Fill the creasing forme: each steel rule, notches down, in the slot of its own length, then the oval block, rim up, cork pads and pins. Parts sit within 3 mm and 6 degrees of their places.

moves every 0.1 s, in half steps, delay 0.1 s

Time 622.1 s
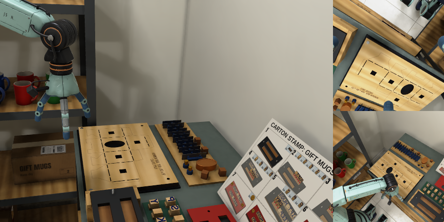C523 R432609473500600501469500595142t500418647i571541647m429541647e348528487

hold
R500494500
R500480500e500482500
R500464500e499464498
R503452501e499454498
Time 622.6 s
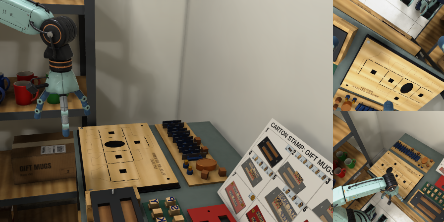C523 R432605473501600501469500595142t500418647i571541647m429541647e348525487

R503450501500500500500e499456498
R500452500e499456498
R500460500e502456499
R500476500e503456498
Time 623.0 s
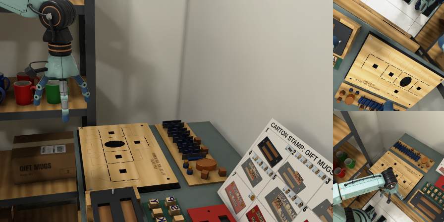C523 R432594473501600501469500595142t500418647i571541647m429541647e348515487

hold
hold
R497498499
R497490499
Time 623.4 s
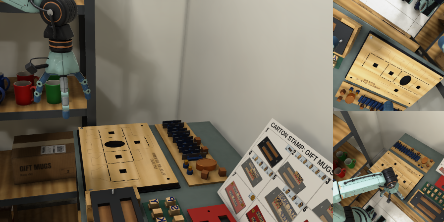C523 R432593473501600501469500595142t500418647i571541647m429541647e348512487

R500492500e500492500
R503494501e502488499
R502492499e502486499
R500492500e502490499
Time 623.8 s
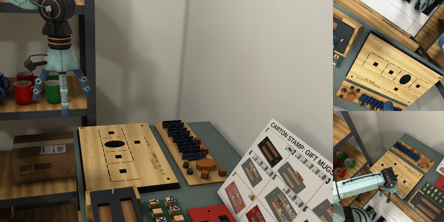C523 R432592473501600501469500595142t500418647i571541647m429541647e348510486

R498490501e500490500
R498490501e500490500
R500490500e500488500
R502492499e502490499
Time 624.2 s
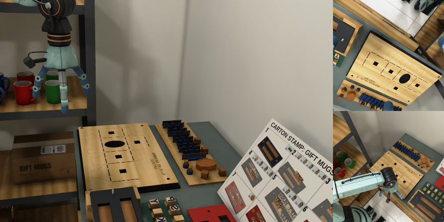C523 R432590473501600501469500595142t500418647i571541647m429541647e348508486

R500492500e502492499
R500494500e500494500
R500494500e500494500
Re502496499
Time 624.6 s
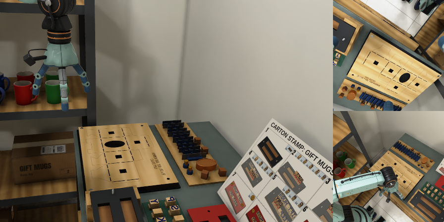C523 R432588473501600501469500595142t500418647i571541647m429541647e348506486

hold
hold
hold
B501500500
B509496497
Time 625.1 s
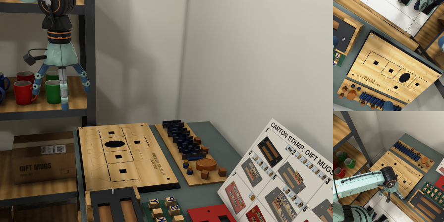C523 R432588473501600501469500595142t500418647i571541647m429541647e348506486

B522490492
B534485488
B539483486
B534485488
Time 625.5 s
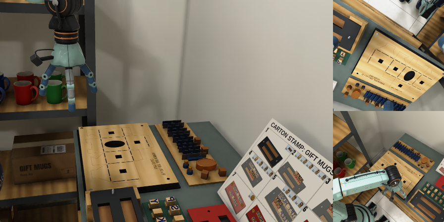C523 R443588470501600501471500596142t500418647i571541647m429541647e362506485

B520491493
R488496501
hold
hold
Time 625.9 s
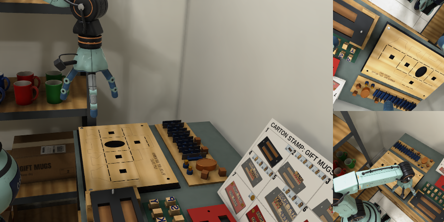C523 R451588467501600501473499596142t500418647i571541647m429541647e367506484

hold
hold
hold
hold
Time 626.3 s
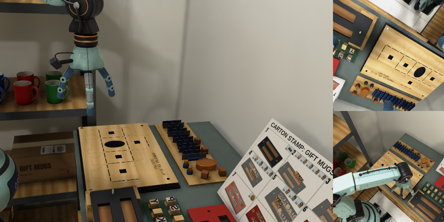C523 R451588467501600501473500596142t500418647i571541647m429541647e367506484

R509500520502516499500t500505500i495497500m505497500
R525504544501534497500t500512500i490494500m510494500
R538510571502552496500i490494500m510494500
R548514588503566493500t500510499i491495499m509495499
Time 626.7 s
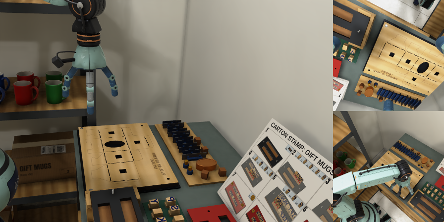C523 R454589474502600501490499600131t500426647i564537647m436537647e370506484

R552518598503572493500t500507500i491495500m509495500
R550524599506574494500t500506500i490495500m510495500
R551530601508574494500t500505500i490494500m510494500
R552534598510574493500t500506500i490494500m510494500
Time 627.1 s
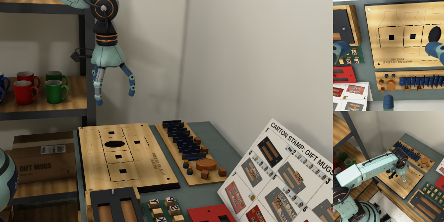C523 R465593495506600501543497590108t500435647i553531647m447531647e379507485

R553538599510574493500t500507500i490494500m510494500
R551542601510574493500t500508500i490494500m510494500
R551546601511574495500t500508500i490494500m510494500
R551550601511574495500t500509500i490494500m510494500
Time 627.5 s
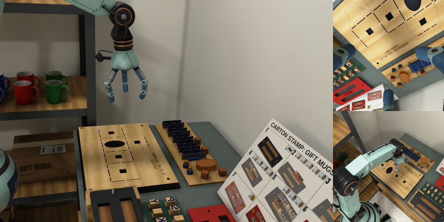C523 R476602517510599502584490553085t500444647i541524647m459524647e393512491

R553554599513574494500t500509500i489494500m511494500
R553556599513572494500t500510500i489494500m511494500
R551560601515572494500t500512500i489494500m511494500
R551564601515572494500t500512500i489494500m511494500
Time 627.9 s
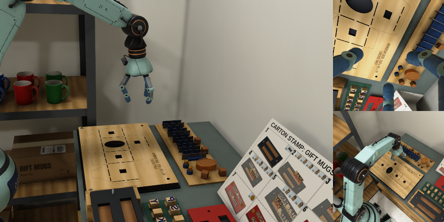C523 R487613539514599503599486501059t500455647i529517647m471517647e407521502

R551566601517574496500t500512500i489494500m511494500
R552570602517574496500t500512500i495497500m505497500
R554574601517574496500t500512500i495497500m505497500
R554576601518572495500t500512500
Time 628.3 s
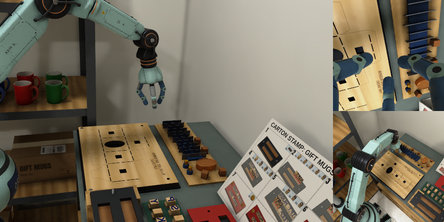C523 R498628561518598505584487447034t500470647i519511647m481511647e420536516

R552580602519572497500t500503498i493496497m507496497
R553582599519570497500t500511495i483490491m517490491
R550578592517564496500t500504499i495497498m505497498
R543570582514552495500t500512496i489493494m511493494
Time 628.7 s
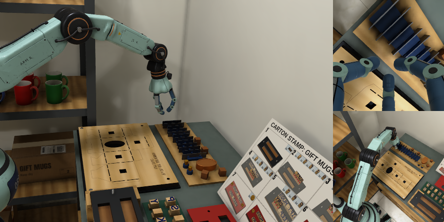C523 R509645583522597506545496411010t500481644i509505643m491505643e430561530

R534554561509530496500t500517493i484491489m516491489
R525538541t500497502i509505504m491505504
R513520520t500492505
hold
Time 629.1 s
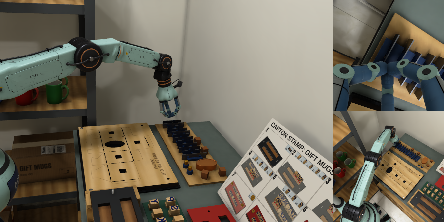C523 R515656595524597507527500404004t500488643i508503643m492503643e433581537

R503498501502500499500
hold
hold
R503506498t500504500i497498500m503498500
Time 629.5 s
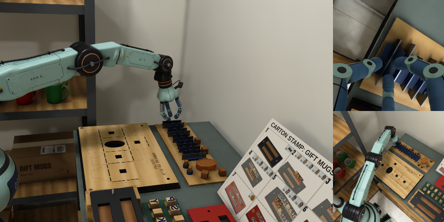C523 R515656595524597507527500404022t500481647i517509646m484509646e433581537

R507514496t500508497i491495496m509495496
R506518498t500503500i497498500m503498500
R503520501t500509496i489494495m511494495
R498518501t500498501i502502502m498502502
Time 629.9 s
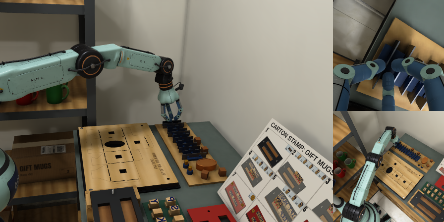C523 R516659595524597507527500404010t500486646i511506645m489506645e434584537

R500514500502500499500t500498501
R500508500i505503503m494503503
hold
Rm498501501
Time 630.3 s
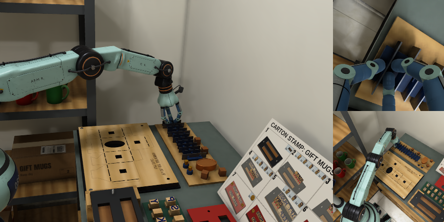C523 R516661595525597508527501404012t500485646i512507646m489507646e434583536

Rm498501501
Rt500505500i496497500m502498501
R500502500
Rt500505500i495497500m503498501
Rt500505500i495497500m504497500
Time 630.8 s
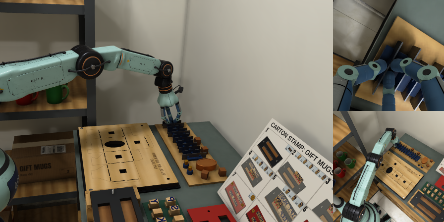C523 R516661595525597508527501404006t500489647i510505647m491506646e434583536

Rt500500499i495497500m504497500
Rt500501499i498499499m501499500
Rt500510494i489493492m510494493
Rt500519490i480488484m518489486
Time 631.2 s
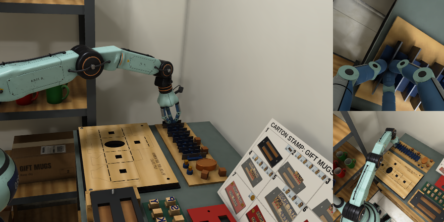C523 R516661595525597508527501404002t500489647i507504647m493504646e434583536

Rt500523486i474484478m525485479
Ri475485479
R500490500
R500480500
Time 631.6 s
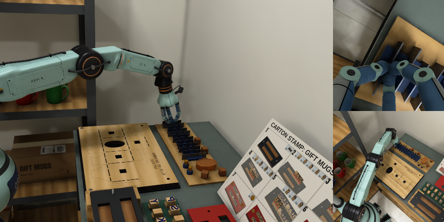C523 R516661595525597508527501404000t500492646i505504646m495504645e434583536

R500470500
R499464496
R492472474
R480486446
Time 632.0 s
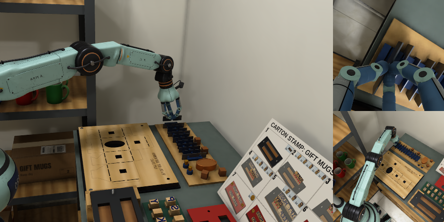C523 R516654592525597508527501404000t500492646i505504646m495504645e433576535

R469490415
R462492393
R456494385
R455498383499498503500
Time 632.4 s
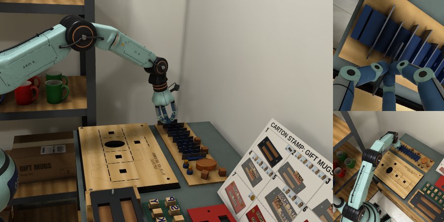C523 R508653571526596508527501404000t500492646i505504646m495504645e429551523

R456500382
R458500384
R459500385
R459500385499502503500
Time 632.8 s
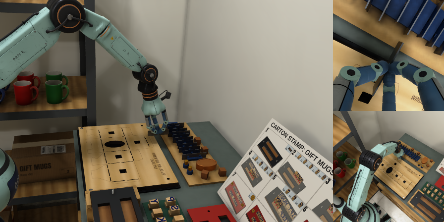C523 R499653546525596509528501404000t500492646i505504646m495504645e424537510

R458500388
R459500385
R459502385
R459502385
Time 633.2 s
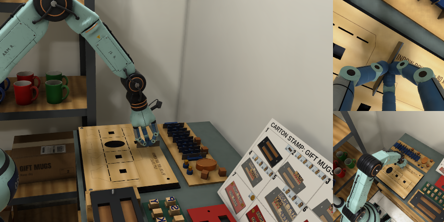C523 R490653521525596509527502404000t500492646i505504646m495504645e419528498

R460502387
R460504387499500503500
R460504387
R459506390
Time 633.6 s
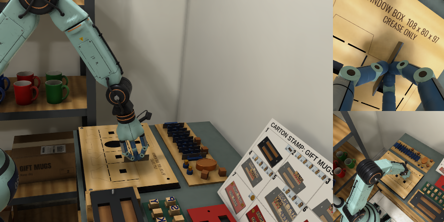C523 R482653496524597509527502404000t500492646i505504646m495504645e415523487

R468506413
R478508440
R489506469
hold
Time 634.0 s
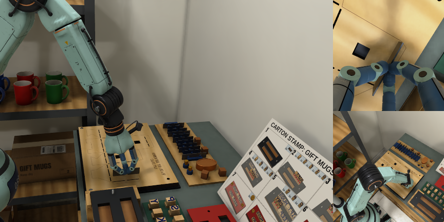C523 R477655482524597509527502404000t500492646i505504646m495504645e413522481

hold
R500500500500500500500
hold
R500500500
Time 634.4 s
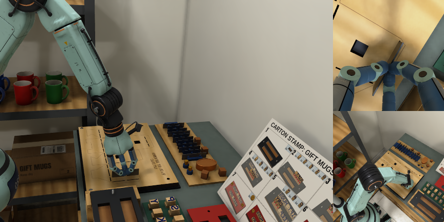C523 R477655481524597509527502404000t500492646i505504646m495504645e413522481

hold
R502506496
R503512493502500499500
R504514495
R502512499
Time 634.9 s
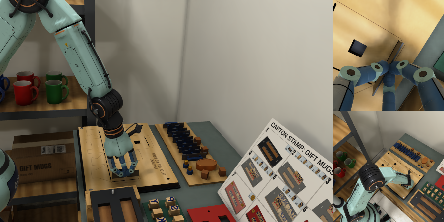C523 R477657481524597509527503404000t500492646i505504646m495504645e415523480

R500512500
R500512500
R500514500
R500514500
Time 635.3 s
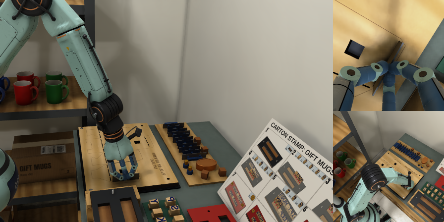C523 R477659481524597509527502404000t500492646i505504646m495504645e417525480

R500510500
hold
R500502500
hold
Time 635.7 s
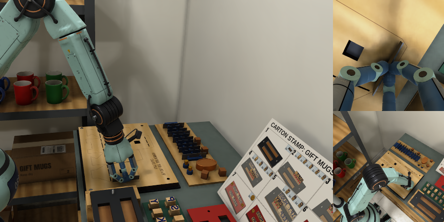C523 R477661481524597509527503404000t500492646i505504646m495504645e418525480

Rt500516491i481488485m518489486
Rt500505497i493496496m507496496
R500504500t500499500i501500500m499500500
Rt500497500i503501500m497501500
Rt500495500i503502500m496502500
Rt500496500
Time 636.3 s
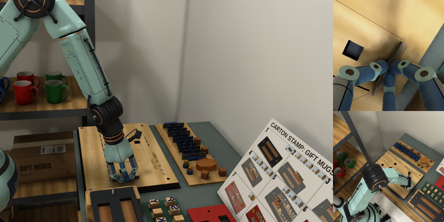C523 R477661480525596509527502404003t500490645i508506646m494505645e418525480

Rm496502501
Rt500497501m496502501
Rm495502502
R500500500t500496501
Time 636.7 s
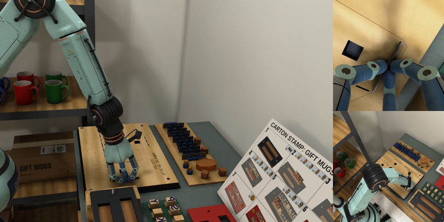C523 R477661481525596509527502404006t500488645i509507646m493506644e418525480

R500490500m495502502
R502478506t500497501m495502502
R510476529t500501501i502501500
R522480558i503501500m499500501
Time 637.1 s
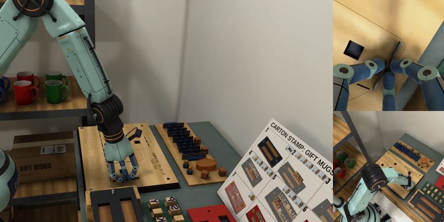C523 R478658482525596509527502404011t500484646i509507646m488508646e416523481

R536486589t500501500
R545490612498500501500
R547492623t500499500
R548492624i501500500
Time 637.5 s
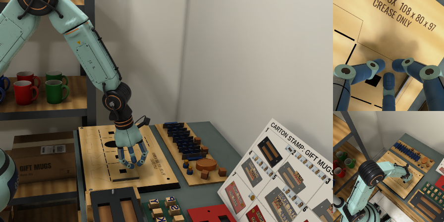C523 R486655502524597508527502404013t500486646i512508646m487508647e418526492

R547496623
R548498624
R550498623500500500500m499500500
R549498622
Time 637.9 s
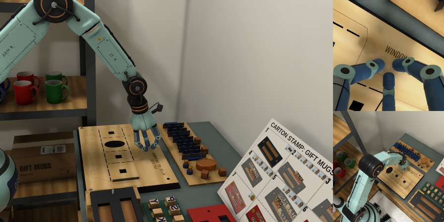C523 R496654530523597508527501404014t500485646i513508646m488508647e423534504

R547500623
R546502621500500500500
R547504620
R550506623
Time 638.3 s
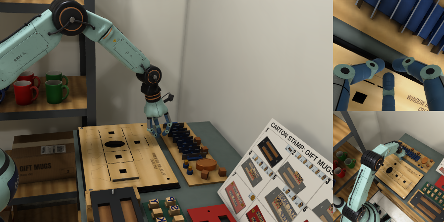C523 R506654556522597507527501404014t500485646i513508646m487508647e430548517

R549506626
R546508618
R537512593
R527512564502500499500
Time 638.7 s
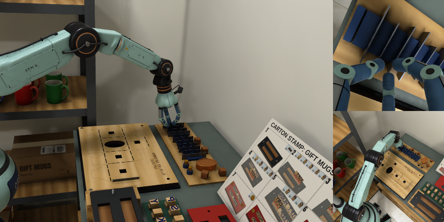C523 R516655582522597507527501404014t500485646i513508646m487508647e435571531

R515506533
hold
hold
hold
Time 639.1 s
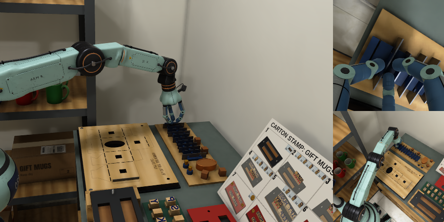C523 R518657589522597507527501404014t500485646i513508646m487508647e436579533

R502512499
R502522499
R501522497
R499514498
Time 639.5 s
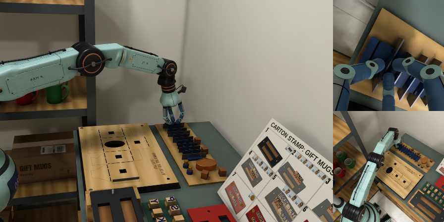C523 R518660588522597508527501404014t500485646i513508646m487508647e436580533

R500508500
hold
hold
Rt500505500i496498500m504498500
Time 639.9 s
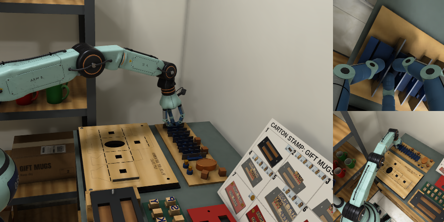C523 R518661588522597508527501404014t500485646i513508646m487508646e436581533

R500502500
Ri496498500
Rt500505500i496497500m503498500
Rt500499500i496497500m503498500
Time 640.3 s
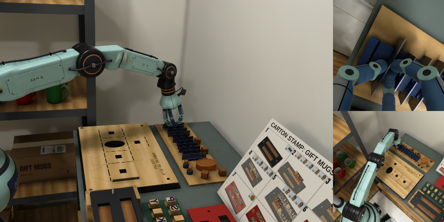C523 R518661588522597508527501404005t500490647i509506647m491506646e436581533

Rt500499500i496497500m499500500
Ri495496499
Rt500511495i490494493m509494494
Rt500519490i481489485m520488487
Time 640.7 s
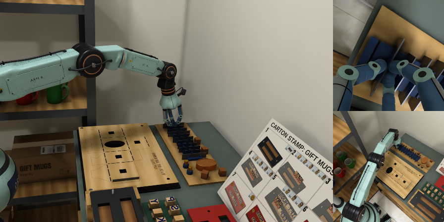C523 R518661588522597508527501404002t500489647i505504647m491505646e436581533

R500492500t500524485i475485477m527485479
R500482500t500522486i476485479
R500468500m524486481
R498464497498498501500
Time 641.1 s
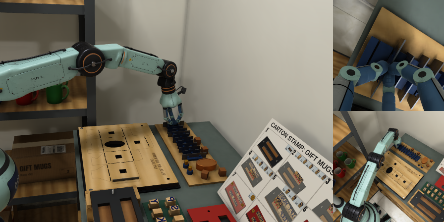C523 R518657588522597508527501404000t500492646i504504645m494504645e436579533

R484472487498488501500
R465484473500476500500
R441490455500462500500
R425492442500452500500
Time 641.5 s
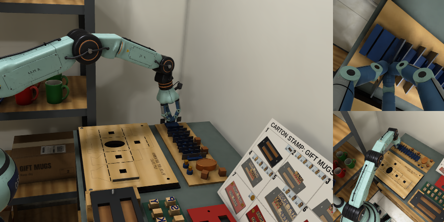C523 R511653583521597511544501410000t500492646i504504645m494504645e432561528

R421494437501450502500
R420498438499448503500
R421500440499448503500
R422500439499448503500
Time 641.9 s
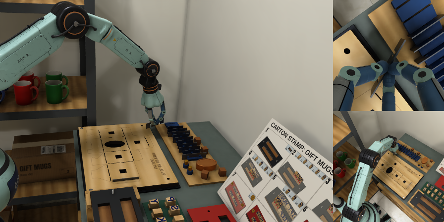C523 R492652568515597519578500437000t500492646i504504645m494504645e424542518

R422500439499448503500
R421500440499448503500
R422500442498448504500
R422502442498448504500
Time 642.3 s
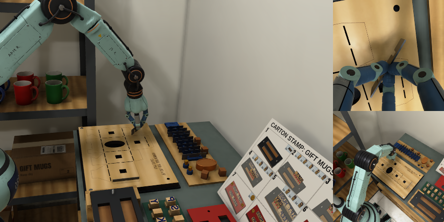C523 R477652557508597523594500467000t500492646i504504645m494504645e418531510

R422504442499448503500
R421504440499448503500
R421506440499448503500
R426506444499450503500
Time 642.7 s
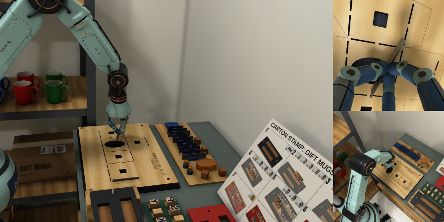C523 R459653544499597524600500505000t500492646i504504645m494504645e412524504

R441506455499460503500
R459508472499472503500
R478506486499484503500
hold
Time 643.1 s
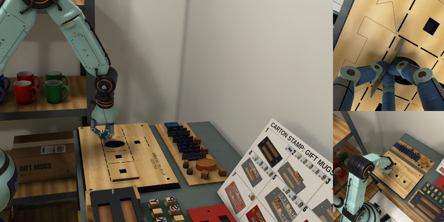C523 R450654537493597523596501527000t500492646i504504645m494504645e409522501

R502500499498500501500
hold
hold
R498508501
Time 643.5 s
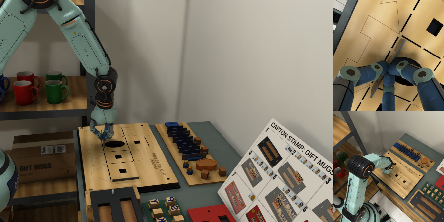C523 R450654536492597522596501527000t500492646i504504645m494504645e410522501

R497514499497498499500
R497516499
R498514501
R500512500
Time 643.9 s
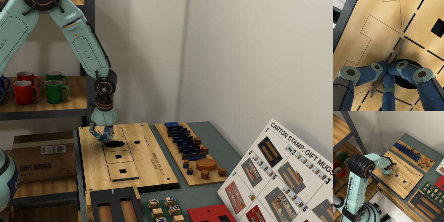C523 R449658536492597521596502528000t500492646i504504645m494504645e411524502

R500510500
R500512500
R500514500
R500510500
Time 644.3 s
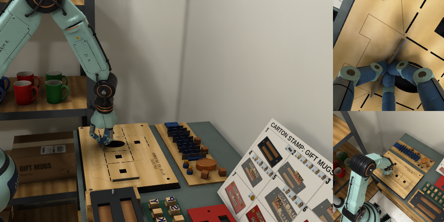C523 R449660536492597521596502528000t500492646i504504645m494504645e413525503

hold
Rt500521487
hold
Rt500516491i482488486m519489487
R500502500t500506497i493496496m507496496
Rt500499500i501500500m499500500
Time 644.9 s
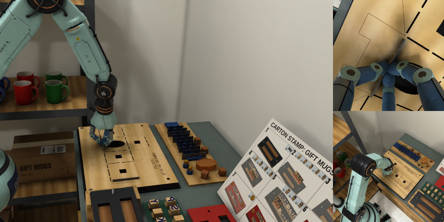C523 R449660536492597521596501528000t500492646i504504646m494504645e413525503

R500504500t500497500i503501500m497501500
Rt500495500i503502500m497501500
Rt500496500i502501499m497501500
hold
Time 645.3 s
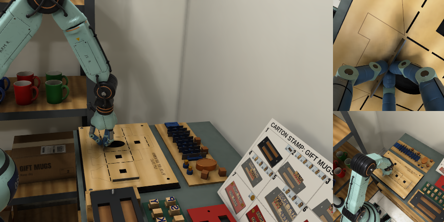C523 R449661536492597521596501528004t500489645i508506646m493505644e414525503

Rt500497501m497501501
Rt500497501m496501501
R500500500t500496501
R500488500
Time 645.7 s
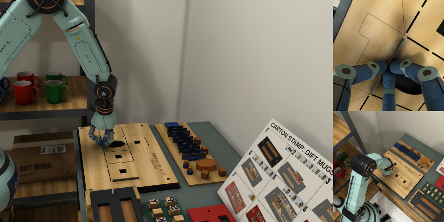C523 R449661536492597521596501528005t500488645i508506645m492506644e414525503

R501476502500504500500t500497501m496502501
R518476512500512500500t500500501i503501501m498501502
R538482525500524500500i504501501m499501501
R559488537498538501500i504501501
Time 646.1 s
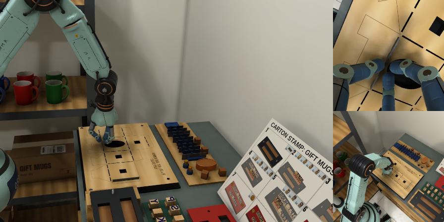C523 R452656538494597522598501522011t500485646i509507646m488507646e412524503

R573490547498548501500
R581492552499552498500m499500500
R581494552499552498500i501500500
R580496554499552498500
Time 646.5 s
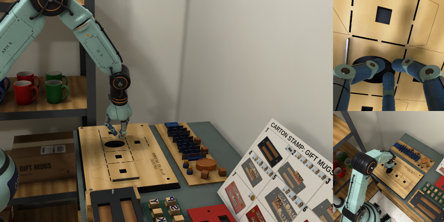C523 R468654548501598521599502486013t500485647i512507646m488507646e417530508

R580498554499552498500
R581500552501552497500
R581500552501552497500
R581500552499552498500
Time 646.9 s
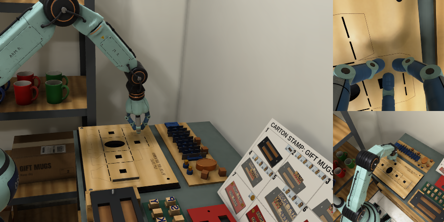C523 R486654560508598518586502450014t500485647i513507646m487507646e424539514

R579502553499552498500
R580504554501552497500
R580506554501552497500
R582508553499554498500
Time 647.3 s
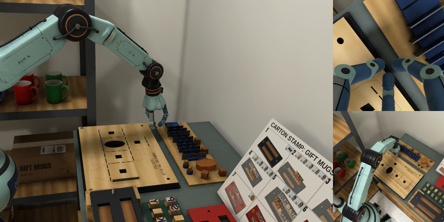C523 R503654571515598513561502420014t500485647i513507646m487507646e431554523

R578510551499550498500
R564512541499540498500
R543512529501528497500
R522508514501514497500
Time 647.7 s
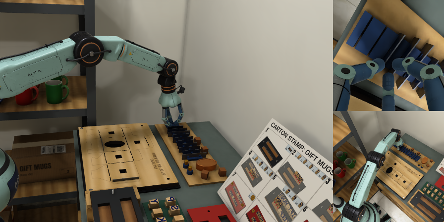C523 R518656581517598506531501405014t500485647i513507646m487507646e437577530

hold
hold
hold
R502512499
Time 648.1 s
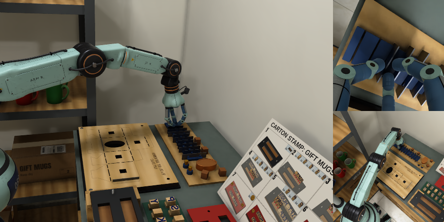C523 R520657582518598506527501404014t500485647i513507646m487507646e438579530

R502520499
R502520499
R502514499
hold
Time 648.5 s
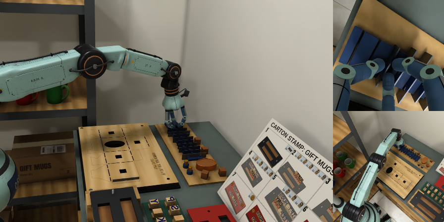C523 R520661582518598506527501404014t500485647i513507646m487507646e438581530

hold
Rm500500501
hold
Rt500505500i496498500m504498500
R500502500
Rt500505500i496498500m505498500
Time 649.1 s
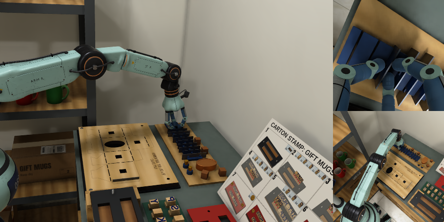C523 R520661582519598506528501404010t500487647i512507647m488506647e438581530

R500502500t500505500i496497500m504498500
Rt500500499i496497500m504498500
Ri495497500m499500500
Rt500503499i498498499m501499499
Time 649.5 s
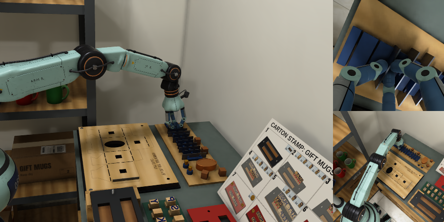C523 R520661582519598506528501404004t500489647i508505647m493505647e438581530

Rt500512495i489493492m510493493
Rt500520490i480488484m520488486
Rt500524485i474484477m526484478
R500500500i476485479m525485479
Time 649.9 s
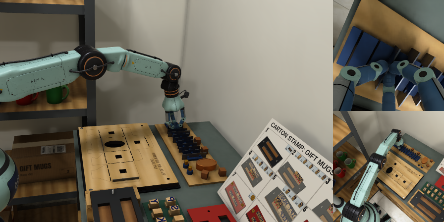C523 R520661582519598506528501404000t500491647i505504646m494504645e438582530

R500494500
R500486500m524485480
R502476499
R502464499
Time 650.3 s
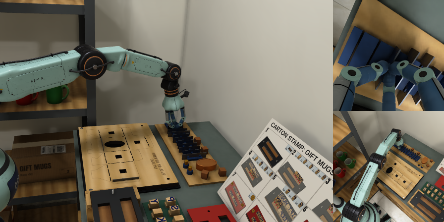C523 R520659582518598506528501404000t500492646i505504645m495504645e438580530

R489466498500494500500
R467480491500482500500
R446490484500470500500
R425492476501458502500
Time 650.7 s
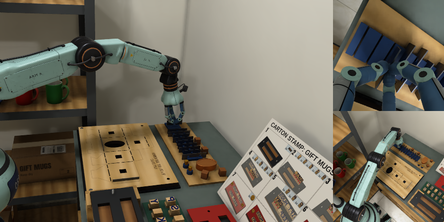C523 R516654581518598508536501407000t500492646i505504645m495504645e434566528

R414494473501450502500
R410496471499448503500
R409498472499448503500
R412498473499448503500
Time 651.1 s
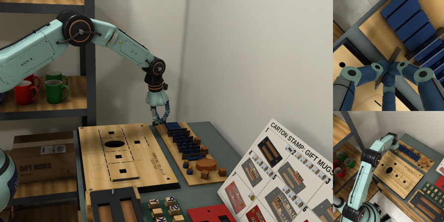C523 R497653575514598514567501426000t500492646i505504645m495504645e426546522

R413498475499448503500
R413500475499448503500
R410502474499448503500
R412502473499448503500
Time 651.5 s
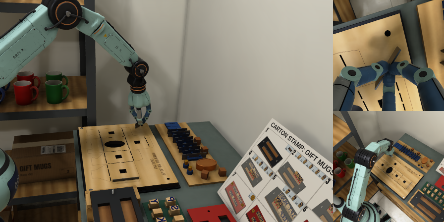C523 R478653569508598518590501457000t500492646i505504645m495504645e418535517

R412502473499448503500
R413504475499448503500
R413504475499448503500
R413506475499446503500
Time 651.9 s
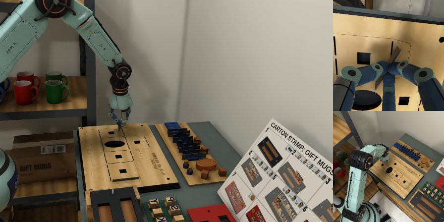C523 R459653563500598520600501495000t500492646i505504645m495504645e411527513

R422506478499454503500
R443506483499466503500
R467506491498480501500
R488504496498490501500
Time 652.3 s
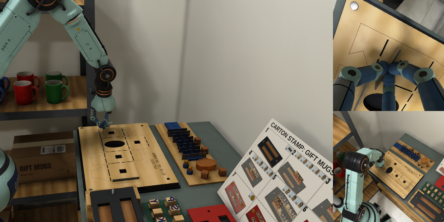C523 R444654559494598519597501525000t500492646i505504645m495504645e407524512

hold
R500500500
hold
R498502501
R498508501498500501500
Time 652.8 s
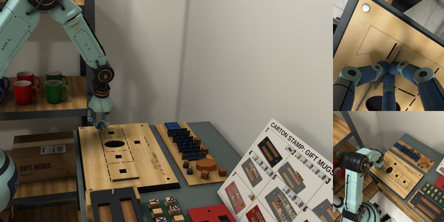C523 R443655559493598518596502528000t500492646i505504645m495504645e407524512

R498512501
R499514503
R500514500
R500512500
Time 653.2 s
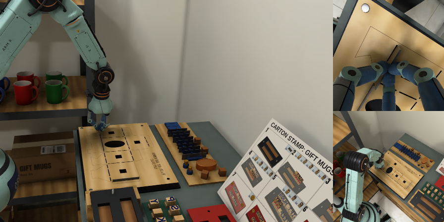C523 R442657559493598517596502528000t500492646i505504645m495504645e409526514

R500510500
R500510500500498500500
R500510500
hold
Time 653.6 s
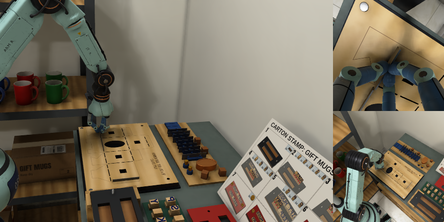C523 R442660559492598517596503529000t500492646i505504645m495504645e410527515

hold
hold
Rt500512494i487492491m513492491
R500502500t500501500i499500500m501500500
Rt500498500i502501500m498501500
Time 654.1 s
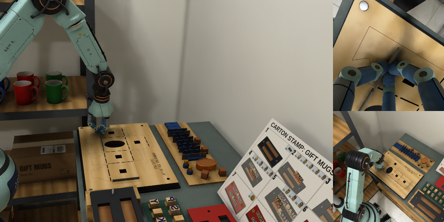C523 R442660559492598517596502529000t500492647i505504646m494504645e410527515

Rt500496500i503502500m497502500
Rt500494500i505502500m496501500
Rt500494500i505501500m495501501
Rt500494500m495501501
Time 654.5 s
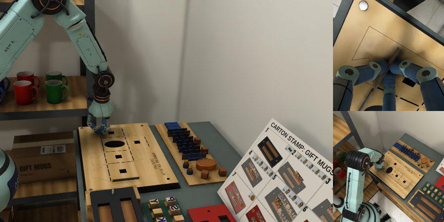C523 R442660559492598517596502529008t500487646i510507646m491506645e410528515

Ri503500500m494502501
R499500498m494502502
R500488500t500501500m494502502
R504476499500502500500t500503499i496498498m501499500
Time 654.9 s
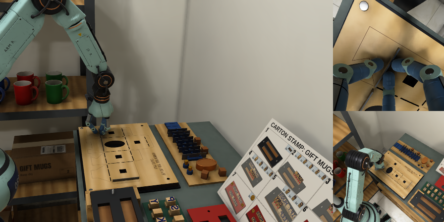C523 R442660559492598517596503529014t500483646i512507646m488507646e410527515

R522476504500512500500t500509496i489494494m511494494
R543482510500526500500t500513493i483490490m519490489
R566488516500538500500t500501500i500500501m501499499
R583490516500546500500t500495503i507505504m494504504
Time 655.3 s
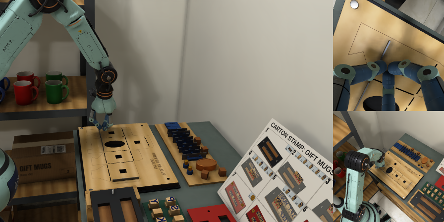C523 R449655560494598518599503516000t500491643i505502642m494503642e411527514

R592492518497552499500i507505504
R590494519497554499500
R590498519499552498500
R590498519501552497500m499501500
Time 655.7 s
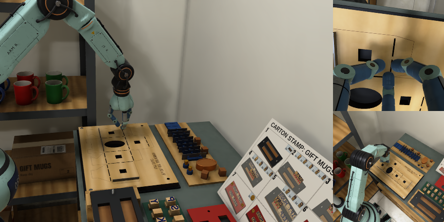C523 R468654564501598518597503477012t500486646i512507646m488507646e418534516

R591498520499552498500
R591500520499552498500
R591502520499554498500
R591504520498554497500
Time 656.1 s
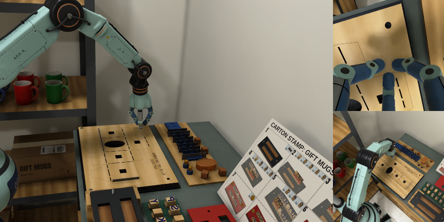C523 R488654569507599515581503441013t500485646i512507646m487508646e426544519

R588504520498552497500
R589506522499552498500
R591508520499552498500
R588512520501550497500
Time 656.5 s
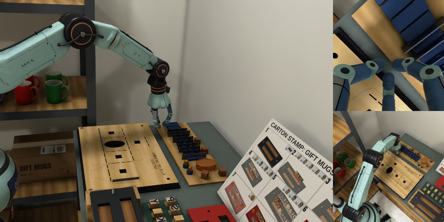C523 R508655573512599509552502415013t500485646i512507646m487508646e434562524

R571512515501540497500
R548512511499528498500
R523508506499514498500
R507504503501504497500
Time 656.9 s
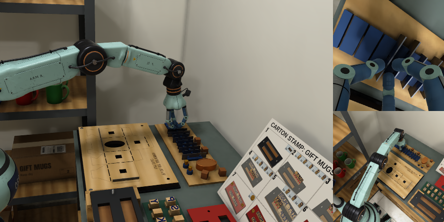C523 R521657576514599505528501404013t500485646i512507646m487508646e440581527

hold
hold
R502510499
R502518499
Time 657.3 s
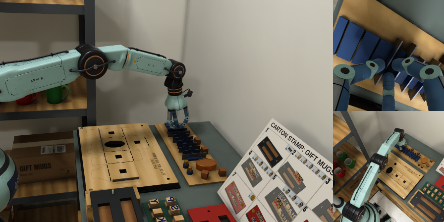C523 R522657576515599506527501404013t500485646i512507646m487508646e440580527

R502520499
R503514501
hold
R500502500
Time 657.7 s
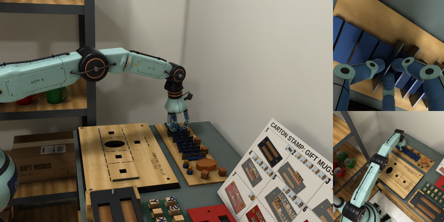C523 R522661576515599505527501404013t500485646i512507646m487508646e440583527

hold
hold
R500502500t500504500i496498500m504498500
hold
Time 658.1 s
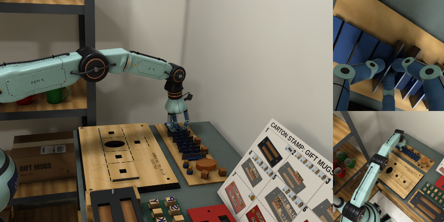C523 R522661576515599505527501404013t500485646i512507646m487508646e440582527

R500502500m504498500
Rt500504500i496497500m504497500
Rt500499500i496497500m504497500
Ri496497500m504497500
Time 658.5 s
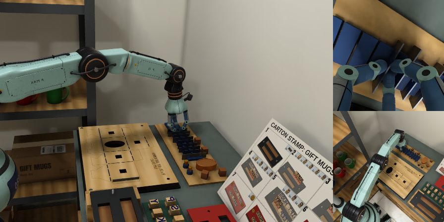C523 R522661576515599505527501404004t500489647i509505647m492505647e440582527

Rt500501499i498499499m501499499
Rt500511495i489493492m510494493
R500500500t500519491i479488484m520489485
R500492500t500523487i474485478m526485479
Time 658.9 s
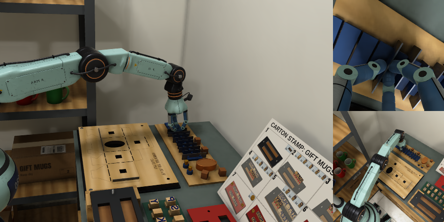C523 R522661576515599505527501404000t500490646i506504646m494504646e440582527

R500480500t500521487m525485479
R500468500
R496462498
R472470490
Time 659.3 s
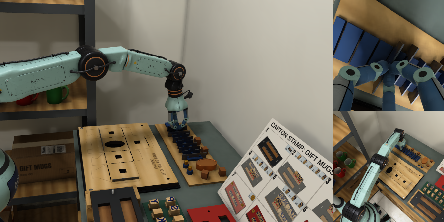C523 R522655576515599506527501404000t500492646i505504646m495504645e439578527

R443484480
R414490469
R391492460
R379494457501498502500
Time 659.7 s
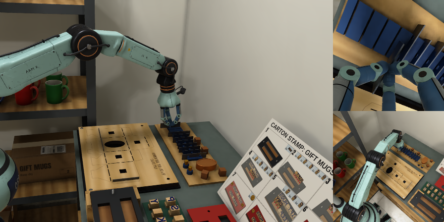C523 R508653571516599506527501404000t500492646i505504646m495504645e430552523

R376500456
R379502457
R379504457
R376506456501500504500
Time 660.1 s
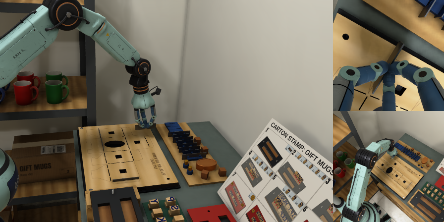C523 R482653561516598507528502404000t500492646i505504646m495504645e417533516

R382508457
R404508466
R433510476
R465508487
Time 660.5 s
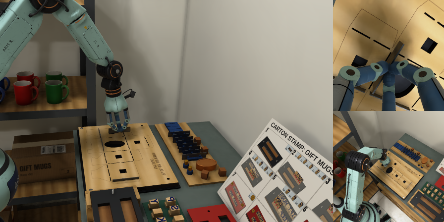C523 R459654553515599507528503404000t500492646i505504646m495504645e407524512

hold
R498502501499500503500
hold
R500500500
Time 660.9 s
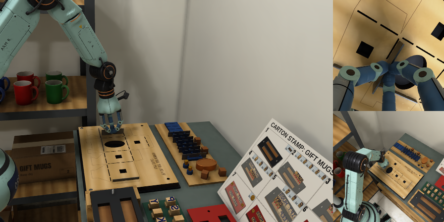C523 R456655552514599507528503404000t500492646i505504646m495504645e407524512

hold
R500504500497500499500
R501510502494500499500
R501514504494500499500
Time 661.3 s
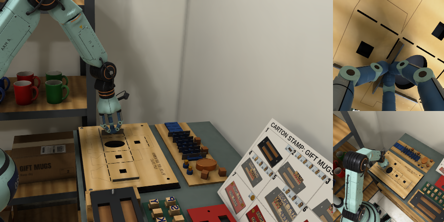C523 R456656552514599506528501404000t500492646i505504646m495504645e408525513

R501514502
R500512500
R500510500
R500512500
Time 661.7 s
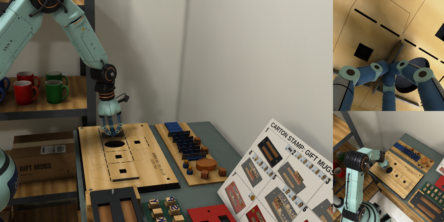C523 R456659552514599504528500404000t500492646i505504646m495504645e409527515

R500512500
R500508500
hold
hold
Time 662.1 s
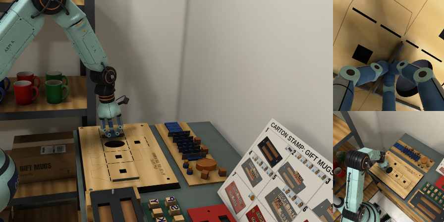C523 R456660552514599504528500404000t500492646i505504646m495504645e410528516

R500502500t500516490i480487484m520488484
Rt500506497i492495495m508495495
Rt500499500i501500500m499500500
R500502500t500497500i502501500m497501500
Rt500496500i504502500m496502500
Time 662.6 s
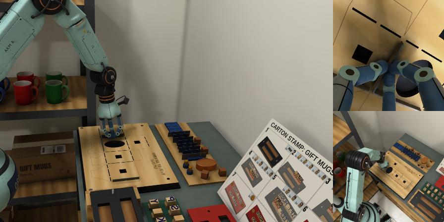C523 R456660552515599504528500404002t500490646i507505646m494505646e410528516

hold
Rt500497500
Rm497501501
Rt500497501m497501501
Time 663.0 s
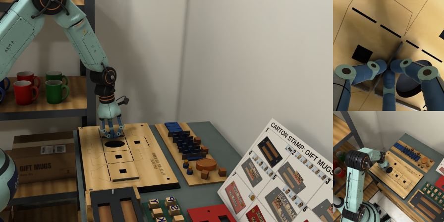C523 R456661552514599504528500404007t500487645i510507646m492506645e410528516

R500500500
R500488500t500497501m496502501
R504476502
R529474507t500501500i502501500
R559478513t500501500
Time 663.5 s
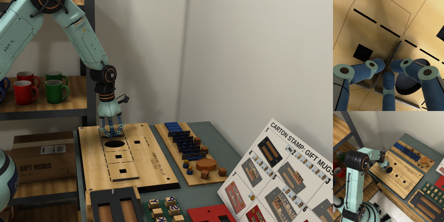C523 R457657552514599504528500404011t500484646i510507646m489507646e409527514

R592484522i502501500
R612490530m499500501
R623494532500502500500i501500501
R625496531t500499501
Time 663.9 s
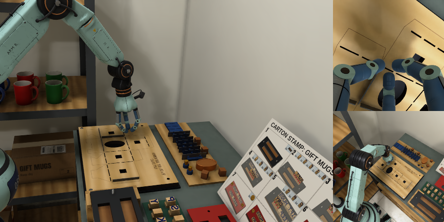C523 R478654558514599504527500404013t500486646i512508646m488508646e419536517

R625500531502500499500i501500500
R622504531
R622508531502500499500
R619510530
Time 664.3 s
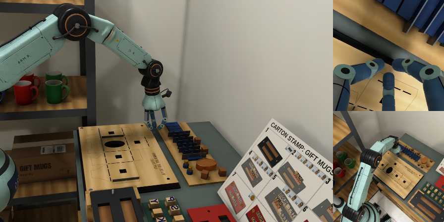C523 R505654565513599504527500404014t500485647i513508646m487508647e433556521

R596514524
R567516517
R536512510
hold
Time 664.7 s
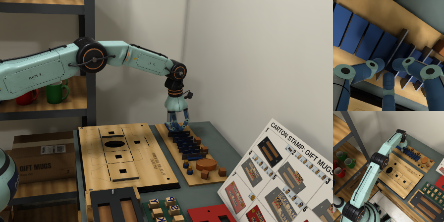C523 R523657569513599504527501404014t500485647i513508646m487508647e441579524

hold
hold
R503510501
R503518501
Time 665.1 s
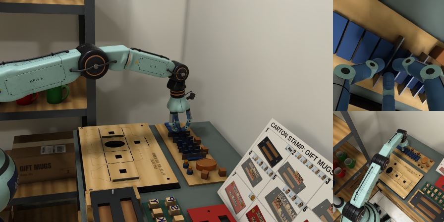C523 R524658570514599505527501404014t500485647i513508646m487508647e441579524

R500520500
R500514500
hold
R500502500
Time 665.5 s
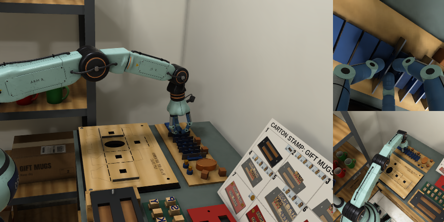C523 R524661570513599505527501404014t500485647i513508646m487508647e441581525

hold
hold
R500502500t500506500i496498500m505497500
hold
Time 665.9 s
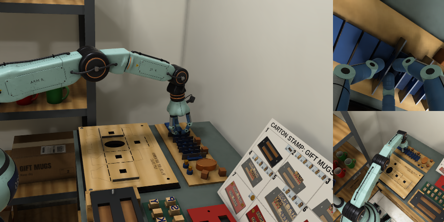C523 R524661570514599505527501404013t500486647i512508646m488507647e441581524

Rt500506500
Rt500506500i496497500m505497500
Rt500501499i496497500m500499499
Ri496497500m500499499
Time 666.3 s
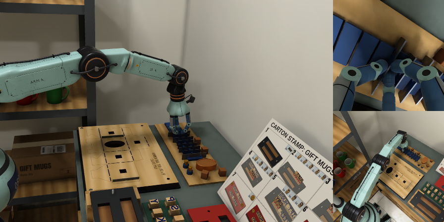C523 R524661570514599505527501404004t500490648i509506647m492506648e441581524

Ri495496499
Rt500512495i491494494m511493494
Rt500520490i481488485m521487486
R500492500t500526485i475484477m528484478
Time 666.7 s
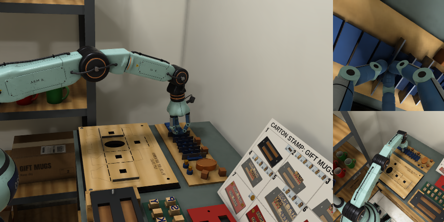C523 R524661570514599505527501404000t500491647i506504646m494504646e441581524

R500482500t500524485
R500468500i476485479
R499462498
R487472492500488500500
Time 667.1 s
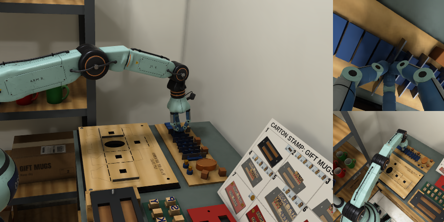C523 R524655570514599505527501404000t500492647i505504646m495504645e441578524

R473486485500476500500
R455490477500462500500
R445492472500452500500
R441494470501448502500
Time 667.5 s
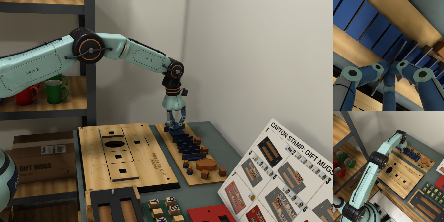C523 R515653565513599508552501414000t500492647i505504646m495504645e436560520

R441498470499448503500
R440498468498448501500
R443498469498450501500
R443498469499448503500
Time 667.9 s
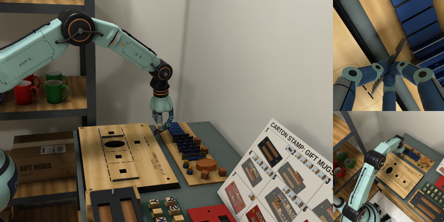C523 R502652559509599512580500440000t500492647i505504646m495504645e430547515

R443500469499448503500
R441502470499448503500
R442502472498448501500
R444502470498448501500
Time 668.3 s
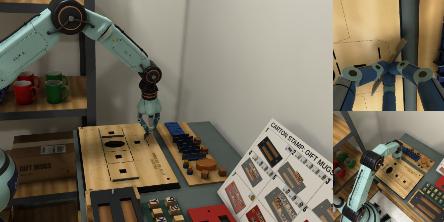C523 R489653552503599514597500476000t500492647i505504646m495504645e425539511

R441502470501448502500
R441504470499448503500
R445506472498450501500
R455508477498458501500
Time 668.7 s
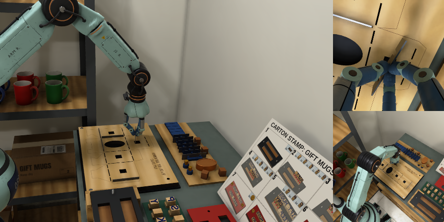C523 R477654545498599514599500515000t500492647i505504646m495504645e421533508

R470506484499472503500
R484504491501486502500
R496502498500496500500
R500500500
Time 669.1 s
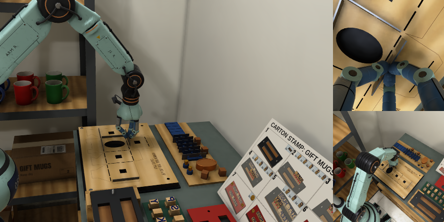C523 R473655543496599514596500528000t500492647i505504646m495504645e420531507

hold
hold
R498506501498502501500
R497510502497502502500
R499512503
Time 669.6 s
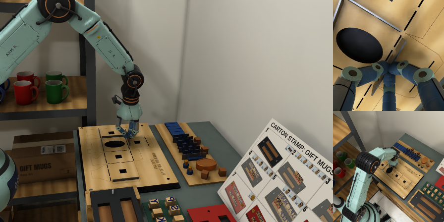C523 R472656543495599513596501527000t500492647i505504646m495504645e420532508

R500512500
R500512500
R500512500
R500512500
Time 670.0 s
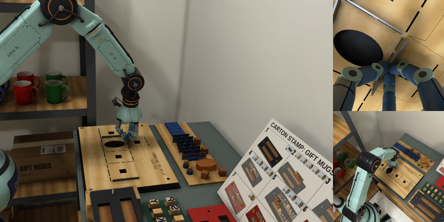C523 R472658543495599512596502527000t500492647i505504646m495504645e422534508

R500512500
R500508500
hold
hold
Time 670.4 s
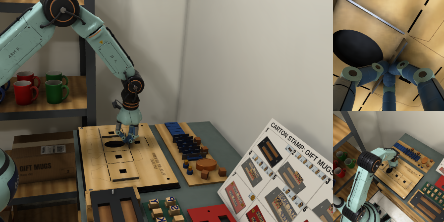C523 R472660543495599512596502527000t500492647i505504646m495505645e422535509

hold
R500500500t500518489i481488485m520487485
R500502500t500506497i493496496m507495496
Rt500499500i501500500m499500500
Rt500497500i502501500m497501500
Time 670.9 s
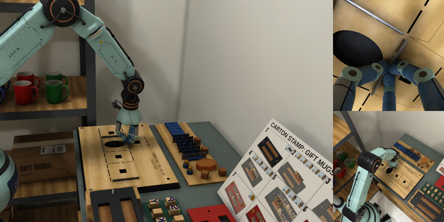C523 R472660543495599512596502527000t500492647i506505646m495505646e422535509

Rt500495500i504502500m496502500
Rt500493500i505502500m495502500
Ri505501500m494501501
Rt500497500m494501501
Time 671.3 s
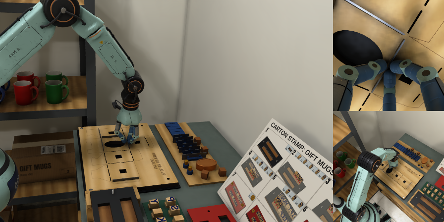C523 R472660543495599512596502527009t500486647i510507646m492507645e422535509

R500494500m494501502
R500480500t500501500m494502502
R508474502500506500500m498501501
R522480507500518500500m501500500
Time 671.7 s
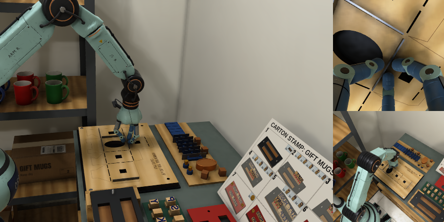C523 R472658544495599512597502526015t500484647i513507647m485508647e421533508

R538486513500532500500
R551490518498544501500
R559492523500550500500
R560494525499552498500
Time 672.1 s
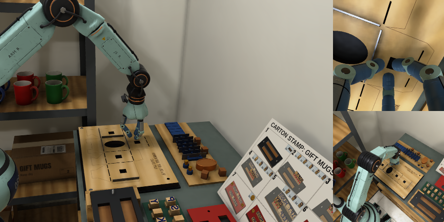C523 R481655547498599512600502500014t500485647i513507647m487508647e424537509

R561496522499552498500
R561496522499550498500
R562498523501552497500
R560500525501552497500
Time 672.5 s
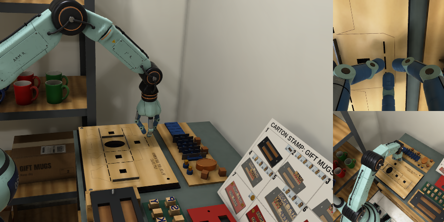C523 R495654552503599512593502462014t500485647i513507647m487508647e429544512

R562500523500552500500
R562502523500552500500
R561504522501552497500
R559506523499550496500
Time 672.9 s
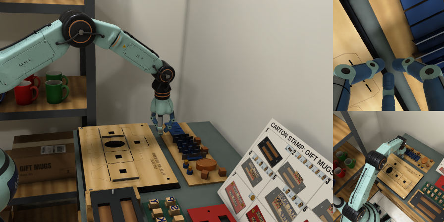C523 R508654557506599510571502429014t500485647i513507647m487508647e435555516

R560506525499552498500
R562510523499552498500
R555512521499544498500
R540514516501534497500
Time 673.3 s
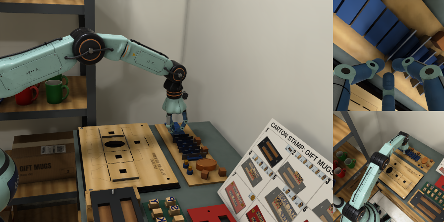C523 R521655562510599505539501408014t500485647i513507647m487508647e441572520

R524510510501520497500
R511504505502508499500
R503500501500502500500
hold
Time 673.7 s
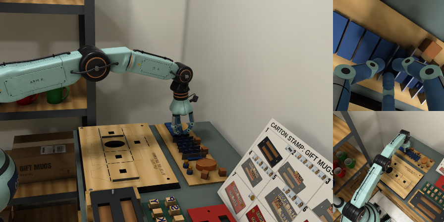C523 R526657563511599504527501404014t500485647i513507647m487508647e443580521

hold
R500510500
R500518500
R502520499
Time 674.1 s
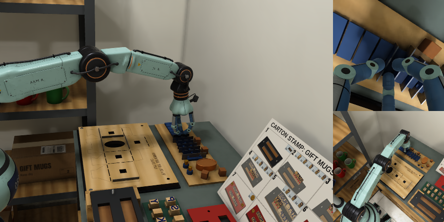C523 R526658563511599504527501404014t500485647i513507647m487508647e443581521

R502514499
R500506500
hold
hold
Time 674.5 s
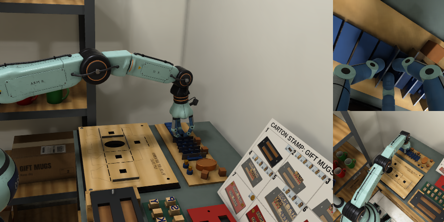C523 R526661563511599504527501404014t500485647i513507647m487508647e443582521

R500502500t500505500i496497500m505497500
hold
R500502500t500506500i496497500
Rt500506500i495497500m505497500
Rt500501500i495497500m501499500
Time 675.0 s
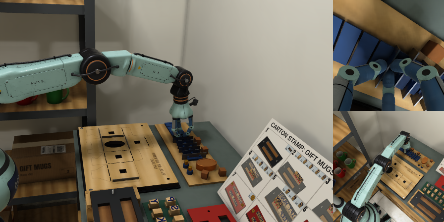C523 R526661563511599504527501404005t500489647i509505647m491505647e443582521

Rt500500499i495497499
Rt500508496i493495495m508495495
Rt500518491i484490488m518489488
R500498500t500525485i477485480m526484479
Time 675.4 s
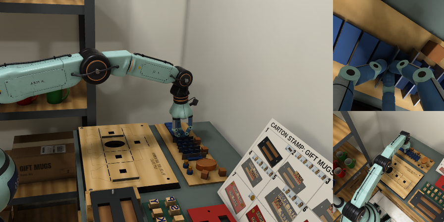C523 R526661563511599504527501404001t500490647i506504647m493505647e443582521

R500490500t500524485i476484479m526484478
R502480499i475484478m526484478
R502470499
R497464499499498498500
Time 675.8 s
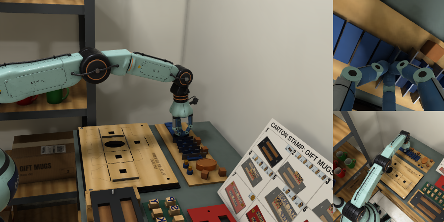C523 R526658563511599504527501404000t500492647i505504646m495504646e443580521

R484472501500488500500
R468484502500476500500
R449492503500462500500
R436494502500452500500
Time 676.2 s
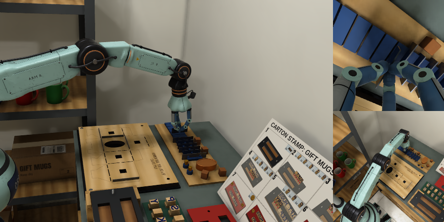C523 R521653564511599505539501408000t500492647i505504646m495504646e439567520

R431496501499448503500
R431496501499448503500
R432498503499448503500
R432498503499448503500
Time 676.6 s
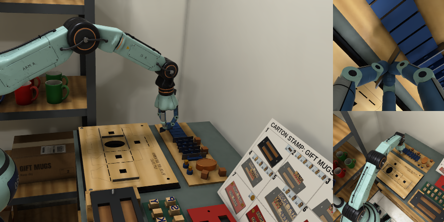C523 R506652564508599509571500430000t500492647i505504646m495504646e432552519

R432500503499450503500
R432500503501450502500
R432500503501448502500
R435500503498448501500
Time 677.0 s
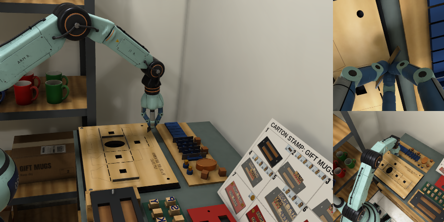C523 R491653565504599511592501462000t500492647i505504646m495504646e426543518

R433502504498448501500
R430504504499448503500
R432504503499448503500
R436506502499450503500
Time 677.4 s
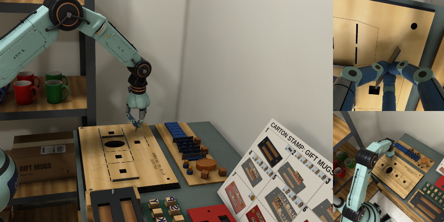C523 R476653565499599511600501501000t500492647i505504646m495504646e420537518

R449508503499460503500
R465506502500474500500
R481504501500486500500
hold
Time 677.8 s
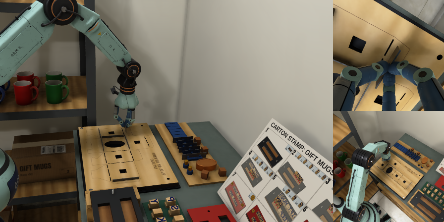C523 R466655566496599510596501527000t500492647i505504646m495504646e417535519

hold
hold
R498506501499502503500
R498510501
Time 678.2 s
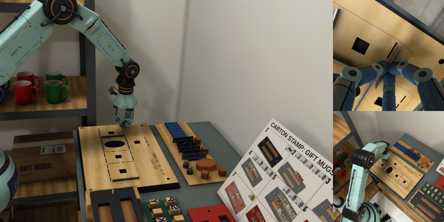C523 R466655566496599510596501527000t500492647i505504646m495504646e417535519

R498512501498502501500
R500512500
R500512500
R500512500
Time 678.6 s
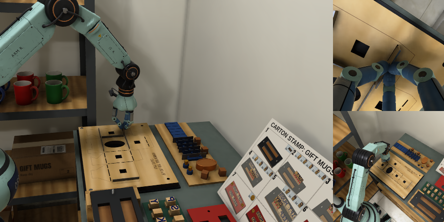C523 R465658566495599509596502526000t500492647i505504646m495504646e419537520

R500514500
R500514500
hold
hold
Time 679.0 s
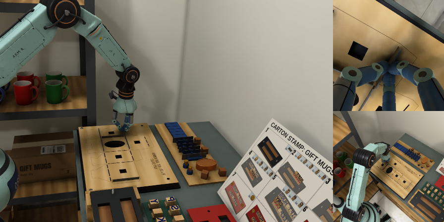C523 R466660566495599510596502526000t500492647i505504646m495504646e419538520

hold
R500502500t500517490i481488485m520488485
Rt500506497i493496496m507495496
R500502500t500499500i501500500m499500500
Rt500497500i503501500m497501500
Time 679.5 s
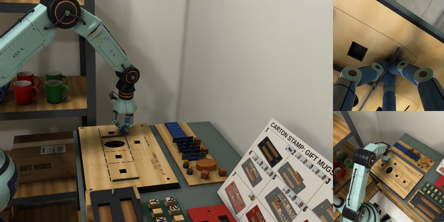C523 R466660566495599510596502526000t500491647i506505646m494505646e419538520

Rt500495500i504502500m496502500
Rt500494500i505502500m494502500
Rt500493500i505502500m493502501
Rt500494500m493502501
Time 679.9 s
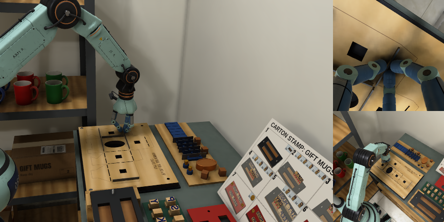C523 R466660566495599510596502526010t500486646i511507646m490507645e419538520

R500500500i502500500m494502501
R500488500m494502501
R502476499500502500500t500501500m495502502
R517476496500512500500t500502500m499500501
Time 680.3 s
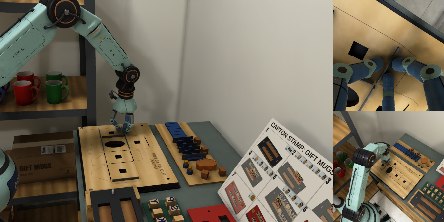C523 R466658566495599509597502526017t500482646i513507646m485508646e418537520

R535482495500524500500m502499500
R553486493500536500500t500502500
R565490492499546498500
R570494489499552498500
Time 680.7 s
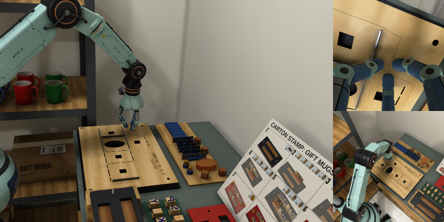C523 R476655564498599510600502500014t500485646i513507646m486508647e422539518

R570494489501552497500m501500500
R570496489499552498500
R571498491499552498500
R571500491500550500500
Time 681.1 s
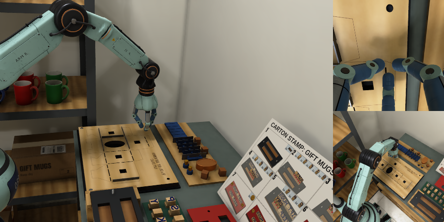C523 R492654562502600510592502461014t500485646i513507646m487508647e428545518

R571500491501550497500
R570502489501550497500
R570502489499552498500
R569504492499552498500
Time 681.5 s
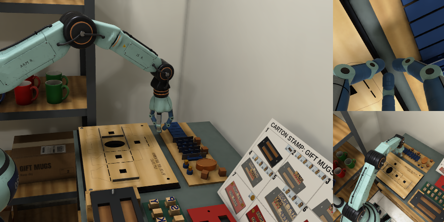C523 R507654560505600508571502429014t500485646i513507646m487508647e434555517

R569506492501552497500
R571508491501550497500
R568508490499548498500
R553512493499540498500
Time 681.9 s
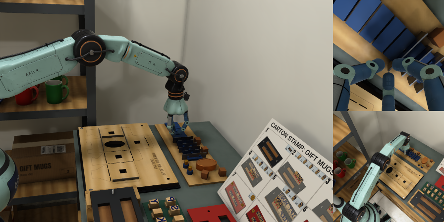C523 R522655558508600505539501408014t500485646i513507646m487508647e442571518

R538514496499528498500
R521508498501514497500
hold
hold
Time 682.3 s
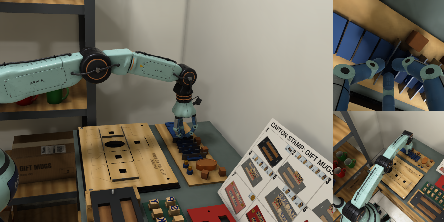C523 R528657557510599504527501404014t500485646i513507646m487508647e444579518

hold
R499510503
R499520503
R498520501
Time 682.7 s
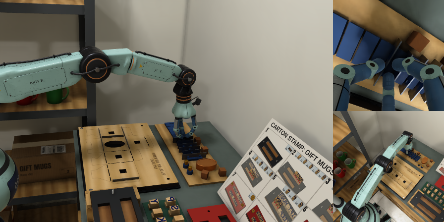C523 R527659557510599504527501404014t500485646i513507646m487508647e444580518

R500514500
R500508500
hold
hold
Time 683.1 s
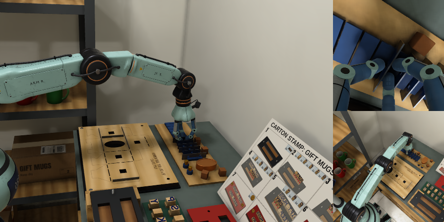C523 R527661557510599504527501404014t500485646i513507646m487508647e444581519

Rt500504500i496498500m504498500
R500502500
Rt500505500i496498500m504497500
Rt500505500i496497500m505497500
Rt500501500i496497500
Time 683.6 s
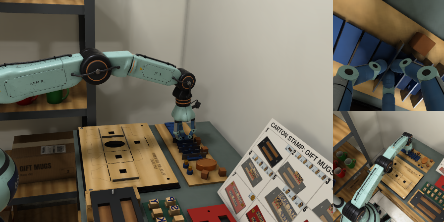C523 R527661557510599504527501404004t500490647i509505647m491505647e444581519

Rt500499500i500499500m505497500
Rt500505498i495497497m505497497
Rt500515493i486491490m514491490
R500500500t500522487i476486481m523486480
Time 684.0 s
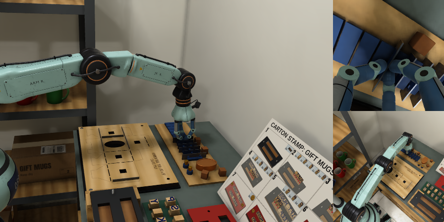C523 R527661557510599504527501404001t500490647i507504646m494504646e444581519

R500490500t500523486i474484479m525484478
R500480500
R500470500
R496464498
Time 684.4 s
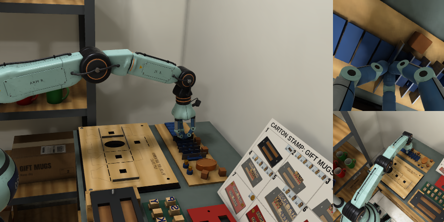C523 R527658557510599504527501404000t500492646i506504645m495504645e444579518

R475470488
R446482474
R414488459499498503500
R395492448
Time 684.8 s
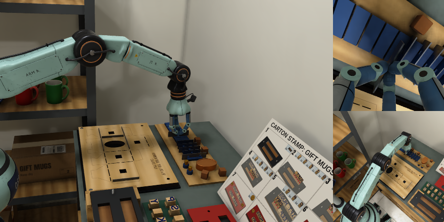C523 R517653552510599504527501404000t500492646i506504645m495504645e438558515

R385496445
R381498443
R380500441
R383502441501500504500
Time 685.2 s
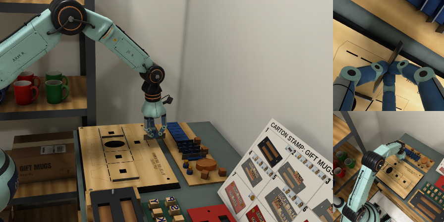C523 R492652540510599504527501404000t500492646i506504645m495504645e424536508

R381506443
R384508443
R406508455
R434510467
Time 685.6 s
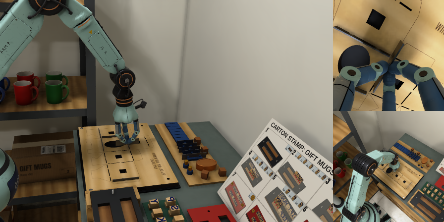C523 R468654528509599505527502404000t500492646i506504645m495504645e413524502

R467508484
R489502495
hold
hold
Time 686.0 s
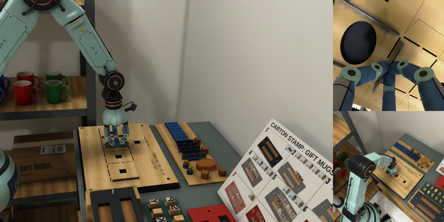C523 R464655526508600504527502404000t500492646i506504645m495504645e411523501

R500506500503504501500
R500512500503506501500
R500514500
R501514502
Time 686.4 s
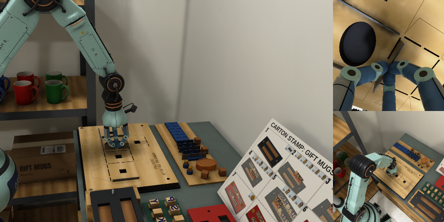C523 R464657526508600505525503403000t500492646i506504645m495504645e412524501

R500512500502500499500
R500512500
R500512500
R500512500
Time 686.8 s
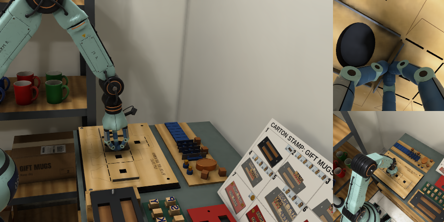C523 R464659526508599506525504403000t500492646i506504645m495504645e414525502

hold
hold
hold
R500502500t500511494i486492491m513492491
Rt500501500i499500500m501500500
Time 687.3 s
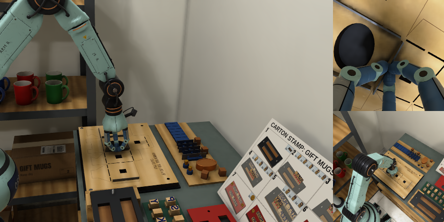C523 R464660526508599506525504403000t500492646i506504645m496504645e415526502

Rt500498500i502501500m498501500
R500502500t500496500i504502500m497501500
Rt500495499i504502499m495502499
Rt500494500i504502500m494502500
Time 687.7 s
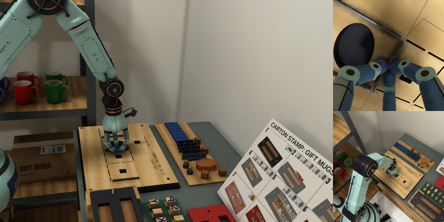C523 R464660526508599506525504403004t500489646i509506646m494506646e415526502

Rt500494500m493502501
Ri503501501m494502502
R500498500t500497501m494502502
R500488500t500499500i501500500
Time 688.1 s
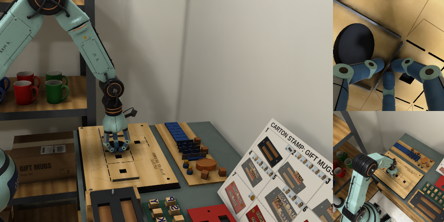C523 R464660526508599506525504403013t500483646i512508646m489507645e415526502

R504476502t500505498i493496497m505497498
R527474511t500512495i486491492m515491492
R555478521t500517491i480488486m522487485
R589486532498498501500t500499501i502501501m500500501
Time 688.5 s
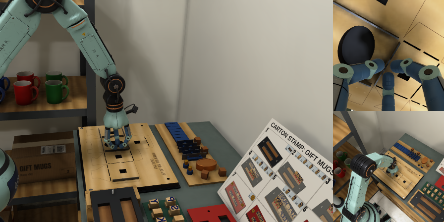C523 R468656528508599506525504403000t500490644i506503643m493503643e415526502

R612490540t500494503i508506504m493505504
R622494545t500494504
R621496546499500498500t500497502
R620500545m498502501
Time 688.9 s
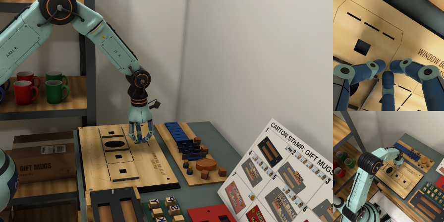C523 R492654537507600505526503403012t500485646i512507646m488506646e427539507

R620502545498500497500
R616506542
R613510542499498498500
R591514535
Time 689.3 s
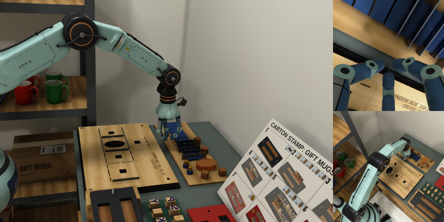C523 R517654546507600503526501404014t500485647i513508646m487507646e440562513

R567518524
R538512513
R515504504
R504498502501500497500
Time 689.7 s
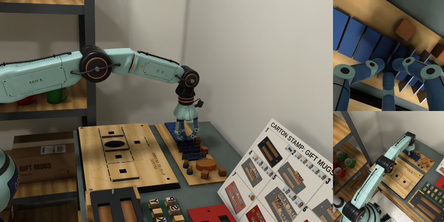C523 R529657551507600503527501404014t500485647i513508646m487507646e445579515

hold
R500502500
R500508500
R501516502499500498500
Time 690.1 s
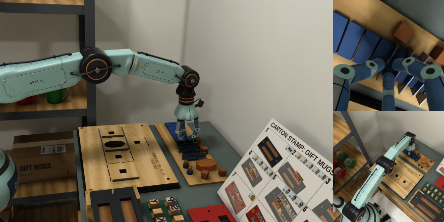C523 R529657551508600504527501404014t500485647i513508646m487507646e445579515

R501520502
R501516502
R500510500
R500504500
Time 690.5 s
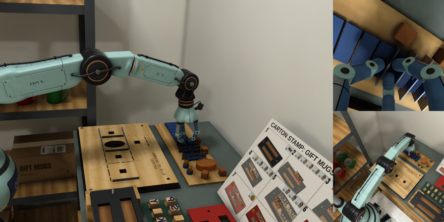C523 R530661551509600503527500404014t500485647i513508646m487507646e446581516

hold
hold
Rt500505500i497498500m504498500
R500502500
Rt500505500i497498500
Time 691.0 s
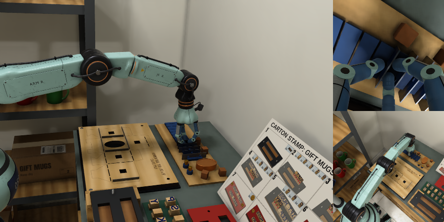C523 R530661551509600503527500404011t500487647i512507646m488507647e446581516

Rt500505500i496498500m504497500
Rt500501500i496498500m504497500
Rm500499500
Rt500499499i496497500m499500499
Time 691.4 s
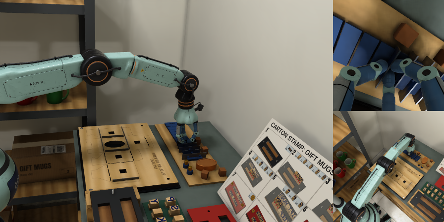C523 R529661551509600503527500404004t500490647i509506647m492505647e446581516

Ri496497500
R500498500t500505498i496497497m506496497
R500492500t500514493i486491489m517490490
R500482500t500522488i478486481m526485482
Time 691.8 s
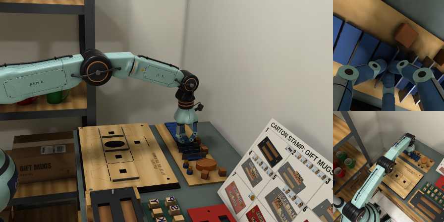C523 R530661551509600503527500404002t500489647i506504647m492505646e446580516

R500470500t500523486i475485479m526485479
R497462499500498500500
R482472491500488500500
R459486479500476500500
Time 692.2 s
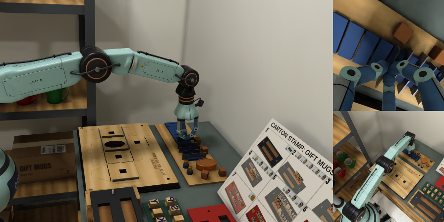C523 R529654551509600503529500404000t500492646i505504646m495504645e444573515

R437490468501462502500
R421492459501452502500
R415494456499450503500
R413496457499450503500
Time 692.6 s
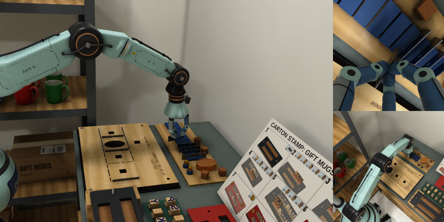C523 R512653542508599507560501420000t500492646i505504646m495504645e436551509

R413498457499448503500
R416500458499448503500
R416500458498448504500
R415500456498448504500
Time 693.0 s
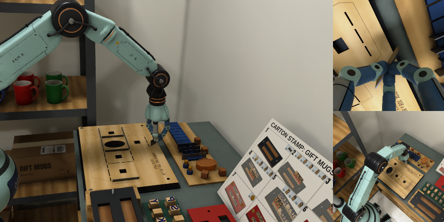C523 R496652534505600508583501444000t500492646i505504646m495504645e427537504

R415502456499448503500
R416502458499448503500
R416502458499450503500
R416504458499448503500
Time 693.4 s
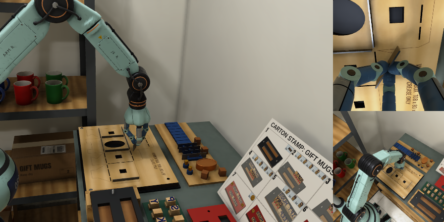C523 R478653525501600509598501481000t500492646i505504646m495504645e418527499

R416506458499448503500
R420506460499450503500
R437506468499460503500
R455506477499472503500
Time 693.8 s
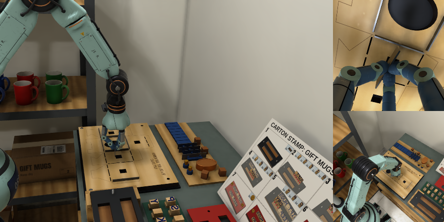C523 R460654516497600509598501517000t500492646i505504646m495504645e411522495

R478504489498486501500
R493502497498496501500
hold
hold
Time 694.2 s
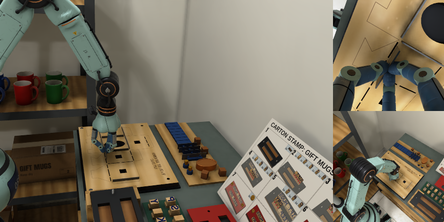C523 R456655514496600508596502527000t500492646i505504646m495504645e410521495

R499506503497502502500
R499512503494504502500
R499514503
R501514502
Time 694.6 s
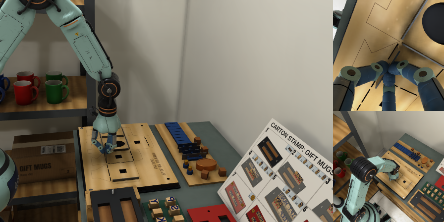C523 R456656514495600505597503525000t500492646i505504646m495504645e412522496

R500512500
R500512500
R500512500
R500512500
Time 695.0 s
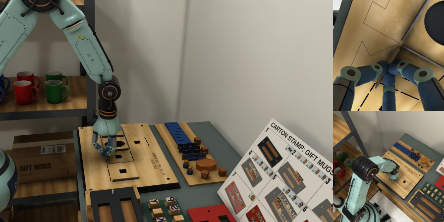C523 R456659514495600505597503525000t500492646i505504646m495504645e414524497

R500508500
hold
hold
R500502500t500516491i481488486m519488486
Rt500506497i493496496m507496496
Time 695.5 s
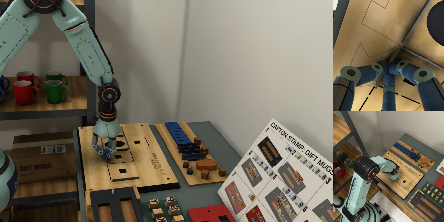C523 R456661514495600505597503525000t500492646i505504646m495504645e415524497

Rt500499500i501500500m499500500
Rt500497500i503501500m497501500
Rt500495500i504502500m496502500
hold
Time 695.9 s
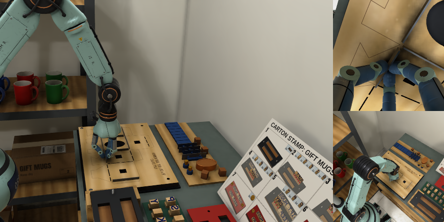C523 R456661514495600505597503525004t500489646i508505646m493506645e415524497

hold
Rt500497500i502501500m497501500
R500500500i502501500m497501500
R500488500
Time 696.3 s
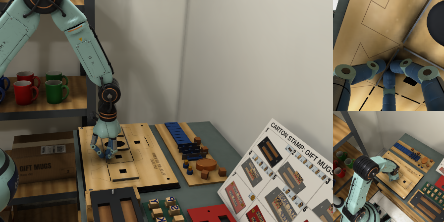C523 R456661514495600505597503525009t500486646i510507646m491507645e415524497

R503476501499502498500
R519476507499512498500t500501501i501500501m499500501
R540482516500524500500i502500500m499500501
R564488527502536499500m498500501
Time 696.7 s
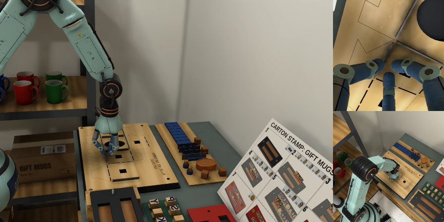C523 R460656516496600505599503516012t500485647i511507646m489507646e413523497

R580490533502546499500t500499500i501500500
R586492534502552499500t500499500i501501501
R586494534501552497500
R588496534501550497500
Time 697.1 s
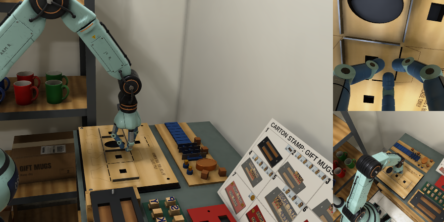C523 R478654523499600507598502479014t500485647i513508647m487507646e420530499

R587498535501550497500
R587498535501552497500
R586500534501552497500
R586502534501550497500
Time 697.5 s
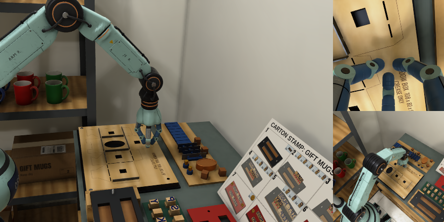C523 R497654531502600506583502444014t500485647i513508647m487507646e429540503

R587502535501550497500
R587504535501550497500
R587506535499552496500
R587508535499552496500
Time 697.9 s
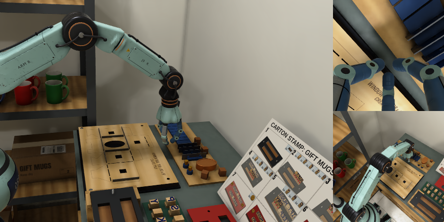C523 R516654538505600505556501417014t500485647i513508647m487507646e439555508

R586510534501550497500
R568512526501540497500
R546512517501526497500
R523508509501514497500
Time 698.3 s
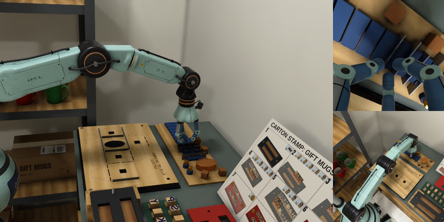C523 R530656544507600503529501404014t500485647i513508647m487507646e446577512

hold
R503498501
hold
hold
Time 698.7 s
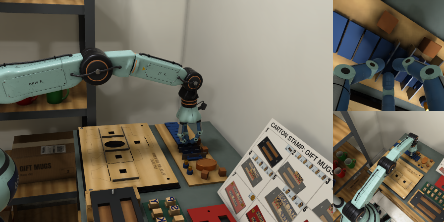C523 R531657545508600503527501404014t500485647i513508647m487507646e447579512

R501510502
R501520502502498499500
R501520502
R500514500
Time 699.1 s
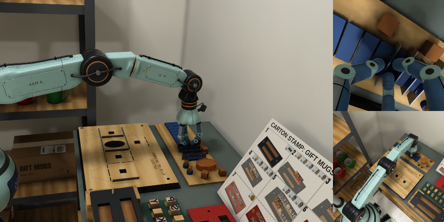C523 R531660545508600504527501404014t500485647i513508647m487507646e447580512

R500508500
hold
hold
R500502500t500505500i495497500m504498501
hold
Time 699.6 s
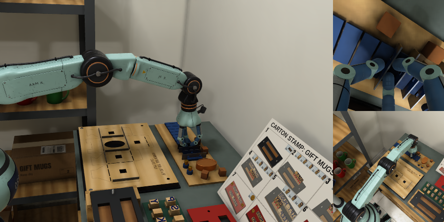C523 R531661545508600504528501404013t500485647i513508647m487507647e447581512

R500502500t500506500m504498500
Rt500506499i495497499m506497499
Rt500501499i495497499m506497499
Rt500502499i498498499m502499499
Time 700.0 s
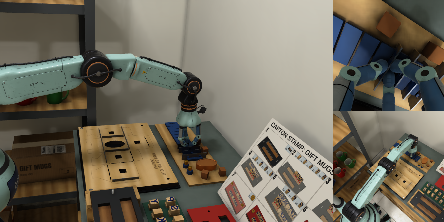C523 R531661545508600504528501404003t500490647i508505647m492505647e447581512

Rt500510495i489493493m510493493
Rt500519490i481488485m519488485
R500498500t500524485i475484478m525484478
R500490500t500522486i475484479
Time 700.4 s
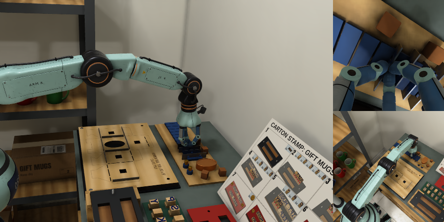C523 R531661545508600504528501404000t500492646i505504645m495504645e447581512

R500482500m524485479
R500470500
R497464499m524485480
R488470501500488500500
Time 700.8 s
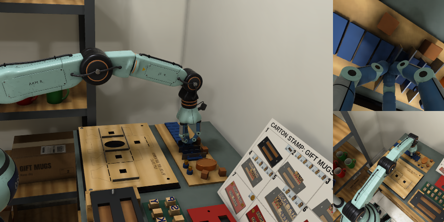C523 R531655545508600504528501404000t500492646i505504645m495504645e446577512

R477484501498476501500
R466492504498462501500
R457494505501454502500
R455494504501450502500
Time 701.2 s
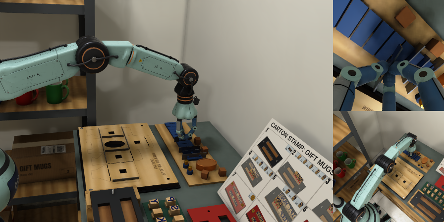C523 R524653546507600505551501414000t500492646i505504645m495504645e443566512

R455496504499448503500
R455498504499448503500
R456498506499448503500
R455498504499448503500
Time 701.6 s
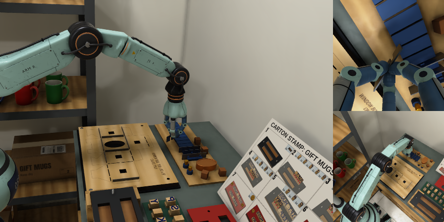C523 R515652547504600507580501441000t500492646i505504645m495504645e438556511

R455500504500450500500
R455502504500450500500
R455502504499448503500
R455502504499448503500
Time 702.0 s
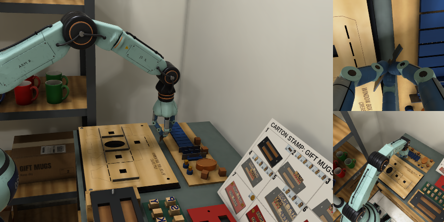C523 R504653547501600508597501476000t500492646i505504645m495504645e434550511

R455504504499450503500
R455504504499450503500
R457506505499450503500
R465506505499460503500
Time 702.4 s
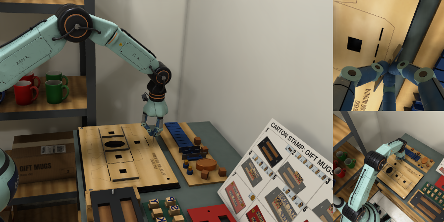C523 R495654548497600507599502513000t500492646i505504645m495504645e430545512

R475506502499472503500
R488504501500486500500
hold
hold
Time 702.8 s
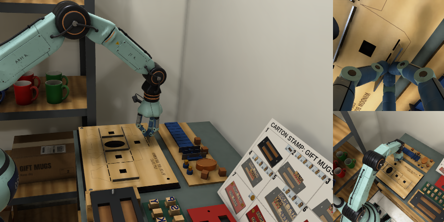C523 R491655549496600506596502526000t500492646i505504645m495504645e429544512

R499506503501500502500
R498514504
R498514501503498501500
R500512500
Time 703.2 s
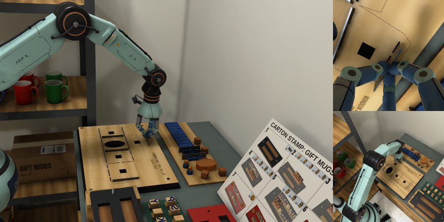C523 R491657549495600507596503527000t500492646i505504645m495504645e430545512

R500512500
R500514500
R500514500
R500512500
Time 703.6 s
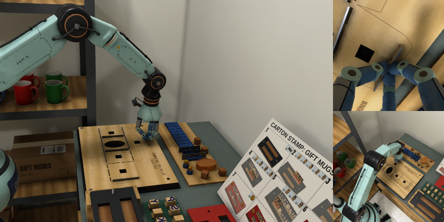C523 R491660549495600508596503527000t500492646i505504645m495504645e431546513

R500508500
hold
hold
Rt500511494i487492491m513492491
R500504500t500499500i499500500m501500500
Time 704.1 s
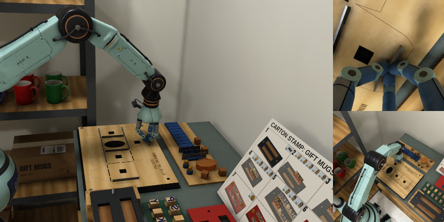C523 R491660549495600508596503527000t500492646i505504645m495504645e431547513

Rt500498500i502501500m498501500
Rt500496500i503501500m497502500
Rt500495500i504502500m495502500
Rt500494500i505501500m494502501
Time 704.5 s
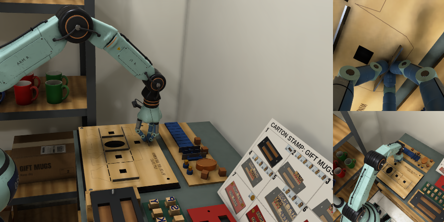C523 R491661549495600508596502527003t500490646i508506646m493506645e431547513

Rt500493501m493502502
Rt500494501i505501501m493502502
R499500498m492502503
R499490498t500497502i501500501
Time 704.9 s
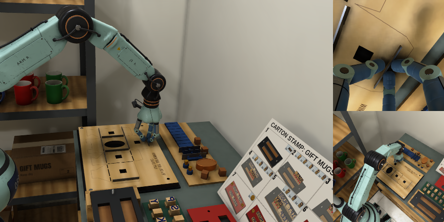C523 R491661549495600508596502527012t500484646i512507646m490507645e431547513

R502478499500502500500t500502499i496498498m501498499
R511476498500512500500t500509496i488493494m512493494
R523482494500526500500t500515492i482490489m520489488
R535488491498538501500t500501500i499500500m501500500
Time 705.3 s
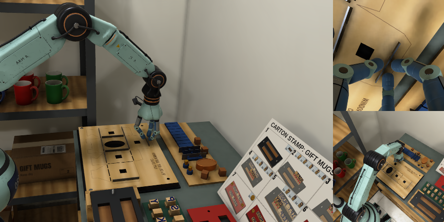C523 R492656549496600508598502521004t500487644i507504644m492504644e431545512

R544490490497546499500t500495503i507505504m494505504
R548492489499550498500
R549494486499552498500t500497502
R549496486499552498500
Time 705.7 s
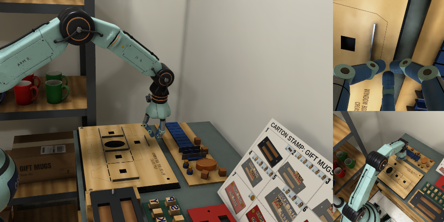C523 R502654546498600508599503486011t500485646i511507646m488507646e434550511

R547496487499552498500
R547498487499552498500
R547500487499552498500i501500500
R548502489499552498500
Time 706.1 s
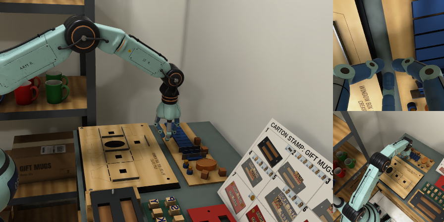C523 R513654544502600507586502449013t500485647i512507647m488507647e439556510

R548502489499550498500
R547504487499550498500
R547506487501552497500
R548508489501552497500
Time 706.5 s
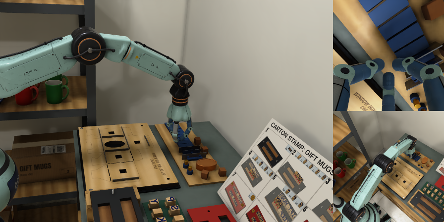C523 R523654541504600505560502420014t500485647i513507647m488507647e443566509

R548508489499550498500
R538512491499540498500
R524512493499528498500
R512506497
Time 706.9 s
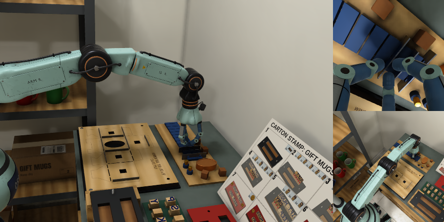C523 R532656539506600503531501405014t500485647i513507647m488507647e448579509

R504504499500504500500
hold
hold
R500510500
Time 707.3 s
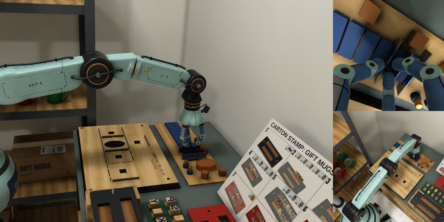C523 R533657539506600503527501404014t500485647i513507647m488507647e448580509

R500518500
R501520502
R501514502
R500508500
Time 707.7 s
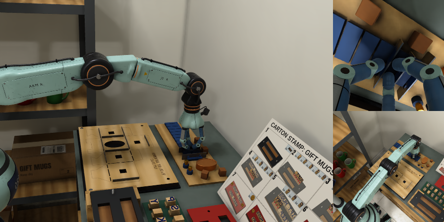C523 R533660539506600503527501404014t500485647i513507647m488507647e448583509

hold
hold
hold
Rt500505500i496498500m504497500
R500502500
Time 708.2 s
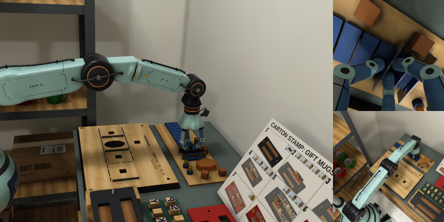C523 R533661539506600503527501404013t500485647i513507647m488507647e448583509

Rt500505500i496498500m505497500
Rt500505500i495497500m505497500
Rt500500499m505497500
Rt500502499i499499499m502498499
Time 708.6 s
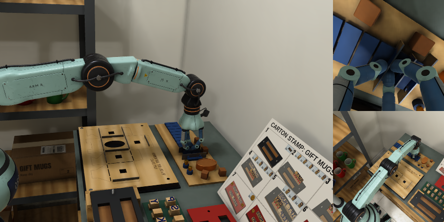C523 R533661539506600503527501404003t500490647i508505647m493505648e448583509

Rt500510495i490494493m511493492
Rt500519490i481489485m520488484
R500498500t500523485i475485479m525484478
R500490500t500522486
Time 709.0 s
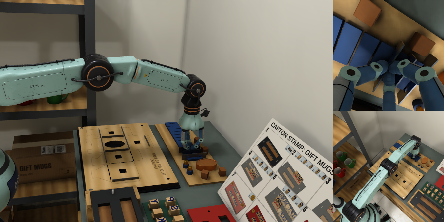C523 R533661539506600503527501404000t500492646i506504645m495504646e448583509

R500482500m524485479
R500470500
R496462498
R474470486
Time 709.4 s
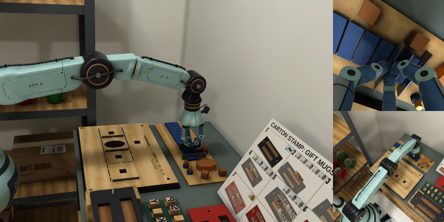C523 R533655539506600503527501404000t500492646i506504645m496504645e448579509

R445484472
R414488459
R395492448501500502500
R384496443
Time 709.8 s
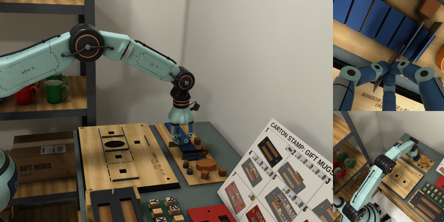C523 R517653530507600503527501404000t500492646i506504645m496504645e438552504

R381498443502500503500
R381500443
R383504441501500504500
R381506443
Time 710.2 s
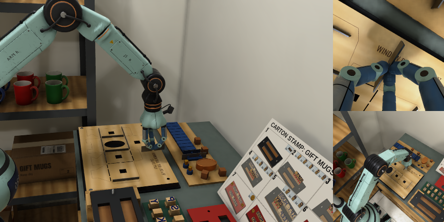C523 R491653518506600505527503404000t500492646i506504645m496504645e424533498

R384506443
R406508455501500504500
R435510469
R466508482
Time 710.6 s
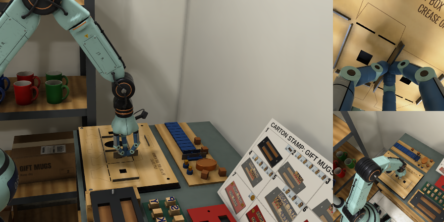C523 R471654508505600505527504404000t500492646i506504645m496504645e415524493

hold
hold
hold
R501506502498502501500
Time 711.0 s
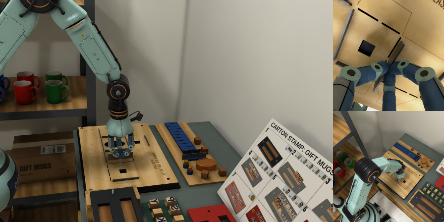C523 R470655507504600505526503404000t500492646i506504645m496504645e414524493

R501512502
R501516502500502500500
R500514500
R500512500
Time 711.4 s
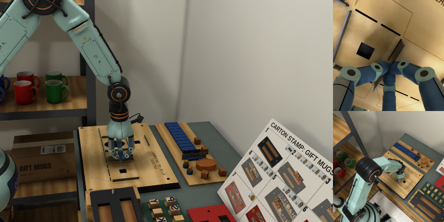C523 R470658507504600504525503403000t500492646i506504645m496504645e417525493

R500510500
R500512500
R500512500
R500508500
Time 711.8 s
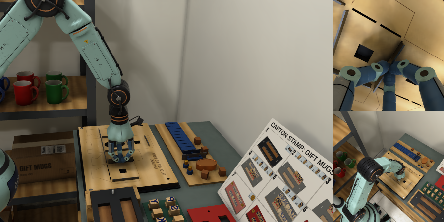C523 R470660507504600504525503403000t500492646i506504645m496504645e418526494

hold
hold
R500500500t500516491i481489487m519488486
R500502500t500505497i493496496m507496496
Rt500499500i501500500m499500500
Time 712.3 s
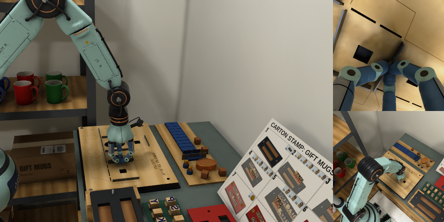C523 R470661507504600504525503403000t500492646i506504645m495504646e418527494

Rt500497500i503501500m497501500
Rt500496500i503502500m496502500
hold
hold
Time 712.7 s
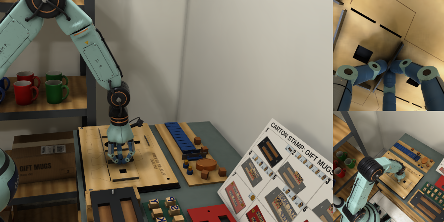C523 R470661507504600504525503403006t500488646i509506646m493506645e418527494

Rt500498500m497501500
R500498500t500498500
R500488500t500498500
R504476502i501500500m497501501
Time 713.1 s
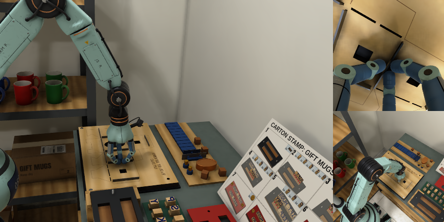C523 R470660507504600504525503403009t500486646i510507646m490507645e418526493

R527474511i502501500
R556480522t500500501i502501501
R587486533i502501501m498500501
R610490541499500498500t500500501
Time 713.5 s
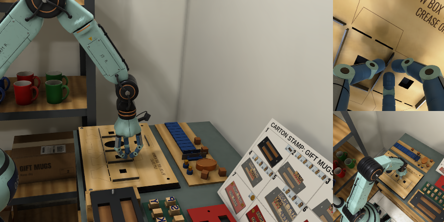C523 R481655512504600504525503403012t500485647i512507646m488507646e421529495

R620492545498498497500i501500500
R621496546
R621500546
R620504545501500497500
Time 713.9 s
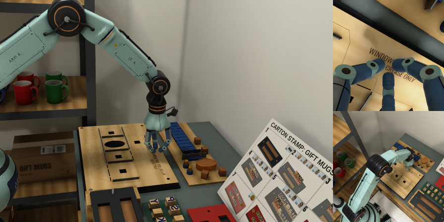C523 R507654522505600503526502404013t500485647i512507646m487507647e434544500

R614508544499500496500
R610510541
R591512535499498496500
R567516527
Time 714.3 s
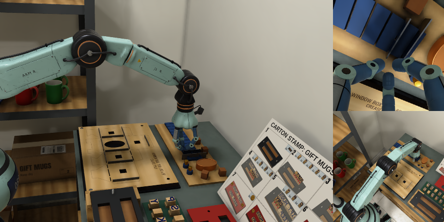C523 R530655530506600503527501404013t500485647i513507646m487507647e446569505

R539512515
R515506504
hold
hold
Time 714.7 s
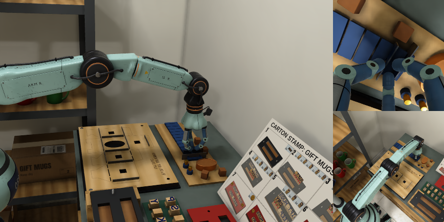C523 R535657532507600503527501404013t500485647i513507646m487507647e449579506

R500510500
R500520500
R500520500
R500514500
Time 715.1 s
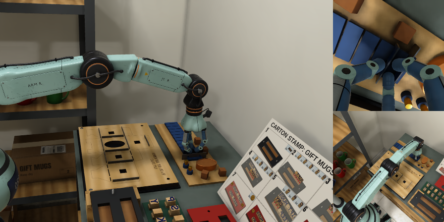C523 R535660532507600503527501404013t500485647i513507646m487507647e449580506

R498508501
hold
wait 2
Rt500506500i496498500m504498500
R502502499
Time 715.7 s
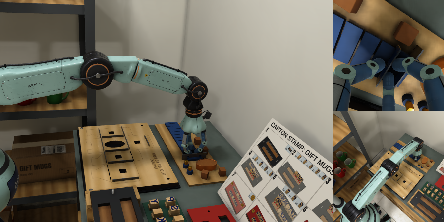C523 R535661532507600503527501404013t500486647i513507646m487507647e449580506

Rt500506500i496498500m505497500
R500502500t500504500i496497500m505497500
Rt500501499i496497500m500499499
Rt500500499i496497500
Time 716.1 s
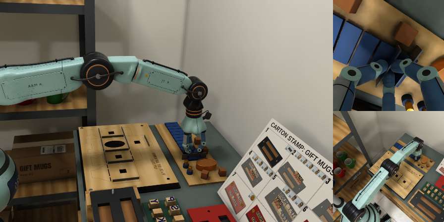C523 R535661532507600503527501404004t500490648i509506647m492506648e449580506

Rt500503499i498498499m502498499
Rt500512494i490493493m513492493
R500498500t500520489i481488485m523487485
R500492500t500525484i475484478m527483478
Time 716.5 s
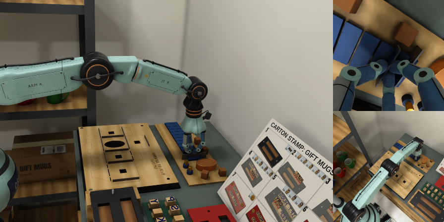C523 R535661532507600503527501404000t500491647i506505647m494505646e449580506

R500482500i475484478
R500470500m525484479
R497462499t500523486
R486470497500488500500
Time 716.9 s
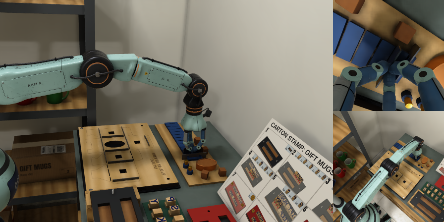C523 R535657532507600503527501404000t500492647i505504646m495504646e448577506

R469484494500476500500
R453492491500464500500
R441494487501454502500
R437494485499448503500
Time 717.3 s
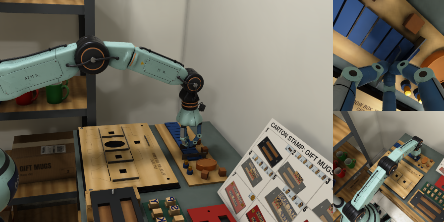C523 R527653531507600504547501412000t500492647i505504646m495505646e443561504

R437496485499448503500
R436498488499448503500
R436498488499450503500
R436498488499450503500
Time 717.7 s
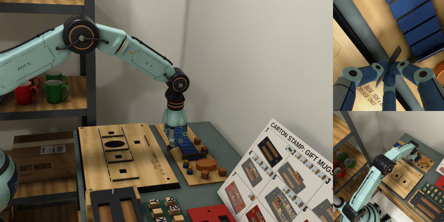C523 R513653528504600506577501437000t500492647i505504646m495505646e436548502

R436500488499448503500
R438500487499448503500
R438500487501448502500
R438502487501450502500
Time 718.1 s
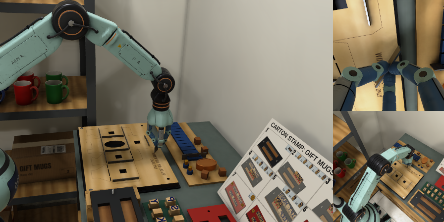C523 R499653525501600507596501471000t500492647i505504646m495505646e430539500

R438504487499450503500
R436504488499448503500
R439504488499450503500
R450506490499460503500
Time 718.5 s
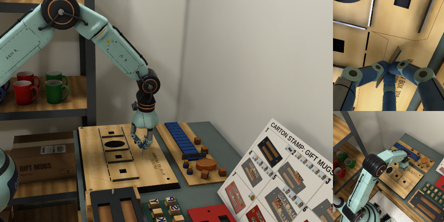C523 R485653522498600507600502509000t500493647i505504646m495505646e424532499

R467508494499474503500
R483506497498486501500
hold
hold
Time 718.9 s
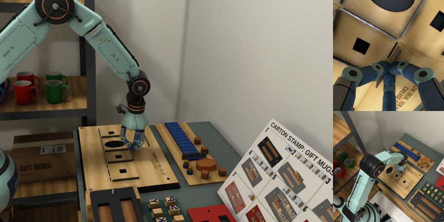C523 R479655521496600505596502526000t500492647i505504646m495505646e422531499

hold
R500504500
R500510500497502499500
R500514500
R500514500
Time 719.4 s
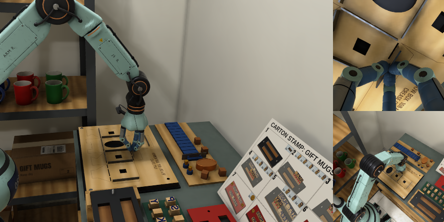C523 R479657521496600504597503526000t500492647i505504646m495505646e423532500

R499512498
R499512498
R500512500
R501512502
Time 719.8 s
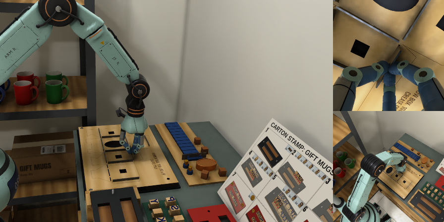C523 R479659520496600504597503525000t500493647i505505646m495505646e424533500

hold
hold
hold
hold
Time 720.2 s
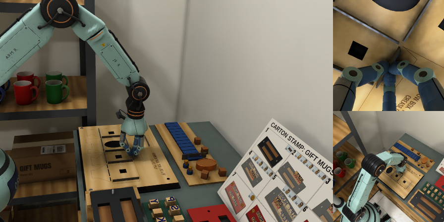C523 R479660521496600504597503525000t500493647i505505646m495505646e425534500

R500502500t500512494i487491491m514491491
Rt500499500i499500500m501500500
Rt500498500i502501500m498501500
Rt500496500i503502500m497502500
Rt500494499i505502499m495502499
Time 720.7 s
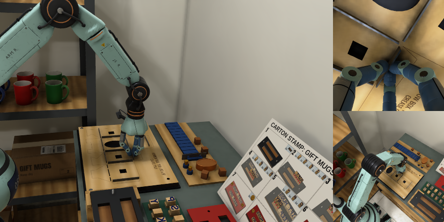C523 R479660521496600504597503525003t500490647i507506647m494506646e425534500

Rt500493499m495501500
Ri504501500m495501500
Rt500499500
R500498500
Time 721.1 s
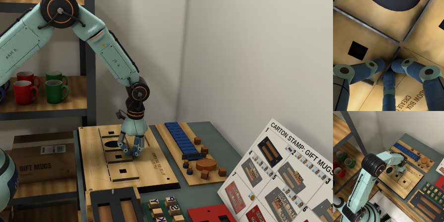C523 R479660521496600504597503526013t500483646i512508646m489507646e425534500

R500488500
R502476499500502500500
R516476502500512500500
R531482503500524500500
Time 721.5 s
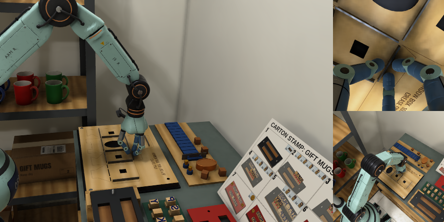C523 R479657521496600504597502524014t500485646i512508646m487508646e424533500

R548488504500536500500
R561490505501546497500
R565494507501550497500
R565494507501552497500
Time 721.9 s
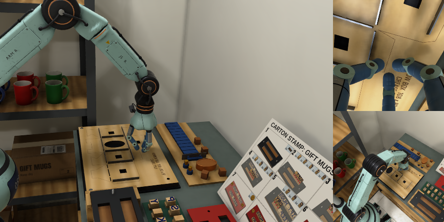C523 R491654522498600505600502495014t500485646i512508646m487508646e428537500

R567496506499552498500
R567498506499552498500
R567500506501550497500
R567500506501550497500
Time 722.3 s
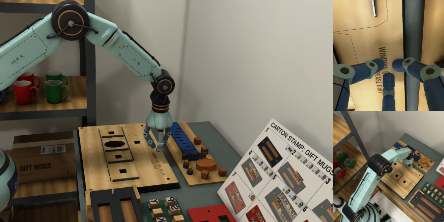C523 R505653523501600505590501457014t500485646i512508646m487508646e435545500

R567500506501552497500
R565502507501552497500
R565506507501550497500
R565506507501550497500
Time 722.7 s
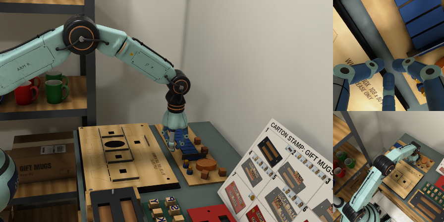C523 R519654524503600504567501426014t500485646i512508646m487508646e442557501

R567508506501552497500
R564510505501550497500
R551514504501538497500
R537512504501526497500
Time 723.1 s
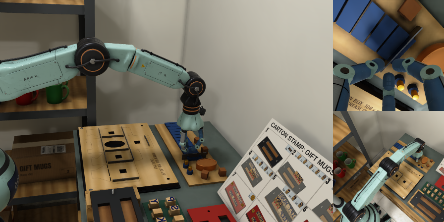C523 R534656526505600503533501406014t500485646i512508646m487508646e449575503

R518508502499514498500
R506502501
hold
hold
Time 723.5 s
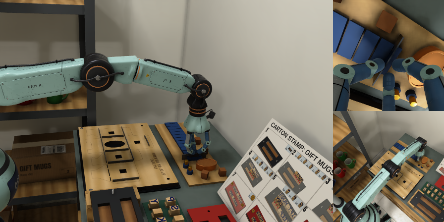C523 R537657526506600502527500404014t500485646i512508646m487508646e450581503

R498510501502500499500
R499520503
R500520500
R500516500
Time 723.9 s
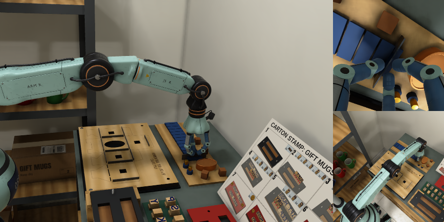C523 R537659526506600503527501404014t500485646i512508646m487508646e450581503

hold
hold
hold
R500502500t500505500i497498500m503498500
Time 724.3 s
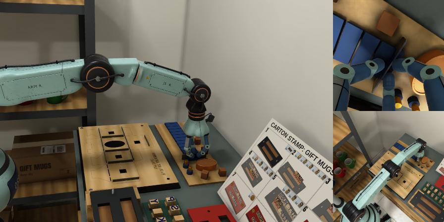C523 R537661526507600503527501404014t500485646i512508646m487508646e450581503

hold
hold
Rt500505500i496498500m503498500
Rt500505500i496498500m503498500
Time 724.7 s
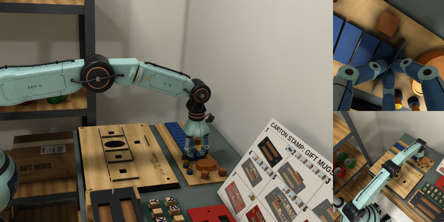C523 R537661526507600503527501404006t500490647i510506646m490506646e450582503

Rt500499500i499499500m504498500
Rt500502499i499498499m501499499
Rt500510494i490492493m510493493
Rt500519489i480488485m518488486
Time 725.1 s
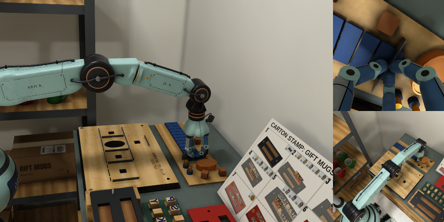C523 R537661526507600503527501404002t500491647i507505646m493505646e450582503

R500492500t500523485i475484479m523485480
R500480500i477485481m522485482
R500468500t500521487m522486482
R497464499500498500500
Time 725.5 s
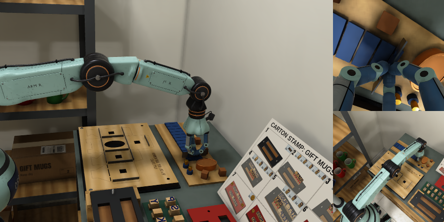C523 R537657526507600503527501404000t500492646i505504645m494504644e450580503

R482472491500488500500
R460484481500476500500
R437490471499462503500m522486482
R419494463499454503500
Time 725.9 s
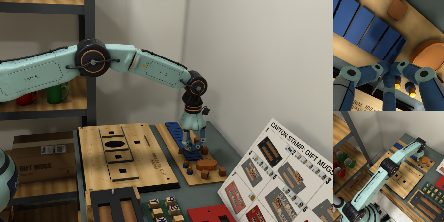C523 R529653523506600504543501410000t500492646i505505645m494505644e445563501

R414494459501450502500
R414496459499448503500
R414498459499448503500
R414500462499448503500
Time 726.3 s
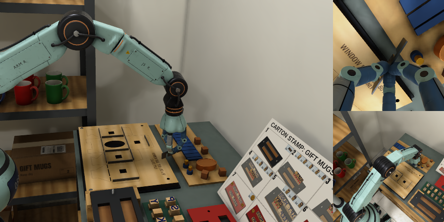C523 R510652514504600506574501433000t500492646i505505645m495505644e435544496

R415500461499450503500
R414500459498448504500
R415500461498448504500
R415502461499450503500
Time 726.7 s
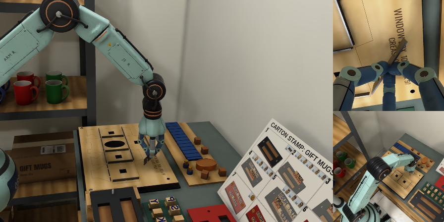C523 R492653505501600506594501466000t500492646i505505645m495505644e426533492

R415502461499448503500
R415502461499448503500
R415504461499450503500
R418506461499450503500
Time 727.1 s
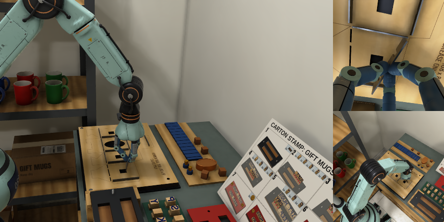C523 R473653496499600505600501504000t500492646i505505645m495505644e417525488

R434506470499460503500
R455506480499472503500
R479504490498486501500
hold
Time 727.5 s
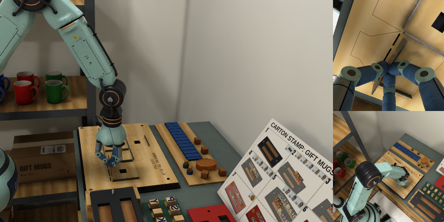C523 R462654491497600505597502526000t500492646i505505645m495505644e413522486

hold
hold
R500508500501500502500
R500514500
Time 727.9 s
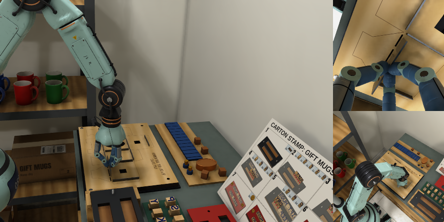C523 R462655491496600505597502526000t500492646i505505645m495505644e414522486

R500514500
R500512500
R500512500
R500512500
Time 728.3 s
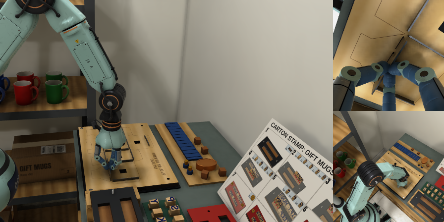C523 R462658491496600505597503526000t500492646i505505645m495505644e416524486

R500512500
R500514500
hold
R500502500
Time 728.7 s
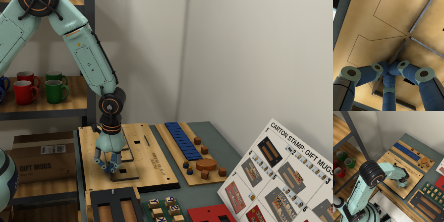C523 R462661491496600505597503526000t500492646i505505645m495505644e418525486

hold
hold
R500502500t500511494i488492492m512492492
Rt500499500i499500500m501500500
Rt500498500i502501500m498501500
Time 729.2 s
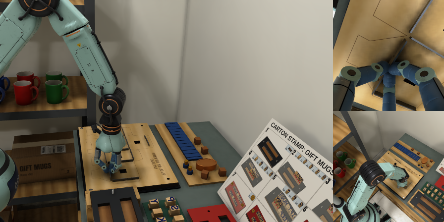C523 R462661491496600505597502526000t500492646i506505645m494505645e418525486

Rt500496500i503502500m497502500
Rm498500499
Rt500497500
hold
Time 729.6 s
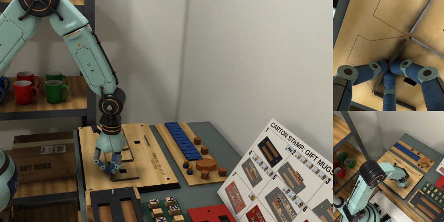C523 R462661491496600505597503526006t500489645i508507645m492507645e418525486

Rt500498501
R500498500t500491501i506502500m495503501
R500486500t500476501i518509501m483509502
R503474501t500468500i528514501m472515502
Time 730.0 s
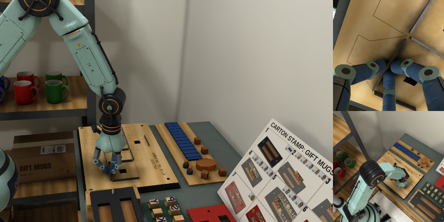C523 R462660491496600505597503526018t500480646i513509645m487509645e417524486

R522474504502510499500i524513501
R546480510502524499500t500488500m484509500
R572484517502538499500i507504500m493504500
R589486522503546498500
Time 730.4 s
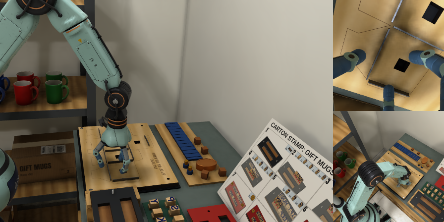C523 R472655493498600506600502510070t500456646i536521646m464522647e418525486

R595490523504550495500
R596492520504550495500i501500500m499500500
R597494521502550496500
R595494523502550496500
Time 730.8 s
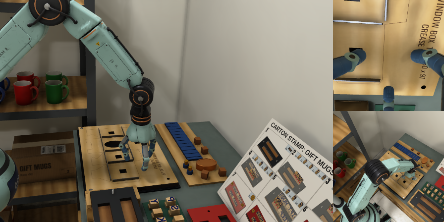C523 R493652498502600508596500472071t500456647i538522646m462522647e426532488

R596496524503550493500
R595498523503550493500
R597500521503552493500
R597500521504550495500
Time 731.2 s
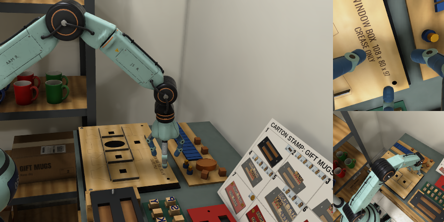C523 R514652503509599508579498438071t500456647i538522646m462522647e435543490

R598502523504550495500
R596506524501550494500
R596508524501550494500
R594508521503548493500
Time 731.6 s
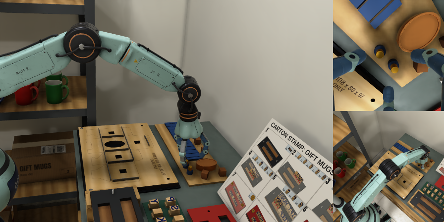C523 R535652508513599506550498413071t500456647i538522646m462522647e445561493

R576512516503538493500
R551514511502526496500
R526510506501514497500
R509504503
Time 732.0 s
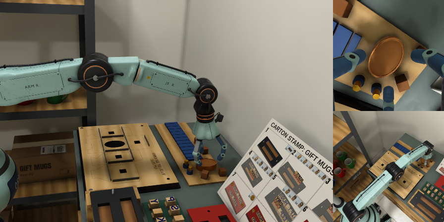C523 R546655511516599504530499405071t500456647i538522646m462522647e451580495

hold
hold
R500506500500504500500
R500516500501506502500
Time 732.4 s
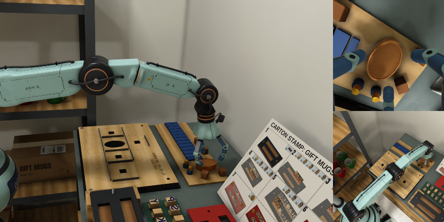C523 R547656511516599504528499404071t500456647i538522646m462522647e451581495

R500526500501504502500
R502532499
R500528500
R500518500
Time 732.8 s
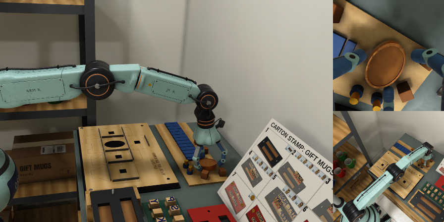C523 R547661511516599504527499404071t500456647i538522646m462522647e452585495

hold
R500504500
hold
hold
hold
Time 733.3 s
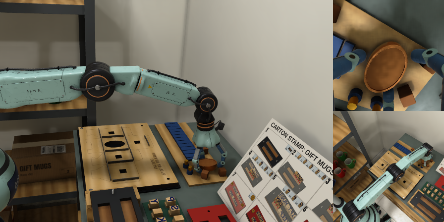C523 R547662511516599504527499404071t500456647i538522646m462522647e452585495

hold
Rt500505500i496498500m504497500
R500502500
Rt500505500i496498500
Rt500505500i496498500m504498500
Rt500505500i496497500m504498500
Rt500500499i496497500m504498500
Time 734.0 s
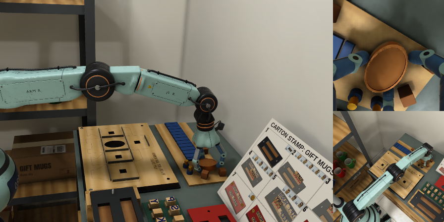C523 R547662511516599504527499404060t500462647i533519647m467519647e452585495

Rt500501500i499499500m501499500
Rt500508498i491495498m509495498
Rt500516496i483490494m517490494
R501492502t500520494i477487491m523487491
R500482500
R500464500i482486493m518486493
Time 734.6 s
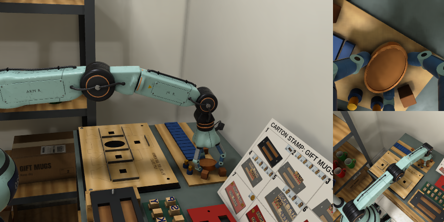C523 R547661511516599504527499404054t500463647i528519646m472519645e452584495

R496454501i484485493m516486493
R474462508m515485493
R446480517
R417490527
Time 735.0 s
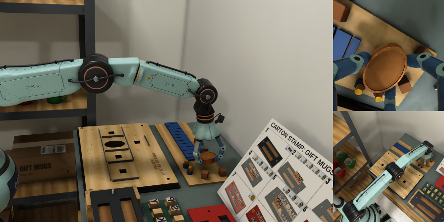C523 R543654512516599504527499404053t500463647i528519646m472519645e448569496

R394494533i485484493m515485493
R384494535
R385498534m514484493
R384500535
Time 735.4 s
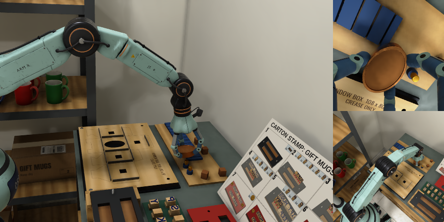C523 R521653519517598504527499404054t500463647i528518646m472518645e435546499

R384500535
R384500535i486484493
R387502536
R388504535
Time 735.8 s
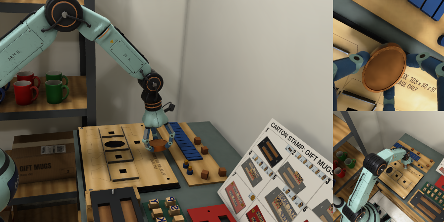C523 R496653527517599503527499404053t500462647i528518646m472517645e423532503

R387504536i487484493m513484494
R387506536
R393506534
R414506527
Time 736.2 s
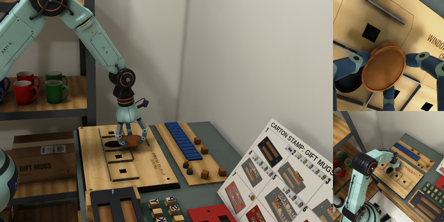C523 R468655536517599503527499404054t500461647i528517646m471517645e411525506

R440506519i488484494m512485494
R470506509
hold
hold
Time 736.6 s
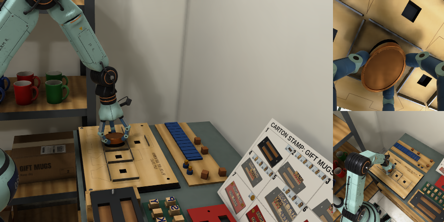C523 R460656538516599503527499404054t500461647i528517646m471516645e408523507

hold
R503502501501490504500i489484494m511485494
R507506500502482506500
R506510498502486506500
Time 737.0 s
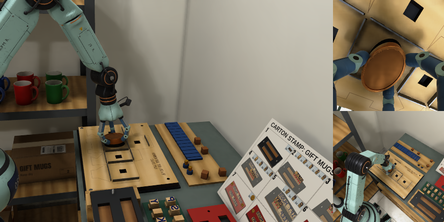C523 R460656538514599504531500405054t500461647i528516645m471516645e410524507

R502512499
R500512500500500500500t500522493i490484494m510485495
R498510501
R498506501
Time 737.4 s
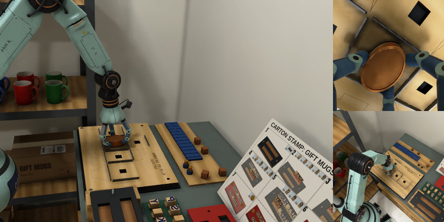C523 R461659538512599505535501406054t500461647i528516645m471516645e412526508

R500504500
hold
Ri491484495m509484495
R500500500
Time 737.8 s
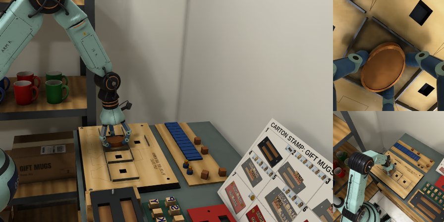C523 R461660538512599505535501406054t500461647i529516646m471516645e412526508

hold
Rt500517495i493488496m507488496
R500502500t500506499i498496499m502496499
Rt500499500i501501500m499501500
R500502500t500497500i503502500m497502500
hold
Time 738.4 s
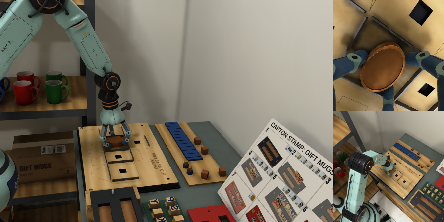C523 R461660538512599505535501406057t500458647i530517646m471516645e412526508

Rm497502501
Rt500501500
R500500500t500507500i496498501m502499502
R500488500t500513500i492496501m506497502
R504474499t500509500i492496501m502499502
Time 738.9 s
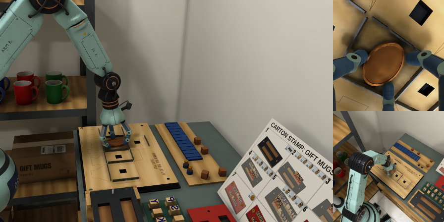C523 R461659538512599505535501406053t500462647i529517646m471516646e412525508

R525472490501502497500t500498499i496498500m498501500
R553478479502504496500t500504499i496498499m504497499
R582486468501504494500t500512496i489493495m514492495
R602488462500506493500t500505500i499499500m504498500
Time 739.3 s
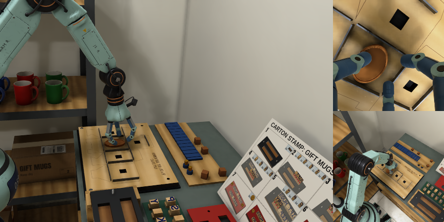C523 R472654534515599506533501406039t500469646i522513645m476513646e413525504

R610490459500508493500t500503501
R612492455500508493500t500501500i498499500m502499500
R612494455502506492500t500510497i488493495m512493495
R611494456502506492500t500501501i502501501m499501501
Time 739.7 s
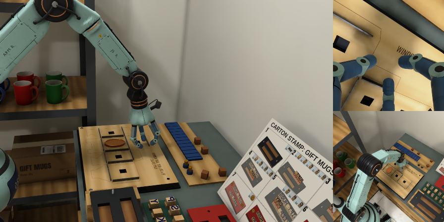C523 R496652525519598506528500404028t500475645i518510644m482511645e423532500

R612496458502508492500t500498502m495503502
R610498459502508492500t500495502
R612500458500506490500
R612500458500506490500
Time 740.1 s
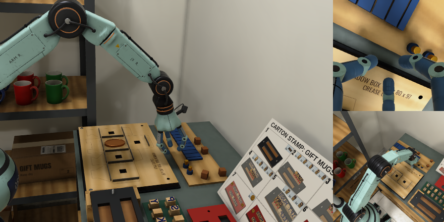C523 R521651516525597506523500403036t500473647i523513647m478513646e434543497

R612502458502508492500
R613504457502508492500
R612508458500508490500
R608510460500506490500
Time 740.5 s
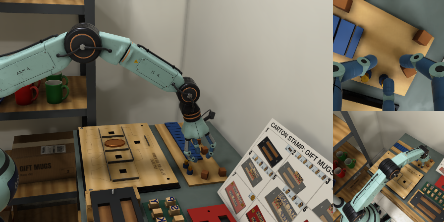C523 R545652506530595505518500402037t500473646i523513647m477513647e446562492

R588512469502506492500
R560514478501504494500
R531510489499502496500
R511504498
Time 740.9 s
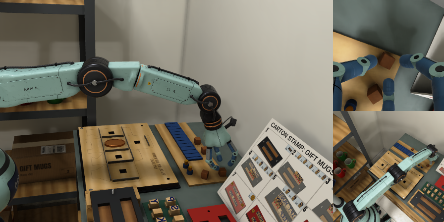C523 R559655501533594505515500401037t500473646i523513647m477513647e452582489

hold
hold
R501508502
R501514502
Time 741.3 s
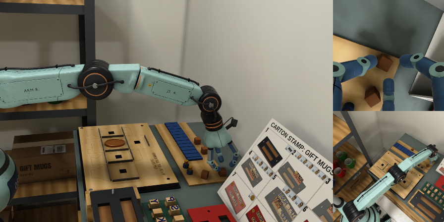C523 R559655501534594504515499401037t500473646i523513647m477513647e452582490

R501524502
R501530502
R500526500
R500516500
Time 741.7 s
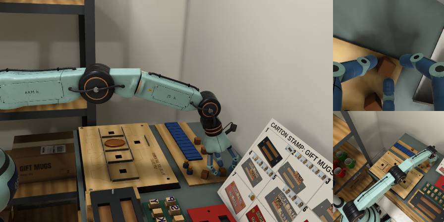C523 R559660502534594504515499401037t500473646i523513647m477513647e453586490

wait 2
R500500500
hold
Rt500505500i495498500m504497500
R500502500
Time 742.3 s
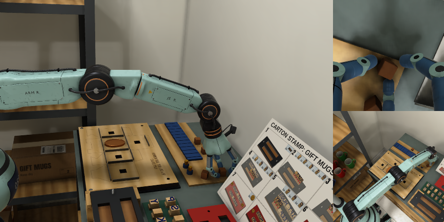C523 R559661502534594504515499401037t500473646i523513647m477513647e453586490

Ri495497500m504497500
R500502500t500505500i495497500m505498500
Rt500505500i495497500m505498500
Ri498499500m505498500
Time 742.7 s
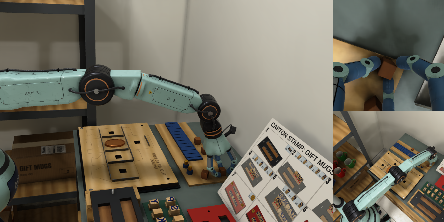C523 R559662502534594504515499401026t500479647i518510647m481511647e453586490

Rt500503498i494497497m505497497
Rt500507496i489493493m510494494
Rt500510495i484491491m514492492
R500498500i486492493
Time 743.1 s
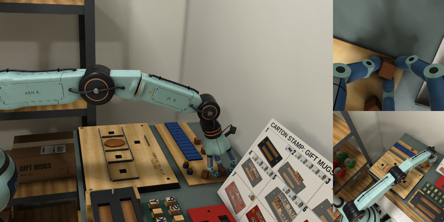C523 R559662501534594504515499401023t500480646i517509646m483509646e453586490

R500490500
R500482500
R500466500
R497456502
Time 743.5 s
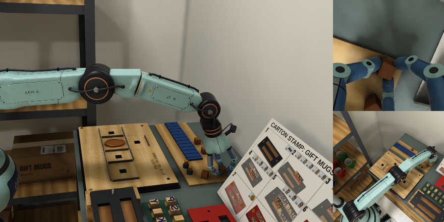C523 R559659501534594504515499401022t500480646i516509646m483509646e453584490

R477464513
R451484528500498500500
R424492542500496500500
R403494553500496500500
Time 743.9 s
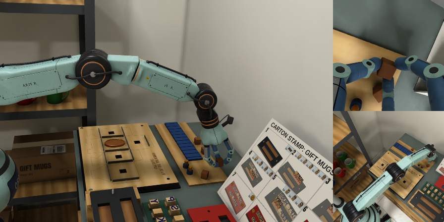C523 R552653506534594505516499401022t500480646i517509646m483509646e447564493

R397496558501496502500
R395500559499494503500
R396502556499494503500
R396502556499496503500
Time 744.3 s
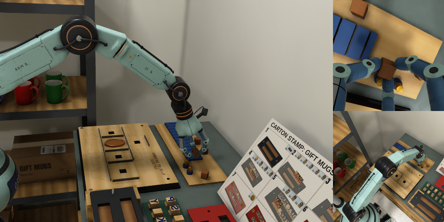C523 R530652518535594506519499402022t500480646i517509646m483509646e435545498

R398502557499496503500
R398504560499494503500
R398506557
R398506557501496502500
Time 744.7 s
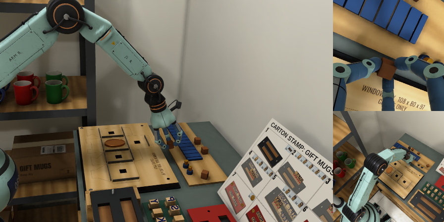C523 R508653530534594507523499403022t500481646i517509646m483509646e424535504

R398506557501494502500
R402508555499494503500
R423508543
R446508531501498502500
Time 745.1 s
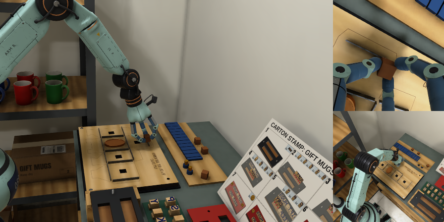C523 R486654542533594508526499403022t500481646i517509646m483509646e416529509

R472506516
hold
hold
R500502500
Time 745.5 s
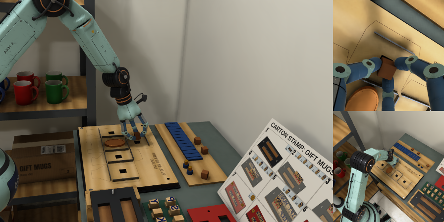C523 R481655545533594509527500404022t500481646i517509646m483509646e414528510

hold
R500500500
hold
R502506499500508507500
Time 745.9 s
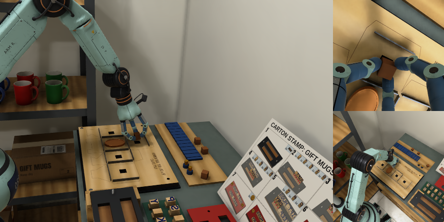C523 R481655545533594509527500404022t500481646i517509646m483509646e415528510

R502512499500516514500
R502516499499512513500
R500516500
R500512500
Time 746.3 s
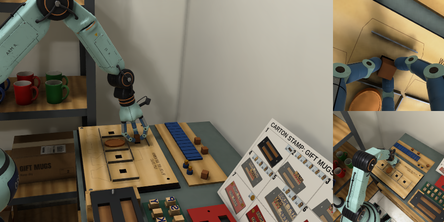C523 R481658545526596506519501402022t500480646i517509646m483509646e417531511

R500510500
R500508500
hold
hold
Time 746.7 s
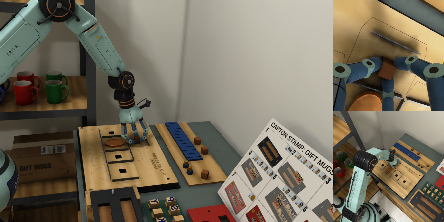C523 R481660545526596506519501402022t500480646i517509646m483509646e418532511

R499504498t500508497i490494496m510496496
Rt500503499i497498499m503499499
Rt500499500i501501500m499501500
Rt500497500i502502500m496502501
Rt500495500i503502500m494503501
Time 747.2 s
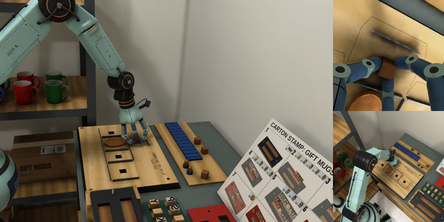C523 R481660545526596506519501402024t500479646i519510647m484509645e418532511

R500502500t500494500i505503499m492505501
Rm490506502
Ri503502500m490507502
R500500500m490506503
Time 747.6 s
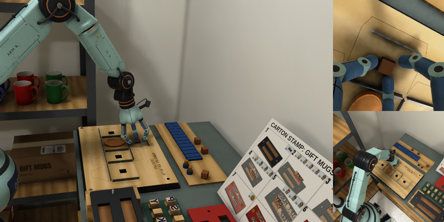C523 R481660545526596506519501402034t500473646i523513646m481511644e418532511

R500488500m490506503
R502476496500498500500m490506503
R522474483498490501500m497502501
R546476464497482502500m503498500
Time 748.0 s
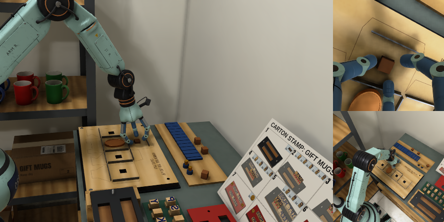C523 R482656544526596506521501402043t500473646i524514647m471517647e417530510

R571482445493470504500m505497499
R589486432492462506500m505497499
R597490425490460507500
R598494424489458505500
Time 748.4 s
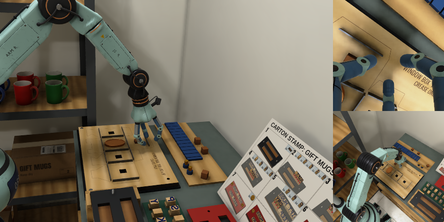C523 R498653532521598507543497410039t500473646i524514647m476514647e425535503

R595496426491458504500
R597498425491458504500
R597502425491458504500
R597506425489458505500
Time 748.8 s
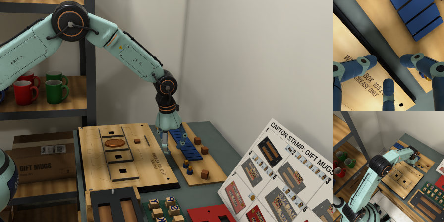C523 R519652515515599506569494428039t500473646i524514647m477514647e438548496

R596508428489460505500
R594510429491462504500
R577514443492468503500
R554516461496478501500
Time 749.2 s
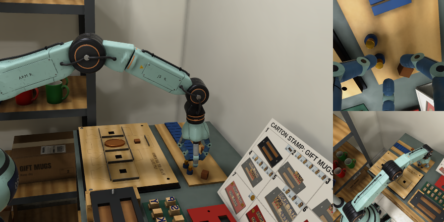C523 R539654500509600502588493452039t500473646i524514647m477514647e450573489

R526510482497488499500
hold
hold
hold
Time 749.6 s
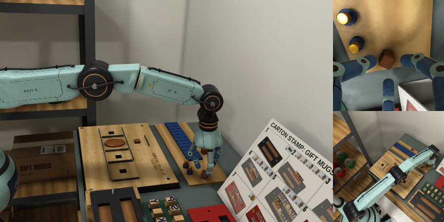C523 R543656496508600501591493460039t500473646i524514647m477514647e452582488

R503512501
R501524502499498498500
R500526500
R500516500
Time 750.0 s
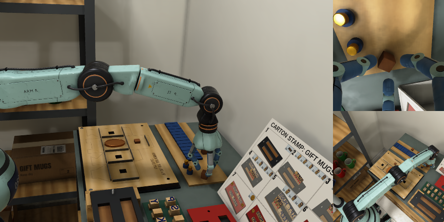C523 R544659496509600501592492460039t500473646i524514647m477514647e453583488

R500510500
hold
hold
hold
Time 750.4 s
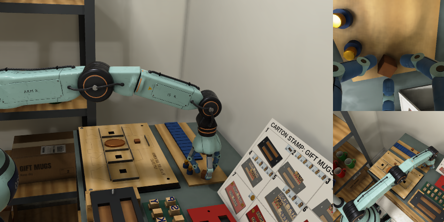C523 R544661496509600501591492460039t500473646i524514647m477514647e453583488

Rt500505500i495498500m504498500
R500502500
Ri495497500m504498500
Rt500505500i495497500m504497500
Rt500505500i495497500m504497500
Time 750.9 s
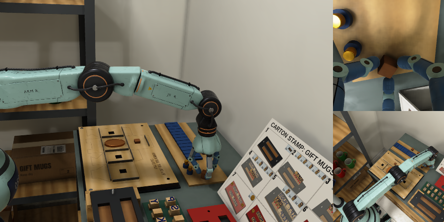C523 R544661496509600501591492460028t500478646i519511647m481511647e453583488

Ri495497500m504497500
Rt500500499i498499499m501500499
Rt500504498i493496497m506497497
R500498500t500508496i489493493m511494494
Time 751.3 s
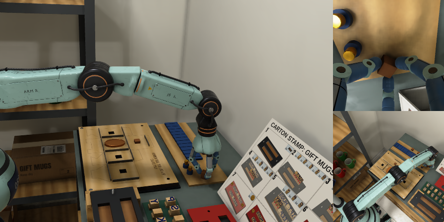C523 R544661496509600501591492460024t500480646i517510647m482510647e453583488

R500492500t500511495i486492492m514492493
R500482500t500510496
R500466500i487495494m514494493
R497456499t500507497
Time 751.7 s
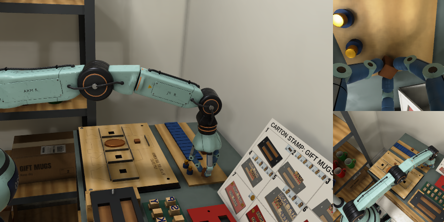C523 R544657496509600501591492460020t500483645i516507646m483509646e452581488

R473466499500492500500i486496494
R443484498500484500500
R412488499500476500500
R392494498501470502500
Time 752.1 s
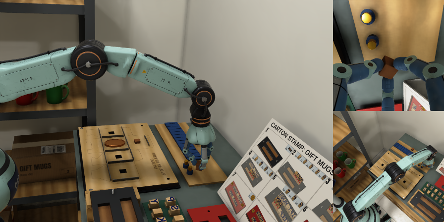C523 R533652496510600502595491471020t500483645i516508646m483509646e445560488

R377498496501466502500
R371500495499464503500
R367502496499464503500
R368504498499464503500
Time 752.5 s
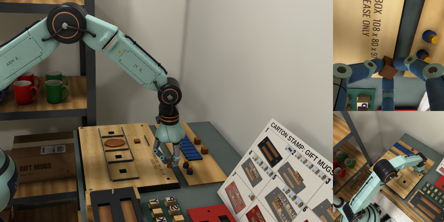C523 R506651495509599504599491496020t500483645i516508646m483509646e430537488

R368506498499464503500
R372508497501466504500i485497493m515494493
R392510498501470504500
R422512499499478503500
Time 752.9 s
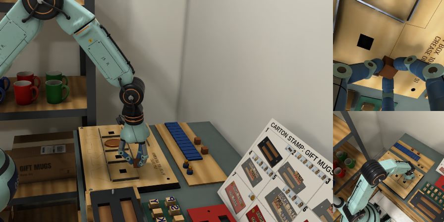C523 R479653495508599506597491521020t500483645i515508646m483509646e417525487

R456510499499488503500
hold
hold
R500506500500498500500
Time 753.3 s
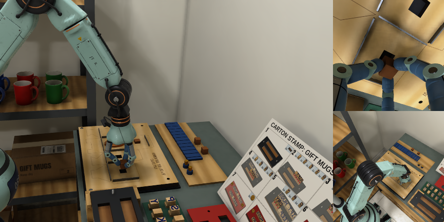C523 R474654494507600506596492526019t500484645i515508646m483509646e415523487

R496514501499496498500
R498516501
R500516500
R500514500
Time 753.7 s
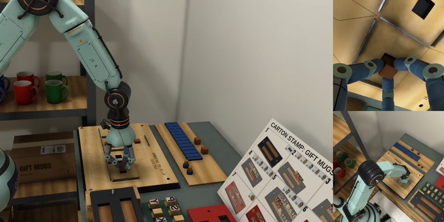C523 R473657494507600506596491528019t500484645i515508646m483509646e417525487

R500512500
R500512500
R500514500t500505498i485497493m515495493
R500510500
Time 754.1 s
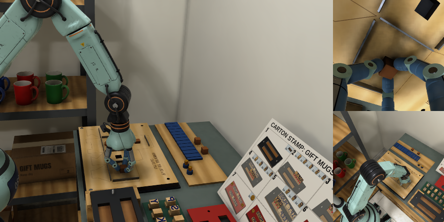C523 R473660494507600506596491528020t500484645i515508646m483509646e419526487

hold
hold
R500502500t500503499i492499497m508498497
R500504500t500500499i499500500m501500500
Rt500498500i502501500m498501500
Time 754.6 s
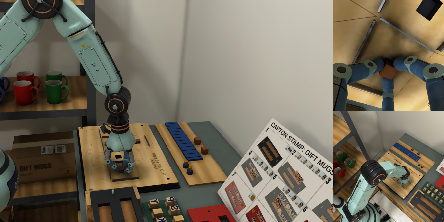C523 R473660494507600506596491528020t500484645i516509646m482509646e419526487

Rt500495501i503502500m497502500
Rt500492501i506504499m494503500
Rt500489502i506504500m493504501
Rt500488503m493505501
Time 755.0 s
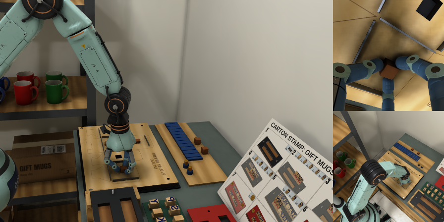C523 R473661494507600506596491528028t500481644i520511646m479511646e419526487

R498500501t500488503
R497488499t500488503
R501476502499498498500m501500500
R518474517498488497500t500499501m502499500
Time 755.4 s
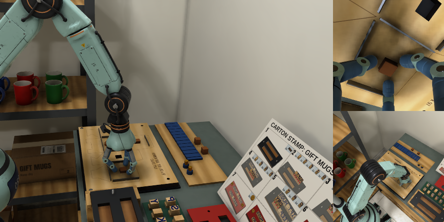C523 R473659494508600506596491528043t500469647i524513646m474515647e417525487

R538478535498478497500t500505500m503498500
R559484552496466493500t500506499m502499500
R573488564494456492500
R577490571493452490500
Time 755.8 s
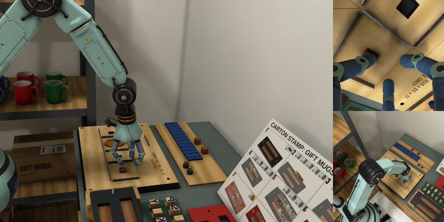C523 R483654503510599505587489547039t500472647i524513646m476514647e420528492

R577490571493454490500
R579492570493452490500
R578496568495452489500
R579496570495452489500
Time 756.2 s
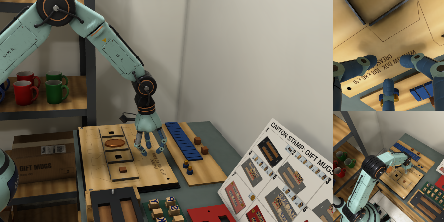C523 R500652518515599504564487576038t500473646i524513646m476514647e427535499

R579496570495452489500
R577498571495452489500
R577502571495454489500
R579504570493454490500
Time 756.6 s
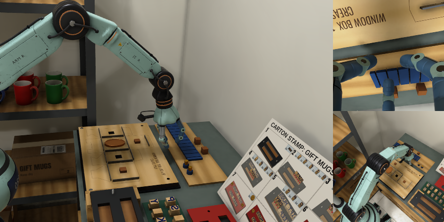C523 R517652534521598506532487594038t500473646i524513646m476514647e435547506

R579504570493454490500
R579506570495452489500
R576508567495454489500
R563512554497464492500
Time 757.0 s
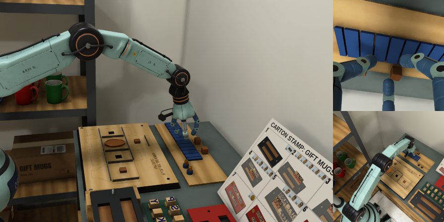C523 R534652549524597509496491600038t500473646i524513646m476514647e443568513

R544514536498476494500
R521510517499488496500
hold
hold
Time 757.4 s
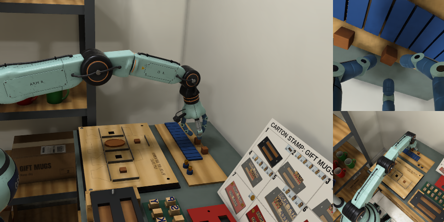C523 R541655556526596511480494598038t500473646i524513646m476514647e446581515

R502498499502500499500
hold
hold
R500508500500502500500
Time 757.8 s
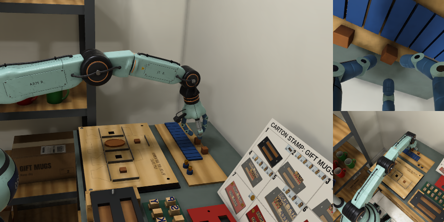C523 R541654556526596512480493598038t500473646i524513646m476514647e446581515

R501516502
R501524502
R502526499
R500522500
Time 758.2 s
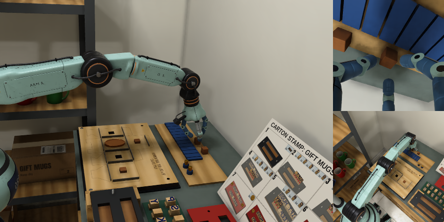C523 R542658556526596512481493598038t500473646i524513646m476514647e446583515

R500516500
R500508500
hold
Ri501500501
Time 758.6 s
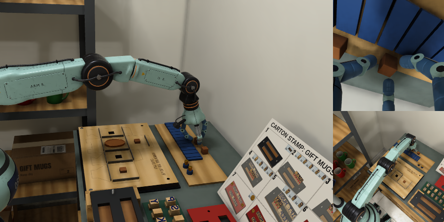C523 R541661556526596512481493598037t500473646i522513646m476514647e446584516

hold
Rt500504500i498498501m504497500
R500504500i498498501
Rt500504500i498498501m504497500
Rt500504500i497497501m505498500
Rt500504500i496497500m505498500
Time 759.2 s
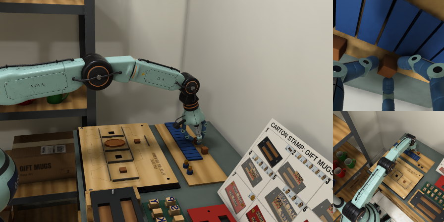C523 R541661556526596512481493598029t500477646i519512647m480511647e446585516

Rt500504500i496497500m505498500
Rt500504500i500500499m500500499
Rt500502499i496498498m504498498
Rt500506497i490495495m510495495
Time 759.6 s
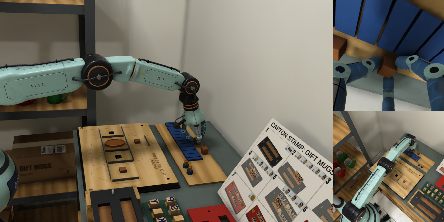C523 R541661556526596512481493598025t500480647i519511647m482510647e446584516

Rt500509496i484491493m515492493
R500492500t500509496i484491492
R500482500
R500466500
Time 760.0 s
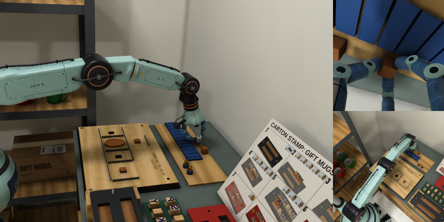C523 R541660556526596512481493598021t500482646i517509646m484508646e446583515

R496458501
R475466502m514494494
R445482504
R414492505500498500500
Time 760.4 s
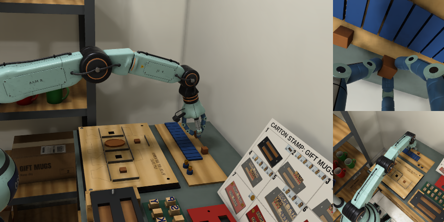C523 R538653557527596512481493598021t500482646i517509646m484508646e442569515

R392494508500496500500
R382496508500496500500
R379500507499496503500
R381502506499496503500
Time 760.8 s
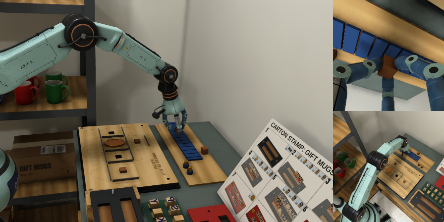C523 R515652558528595513479493598021t500482646i517509647m484508646e430546515

R382502508499496503500m514495494
R382504508499496503500
R385504508498496504500
R385504508499496503500
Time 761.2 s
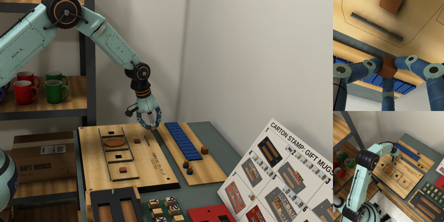C523 R489652560527595514476493597021t500482646i517509647m484509646e418533515

R385506508499496503500
R385508508498496501500
R387508509498496501500
R410510506
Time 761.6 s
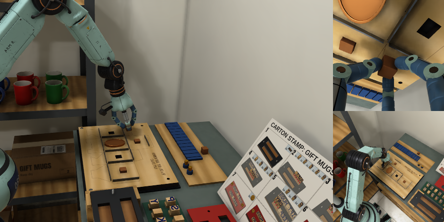C523 R464654561526595514473493596021t500482646i517509647m484509646e406525515

R440510504499498503500
R471506503i484494492m514496494
hold
R499502498
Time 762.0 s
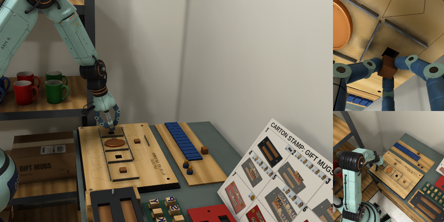C523 R453655562526596514472493596021t500482646i517509647m484509646e404524516

hold
hold
R503502501498504508500
R504502502496508515500
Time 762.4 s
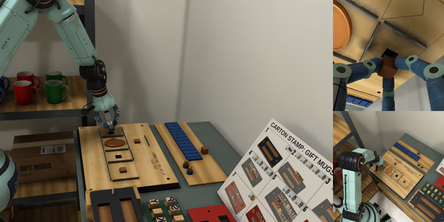C523 R453655562525596514473493596021t500482646i517509647m484509646e404524516

R505502504494510516500
R502500503496508515500
hold
R500500500499502503500
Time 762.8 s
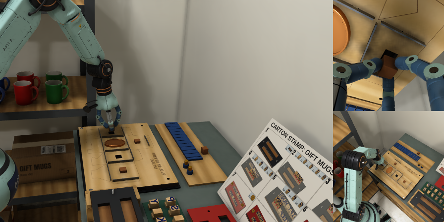C523 R453655563514599509479494598021t500482646i517509647m484509646e406526517

hold
hold
R501504502499500503500
R501508502499500506500
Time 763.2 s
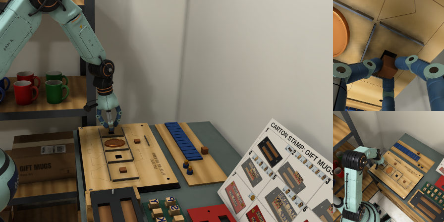C523 R453655563513599509480494598021t500482646i517509647m484509646e407526517

R501512502499500506500
R500514500
R500514500
R500512500
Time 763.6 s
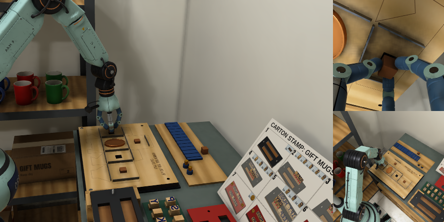C523 R453658563510599508480494598021t500482646i517509647m484509646e409528519

R500508500
R500506500
R500504500
hold
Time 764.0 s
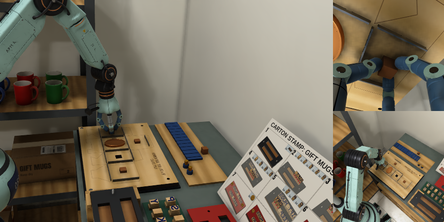C523 R453660563511599508480494598021t500482646i517509647m484509646e409529519

hold
R500502500t500506497i488495494m511497495
Rt500502499i496498498m504499498
Rt500499500i501501500m499501500
R500502500t500497500i503502500m497502500
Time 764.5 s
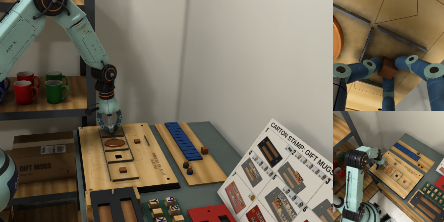C523 R453660563511599508480494598022t500481646i518510646m483509646e409529519

Rt500495500i505503500m496502500
Rt500492501i507504501m494504500
Rt500494501i507504501
Ri507504501
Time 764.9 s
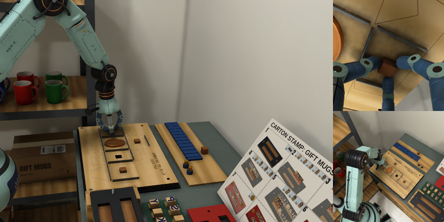C523 R453660563510599508480494598034t500475646i521512646m478513647e409529519

R500500500t500497501i506504501m499501500
R500488500
R504476499
R529472493501500497500i499500500
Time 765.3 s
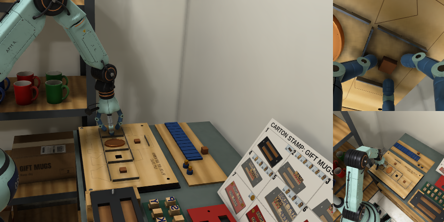C523 R453658563510599508480494598041t500472647i526515647m476514647e408528518

R558476482t500501500i497498500
R590484475499498496500
R612488470498498494500
R620490467498498494500
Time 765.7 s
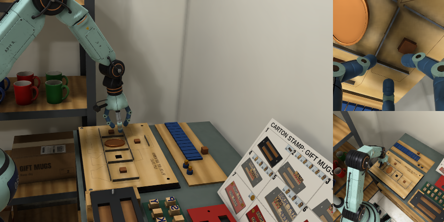C523 R468654559513599509479494598039t500473647i524514647m476514647e414530515

R623492467500498493500
R623494467500498493500
R620496467500498493500
R620498467500498493500
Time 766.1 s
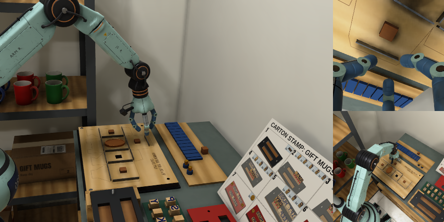C523 R495652552517598508477495597038t500473647i524514647m476514647e425539512

R623500467499498491500
R623502467499500491500
R623504467500500493500
R621506469502498492500
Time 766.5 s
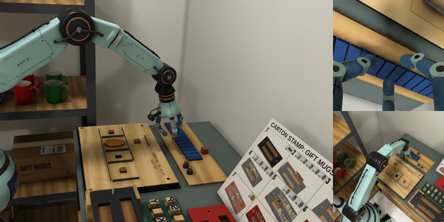C523 R522652544521597508476497597038t500473647i524514647m476514647e438555509

R617510469500498490500
R594514475
R565514485499500496500
R534510494
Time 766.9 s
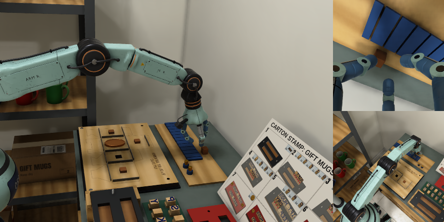C523 R544654538524597509475498597038t500473647i524514647m476514647e448578507

hold
R503500501501500497500
hold
hold
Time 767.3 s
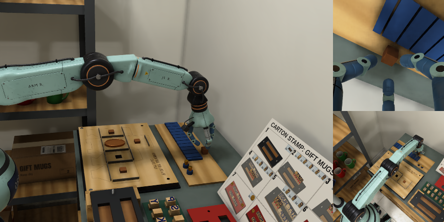C523 R547655538526596509475498597038t500473647i524514647m476514647e449581507

R498508501500498500500
R498514501499494498500
R500522500
R500524500
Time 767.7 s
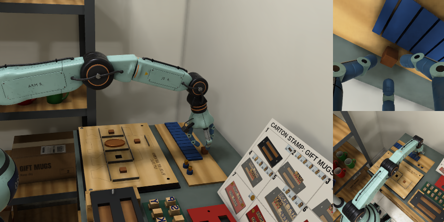C523 R547657538526596509472499596038t500473647i524514647m476514647e449581507

R500524500
R501514502
R500508500
hold
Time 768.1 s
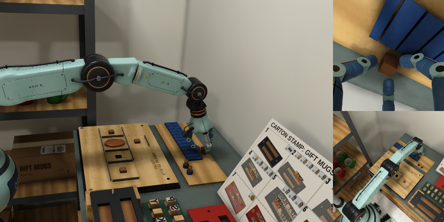C523 R547660538526596509472499596037t500473647i522513646m476514647e449583507

hold
hold
Rt500506500i498498501m504497500
R500506500i497498501
Rt500506500m504498500
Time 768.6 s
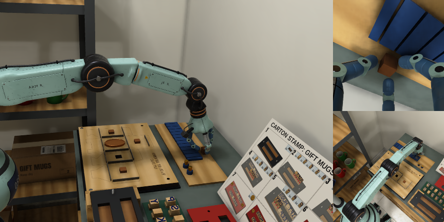C523 R547661538526596509472499596030t500477647i519512646m479512647e449583507

Rt500506500i497498501m505498500
Rt500506500i496497500m505498500
Rt500501500i500499500m505497500
Rt500504497i495497497m505497497
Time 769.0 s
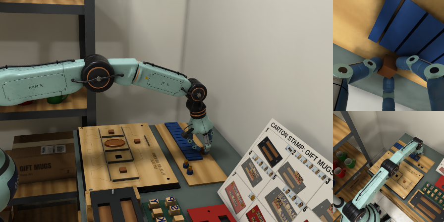C523 R547661538526596509472499596025t500481648i518511647m481511648e449583507

Rt500508496i491494495m509494495
R500498500t500509496i489494495m509495495
R500490500
R500482500t500505498m509497496
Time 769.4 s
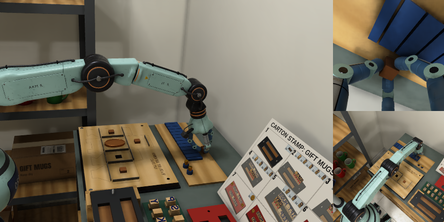C523 R547660538526596509472499596019t500485645i516508646m483509646e449582507

R500466500i491497496
R497456499500502500500m510497496
R481466496500512500500i490498496
R457484490499524503500
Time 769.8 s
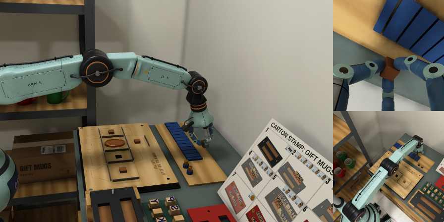C523 R545653538527596508476499597019t500485645i516508646m483509646e447575507

R431492484498538501500
R414494481500548500500i489497495m511496495
R406496479500550500500t500505497i487497494m513496494
R405498477499552503500t500506497i486496493m514495493
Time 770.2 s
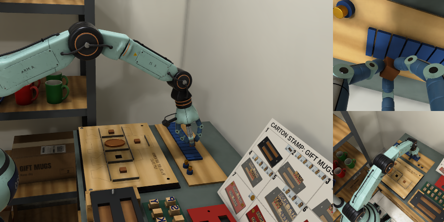C523 R528652533528596499509498600019t500485645i516508646m483509646e438553507

R408500478499552503500
R409502480499552503500
R408502478499552503500m515496493
R408502478498552501500i486497493
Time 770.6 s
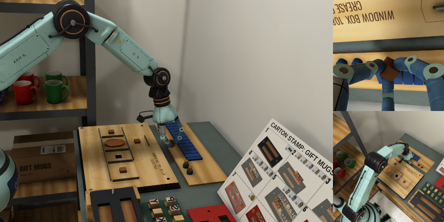C523 R508652528525596489546498589018t500486645i516508645m483509646e428540507

R409504477498552501500i485497493
R411504478499552503500t500505498
R411504478499554503500
R411504478498552504500m514496493
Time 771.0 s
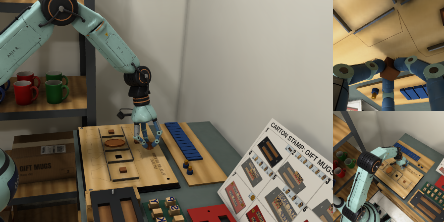C523 R488653523519596481577498564018t500486645i516509645m483509646e420532507

R409506480499552503500
R413508479499552503500m515496493
R430508482499542503500t500504498
R453508488498528501500
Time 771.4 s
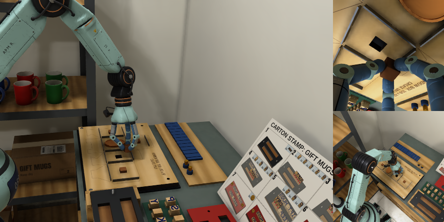C523 R470654518510596475594499533018t500486645i515509645m483509646e415527506

R477506494498514501500t500502499i487498494m513497494
Rt501500500i489499496m511498496
Rm512498495
R500500500i488498495m513497495
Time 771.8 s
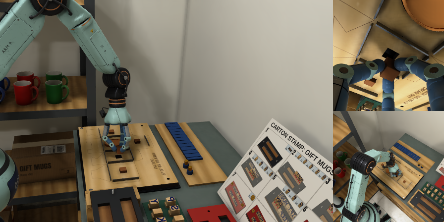C523 R467655518508596474596499527019t500485645i516509646m483510646e414527507

R499500498503500501500
R499500498508502502500
R498502497517502503500
R496504498518500505500
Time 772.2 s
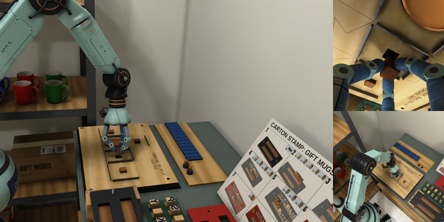C523 R466655517507598480596499526019t500485645i516509646m483509646e414526504

R496502498517500503500m513498495
hold
hold
R500500500501500502500
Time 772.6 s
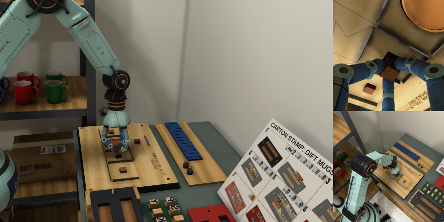C523 R466655517505599488596498526019t500485645i516509646m483510646e414525502

hold
hold
R502504499504500499500
R501508497507500500500
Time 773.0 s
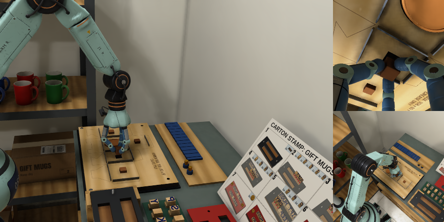C523 R466656517505599489597498526019t500485645i516509646m483510646e414525502

R501512497
R500514500502500499500
R500514500
R500512500
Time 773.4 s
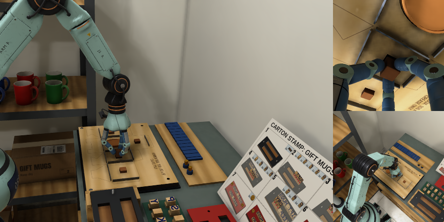C523 R466658517505600491597497526019t500485645i516509646m483510646e415526502

R500510500
R500508500
hold
R500502500
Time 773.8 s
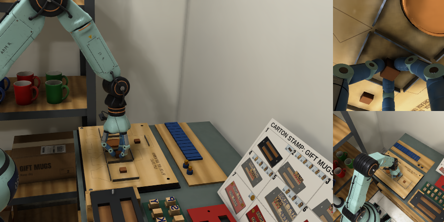C523 R466660517505600491597497526019t500485645i516509646m483510646e416527502

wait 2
Rt500501500i490498496m509498496
R500502500t500501500i497499499m503499499
Rt500499500i501501500m499501500
Rt500497500i503502500m498502500
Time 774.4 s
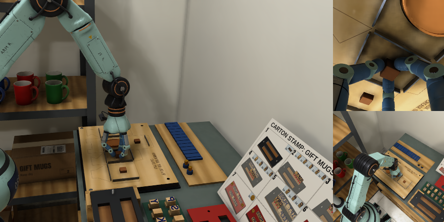C523 R466660517505600492597497526020t500485646i516509646m482510646e416527502

Rt500494500i505503500m496503500
Rt500491501i508505501m494504500
Rt500492500i508506501m494504500
Rt500494501i508506502m498501501
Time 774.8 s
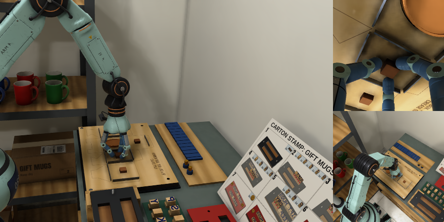C523 R466660517505600492597497526031t500478646i520511645m477513646e416527502

R500500500t500503501i500501502m503498501
R500488500t500504501
R503474498500502500500t500505500i498498501m505497500
R518472495500512500500i496497500m505497500
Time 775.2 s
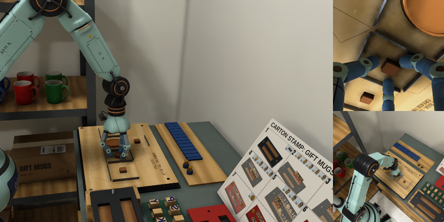C523 R466658517505600492597497526032t500478647i522513647m478512647e415526501

R535480491503524501500t500504498i496497498m504498498
R555486489503538501500t500508497i491495496m509495496
R569488485502548499500t500501500i498499500m501500500
R574490481503550498500t500498501
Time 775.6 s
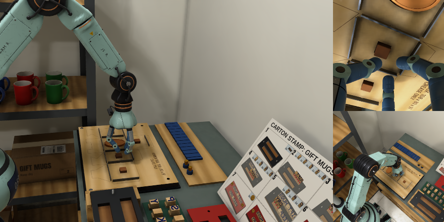C523 R475654515503600492600497504018t500484645i516509645m485508645e419528500

R574492481503550498500
R574494481503552498500
R575496483503552498500
R575496483503550498500
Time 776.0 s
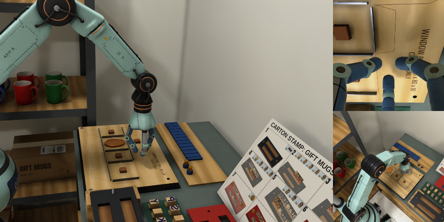C523 R491652511501600494594497466023t500481646i517510646m483510647e427535497

R574498481503550498500
R574500481503552498500
R574502481503550498500
R574504481503550498500
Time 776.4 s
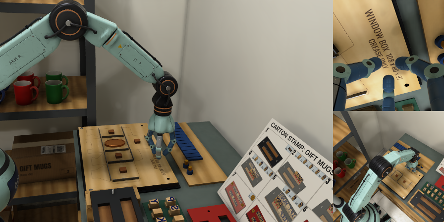C523 R507652507500600497574498433023t500480646i517510646m483510647e436545495

R574504484503550498500
R574506481503552498500
R573510482503550498500
R558514485503538498500
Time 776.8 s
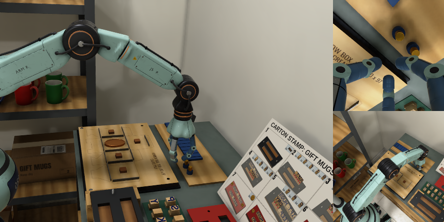C523 R524653503499600499543500410023t500480646i517510646m483510647e445561492

R539514490502526499500
R519508497501514497500
hold
hold
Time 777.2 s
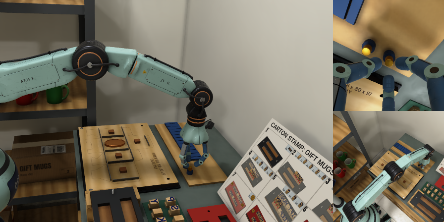C523 R531655502500600501527501404023t500480646i517510646m483510647e448567491

R500500500
R500502500
R500510500
R501518502
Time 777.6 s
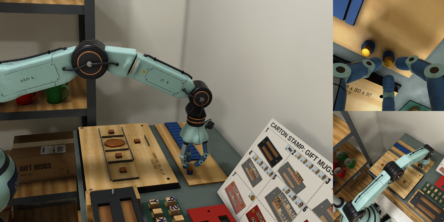C523 R531656502500600501527501404023t500480646i517510646m483510647e448567491

R501520502
R500518500
hold
hold
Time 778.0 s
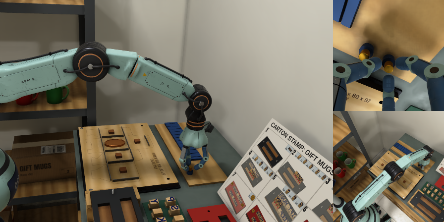C523 R531660502500600501527501404023t500480646i517510646m483510647e449569491

hold
R500502500t500504500i496498500m504497500
hold
R500502500t500504500i496498500m505497500
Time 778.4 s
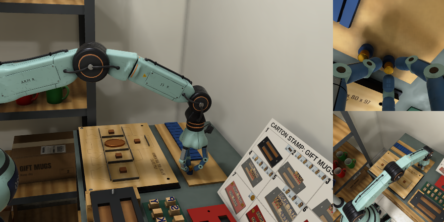C523 R531660502500600501527501404018t500483646i515509647m485508647e449569491

Rt500504500i496497500m505497500
Rt500504500i496497500m505497500
Rt500504500i496497500m505497500
Rt500501499i497498498m504498498
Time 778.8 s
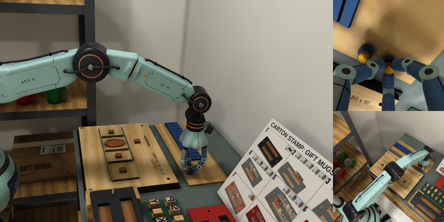C523 R531660502500600501527501404011t500486647i512507647m489506648e449569491

Rt500505497i492496495m509495495
R500500500t500509495i487493492m513493491
R500492500t500511495i486493492m514492491
R500480500
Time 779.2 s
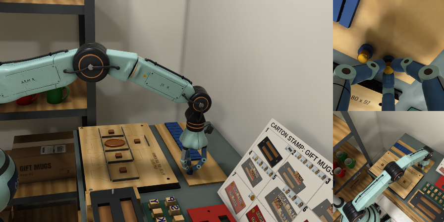C523 R531659502500600501527501404009t500487646i511506646m490505646e449569491

R500466500m512493492
R494456494
R460464469
R424482441
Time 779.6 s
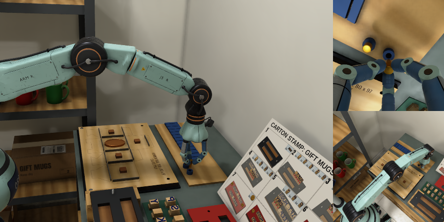C523 R525651497501600501527501404009t500487646i511507646m490506646e445560490

R410500431
R421514440
R455514465499500503500
R486506490
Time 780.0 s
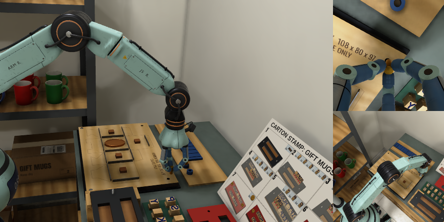C523 R512653487501600501527501404009t500487646i511507646m490506646e437545485

hold
hold
R499504498502500499500
R497510499505500497500
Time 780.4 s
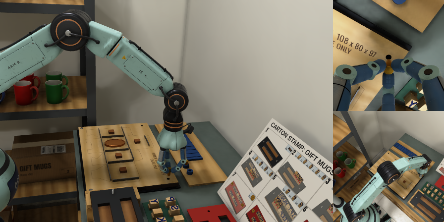C523 R512654487500600501527501404009t500487646i511507646m490506646e437546484

R497514499
R500514500
R500514500
R500512500i487492492
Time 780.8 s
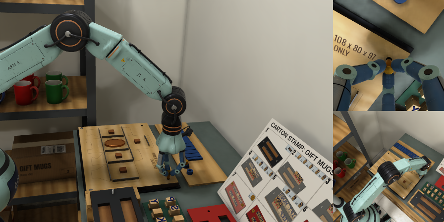C523 R512657487501600503527502404009t500487646i511507646m490506646e438546484

R500516500
R500520500
R500516500
hold
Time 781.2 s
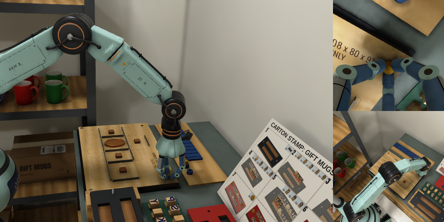C523 R512660487501600503527502404009t500487646i511506646m490506646e439548484

hold
hold
Rt500505498i493496497m506497497
R500502500t500501500i499500500m501500500
Rt500498500i502501500m498501500
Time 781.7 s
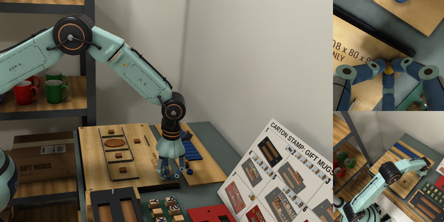C523 R512660487501600503527502404009t500487646i512507646m490506646e439548484

Rt500496500i504502500m496502500
Rt500494500i505503500m493504500
Rt500494500i505503500m493504500
Ri505503500m493504500
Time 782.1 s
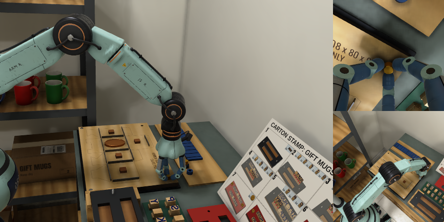C523 R512660487501600503527502404018t500482646i515508646m486508646e439548484

R500498500i504503500m494503501
R500486500i503502500m496503501
R502472503502502499500t500501500i500500501m499501501
R512468518500510500500m502499500
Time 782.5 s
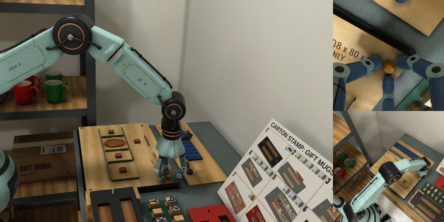C523 R512658487501600503527502404028t500479647i519511646m480511647e438547484

R524470535498522501500i498499500
R537478555499534503500
R548486567499542503500
R552496573498546501500
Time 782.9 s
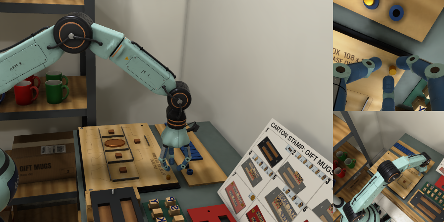C523 R518653496501600503508503400025t500480646i518510647m482510646e441552489

R549504573498544501500
R539514558498534501500
R526520538498524501500
R513514520500514500500
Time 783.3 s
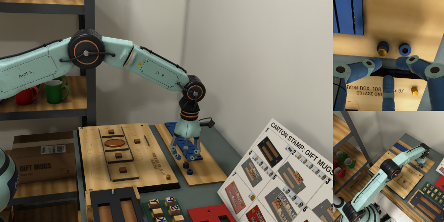C523 R527654510499600501479501402024t500480646i518510646m482510646e447565496

hold
hold
hold
R500510500
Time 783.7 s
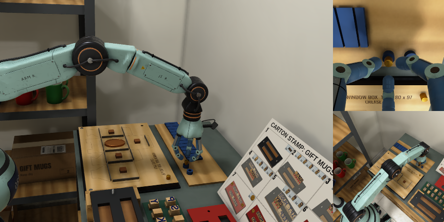C523 R528655511499600501475501403024t500480646i518510646m482510646e447566496

R500520500
R500522500
R502516499
R502508499
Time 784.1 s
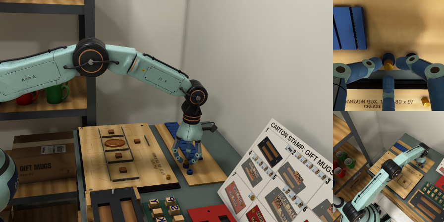C523 R528659511499600501475501403024t500480646i518510646m482510646e448568496

hold
hold
R498502501t500505500i496498500m504498500
hold
R500502500t500505500i496498500m504498500
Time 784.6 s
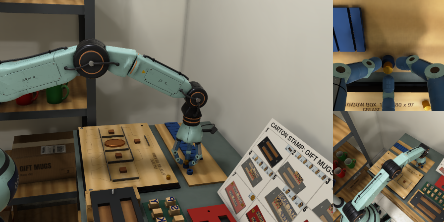C523 R528660511500600501475501403021t500482647i516510647m483510647e448568496

Rt500505500i496497500m504498500
Rt500505500i496497500m504498500
Rt500505500i496497500m504497500
Rt500499500i499500500m504497500
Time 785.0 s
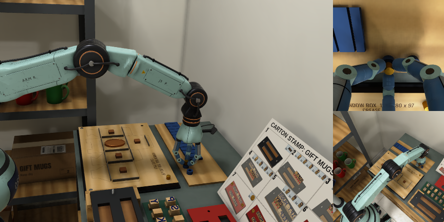C523 R528660511500600501475501403012t500487647i512507647m487507647e448568496

Rt500504498i495497497m505497497
R500498500t500508496i490494494m510495494
R500492500t500509495
R500480500
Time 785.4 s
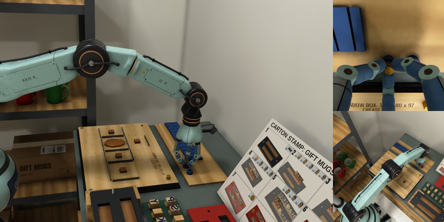C523 R528660511500600501475501403009t500488647i512506647m489506646e448568496

R500466500t500508496m508495495
R498456504t500507497
R484466526
R468482553
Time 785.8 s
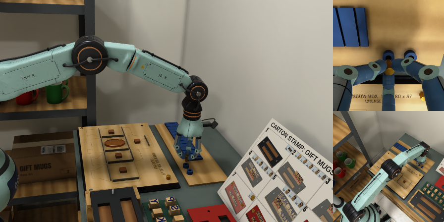C523 R527652512500600501475501403009t500488646i512507646m489506646e445563497

R451494581
R439496599
R433496608
R433498611
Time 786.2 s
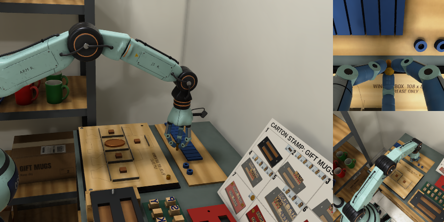C523 R516651531500600501475501403009t500488646i512506646m489506646e439554507

R433500608
R433502608
R431504609
R434504610
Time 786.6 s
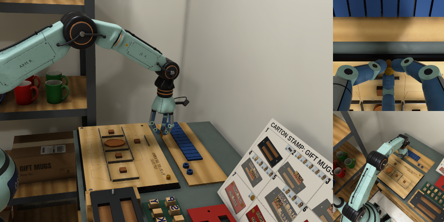C523 R501651555500600501475501403009t500488646i512506646m489506646e432551518

R433506611
R436508606
R449508585
R465508555t500508496i490494494m509495495
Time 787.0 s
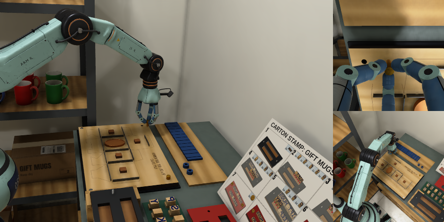C523 R487652578499600501475500403009t500488646i512506646m489506646e426552529

R484506526m509496496
R496502508i491494495
hold
Rt500507497m509495495
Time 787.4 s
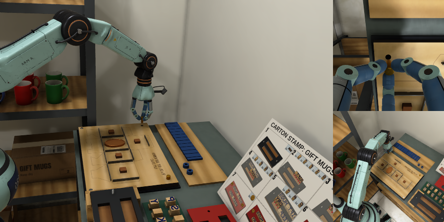C523 R483653583499600501475501403009t500489646i511506646m489507646e425553531

R500500500
R499504503
R499510503501500502500t500508496i490494494m510495495
R500514500
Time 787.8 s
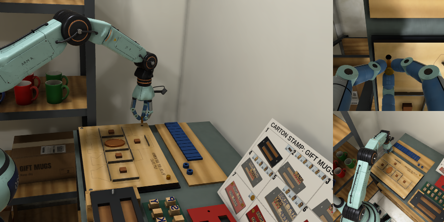C523 R483654584499600501475501403009t500488647i512506646m489507646e425554531

R500516500
R500514500
R500512500
R499516498
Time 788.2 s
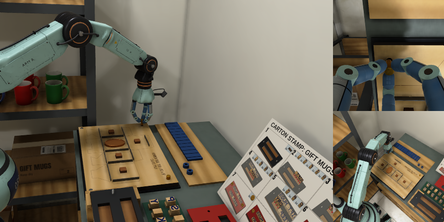C523 R484657584499600501475501403009t500489646i512506646m489507646e426555531

R499520498
R500514500
hold
Rt500509496i489494494m510494494
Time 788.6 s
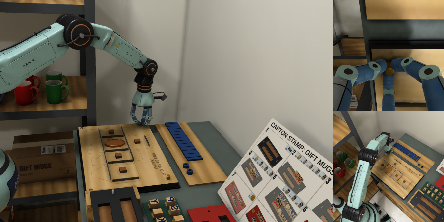C523 R483660583498600501475501403009t500489646i512506646m489507646e426557532

Rm511494494
Rt500507496i491495495m508495495
Rt500502499i497498499m503499499
R500502500t500499500i501500500m499501500
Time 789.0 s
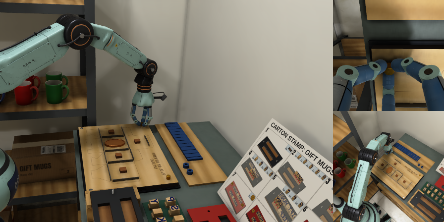C523 R483660583499600501475501403009t500489646i512506646m489507646e426557532

Rt500497500i503501500m497502500
Rt500495500i504502500m496502500
Rt500492500i506504500m494503500
Rt500494500i504503500m496502500
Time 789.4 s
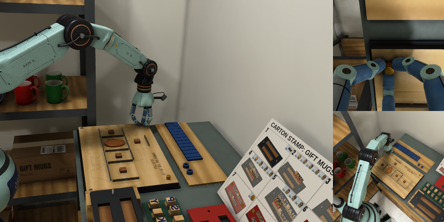C523 R483660583499600501475501403016t500485647i515508646m486508646e427557532

Rt500497500m498501500
R500498500t500495500i505503500m495503500
R500486500t500483500i514508500m486508500
R497472499498496501500t500472500i524514500m476514500
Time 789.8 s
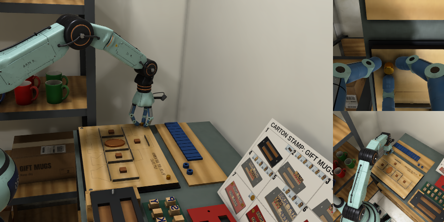C523 R483660583498600501475501403028t500478647i519511646m481511646e426556532

R489470491500480500500t500465500i531518500m469518500
R478474479500460500500t500472500i526515500m474515500
R465470466500440500500
R456462457500424500500
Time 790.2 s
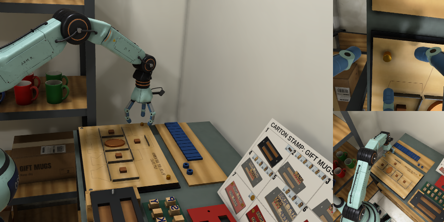C523 R480654580498600501496501400099t500441647i550529647m451529647e423548528

R453460455500416500500
R451460453498414501500
R453460455498416501500
R453458455499416503500
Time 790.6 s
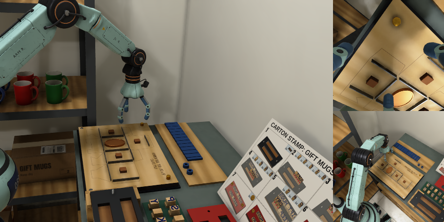C523 R470645570499600500556501417108t500438647i554531647m446531647e414534521

R453460455499418503500
R451460453501416502500
R451460453500416500500
R453458455498416501500
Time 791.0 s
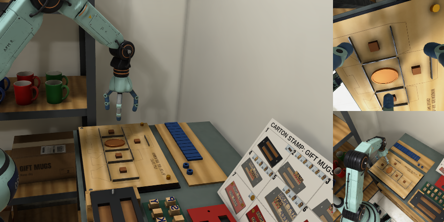C523 R459636560499600501594501466108t500438647i554531647m446531647e405522512

R453458455498416501500
R453460455498414501500
R451460453498414501500
R453458455499416503500
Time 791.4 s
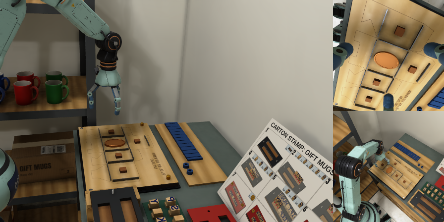C523 R449627550500600500596500529108t500438647i554531647m446531647e393514502

R453458455499416503500
R455462455498420501500
R464470464498436501500
R477478477498456501500
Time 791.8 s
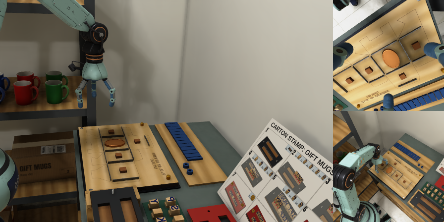C523 R439619540501600500562499579108t500438647i554531647m446531647e382509492

R490490490500478500500
R498498497
hold
R500500500498500501500
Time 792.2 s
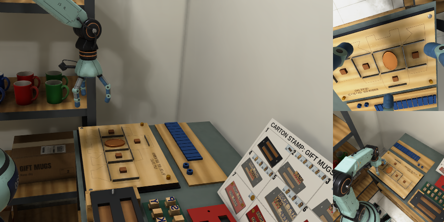C523 R437617538501600501549499587108t500438647i554531647m446531647e380508490

hold
hold
hold
hold
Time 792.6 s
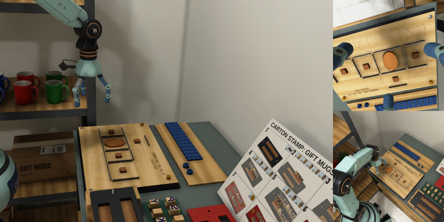C523 R437617538500600500549500587108t500438647i554531647m446531647e380508491

hold
hold
hold
hold
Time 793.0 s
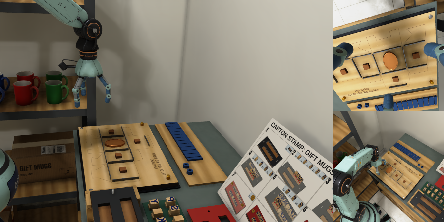C523 R437617538500600500549500587108t500438647i554531647m446531647e380508491

hold
hold
hold
hold
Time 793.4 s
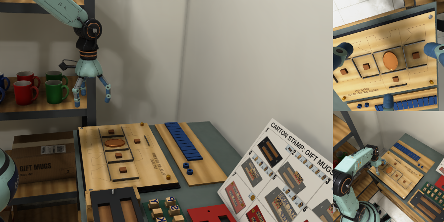C523 R437617538500600500549500587108t500438647i554531647m446531647e380508491

done
